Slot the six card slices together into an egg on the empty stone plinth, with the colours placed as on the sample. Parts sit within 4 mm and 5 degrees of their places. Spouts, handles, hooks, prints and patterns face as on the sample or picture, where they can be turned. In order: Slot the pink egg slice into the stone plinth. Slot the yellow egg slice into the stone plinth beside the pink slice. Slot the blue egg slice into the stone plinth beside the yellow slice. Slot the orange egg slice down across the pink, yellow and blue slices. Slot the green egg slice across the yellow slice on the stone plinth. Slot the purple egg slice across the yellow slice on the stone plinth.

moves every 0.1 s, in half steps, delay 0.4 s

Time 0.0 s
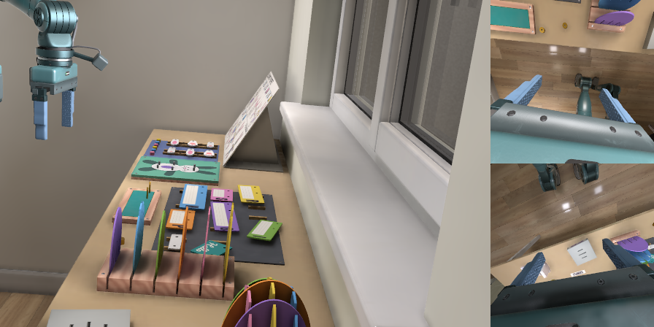C516 R404560458500600500511500599110e377516388 L409569541500600500488500401110e355499592

hold
B501501501
B505505502
B511511505
B517516507
B522521510
B526526512
B530530514
B534533515
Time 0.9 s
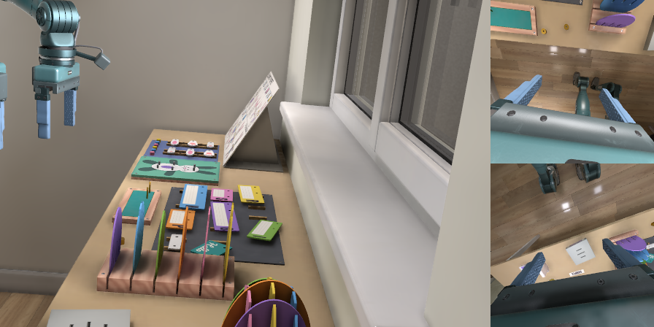C516 R406560460500600500511500599110e380516390 L411569543501600500488500401110e357499594

B536535516
B538537517
B539538518
B539539518
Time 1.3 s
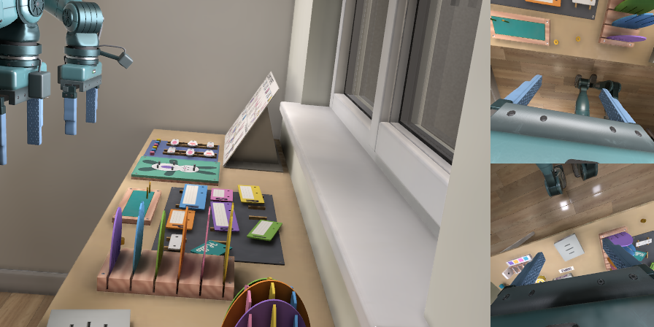C516 R418560473500600500507500600110e395516402 L420569556501600500492500400110e364499605

B538538518
B537536517
B535534516
B532532515
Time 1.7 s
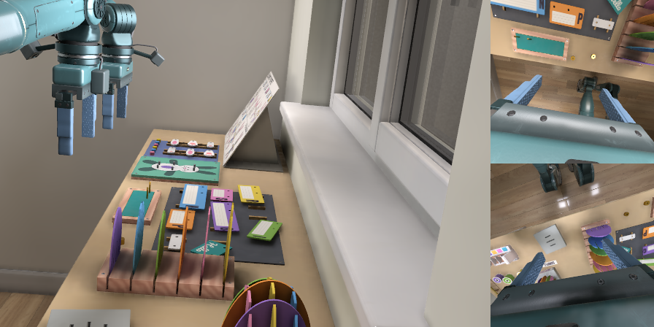C516 R438560495500600500502500600110e421516425 L435569578500600500497500400110e378499626

B528528513
B524524511
B520519509
B515514507
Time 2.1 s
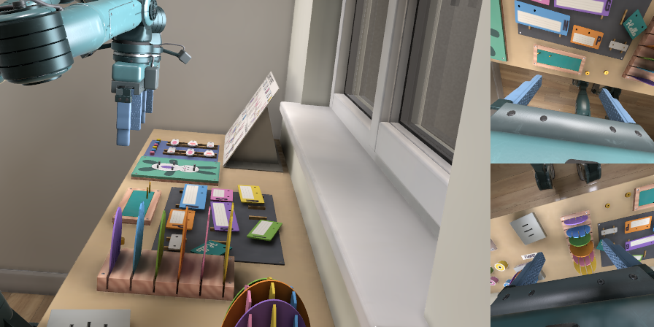C516 R454560515500600500497500600110e440516444 L447569598500600500502500400110e387499643

B509509504
hold
hold
hold
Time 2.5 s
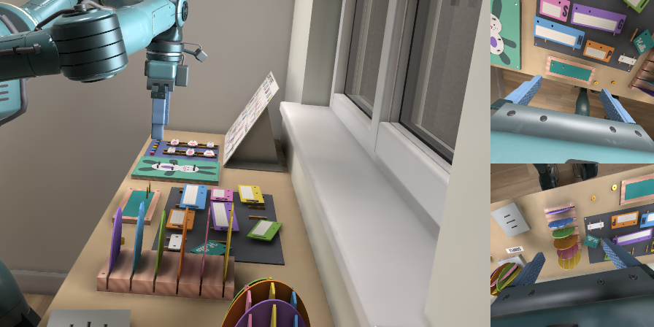C516 R463560527500600500494500600110e449516454 L453569610500600500505500400110e391499651

hold
hold
R513514492500514500460
R526528483500532500460
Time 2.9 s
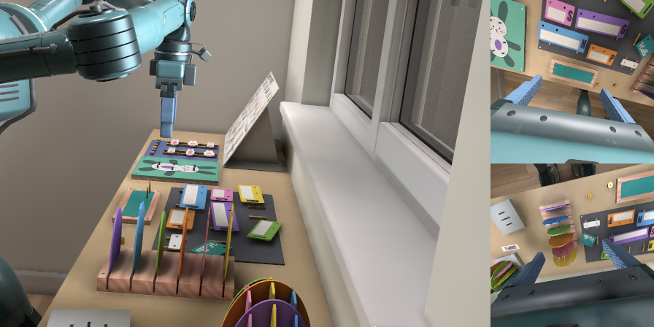C516 R465560530500600500493500600110e451516457 L455569613500600500506500400110e393499653

R537540477500554500460
R540542475500570500460
R536538477500578502460
R531532478500580500460
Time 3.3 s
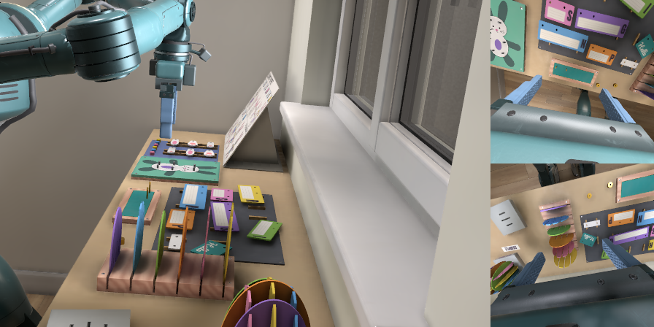C516 R466562529500600500500500600101e451517455 L455569613500600500506500400110e393499653

R529530482500580500460
R529530482500578500461
R531530482502578500500
R531532480502580500500e497504490
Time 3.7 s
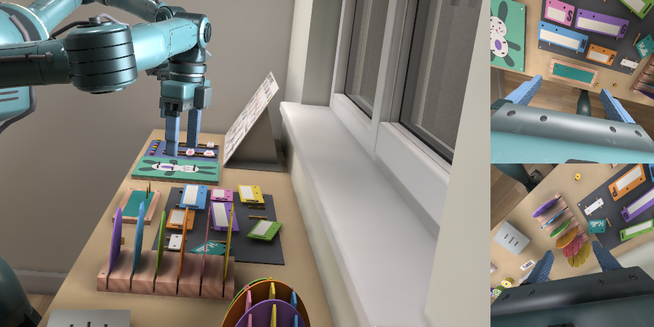C516 R474570524499600500549501587065e451521452 L455569613500600500506500400110e393499654

R534540476500576500500e497508490
R538542475500568500500
R531540480500548500500
R522530485500530500500
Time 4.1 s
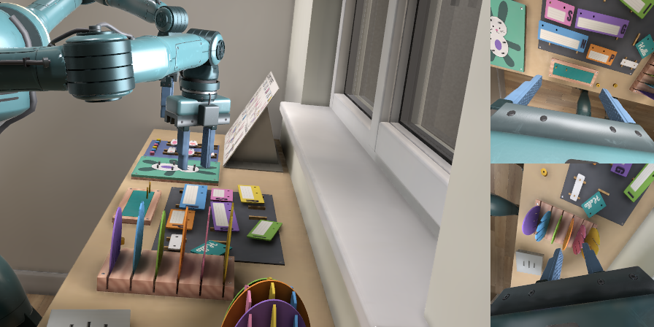C516 R480576521499600500585500553033e451523451 L455569613500600500506500400110e393499654

R511516493
R505504497500504500500
R500500500
hold
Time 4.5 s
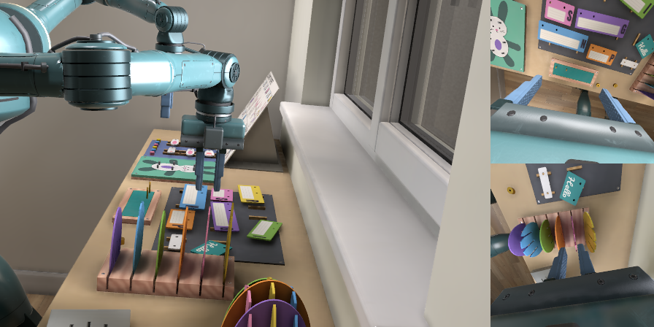C516 R487585516499600501600501506021e451526449 L455569613500600500506500400110e393499654

hold
hold
R495504503498498500500
R489512505
R491524505498500500500
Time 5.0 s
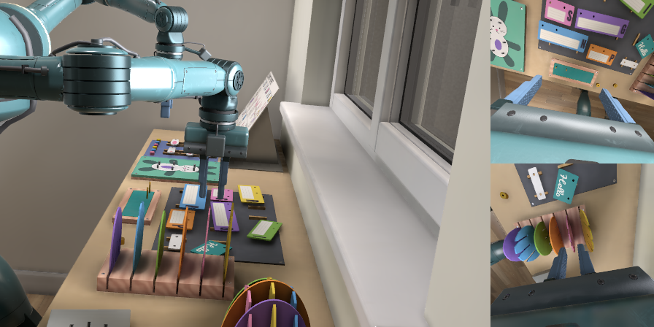C516 R488586515499600501600501502021e451527449 L455569613500600500506500400110e393499654

R498536502
R500546500
R498550500
R500540500
R500526500
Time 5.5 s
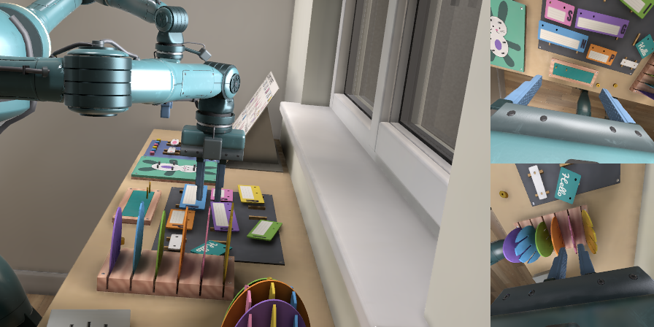C516 R487590516500600500600500502021e451529450 L455569613500600500506500400110e393499654

hold
hold
R500500500
R500500500500500500478
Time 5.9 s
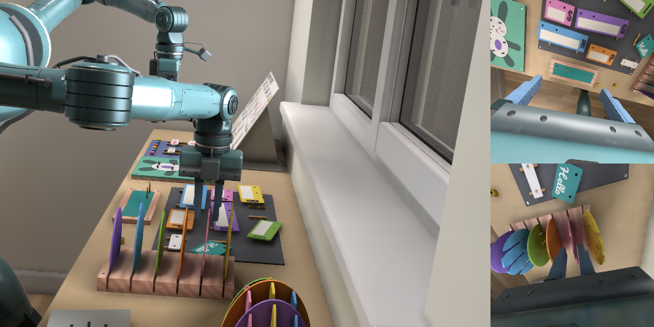C516 R487599516499600500600501502021e452533450 L455569613500600500506500400110e393499654

hold
hold
hold
hold
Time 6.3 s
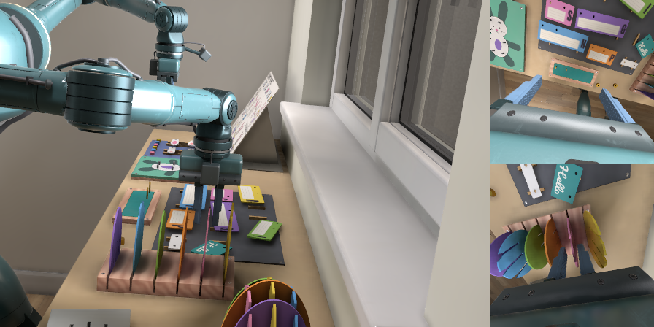C516 R487599516499600500600501502019e452533450 L455569613500600500506500400110e393499654

hold
hold
hold
R500466500
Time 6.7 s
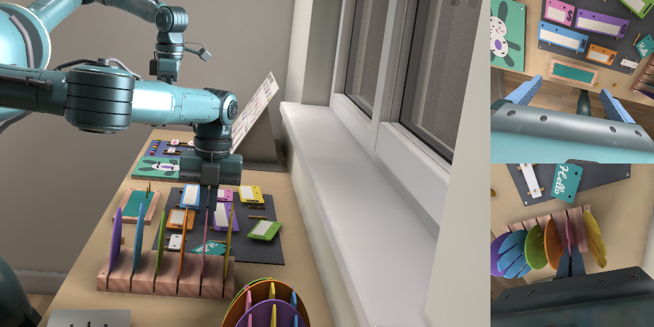C516 R487599516499600500600501502002e452533450 L455569613500600500506500400110e393499654

R501438494
R499440465
R497464431500498500500
R494480400500496500500
R483490387500496500500
R463496388500494500500e440494405
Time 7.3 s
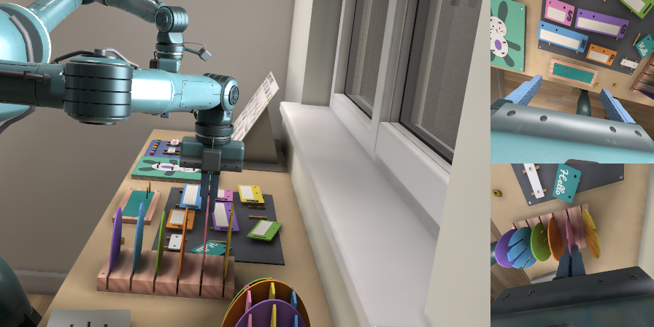C516 R487590514500600500600500502002e450529447 L455569613500600500506500400110e393499654

R443500397498494500500
R423502413498492502500
R409504425500492502500
R400504434500490502500
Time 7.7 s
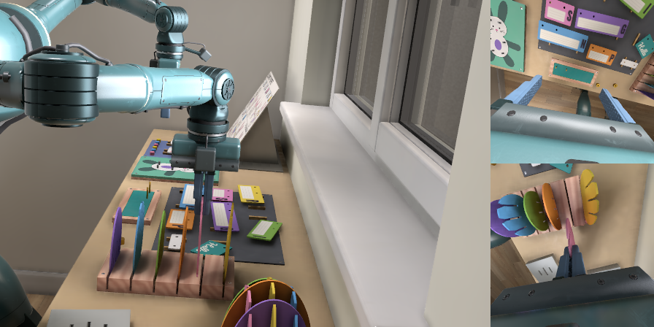C516 R483587491500600500600500506002e441527429 L455569613500600500506500400110e393499654

R398504435500492502500
R402504436500494502500
R410506437500494502500
R423506443
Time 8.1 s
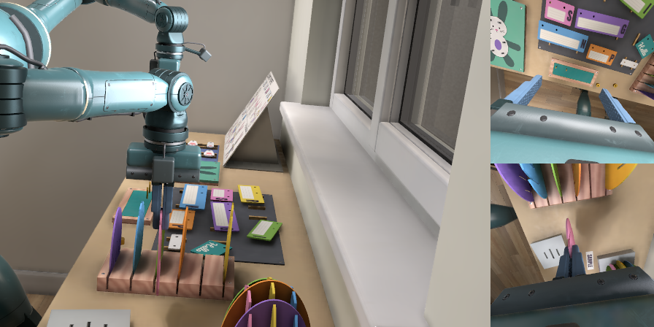C516 R468588476500600500599500511002e428528415 L455569613500600500506500400110e393499654

R440508451500498500500
R462514469500498500500
R480518483
R493514493
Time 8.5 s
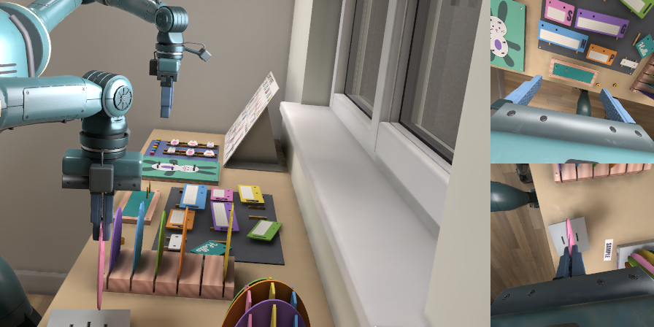C516 R446589461500600500599500516002e402532400 L455569613500600500506500400110e393499654

hold
hold
hold
R500500500
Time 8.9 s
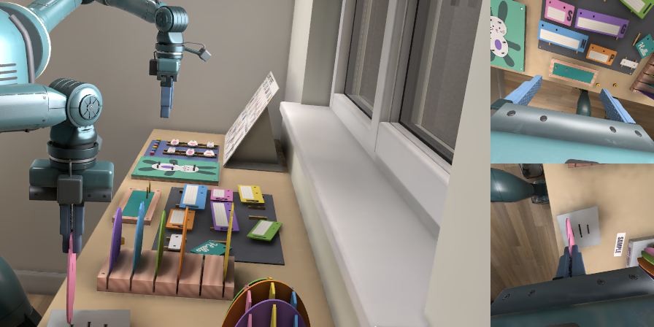C516 R441592457500600500599500517002e394534398 L455569613500600500506500400110e393499654

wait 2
R502502498
R505506497498500500500
R505508497
R502510498
R502512500
R500512500
R500512500
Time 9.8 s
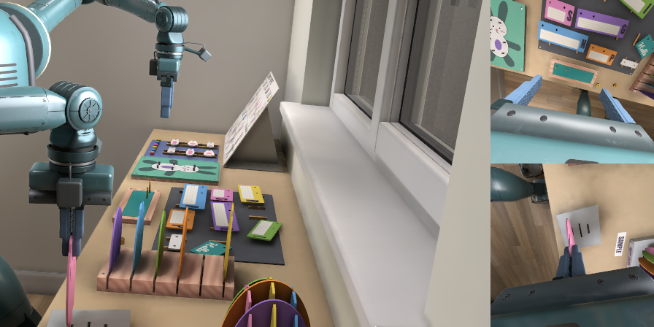C516 R441593456500600500599500517002e394534398 L455569613500600500506500400110e393499654

R500512500
R500512500
R500512500
R500510500
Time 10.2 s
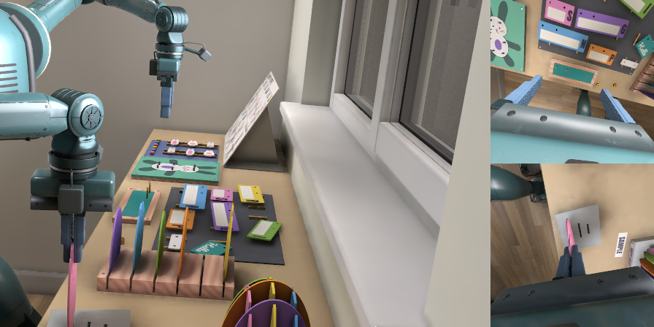C516 R442595456500600499599500517002e394534398 L455569613500600500506500400110e393499654

R500506500
hold
hold
R500500500500500500510
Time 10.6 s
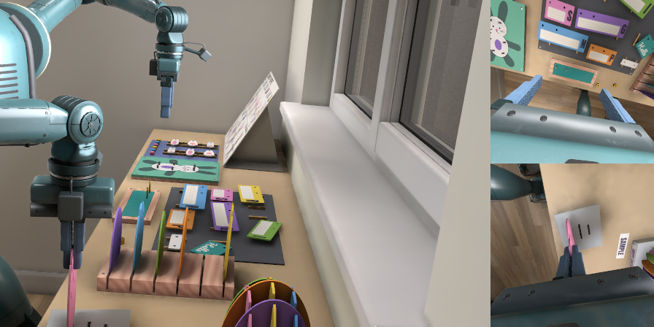C516 R442598456500600499599500517002e395534398 L455569613500600500506500400110e393499654

R500500500500500500506
hold
hold
hold
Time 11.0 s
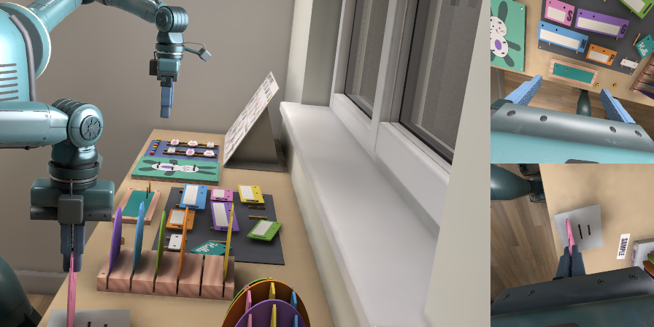C516 R442598456500600499599500517006e395534398 L455569613500600500506500400110e393499654

hold
R500482500
R500464500
R500448500
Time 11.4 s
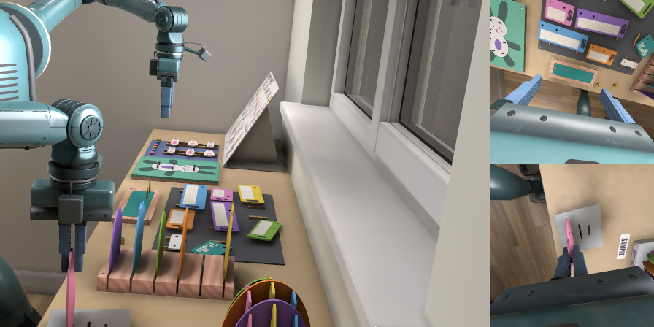C516 R442598456500600499599500517007e395534398 L455569613500600500506500400110e393499654

R503444505500500500515
R524456528
R547476555e585476528
R566490576
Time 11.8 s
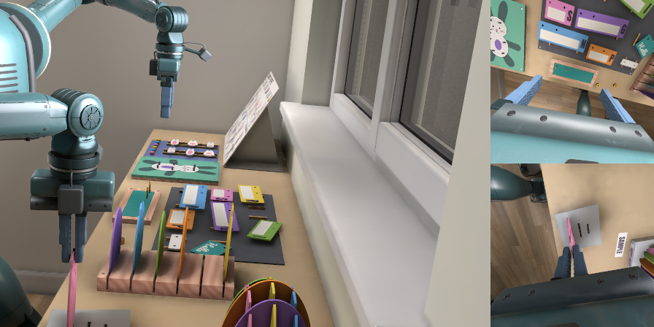C516 R442592456500600499599500517007e394534398 L455569613500600500506500400110e393499654

R575494585
R579496590
R581498588
R581498586
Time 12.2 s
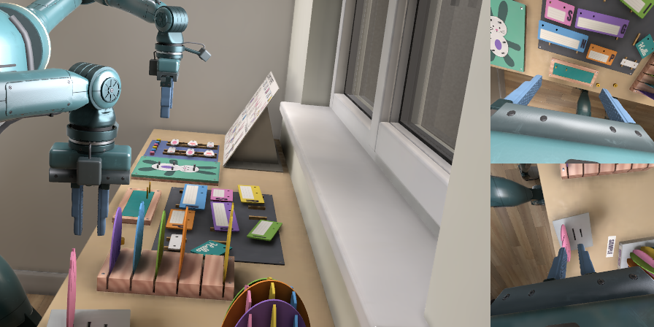C516 R450585466500600499599500517022e409529403 L455569613500600500506500400110e392500653

R583496584
R585496584500504498500
R583498584502508498500
R580500582504514499500
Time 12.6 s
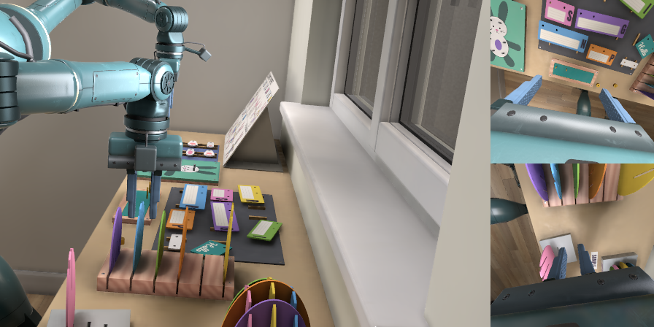C516 R467585484500600499599501517022e431526418 L455569613500600500506500400110e392500653

R576500577504516499500
R567502568502514498500
R555504556502510498500
R541506540502506498500
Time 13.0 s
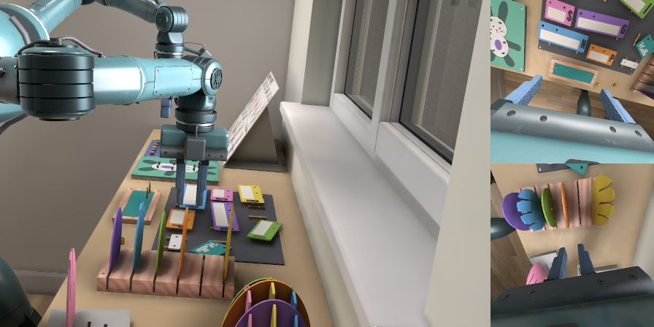C516 R482584500499600500599501513022e443526433 L455569613500600500506500400110e392500653

R529506524
R514504512
hold
R500500500500502500500
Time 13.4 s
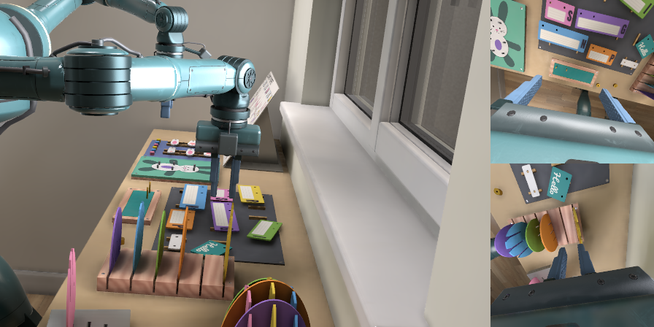C516 R495585515500600501600500503022e452527452 L455569613500600500506500400110e392500653

hold
R500500498500500500500
R500502498
R500514498498500500500
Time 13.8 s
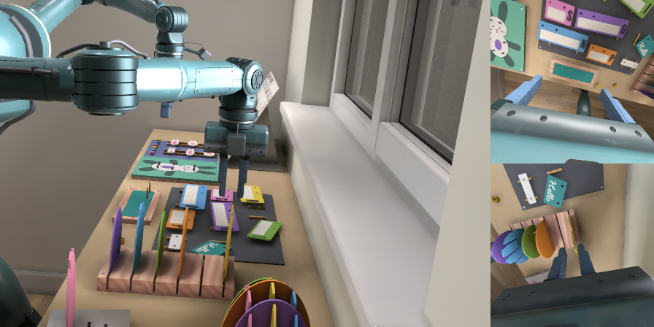C516 R497585517500600502600500503022e453528455 L455569613500600500506500400110e392500653

R500528498496500499500e501504504
R500544500
R500552500
R500544500
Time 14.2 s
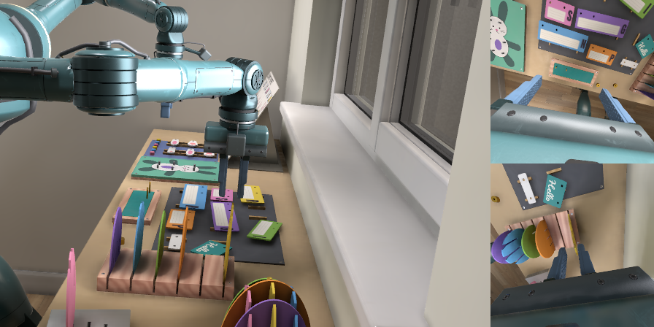C516 R497586516500600501600500503022e453528455 L455569613500600500506500400110e392500654

R500524500
R500508500
hold
hold
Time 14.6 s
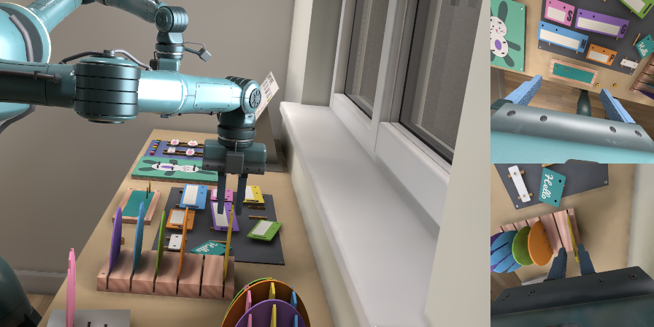C516 R497596516500600500600500503022e453532455 L455569613500600500506500400110e393499654

R500500498500500500478
hold
R500500500
hold
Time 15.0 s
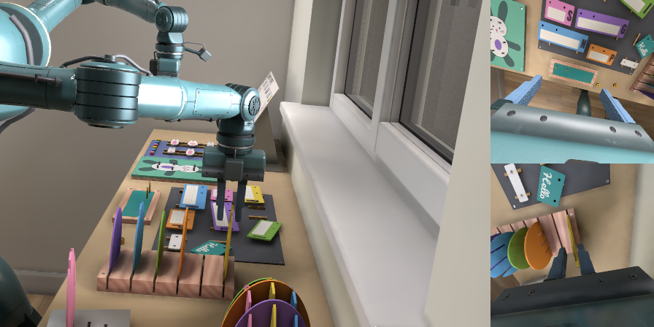C516 R497597516500600500600500503022e453532455 L455569613500600500506500400110e393499654

hold
hold
hold
hold
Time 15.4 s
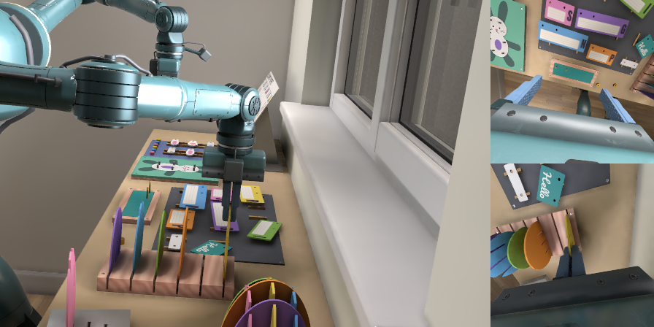C516 R497597516500600500600500503002e453532455 L455569613500600500506500400110e393499654

R500468500
R497438495
R484440470
R468466441
R462486412
R456492397500500502500
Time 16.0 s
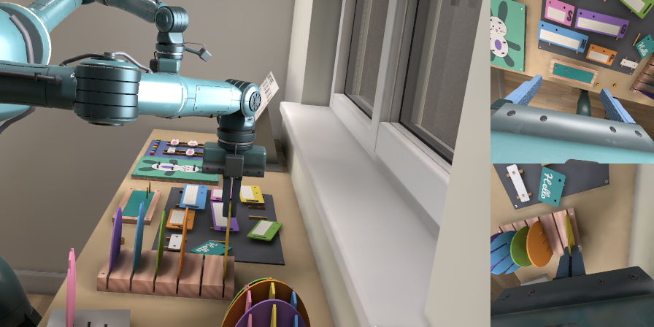C516 R497590516500600500600500503002e453529455 L455569613500600500506500400110e393499654

R448494394500498502500
R439496399500496502500
R430498406498492502500e431498412
R421500412498490502500e423496417
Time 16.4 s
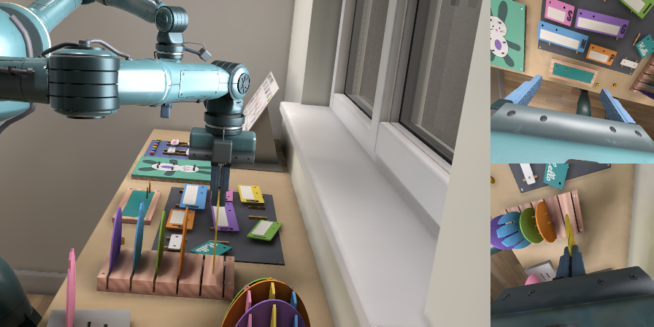C516 R490586499501600500600499503002e446527437 L455569613500600500506500400110e393499654

R416502418500490500500
R412504423500490500500
R413504427500490502500
R416506434500490502500
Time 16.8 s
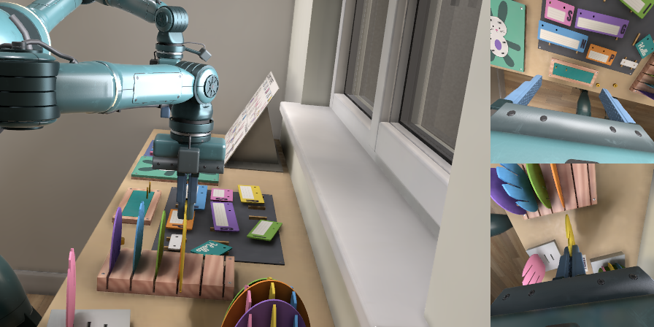C516 R475585479500600499600500508002e431526418 L455569613500600500506500400110e393499654

R425506443
R440508455498496500500
R461514472
R478518485
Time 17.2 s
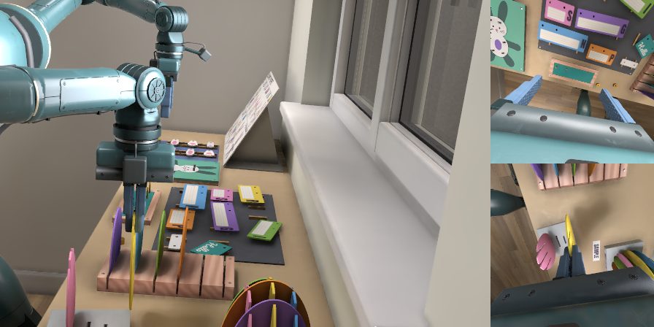C516 R458586464501600500599499515002e411530404 L455569613500600500506500400110e392500654

R491512495500500502500
R498504498
hold
hold
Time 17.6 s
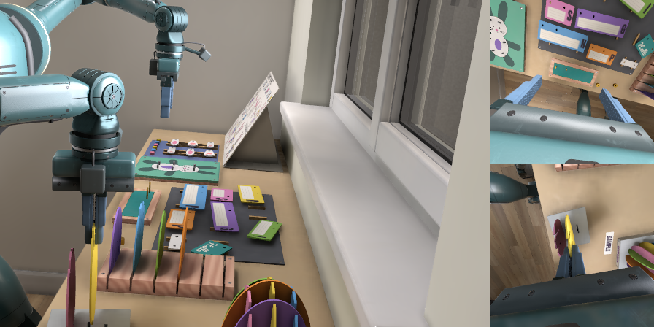C516 R448588457501600499599499516002e399532399 L455569613500600500506500400110e392500654

hold
R500504500
R500508500
R500510498502500500500
R500512498
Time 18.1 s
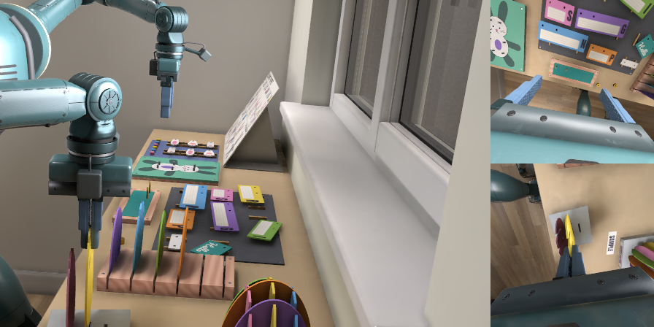C516 R448589457500600499599500516002e399533399 L455569613500600500506500400110e392499654

R500512500
R500512500
R500512500
R500512500
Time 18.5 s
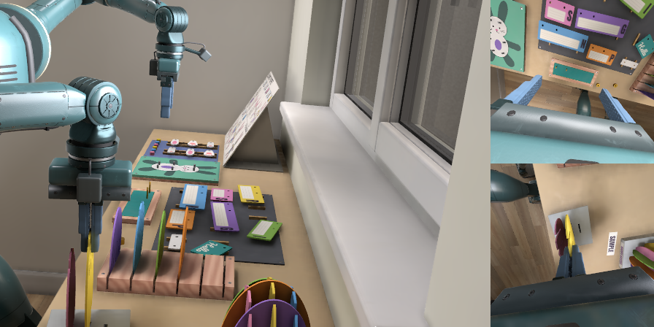C516 R448591456500600500599500516002e399533399 L455569613500600500506500400110e392499654

R500512500
R500512500
R500510500
hold
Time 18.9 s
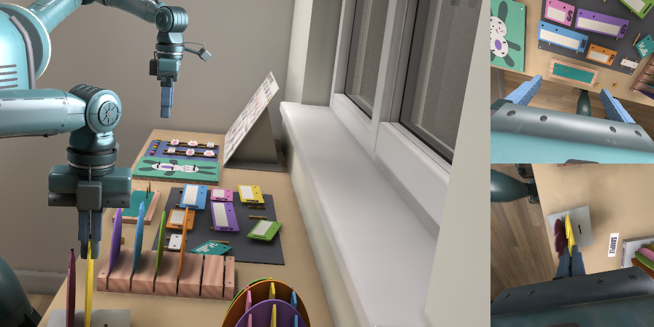C516 R448593456500600500599500516002e399533399 L455569613500600500506500400110e392499654

hold
R500500500
hold
R500500500500500500510
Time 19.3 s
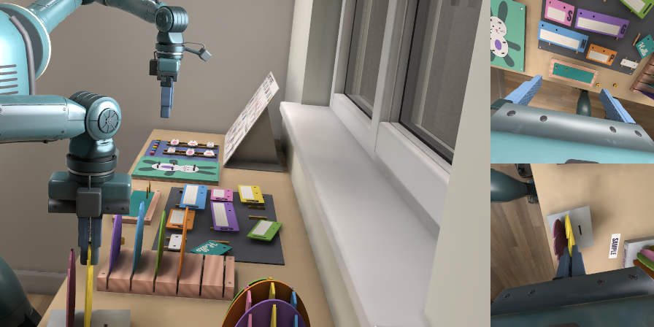C516 R448595456500600500599500516002e399534399 L455569613500600500506500400110e392499654

R500500500500500500506
hold
hold
hold
hold
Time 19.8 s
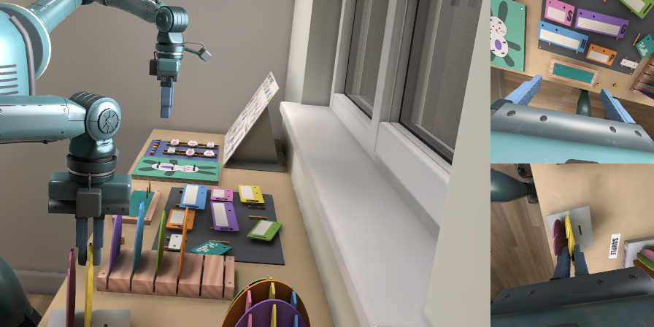C516 R448595456500600500599500516012e399534399 L455569613500600500506500400110e392499654

R500482500
R500464500
R500448500
R501444506500500500515
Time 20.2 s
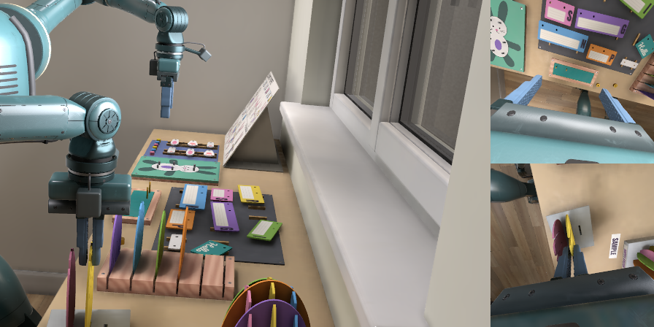C516 R448595456500600500599500516007e399534399 L455569613500600500506500400110e392499654

R505458537500502500500e537480513
R510480574e575476528
R516496603498506500500e605472547
R516504615498508500500
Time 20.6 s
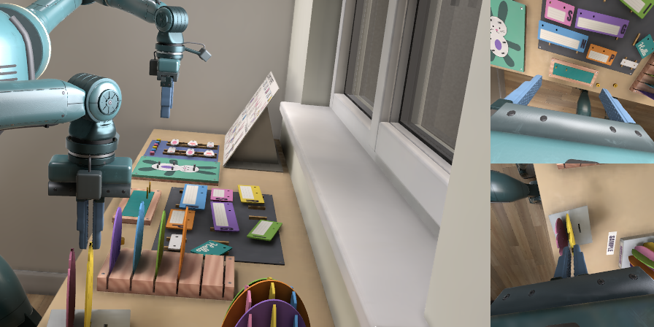C516 R448586457500600500599500516013e399532399 L455569613500600500506500400110e392499654

R518506620498510500500
R516508621500512500500
R516510619500512500500
R515510613500508500500e585488603
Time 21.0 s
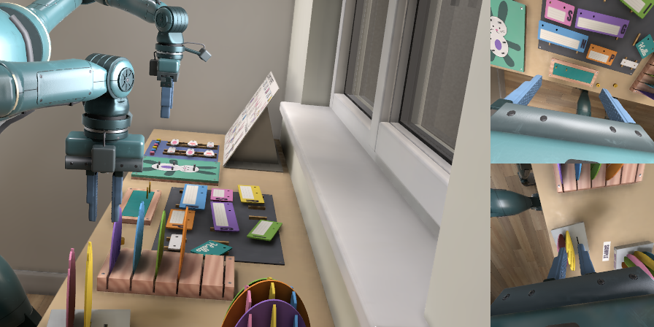C516 R450583473501600499599499513022e412528404 L455569613500600500506500400110e393499654

R515510599500506500500
R511510580500504500500
R508510558
R507508539
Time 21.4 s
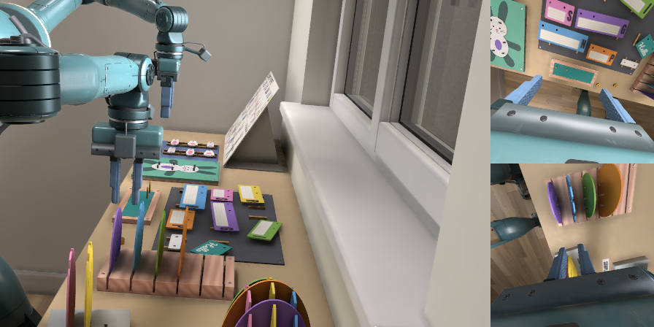C516 R454585501500600498600500505022e440525428 L455569613500600500506500400110e393499653

R503506521500500498500
R501502506
hold
hold
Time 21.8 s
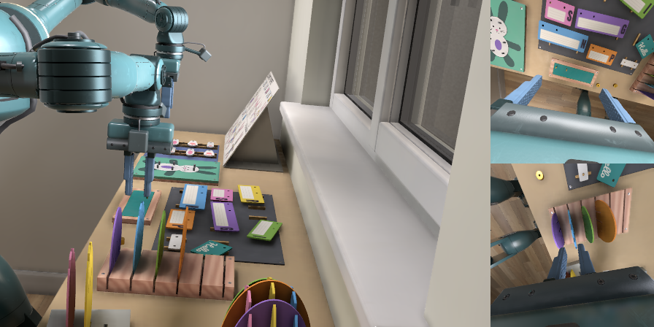C516 R455587514500600497600500503022e447525441 L455569613500600500506500400110e393499653

hold
R502514500504500501500
R502528502506500501500
R500544500
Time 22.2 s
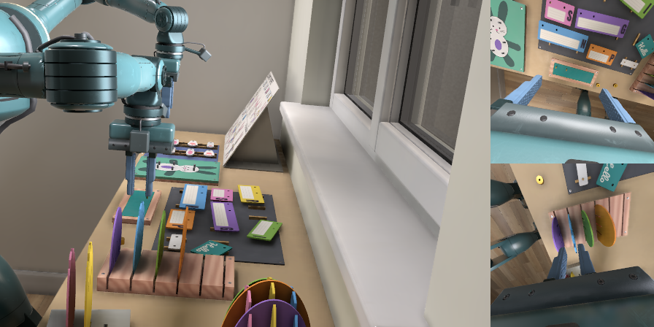C516 R456588515500600497600500503022e448525442 L455569613500600500506500400110e393499654

R500552500
R500542500
R500524500
R500510500
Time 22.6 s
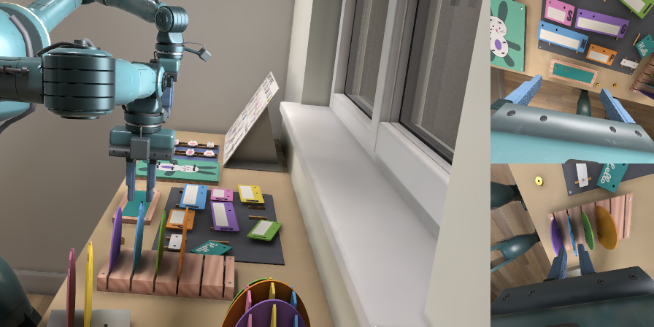C516 R456592515500600500600500503022e447527441 L455569613500600500506500400110e393499654

hold
hold
R500500500500500500478
hold
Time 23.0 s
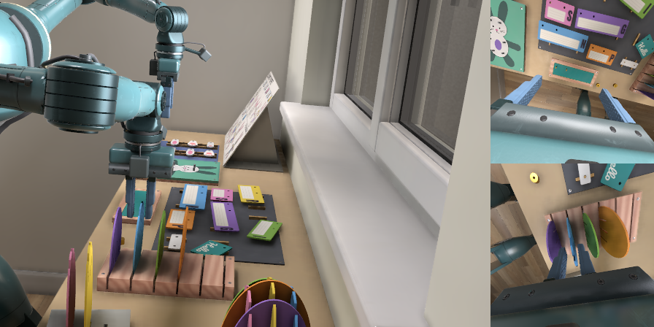C516 R456599515500600500600500503022e448531441 L455569613500600500506500400110e393499654

hold
hold
hold
hold
hold
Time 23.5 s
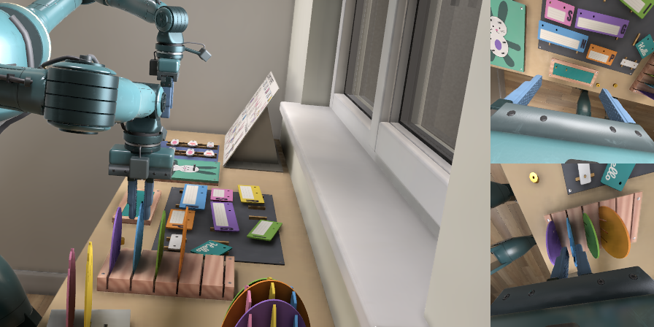C516 R456599515500600500600500503006e448531441 L455569613500600500506500400110e393499654

hold
R500466500
R499438494
R499442464
R498468427
R496486396500496500500e440492409
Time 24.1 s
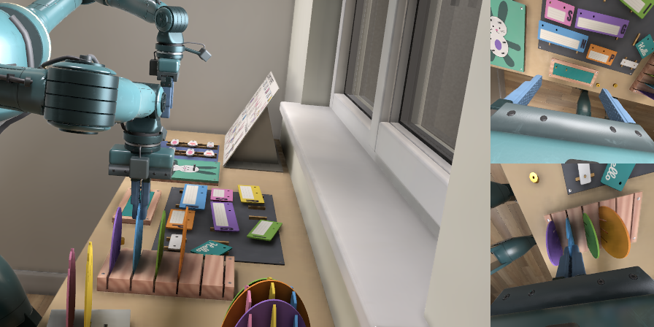C516 R456599515500600500600500503002e448531441 L455569613500600500506500400110e393499654

R494494382500492500500e423498401
R495496378500490500500e412502405
R495500378498488502500
R494502380498488502500
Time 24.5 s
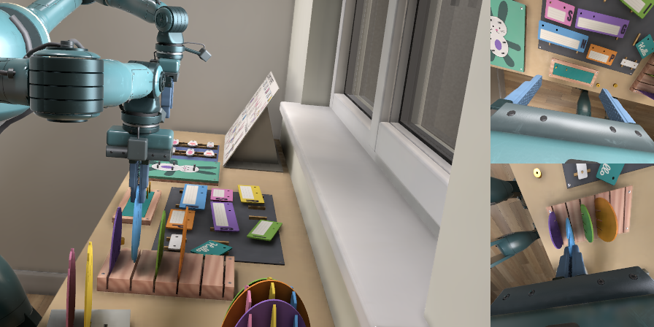C516 R456589508500600500600500503002e443527433 L455569613500600500506500400110e393499654

R493504386498490500500
R496506400498492500500
R499510419
R501516448498498500500
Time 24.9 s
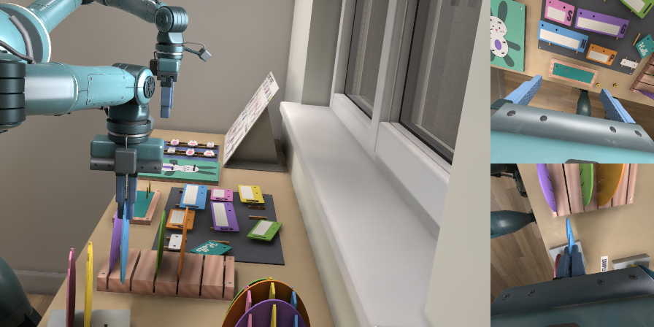C516 R455588479500600500599500511002e420528409 L455569613500600500506500400110e392499654

R500518472
R499512490500498500500
hold
R500500500500500500500
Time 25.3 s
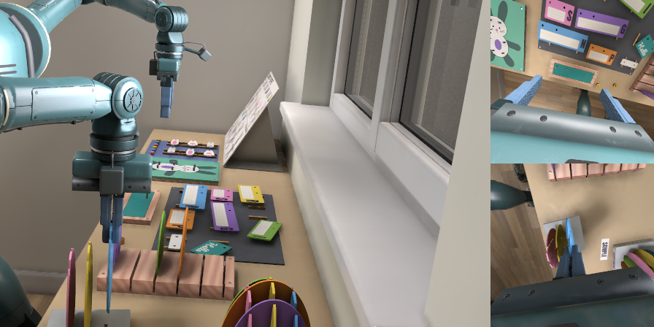C516 R454589461500600500599500516002e408531402 L455569613500600500506500400110e392499654

hold
hold
R500504502
R500508502
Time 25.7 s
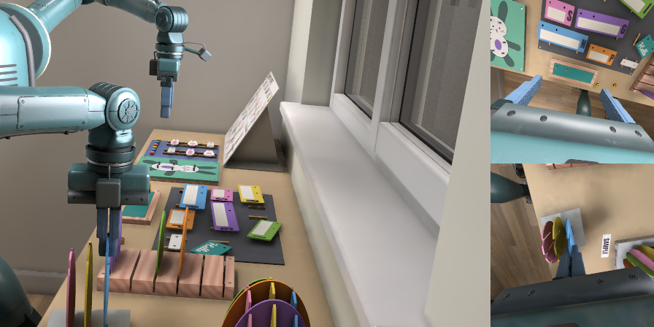C516 R454592458500600499599500516002e405532401 L455569613500600500506500400110e393499654

R500510500
R500512500
R500512500
R500512500
R500512500
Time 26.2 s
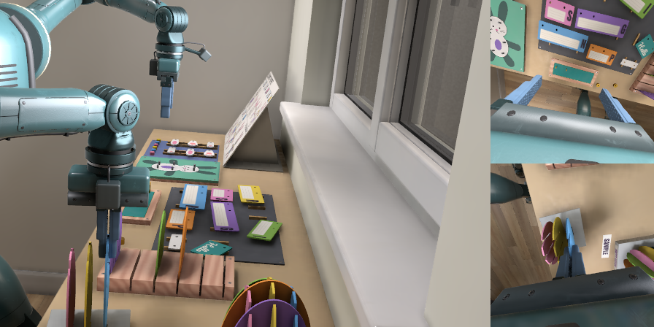C516 R454593458500600499599500517002e405532401 L455569613500600500506500400110e393499654

R500512500
R500510500
R500512500
R500510500
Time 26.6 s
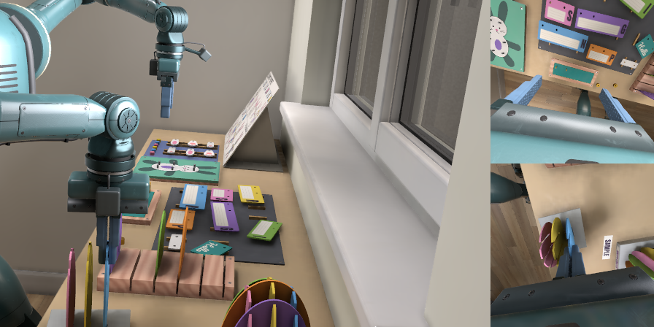C516 R454596458500600499599500516002e405533401 L455569613500600500506500400110e393499654

R500506500
hold
hold
R500500500500500500510
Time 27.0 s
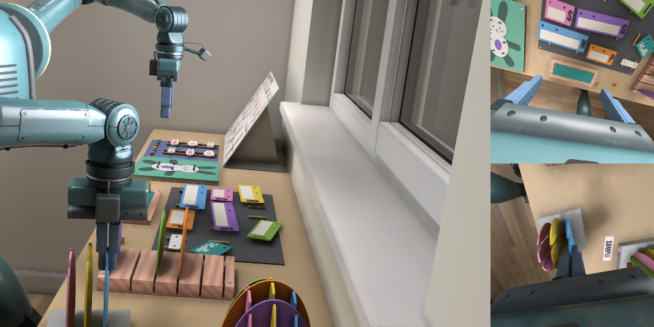C516 R454598458500600499599500517002e405533401 L455569613500600500506500400110e393499654

R500500500500500500506
hold
hold
hold
hold
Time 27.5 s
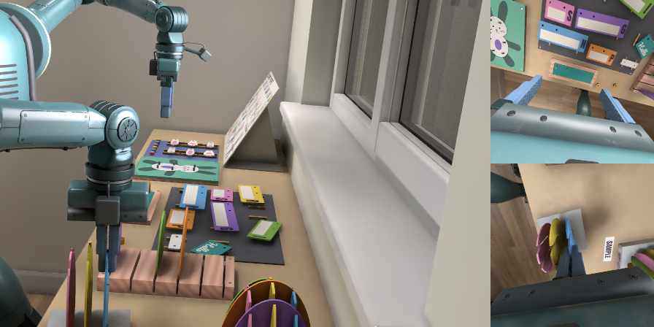C516 R454598458500600499599500516010e405533401 L455569613500600500506500400110e393499654

R500482500
R500462500
R500448500
R503444506500500500515
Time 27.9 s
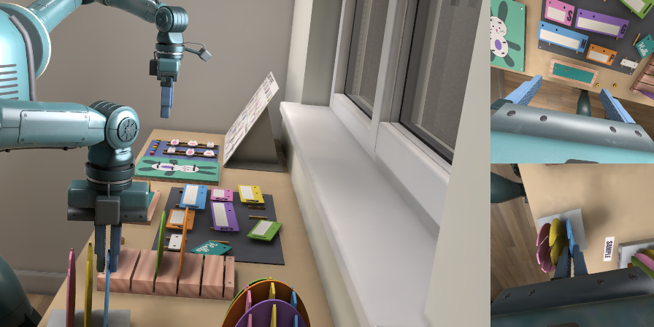C516 R454598458500600499599500516007e405533401 L455569613500600500506500400110e393499654

R514458532e536480517
R524480562500502500500e568476534
R532496587500504500500
R537504600500506500500
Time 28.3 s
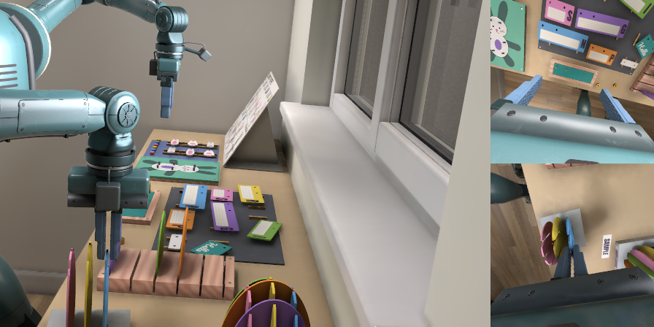C516 R454590458501600499599500516007e405532401 L455569613500600500506500400110e393499654

R538506606500508500500
R538508608500510500500
R540508608500510500500e583490584
R540508604500510500500e576490593
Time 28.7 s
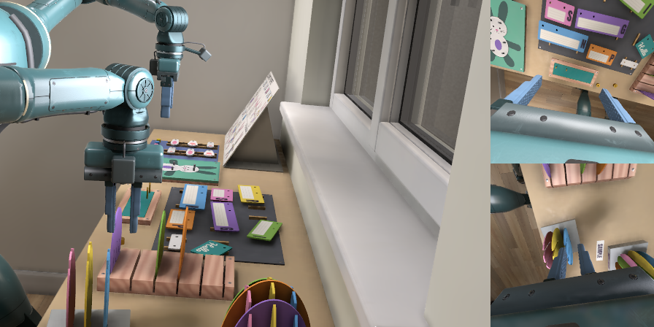C516 R459586472500600499599500515022e422528410 L455569613500600500506500400110e393499654

R539506600500508500500
R536508594500506498500
R531510581500504498500
R525510566
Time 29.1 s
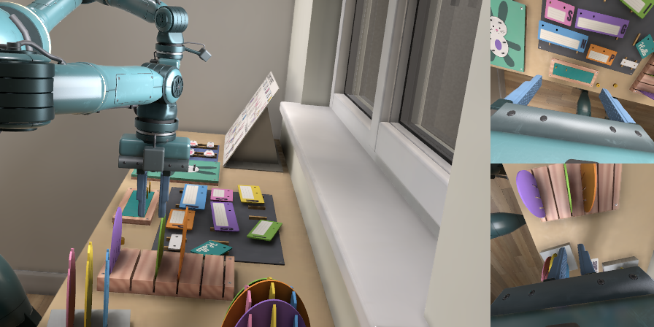C516 R467588495500600498600500508022e440526428 L455569613500600500506500400110e393499654

R518508547502502500500
R512506530
R506504515
hold
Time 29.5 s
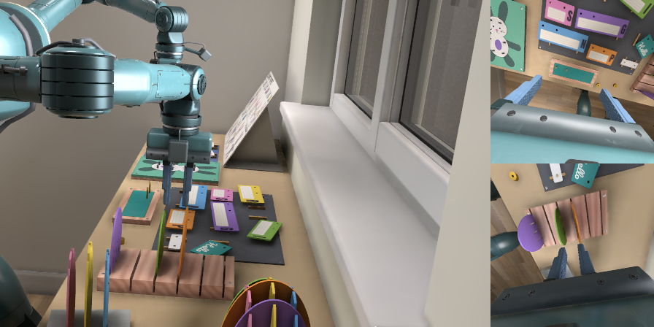C516 R474590513500600498600500503022e449527445 L455569613500600500506500400110e393499654

hold
hold
hold
hold
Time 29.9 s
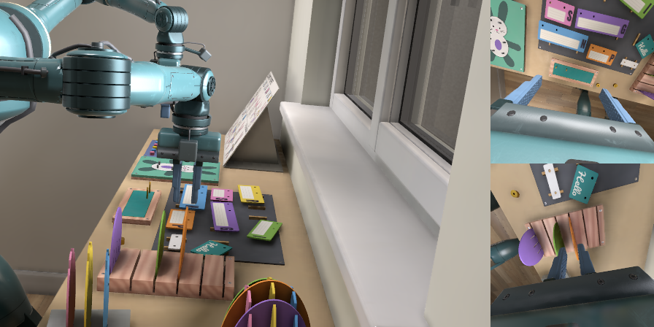C516 R476591519499600499600501503022e451528449 L455569613500600500506500400110e393499654

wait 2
R500514500
R500530500502500498500
R500546500
R500552498
R500542500
R500524500
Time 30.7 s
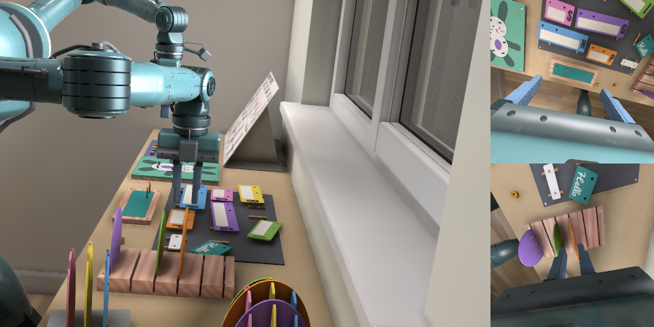C516 R476593519500600499600500503022e451529449 L455569613500600500506500400110e393499654

R500510500
hold
hold
R500500500500500500478
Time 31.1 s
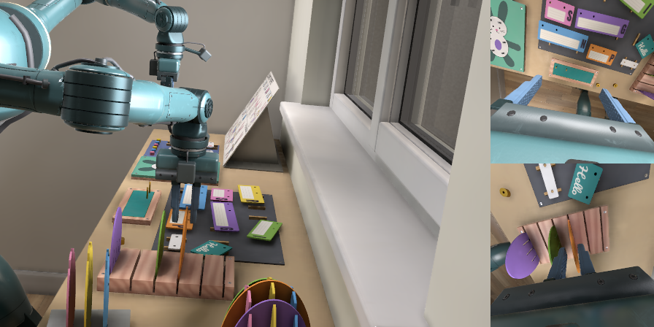C516 R476602519500600500600500503022e451534449 L455569613500600500506500400110e393499654

hold
hold
hold
hold
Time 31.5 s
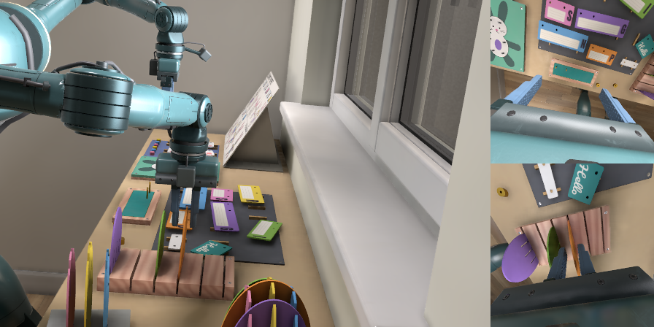C516 R476602519500600500600500503021e451534449 L455569613500600500506500400110e393499654

hold
R500466500
R499434496500502500500
R494424471500512500500
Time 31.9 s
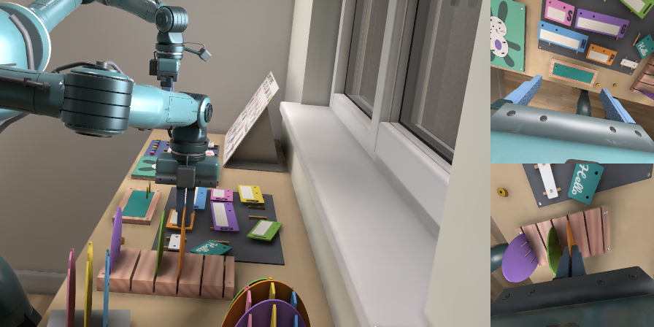C516 R476602519500600500600500503003e451534449 L455569613500600500506500400110e393499654

R488434440500524500500e472462440
R479436416502540500500e458462422
R470436409502554500500
R464438412502566500500
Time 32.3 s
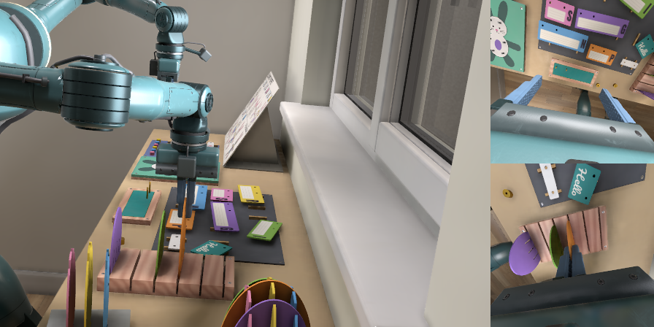C516 R476596519501600500600499502002e451531448 L455569613500600500506500400110e393499654

R461442416500572500500
R460446422500576500500
R458448424500578500500
R456450421500578500500
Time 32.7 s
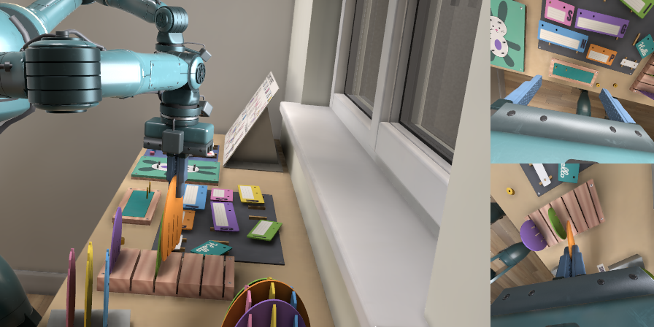C516 R471580501502600501595499470002e439522428 L455569613500600500506500400110e393499654

R453452415500574498500
R452456411502564498500e413504442
R454462409502554500500e412512448
R461472418500540502500e423514459
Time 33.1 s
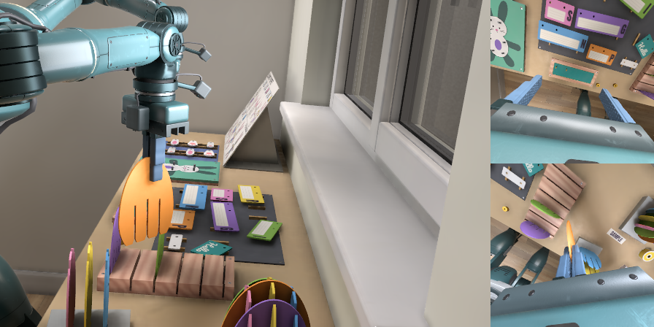C516 R463569484503600501565499424002e426520414 L455569613500600500506500400110e393499654

R469484431500526502500
R482500453498514500500
R492512473498508500500
R497512490
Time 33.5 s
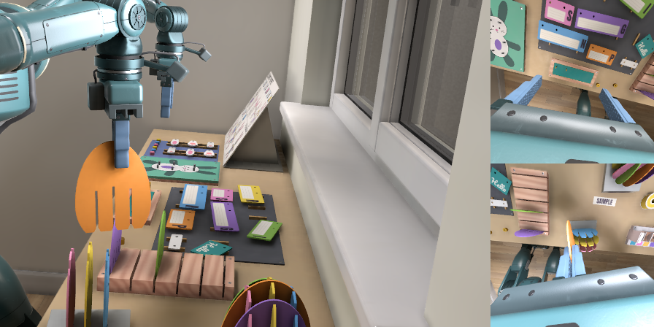C516 R454561468505600501530499405002e412521405 L455569613500600500506500400110e393499654

hold
hold
hold
hold
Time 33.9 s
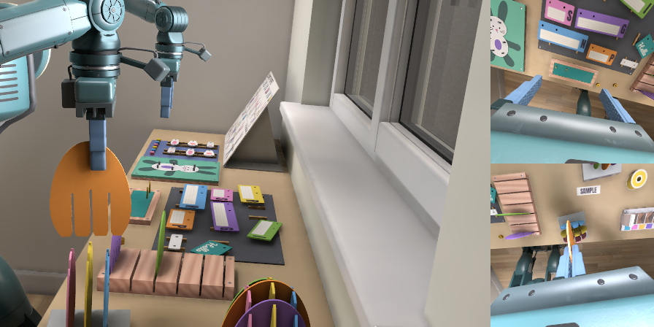C516 R450560457504600499516499401002e401525400 L455569613500600500506500400110e393499654

R498508500502500500500
R498516502
R498528500
R500536500
R500544500
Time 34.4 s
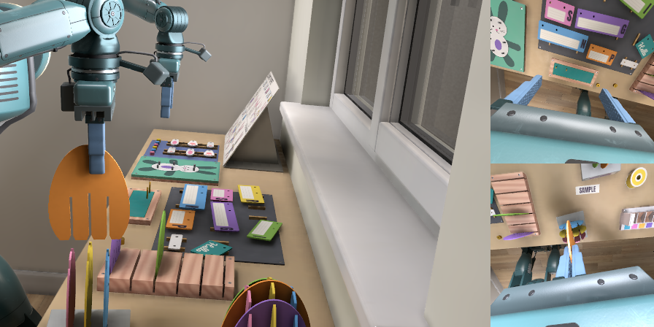C516 R450560457504600499516499401002e401525400 L455569613500600500506500400110e393499654

R500548500
R500548500
R500546500
R500542500
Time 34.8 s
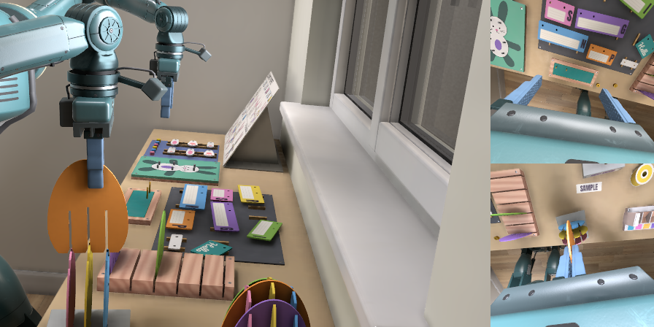C516 R450567457504600500516499401002e400527400 L455569613500600500506500400110e393499654

R500536500
R500522500
R500510500
hold
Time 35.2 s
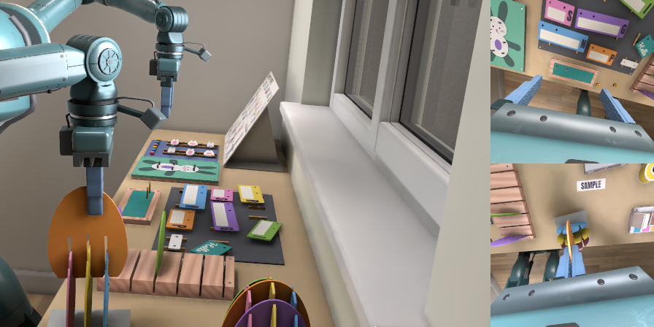C516 R450578457504600500516500401002e399530399 L455569613500600500506500400110e393499654

hold
hold
R500504500
R500508500
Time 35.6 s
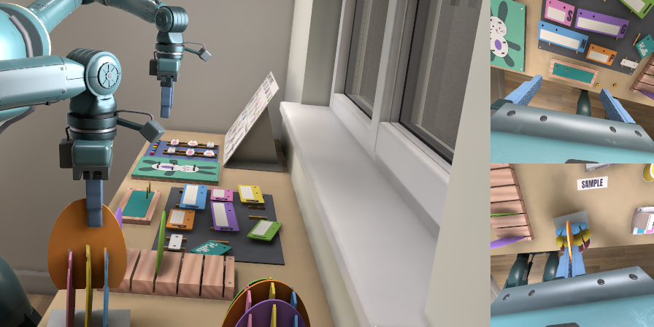C516 R449580457504600500516500401002e399530399 L455569613500600500506500400110e393499654

R498512498
R496512497
R494514499
R496516499
R498516500
R498514500
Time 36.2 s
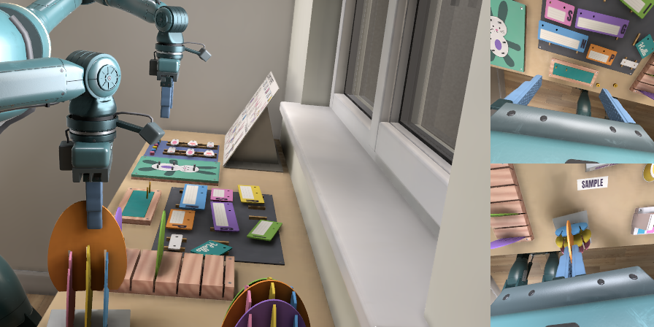C516 R449582457505600500516500401002e398531399 L455569613500600500506500400110e393499654

R498514500
R500514500
R500514500
R500514500
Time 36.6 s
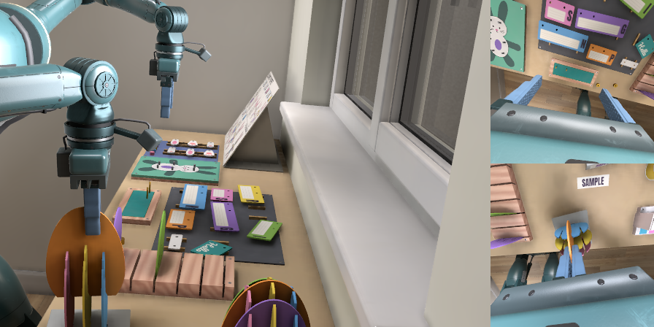C516 R449584457505600500516500401002e398531399 L455569613500600500506500400110e393499654

R500516500
R500516500
R500514500
R498512500
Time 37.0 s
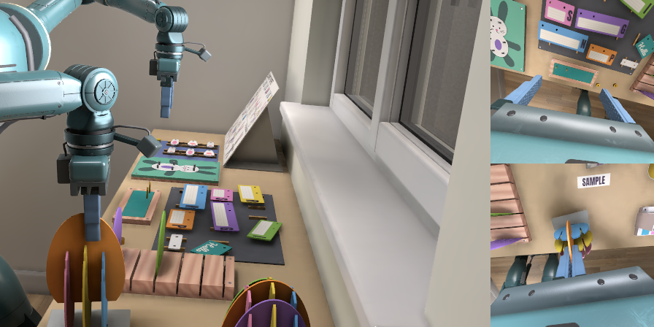C516 R449586457505600501516500401002e398532399 L455569613500600500506500400110e393499654

R500500500500500500500
R498500498
hold
hold
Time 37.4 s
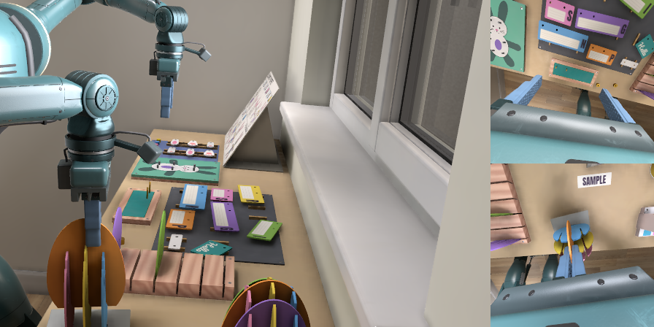C516 R449588457505600500516500401002e398532399 L455569613501600500506500400110e393499654

hold
hold
R500502500500500502510
R500502500500500502506
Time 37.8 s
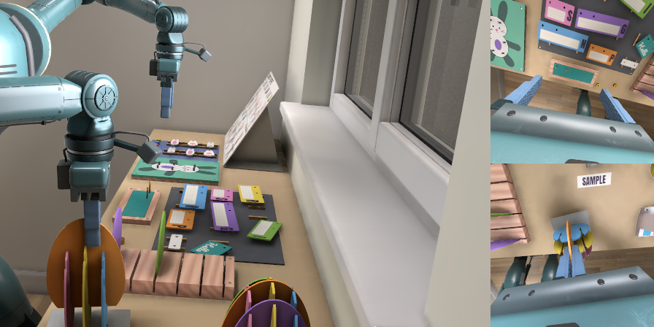C516 R449588457505600500516500401002e398532399 L455569613500600500506500400110e393499654

hold
hold
hold
hold
R502500500
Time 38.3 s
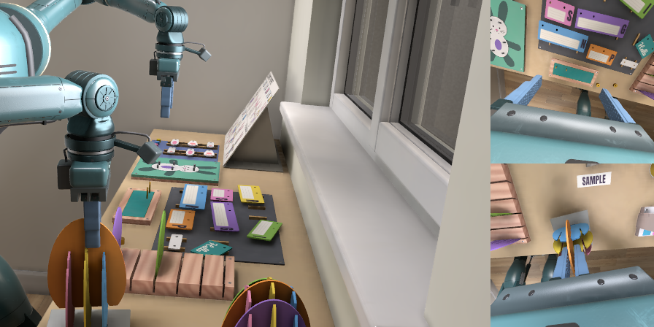C516 R449588457504600500516500401007e398532399 L455569613500600500506500400110e393499654

R504500501
hold
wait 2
R504498501
R506498501
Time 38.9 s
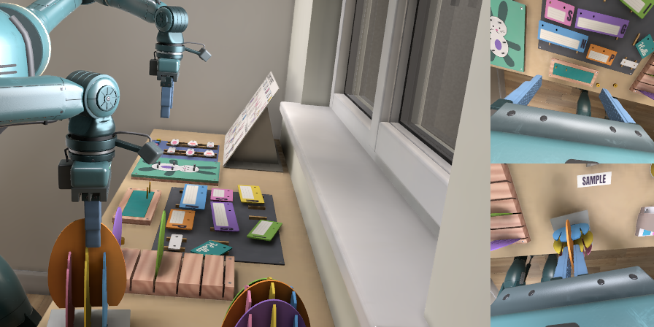C516 R449588457504600500516500401007e398532399 L455569613500600500506500400110e393499654

R506500501
R502504500
hold
R500502500
hold
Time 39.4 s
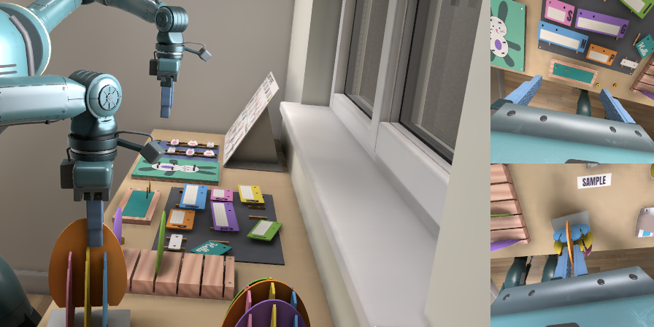C516 R450588457504600500516500401007e399532399 L455569613500600500506500400110e393499654

hold
hold
hold
R500500502
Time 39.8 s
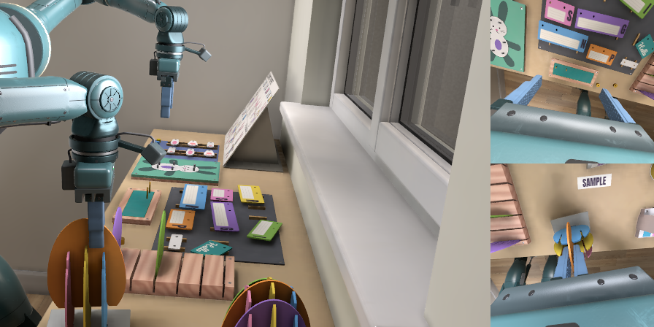C516 R450588457504600500516500401007e399532399 L455569613500600500506500400110e393499654

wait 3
R498500500
hold
R498500500
hold
hold
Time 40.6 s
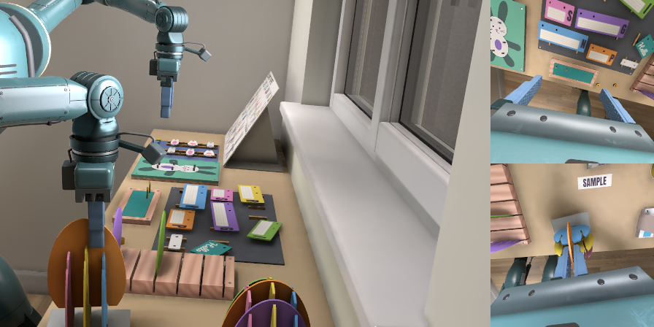C516 R450588457504600500516500401007e399532399 L455569613500600500506500400110e393499654

R500500500500500500493
hold
hold
hold
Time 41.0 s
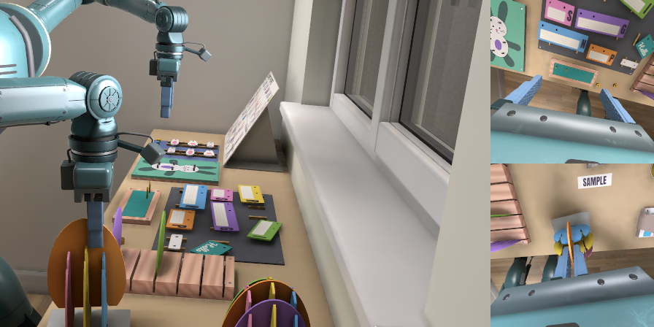C516 R450588457504600500516500401007e399532399 L455569613500600500506500400110e393499654

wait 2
R500504500
R500508498
R498512498500500502500
R498518498
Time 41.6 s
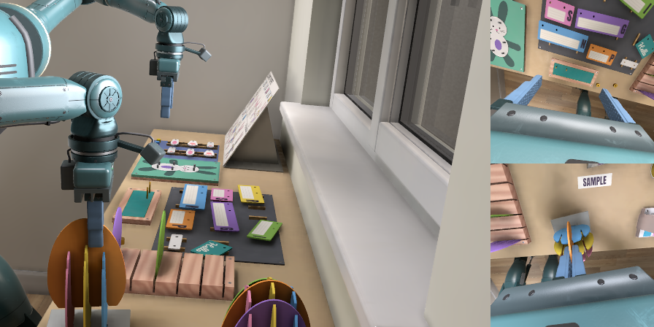C516 R450588457504600500516500401003e399532399 L455569613500600500506500400110e393499654

R498522498
R500502498500500502500
hold
hold
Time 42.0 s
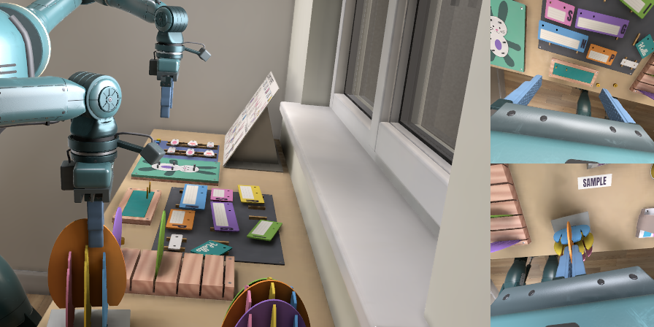C516 R450588457505600500516500401003e399532399 L454569613501600500506500400110e393499654

hold
hold
hold
R496504499
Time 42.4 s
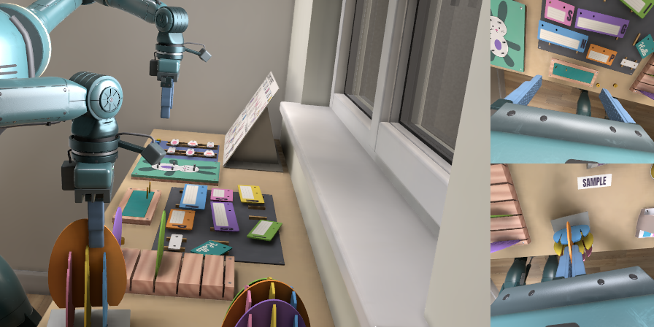C516 R450588457504600500517500401003e399532399 L455569613500600500506500400110e393499654

R496506499
R496508499500500502500
hold
hold
R496508499
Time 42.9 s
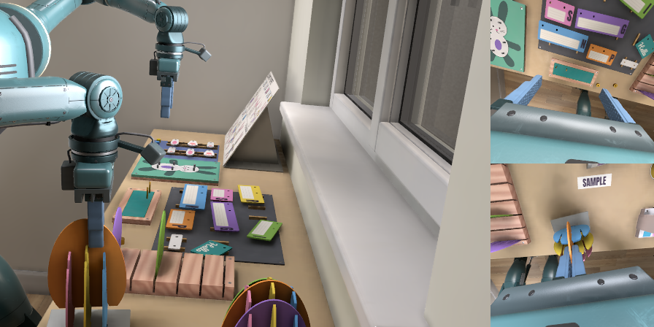C516 R450588457505600500517500401003e399532399 L455569613500600500506500400110e393499654

R494508499
hold
hold
hold
R494510497
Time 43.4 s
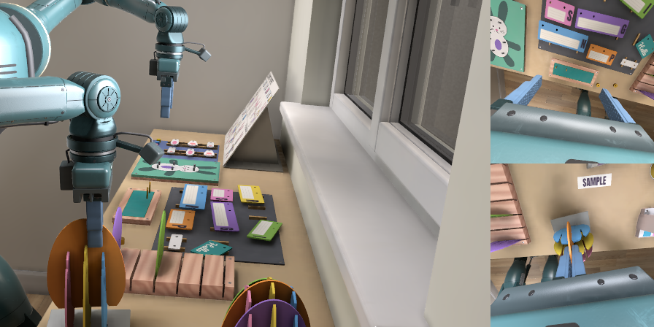C516 R450588457505600500517499401003e399532399 L455569613500600500506500400110e393499654

hold
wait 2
R492510499
hold
hold
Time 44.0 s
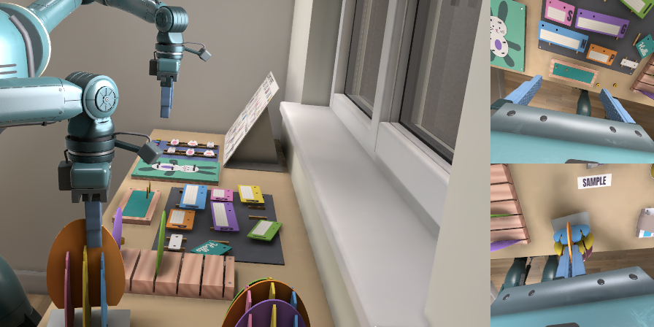C516 R450588457506600501516500401003e398532399 L455569613500600500506500400110e393499654

R492510497
hold
hold
R492512499
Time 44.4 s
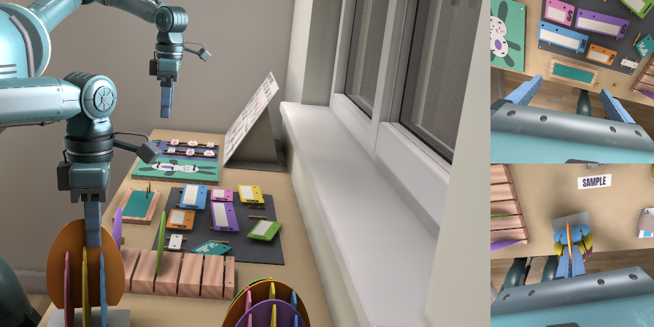C516 R449588457506600500517499401003e398532399 L455569613500600500506500400110e393499654

R490512499
hold
hold
hold
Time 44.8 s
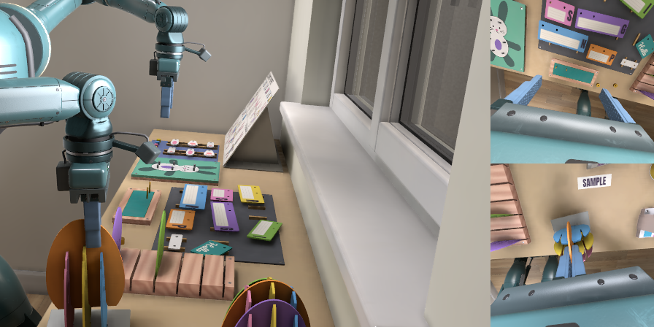C516 R449588457506600501516500401003e397532399 L455569613500600500506500400110e393499654

R492512497499500510500
R492512497498500512500
hold
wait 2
R490512499498500512500
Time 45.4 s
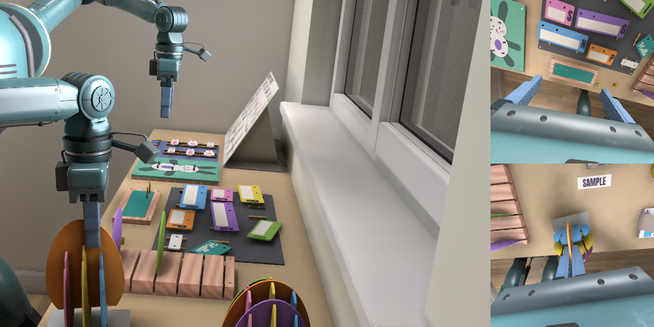C516 R449588457506600501517499401003e397532399 L455569613500600500506500400110e393499654

R490512499498500514500
hold
hold
hold
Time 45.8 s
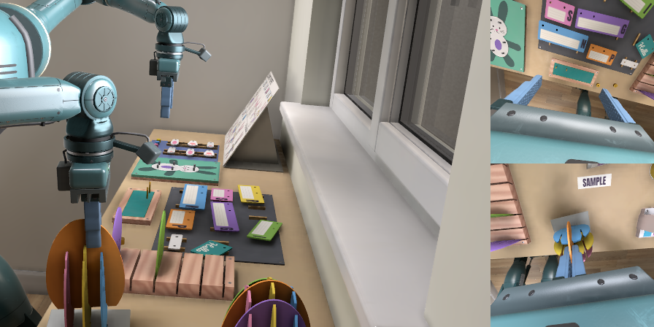C516 R449588457506600501517500401003e397532399 L455569613500600500506500400110e393499654

R488508496499500508500
R486506496
hold
hold
R492506499499500506500
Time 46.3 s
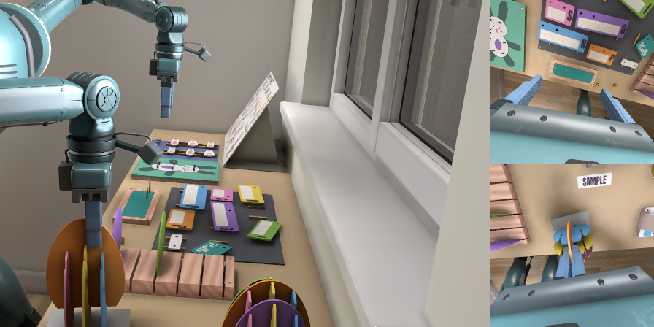C516 R449588457505600500516500401003e398532399 L455569613500600500506500400110e393499654

hold
hold
R494508499
R494510499
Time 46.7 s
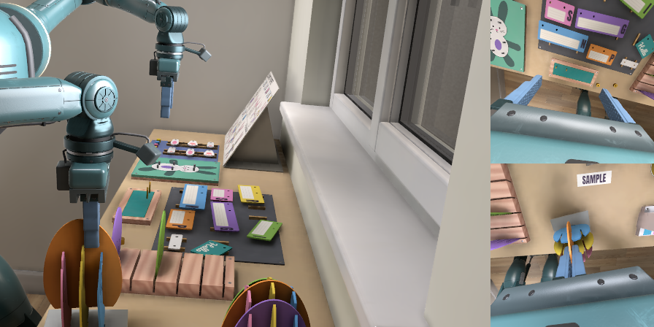C516 R449588457504600500516500401003e398532399 L455569613500600500506500400110e393499654

R494510499
hold
hold
R494510499
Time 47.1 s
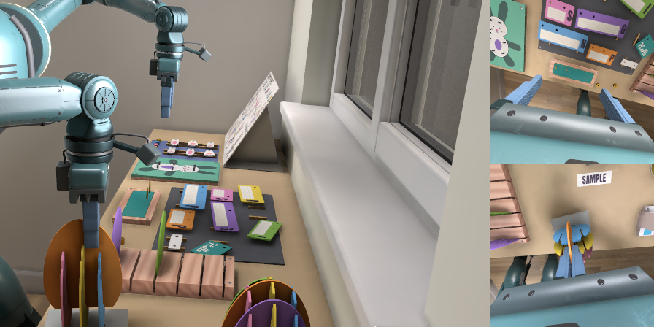C516 R449589457504600500516500401003e398532399 L455569613500600500506500400110e393499654

R494512499
hold
hold
hold
R494508499
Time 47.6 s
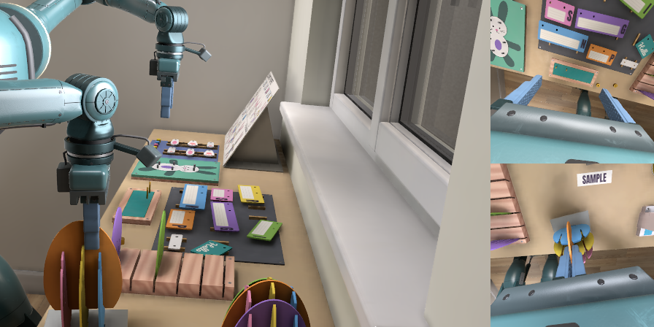C516 R449589457504600500516500401003e398532399 L455569613500600500506500400110e393499654

R494510499
R494510499
hold
hold
R494512499
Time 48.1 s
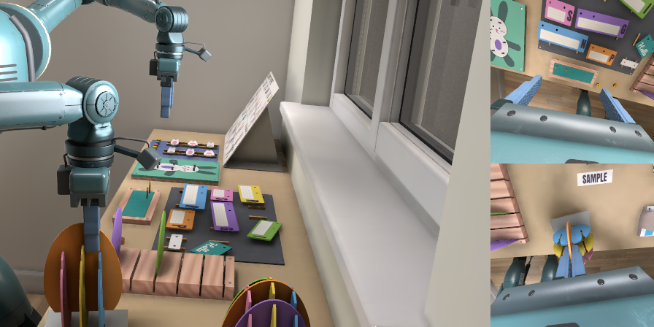C516 R449590457504600500516500401003e398532399 L455569613500600500506500400110e393499654

R494516499
hold
hold
hold
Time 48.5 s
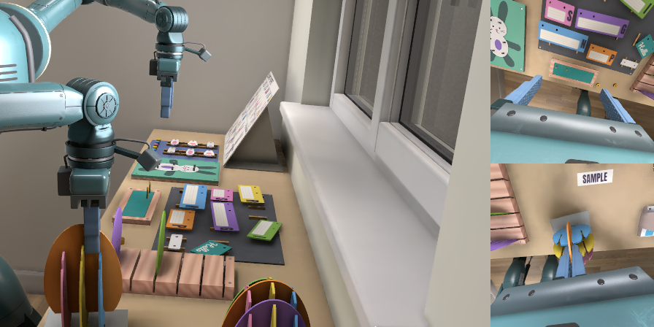C516 R449591457504600500516500401003e398532399 L455569613500600500506500400110e393499654

hold
R494512499
R494516499499500506500
hold
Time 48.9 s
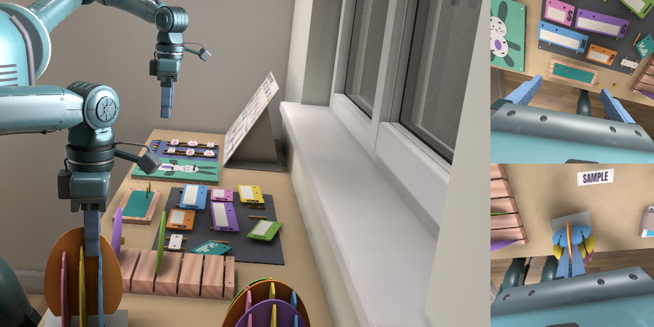C516 R449592457504600500516500401003e398533399 L455569613500600500506500400110e393499654

hold
R494506499
hold
hold
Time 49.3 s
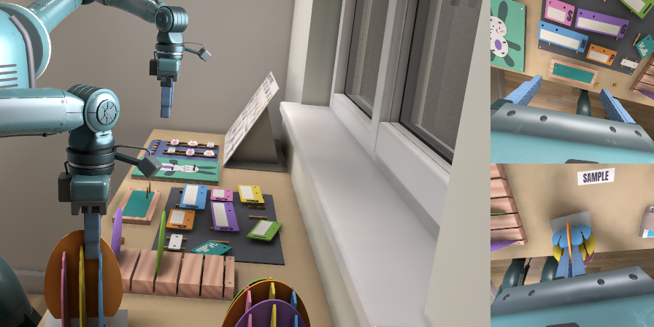C516 R449593457503600500516500401003e399533399 L455569613500600500506500400110e393499654

R494510499
R494514499
R494514497
hold
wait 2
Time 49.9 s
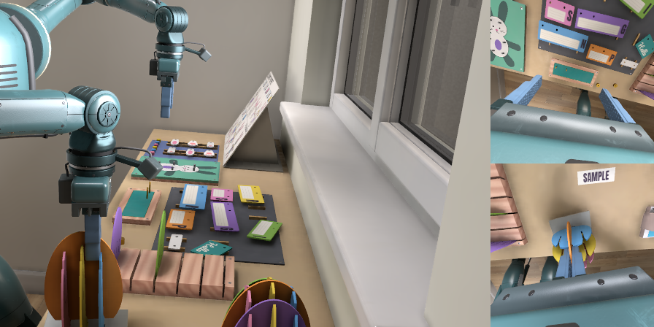C516 R449594457503600500516500401003e399533399 L455569613500600500506500400110e393499654

R494510499
R494514499
hold
hold
hold
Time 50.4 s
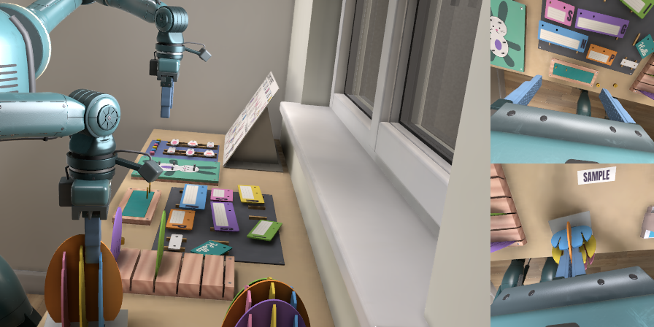C516 R449595457503600500516500401003e399533399 L455569613500600500506500400110e393499654

R494512499
R494516499
hold
hold
hold
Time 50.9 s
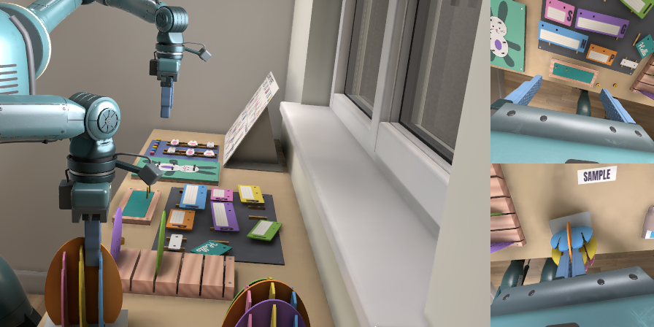C516 R449595457503600500516500401003e399533399 L455569613500600500506500400110e393499654

R494510497
R494512497
hold
R494508499
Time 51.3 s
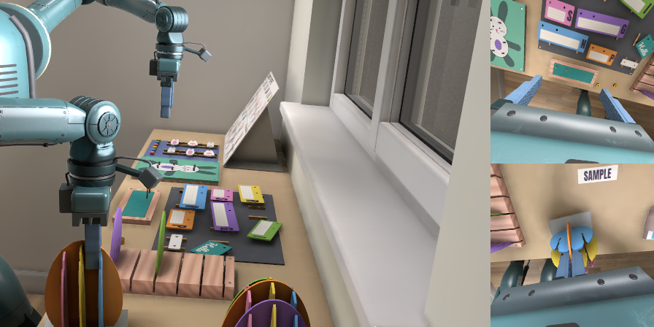C516 R449597457503600500516500401003e399533399 L455569613500600500506500400110e393499654

hold
hold
R502510500
R510512503
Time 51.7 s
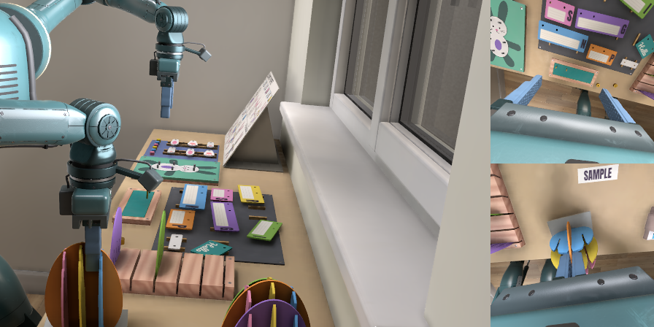C516 R449598457503600500516500401003e399534399 L455569613500600500506500400110e393499654

R510510501
R506510501500500498510
R504510501500500498506
hold
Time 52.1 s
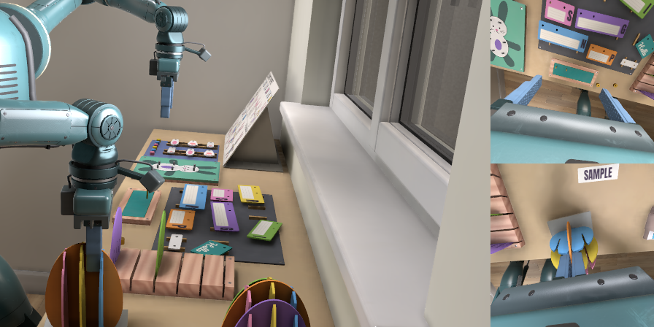C516 R450598457500600500516500401003e402533400 L455569613501600500506500400110e393499654

R500508498
hold
hold
R499502496
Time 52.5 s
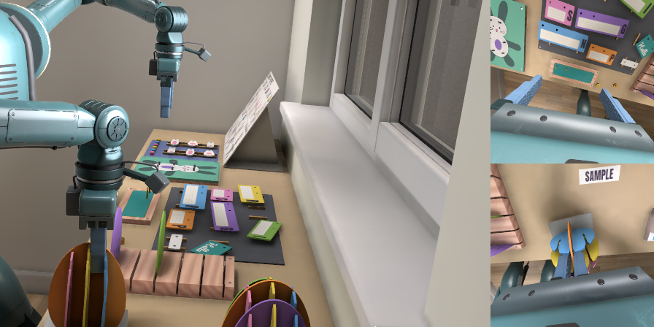C516 R451598458501600500517500401007e403533400 L455569613500600500506500400110e393499654

R499498496
R494494497
R492492499
R494494499
hold
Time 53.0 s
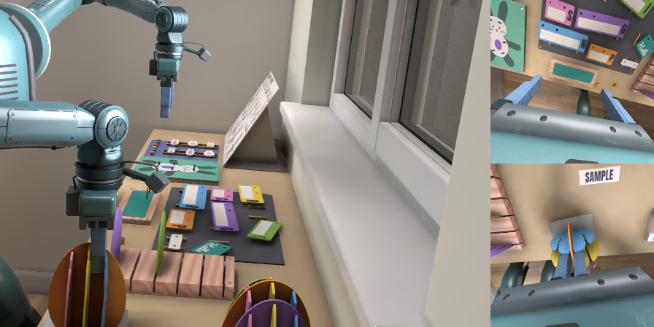C516 R451598457501600500516500401007e402533400 L455569613500600500506500400110e393499654

hold
hold
hold
R500484500
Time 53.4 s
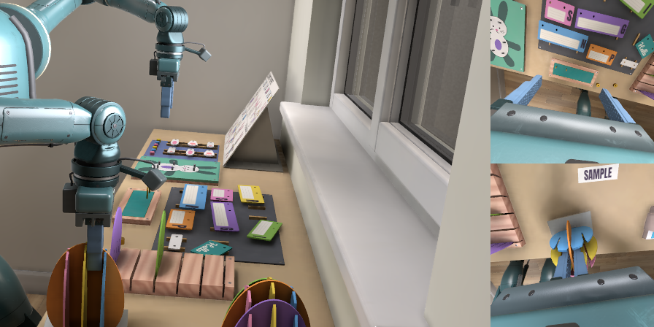C516 R450597457501600500516500401007e401533400 L455569613500600500506500400110e393499654

R500468500
R500454502
R501450508500498500515
R509462538500486500500
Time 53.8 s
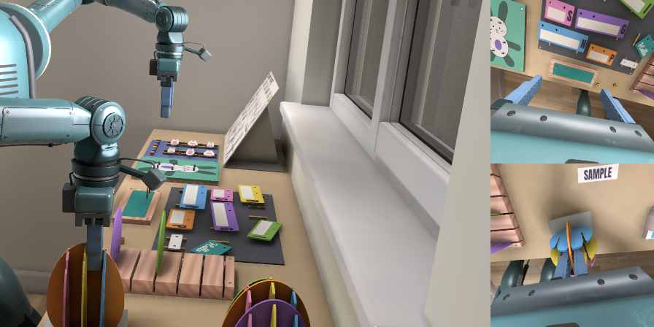C516 R450597457501600500516500401007e401533400 L455569613500600500506500400110e393499654

R520482573500470500500e578476533
R529500599500448500500e602476548
R530508607500432500500e607478561
R527512601500424500500
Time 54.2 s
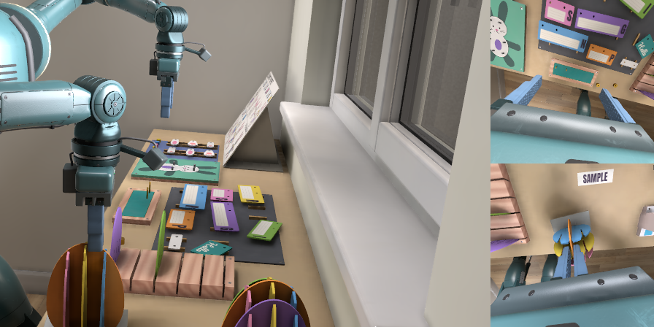C516 R450587458501600500518500402014e403531400 L455569613500600500506500400110e393499654

R524510590500420500500
R523510584500420500500
R523512584500420500500
R526512590500422500500
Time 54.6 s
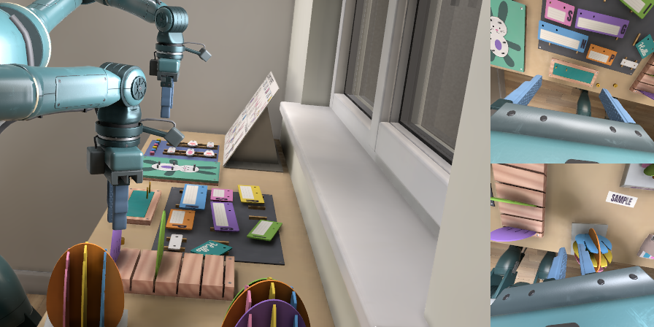C516 R455587476501600500549499413022e420527409 L455569613500600500506500400110e393499654

R527514597500426498500e563498587
R526514592500442498500
R521514580502460500500
R516512559502476500500
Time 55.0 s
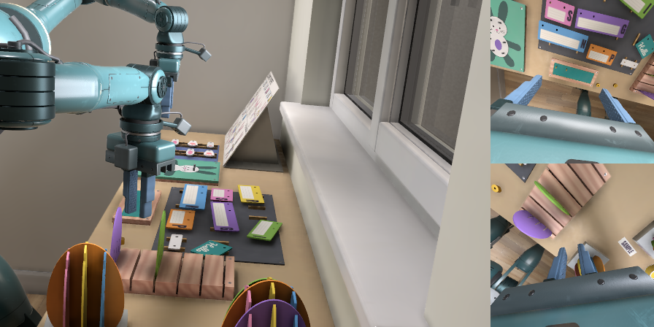C516 R459589494500600499589499454022e436527423 L455569613500600500506500400110e393499653

R511510540500486498500
R505506519500494498500
R503504506500498500500
hold
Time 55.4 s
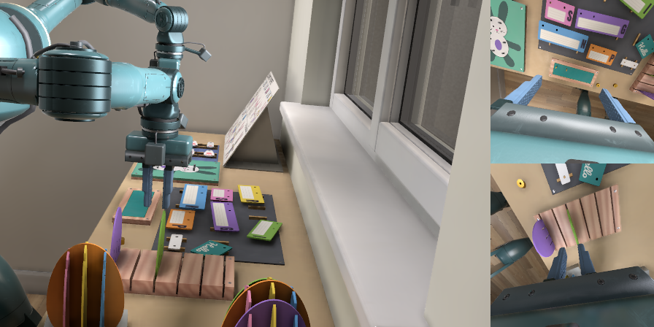C516 R464592514500600500600500496022e447528440 L455569613500600500506500400110e393499653

hold
R498510498
R498522498502500502500
R498534500
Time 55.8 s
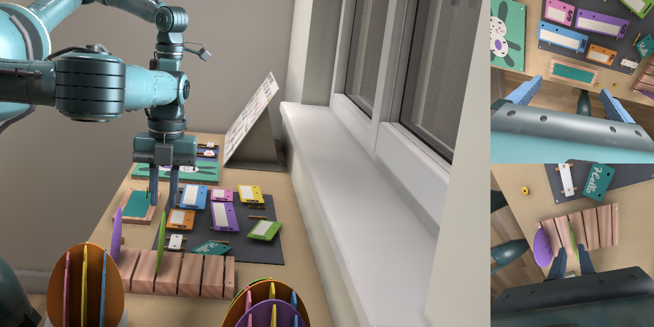C516 R466593519501600500600499503022e450529446 L455569613500600500506500400110e393499654

R500540500
R500532500
R500518500
R500508500
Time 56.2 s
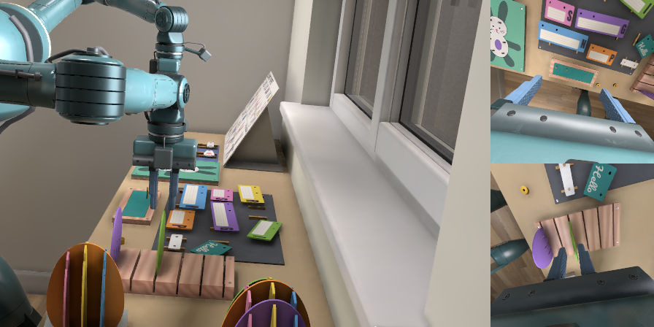C516 R466596519500600500600500503022e450531446 L455569613500600500506500400110e393499654

hold
hold
R500500500500500500478
hold
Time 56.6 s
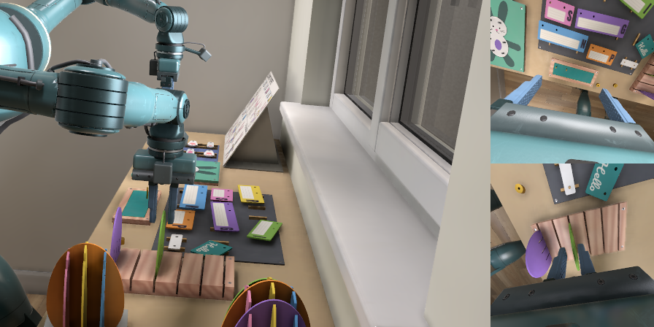C516 R466602519500600501600500503022e450533446 L455569613500600500506500400110e393499654

hold
hold
hold
hold
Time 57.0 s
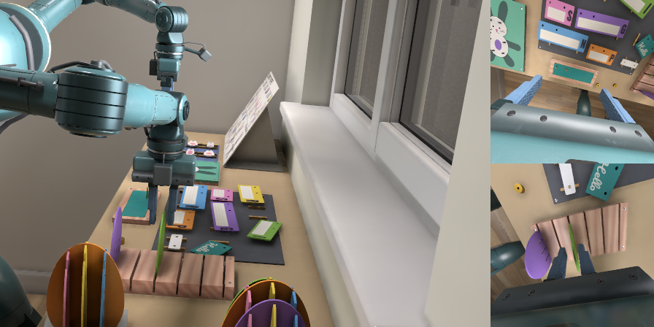C516 R466602519500600501600500503021e450533446 L455569613500600500506500400110e393499654

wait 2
R500466500
R499434496500504500500
R488424468500516498500
R477432434500534500500
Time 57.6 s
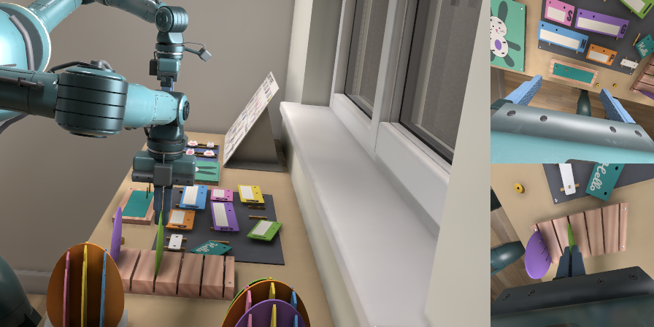C516 R466602519500600501600500503002e450533446 L455569613500600500506500400110e393499654

R470436411500554500500e449464414
R469440405500570502500e439464413
R470446409500580502500
R473454416500582502500
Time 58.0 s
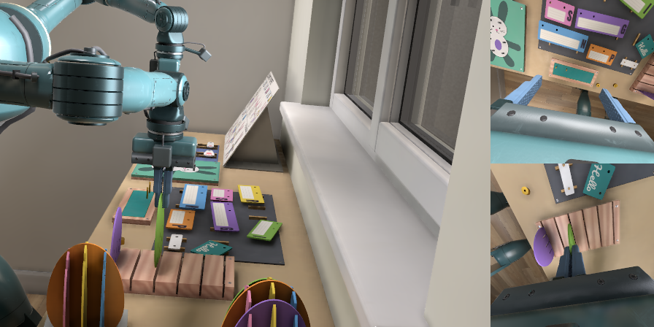C516 R464590514501600501600499495002e446527438 L455569613500600500506500400110e393499654

R475458418500584500500
R475456418500582500500
R474450414500578502500
R472446409500572502500
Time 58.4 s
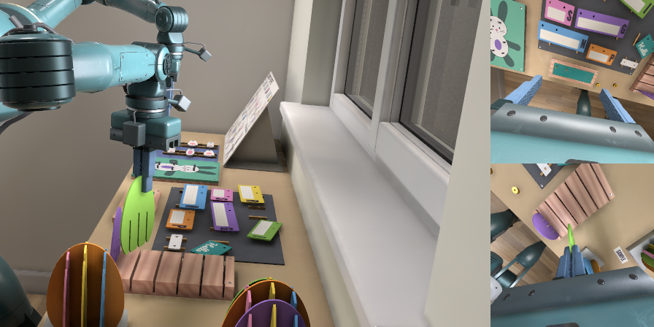C516 R459579497501600501588500453002e436522425 L455569613500600500506500400110e393499654

R473450416498556500500
R476460428498538500500
R484480451500522502500
R492498471500510502500
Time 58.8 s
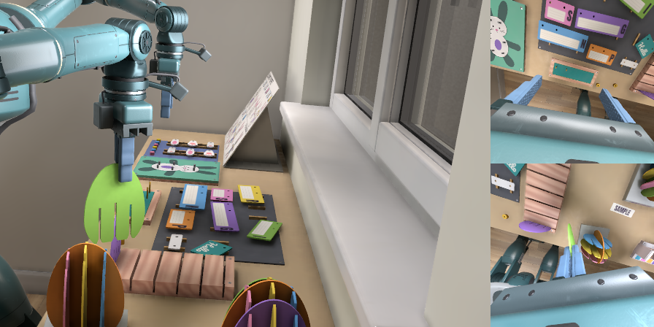C516 R453568477501600501541500409002e417521408 L455569613500600500506500400110e392499654

R496506487
hold
hold
hold
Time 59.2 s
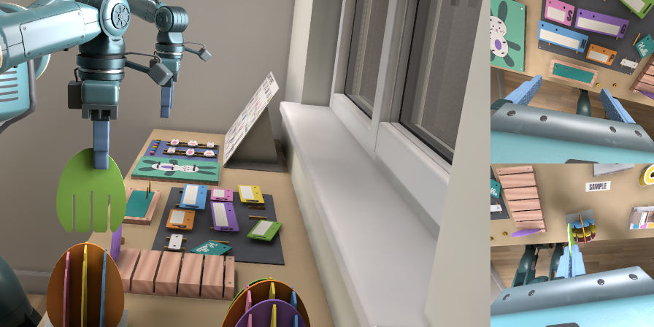C516 R449561464501600500517500401002e407524402 L455569613500600500506500400110e392499654

hold
R502508500
R502516500
R500528500
R500536500
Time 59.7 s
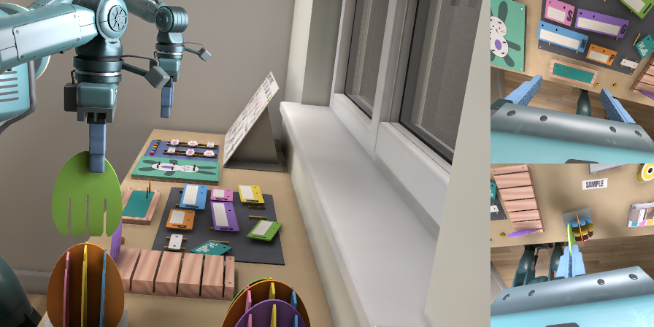C516 R448562463501600500516500401002e406524402 L455569613500600500506500400110e393499654

R500542500
R500546500
R500548500502500500500e491508495
R500548500504500501500e489506494
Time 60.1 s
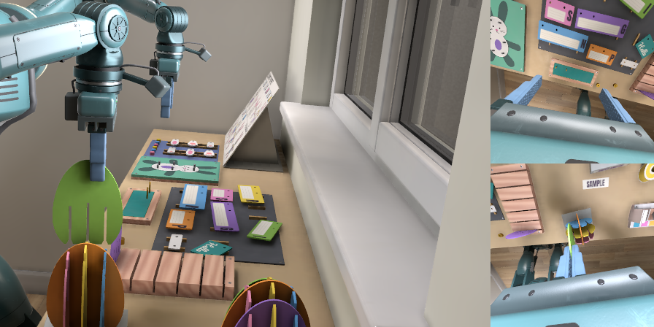C516 R448567463501600500516500401002e406526402 L455569613500600500506500400110e393499654

R500542500504500499500
R500534500
R500522500
hold
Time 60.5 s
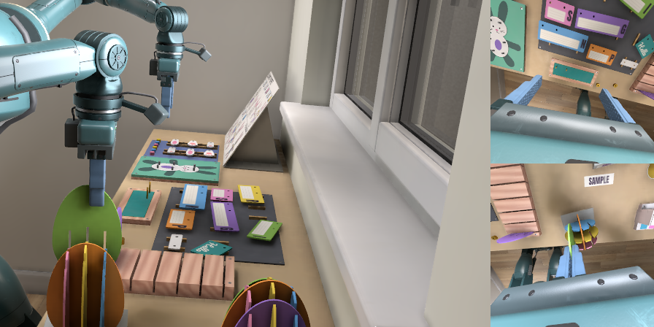C516 R448577463501600501516501401002e404528401 L455569613500600500506500400110e393499654

R500504500
hold
hold
hold
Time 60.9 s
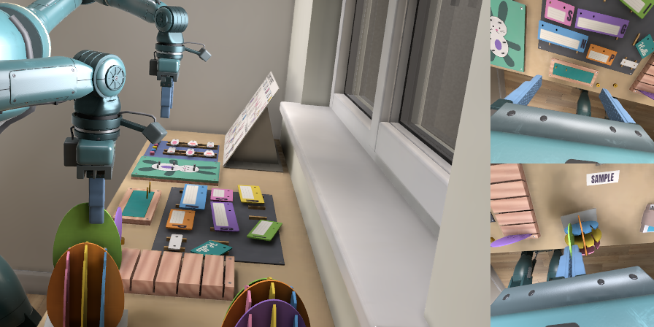C516 R449582463501600502516502401002e404529401 L455569613500600500506500400110e393499654

R500504500
R500508500502500502500
R500510500
R500512500
R500514500
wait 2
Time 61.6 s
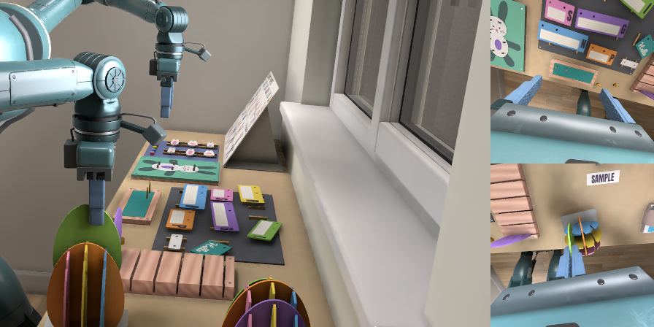C516 R449582463501600503517502401002e404529401 L455569613500600500506500400110e393499654

hold
R498504500
R498508500
R498512500
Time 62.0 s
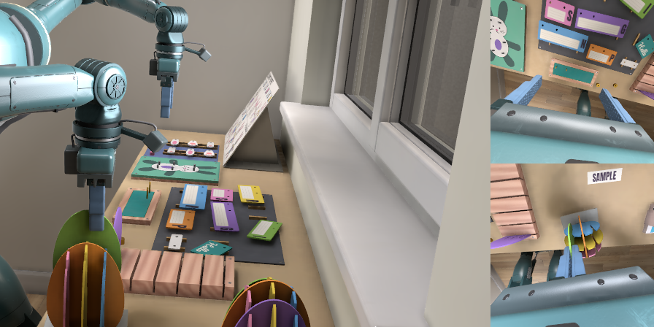C516 R449584463501600503517503401002e404530401 L455569613500600500506500400110e393499654

R498514500
R498514500
R498514500
R498514500
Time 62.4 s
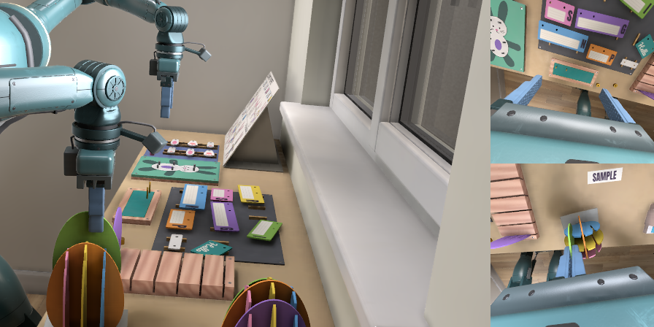C516 R448585463501600503516503401002e403530401 L455569613500600500506500400110e393499654

R498514502496500501500
R498514502494500499500
R498514502494500499500
R498514500
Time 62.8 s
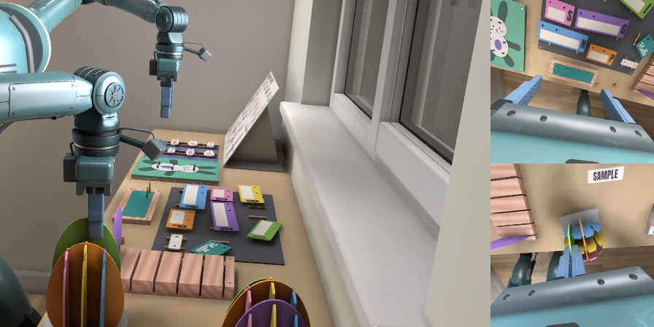C516 R448588463501600503516503401002e403530401 L455569613500600500506500400110e393499654

hold
hold
hold
R500506500
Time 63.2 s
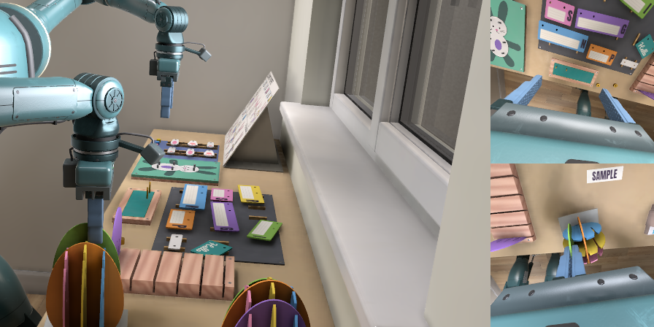C516 R448590464502600500517499401002e405531401 L455569613500600500506500400110e393499654

R500510500499500504500
R500512500
R498514500
R498514500
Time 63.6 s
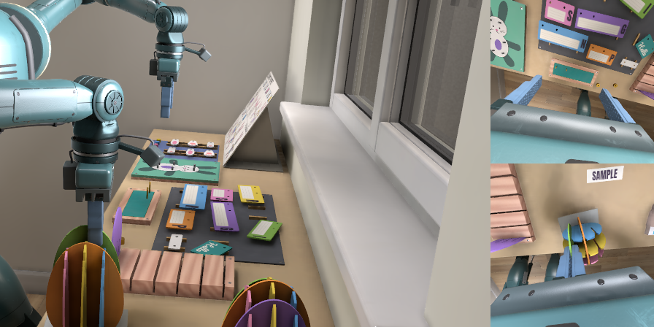C516 R448591464502600500517499401002e405531401 L455569613500600500506500400110e393499654

R498516500
R498516500
R496518499
R500500498500500500500
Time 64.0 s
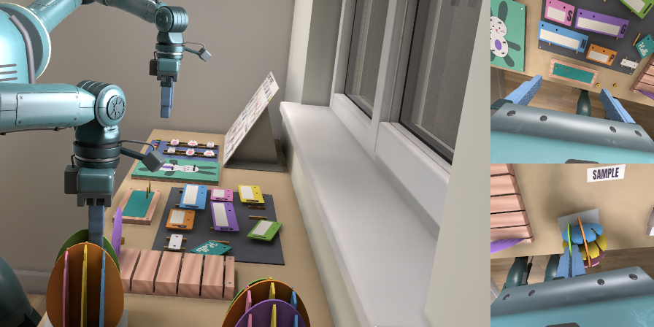C516 R449593464501600500517499401002e406531401 L455569613500600500506500400110e393499654

R498500500
hold
hold
R500500500
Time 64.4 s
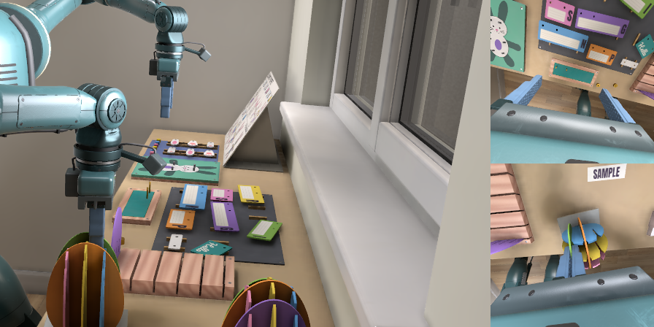C516 R449593464501600499517499401002e406531401 L455569613500600500506500400110e393499654

hold
hold
R498502500
R498506500
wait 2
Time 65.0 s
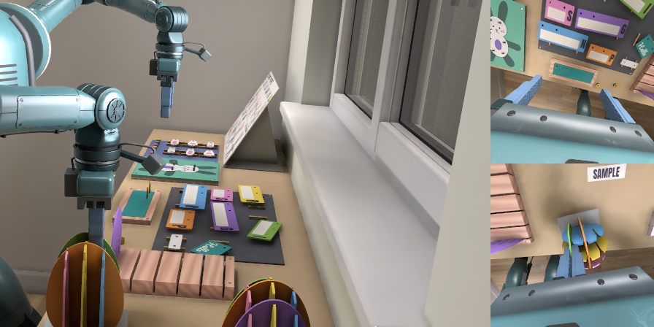C516 R449593464501600499517499401002e406531401 L455569613500600500506500400110e393499654

R496506501
R496504501
R496502501
hold
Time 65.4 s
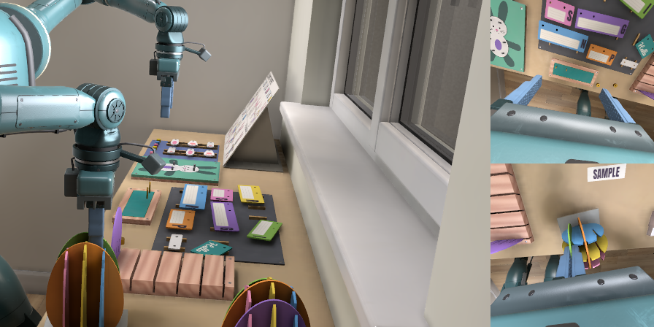C516 R448593464501600499517499401002e406531401 L455569613500600500506500400110e393499654

hold
hold
R496506499
R496510499
hold
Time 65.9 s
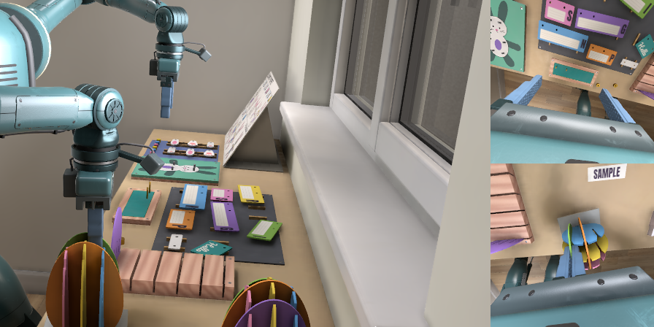C516 R448594464502600499517499401002e406531401 L455569613500600500506500400110e393499654

hold
hold
R498510498
R498514498
hold
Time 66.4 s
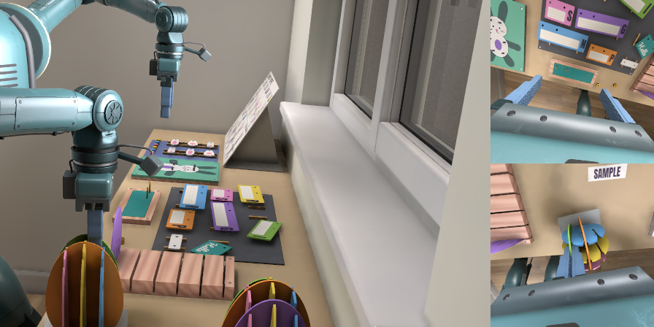C516 R448594464502600499517499401002e406532401 L455569613500600500506500400110e393499654

R496508499
hold
hold
R498508500
R498512500
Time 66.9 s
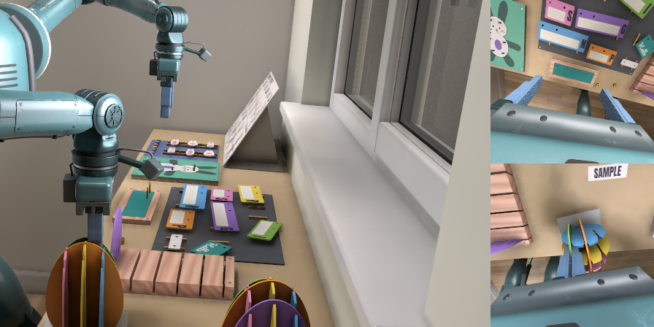C516 R448596464502600500517499401002e406532401 L455569613500600500506500400110e393499654

hold
hold
hold
R496508499
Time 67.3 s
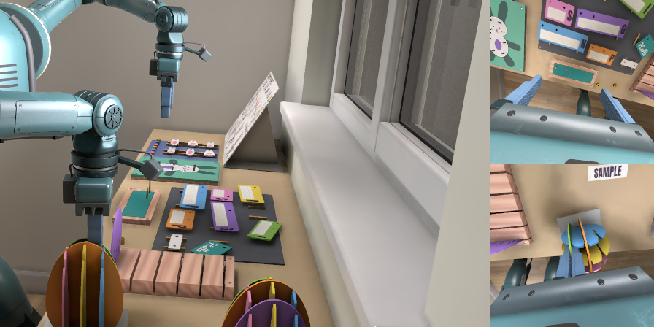C516 R448596464502600499517499401002e406532401 L455569613500600500506500400110e393499654

R496510499
R496510499
hold
hold
hold
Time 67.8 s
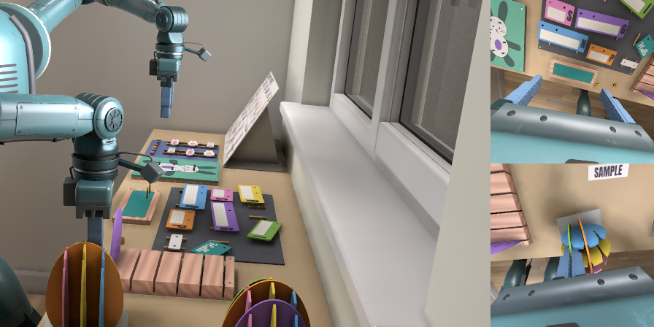C516 R448597464502600499517499401002e406532401 L455569613500600500506500400110e393499654

hold
R500508500
R502510498
hold
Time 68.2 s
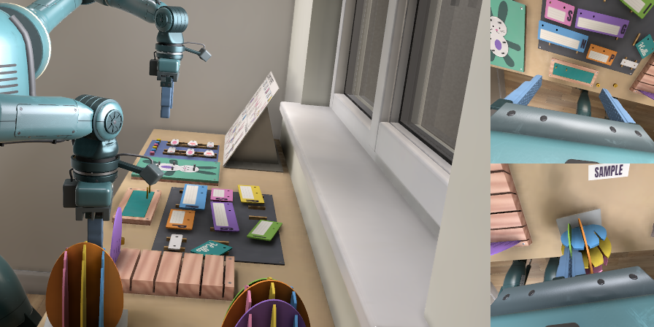C516 R448598464502600499517499401002e406532401 L455569613500600500506500400110e393499654

hold
hold
R500506500500502502510
R500504500500502502506
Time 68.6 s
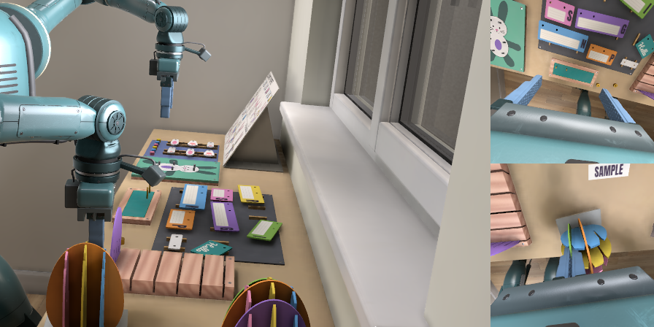C516 R449598464501600499517499401002e407532402 L455569613500600500506500400110e393499654

R500502500500500500500
hold
hold
hold
hold
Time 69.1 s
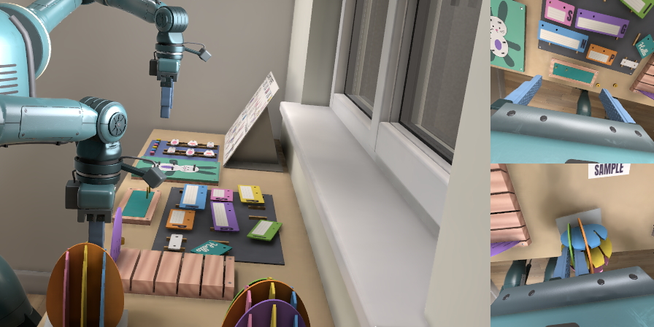C516 R449598464500600499516499401007e407533402 L455569613500600500506500400110e393499654

hold
R500484500 L500500500
R502464500
R502448500
R499444506502498500515
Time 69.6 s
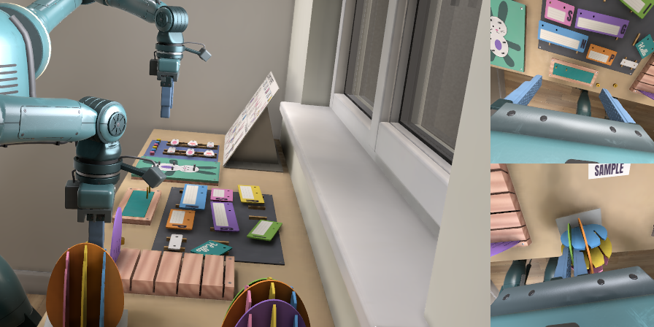C516 R449598464500600499516499401007e407532402 L455569613500600500506500400110e393499654

R497460536502484500500
R494482570500466500500e562478531
R494500590498446500500
R495508594500432500500
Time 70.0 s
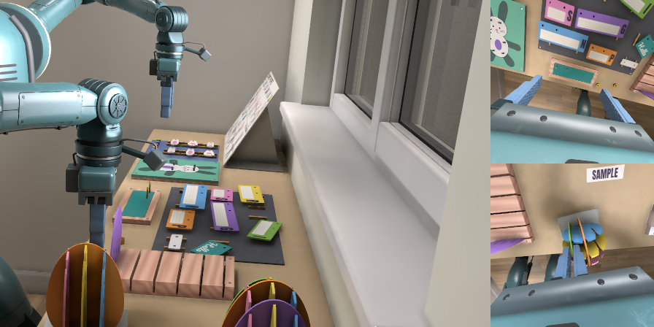C516 R449589464500600500517500401007e406531401 L455569613500600500506500400110e393499654

R496514586502424500500
R498516576500422500500
R498514570500424500500e563492559
R498512572500424500500
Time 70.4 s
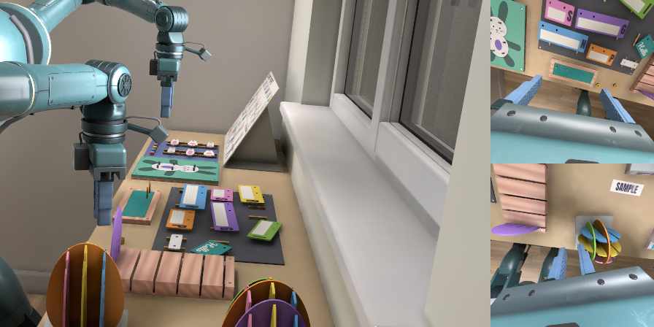C516 R448587478501600499544499410022e417527407 L455569613500600500506500400110e393499653

R497510578502424500500
R496510584502428500500
R495510582500442500500
R494510574500458500500
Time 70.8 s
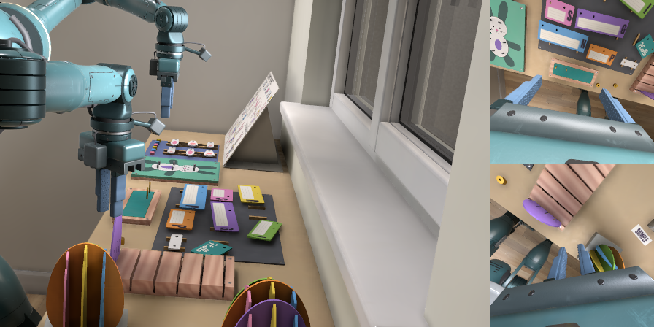C516 R447590494500600499585499448022e432526419 L455569613500600500506500400110e393499653

R496510556502474500500
R497510536502486500500
R500506518500494500500
R499502506500498500500
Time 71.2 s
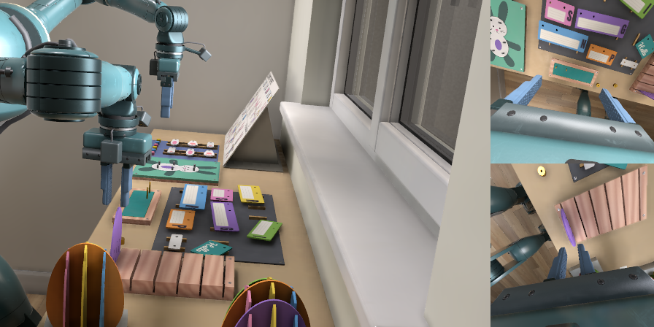C516 R446592511500600499600500493022e444527435 L455569613500600500506500400110e393499653

hold
hold
R500510500
R500522500
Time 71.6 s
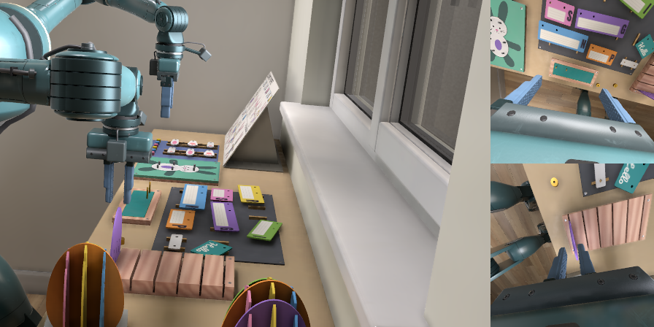C516 R445593518500600500600500503022e449528444 L455569613500600500506500400110e393499653

R500536500
R500540500
R500532500e502512500
R500520500e502504502
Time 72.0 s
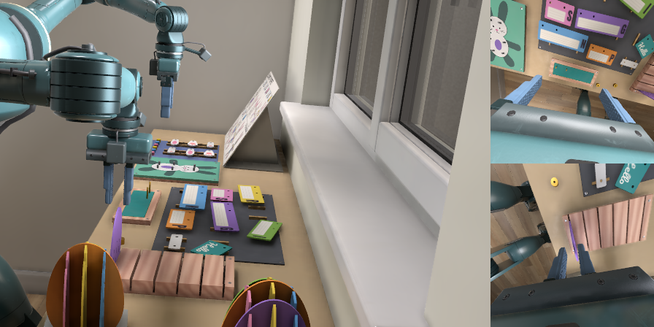C516 R445595518500600500600500503022e449528443 L455569613500600500506500400110e393499654

hold
hold
hold
R502500500500500500478
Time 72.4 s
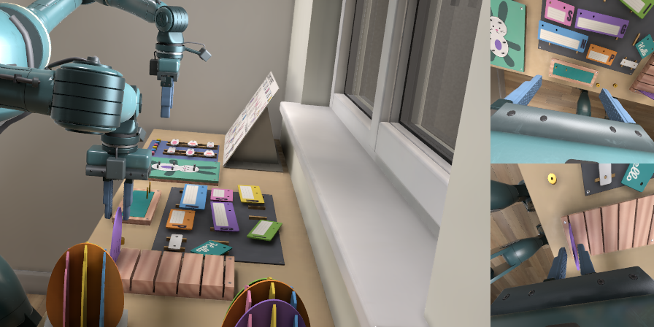C516 R445602518500600500600500502022e449532444 L455569613500600500506500400110e393499654

hold
R500500500
hold
hold
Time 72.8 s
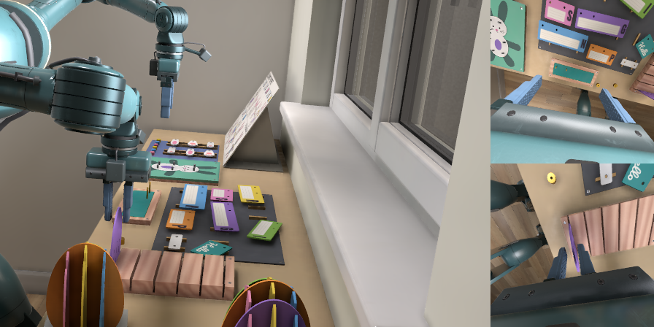C516 R445602518500600500600500503020e449532444 L455569613500600500506500400110e393498654

hold
hold
hold
R500466500
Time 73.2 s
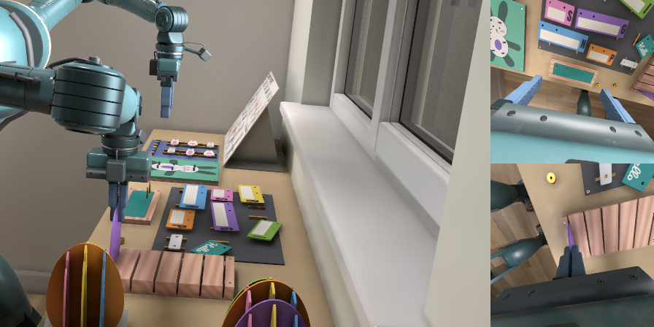C516 R445602518500600500600500502002e449532444 L455569613500600500506500400110e393498654

R501436494500502500500
R503430466500512500500
R505442432500524500500
R507444408500540500500
R508442398500552500500
R508440400500564500500
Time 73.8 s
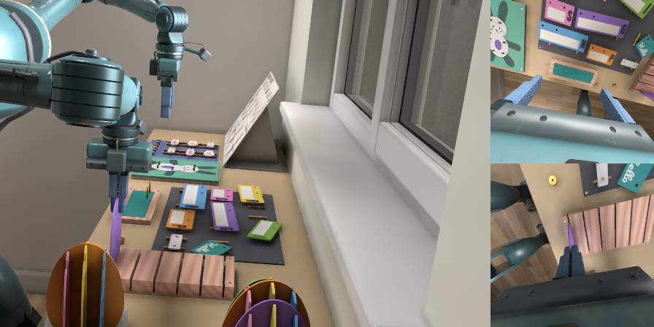C516 R445594517500600500600500501002e448527441 L455569613500600500506500400110e393498654

R509438404500574500500e420478422
R508440412498578502500e426478437
R507440416498578502500
R508436414500576500500
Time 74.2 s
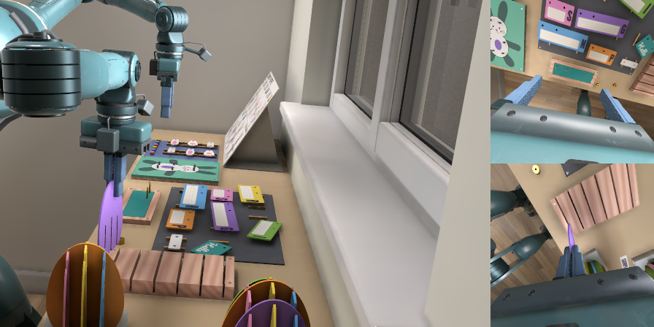C516 R447583501501600501597500476002e438524425 L455569613500600500506500400110e393498654

R507434408500574500500
R505442402500566502500
R506456400498554502500
R506480410498538500500
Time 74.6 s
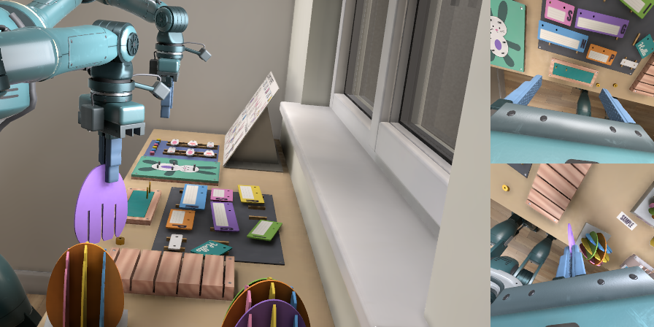C516 R449569480501600500565500424002e418520408 L455569613500600500506500400110e393498654

R504502424498526500500
R503520452498516500500
R503526478
R501518494
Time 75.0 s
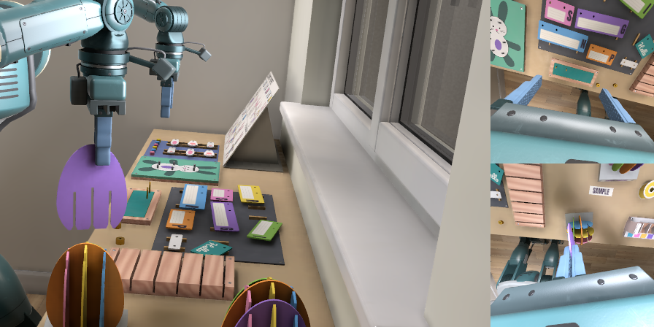C516 R450558459501600500526500403002e403524401 L455569613500600500506500400110e393498654

R500508498500500500500
hold
hold
hold
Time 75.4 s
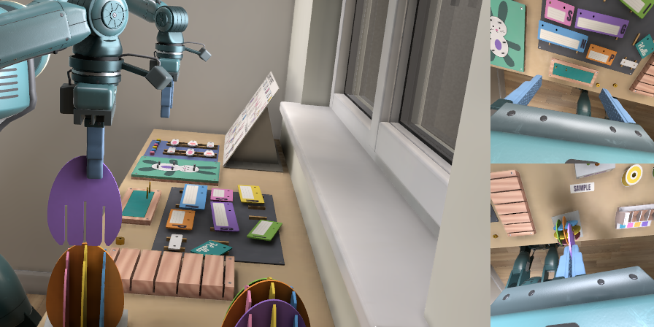C516 R451562451501600500516499401002e399527399 L455569613500600500506500400110e393498654

R500506502500500502500
R502516502
R502528502
R500536500
R498542500
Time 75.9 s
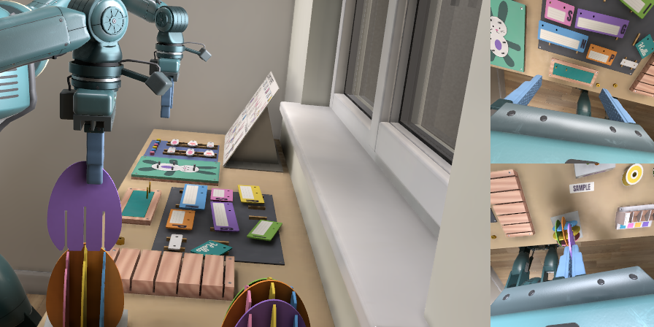C516 R451562450501600500516500401002e398527399 L455569613500600500506500400110e393498654

R500548500
R500550500
R500548498
R500542500
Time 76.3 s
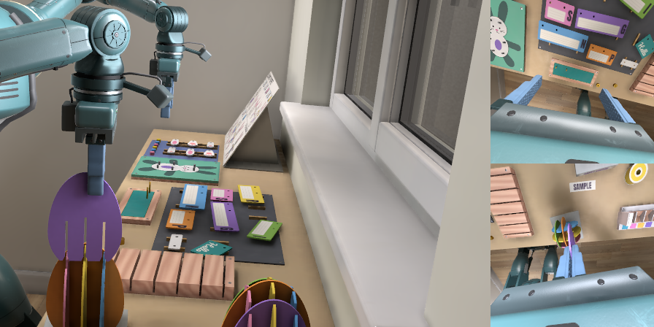C516 R451568451500600500516500401002e398528399 L455569613500600500506500400110e393498654

R500534500
R498522500
hold
R500504500
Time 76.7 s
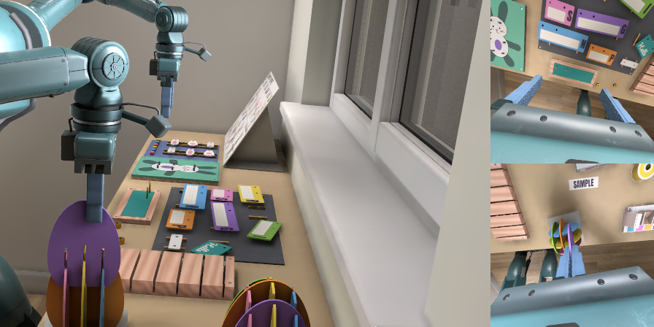C516 R451578451500600500516500401002e397530398 L455569613500600500506500400110e393498654

hold
hold
R500504500
R498508500
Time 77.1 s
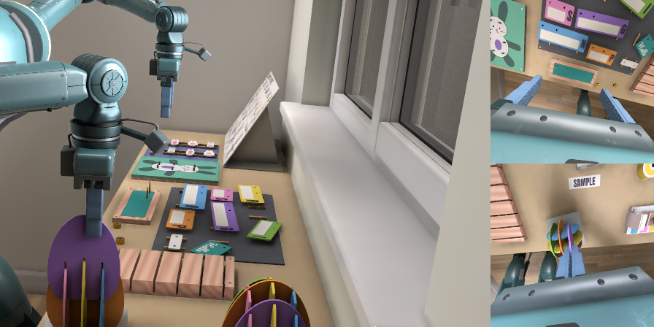C516 R451581451500600500516500401002e396531398 L455569613500600500506500400110e393498654

R498510500502500500500
R498512500
R498514500
R498516500
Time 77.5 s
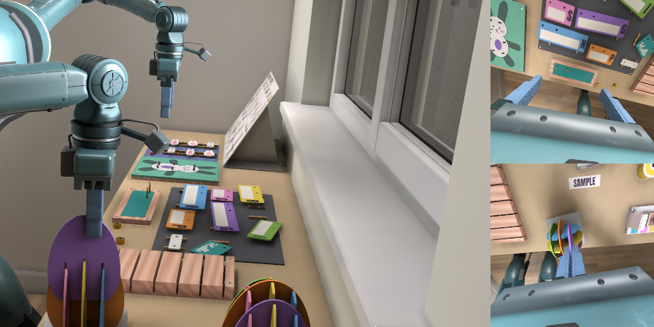C516 R451582451500600500516500401002e396531398 L455569613500600500506500400110e393498654

R498516500
R500516500
R500516500
R498514500
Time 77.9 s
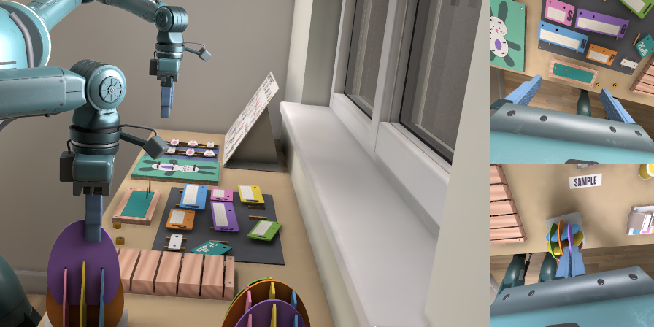C516 R451584451501600501516500401002e396531398 L455569613500600500506500400110e393498654

R498514500
R498516500
R498516500
R498516498
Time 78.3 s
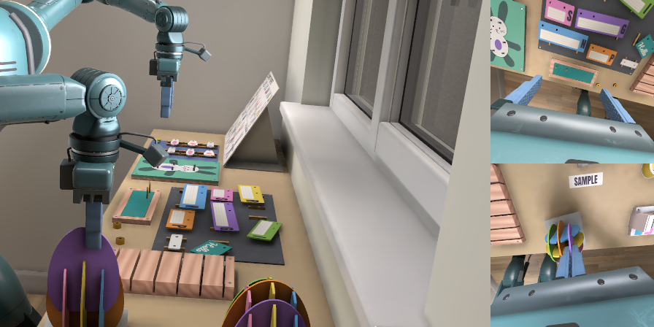C516 R451587451500600501516500401002e396532398 L455569613500600500506500400110e393498654

R498516500
R498516500
R498514500
R498514500
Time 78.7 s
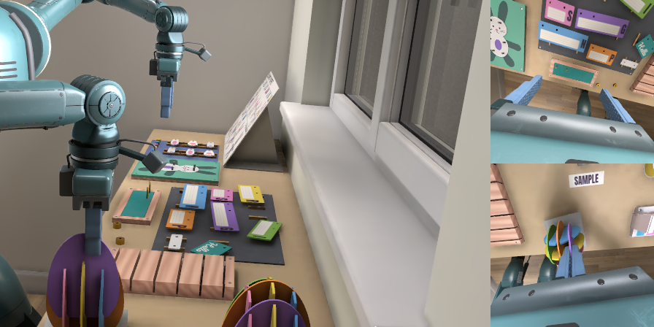C516 R451589451501600501516501401002e396532398 L455569613500600500506500400110e393498654

R498516500
R498516500
R498516500
R498516498
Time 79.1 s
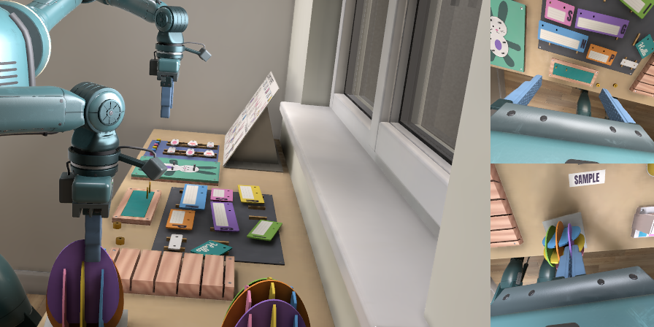C516 R451591451501600501516501401002e396532398 L455569613500600500506500400110e393498654

R498516498
R496516499
R496516499
R496516499
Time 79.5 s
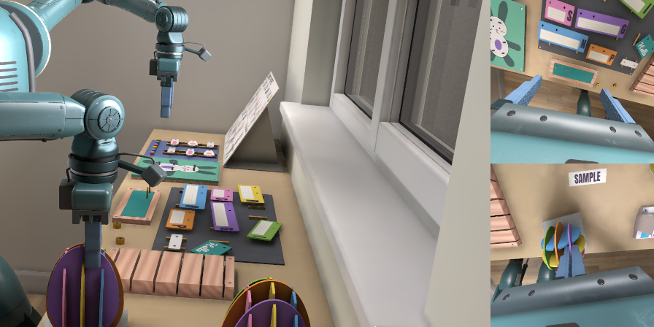C516 R451594451501600501516501401002e396533398 L455569613500600500506500400110e393498654

R498516500
hold
hold
hold
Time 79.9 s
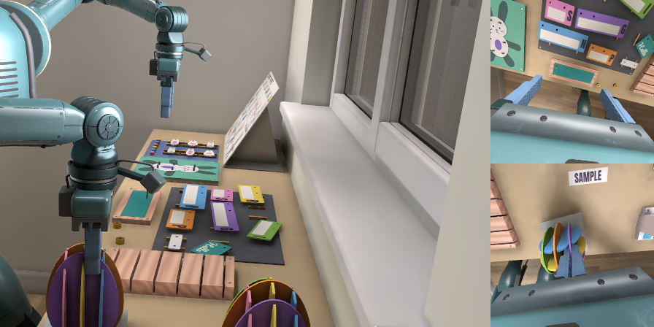C516 R451596451501600501516501401002e396533398 L455569613500600500506500400110e393498654

R498508498e506494501
R500510498
hold
hold
hold
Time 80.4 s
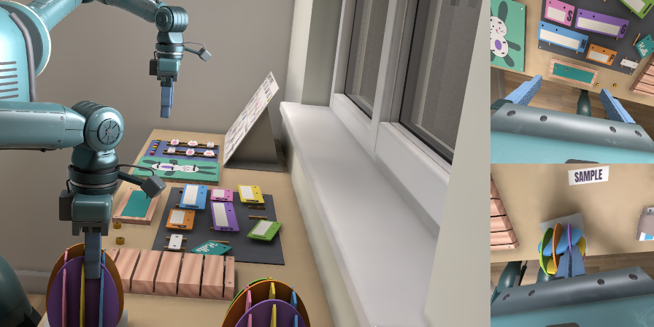C516 R451597451501600501516501401002e396533398 L455569613500600500506500400110e393498654

hold
R500504500500500500510
R500502500500500500506
hold
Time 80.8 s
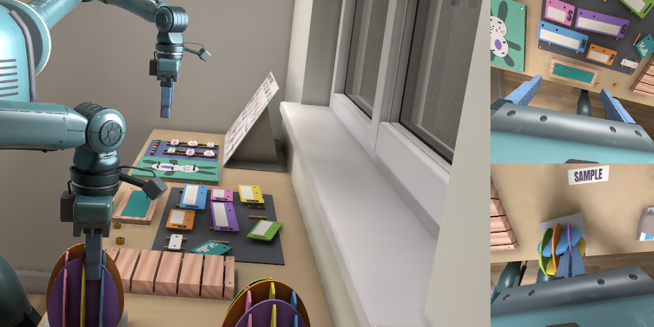C516 R451598451500600501516501401002e397532398 L455569613500600500506500400110e393498654

hold
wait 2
R500480500
R500458500
R500432500
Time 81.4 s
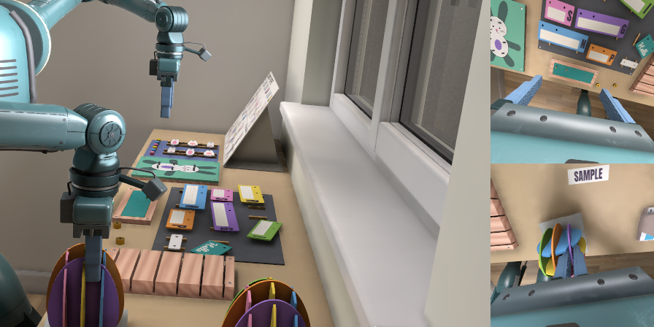C516 R451598451500600501516501401007e397532398 L455569613500600500506500400110e393498654

R500414500
R500402500
R500402502500500502523
R500420502
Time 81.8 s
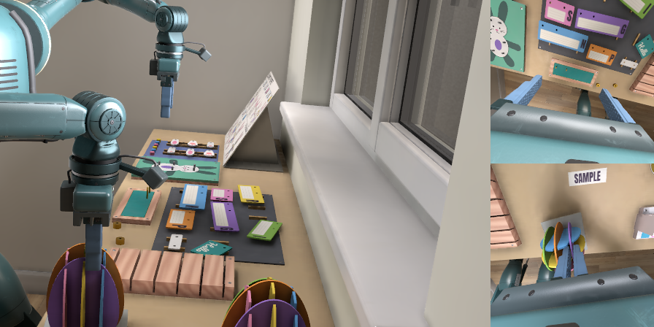C516 R451590451500600501516501401007e396531398 L455569613500600500506500400110e393498654

R500442500
R500470500
hold
hold
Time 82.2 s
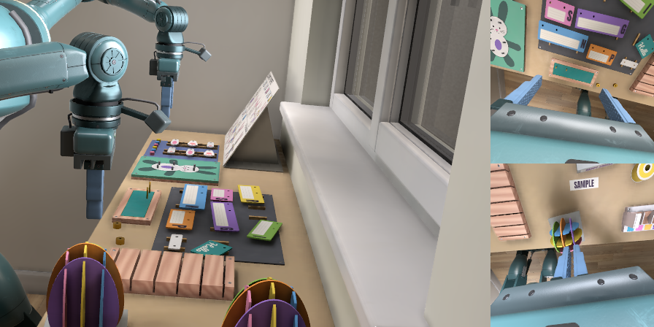C516 R451572451500600501516501401011e397529398 L455569613500600500506500400110e393498654

hold
hold
hold
hold
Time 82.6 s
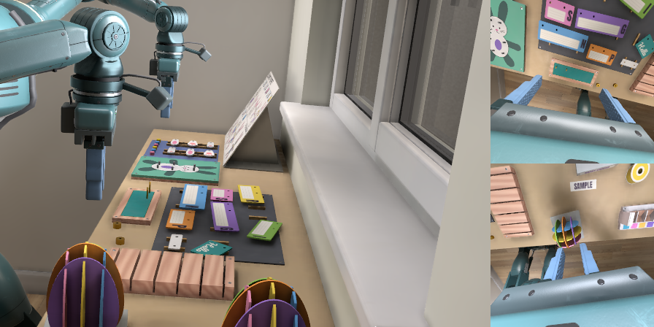C516 R451567451500600500516500401030e398528399 L455569613500600500506500400110e393498654

hold
hold
hold
hold
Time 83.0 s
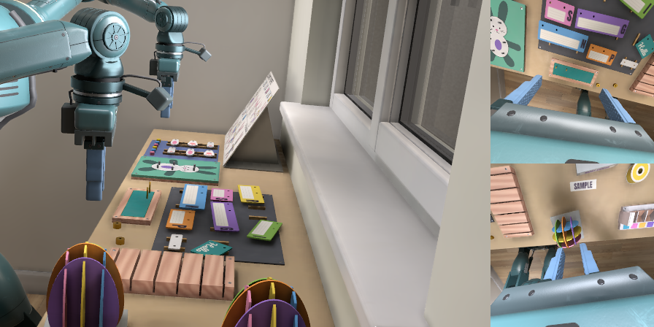C516 R451567451500600500516500401030e398528399 L455569613500600500506500400110e393498654

hold
hold
hold
hold
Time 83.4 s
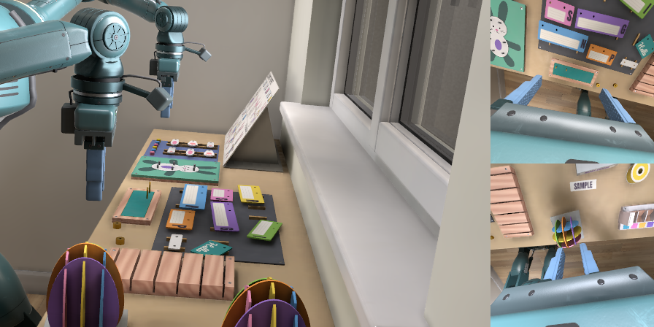C516 R451567451500600500516500401030e398528399 L455569613500600500506500400110e393498654

done
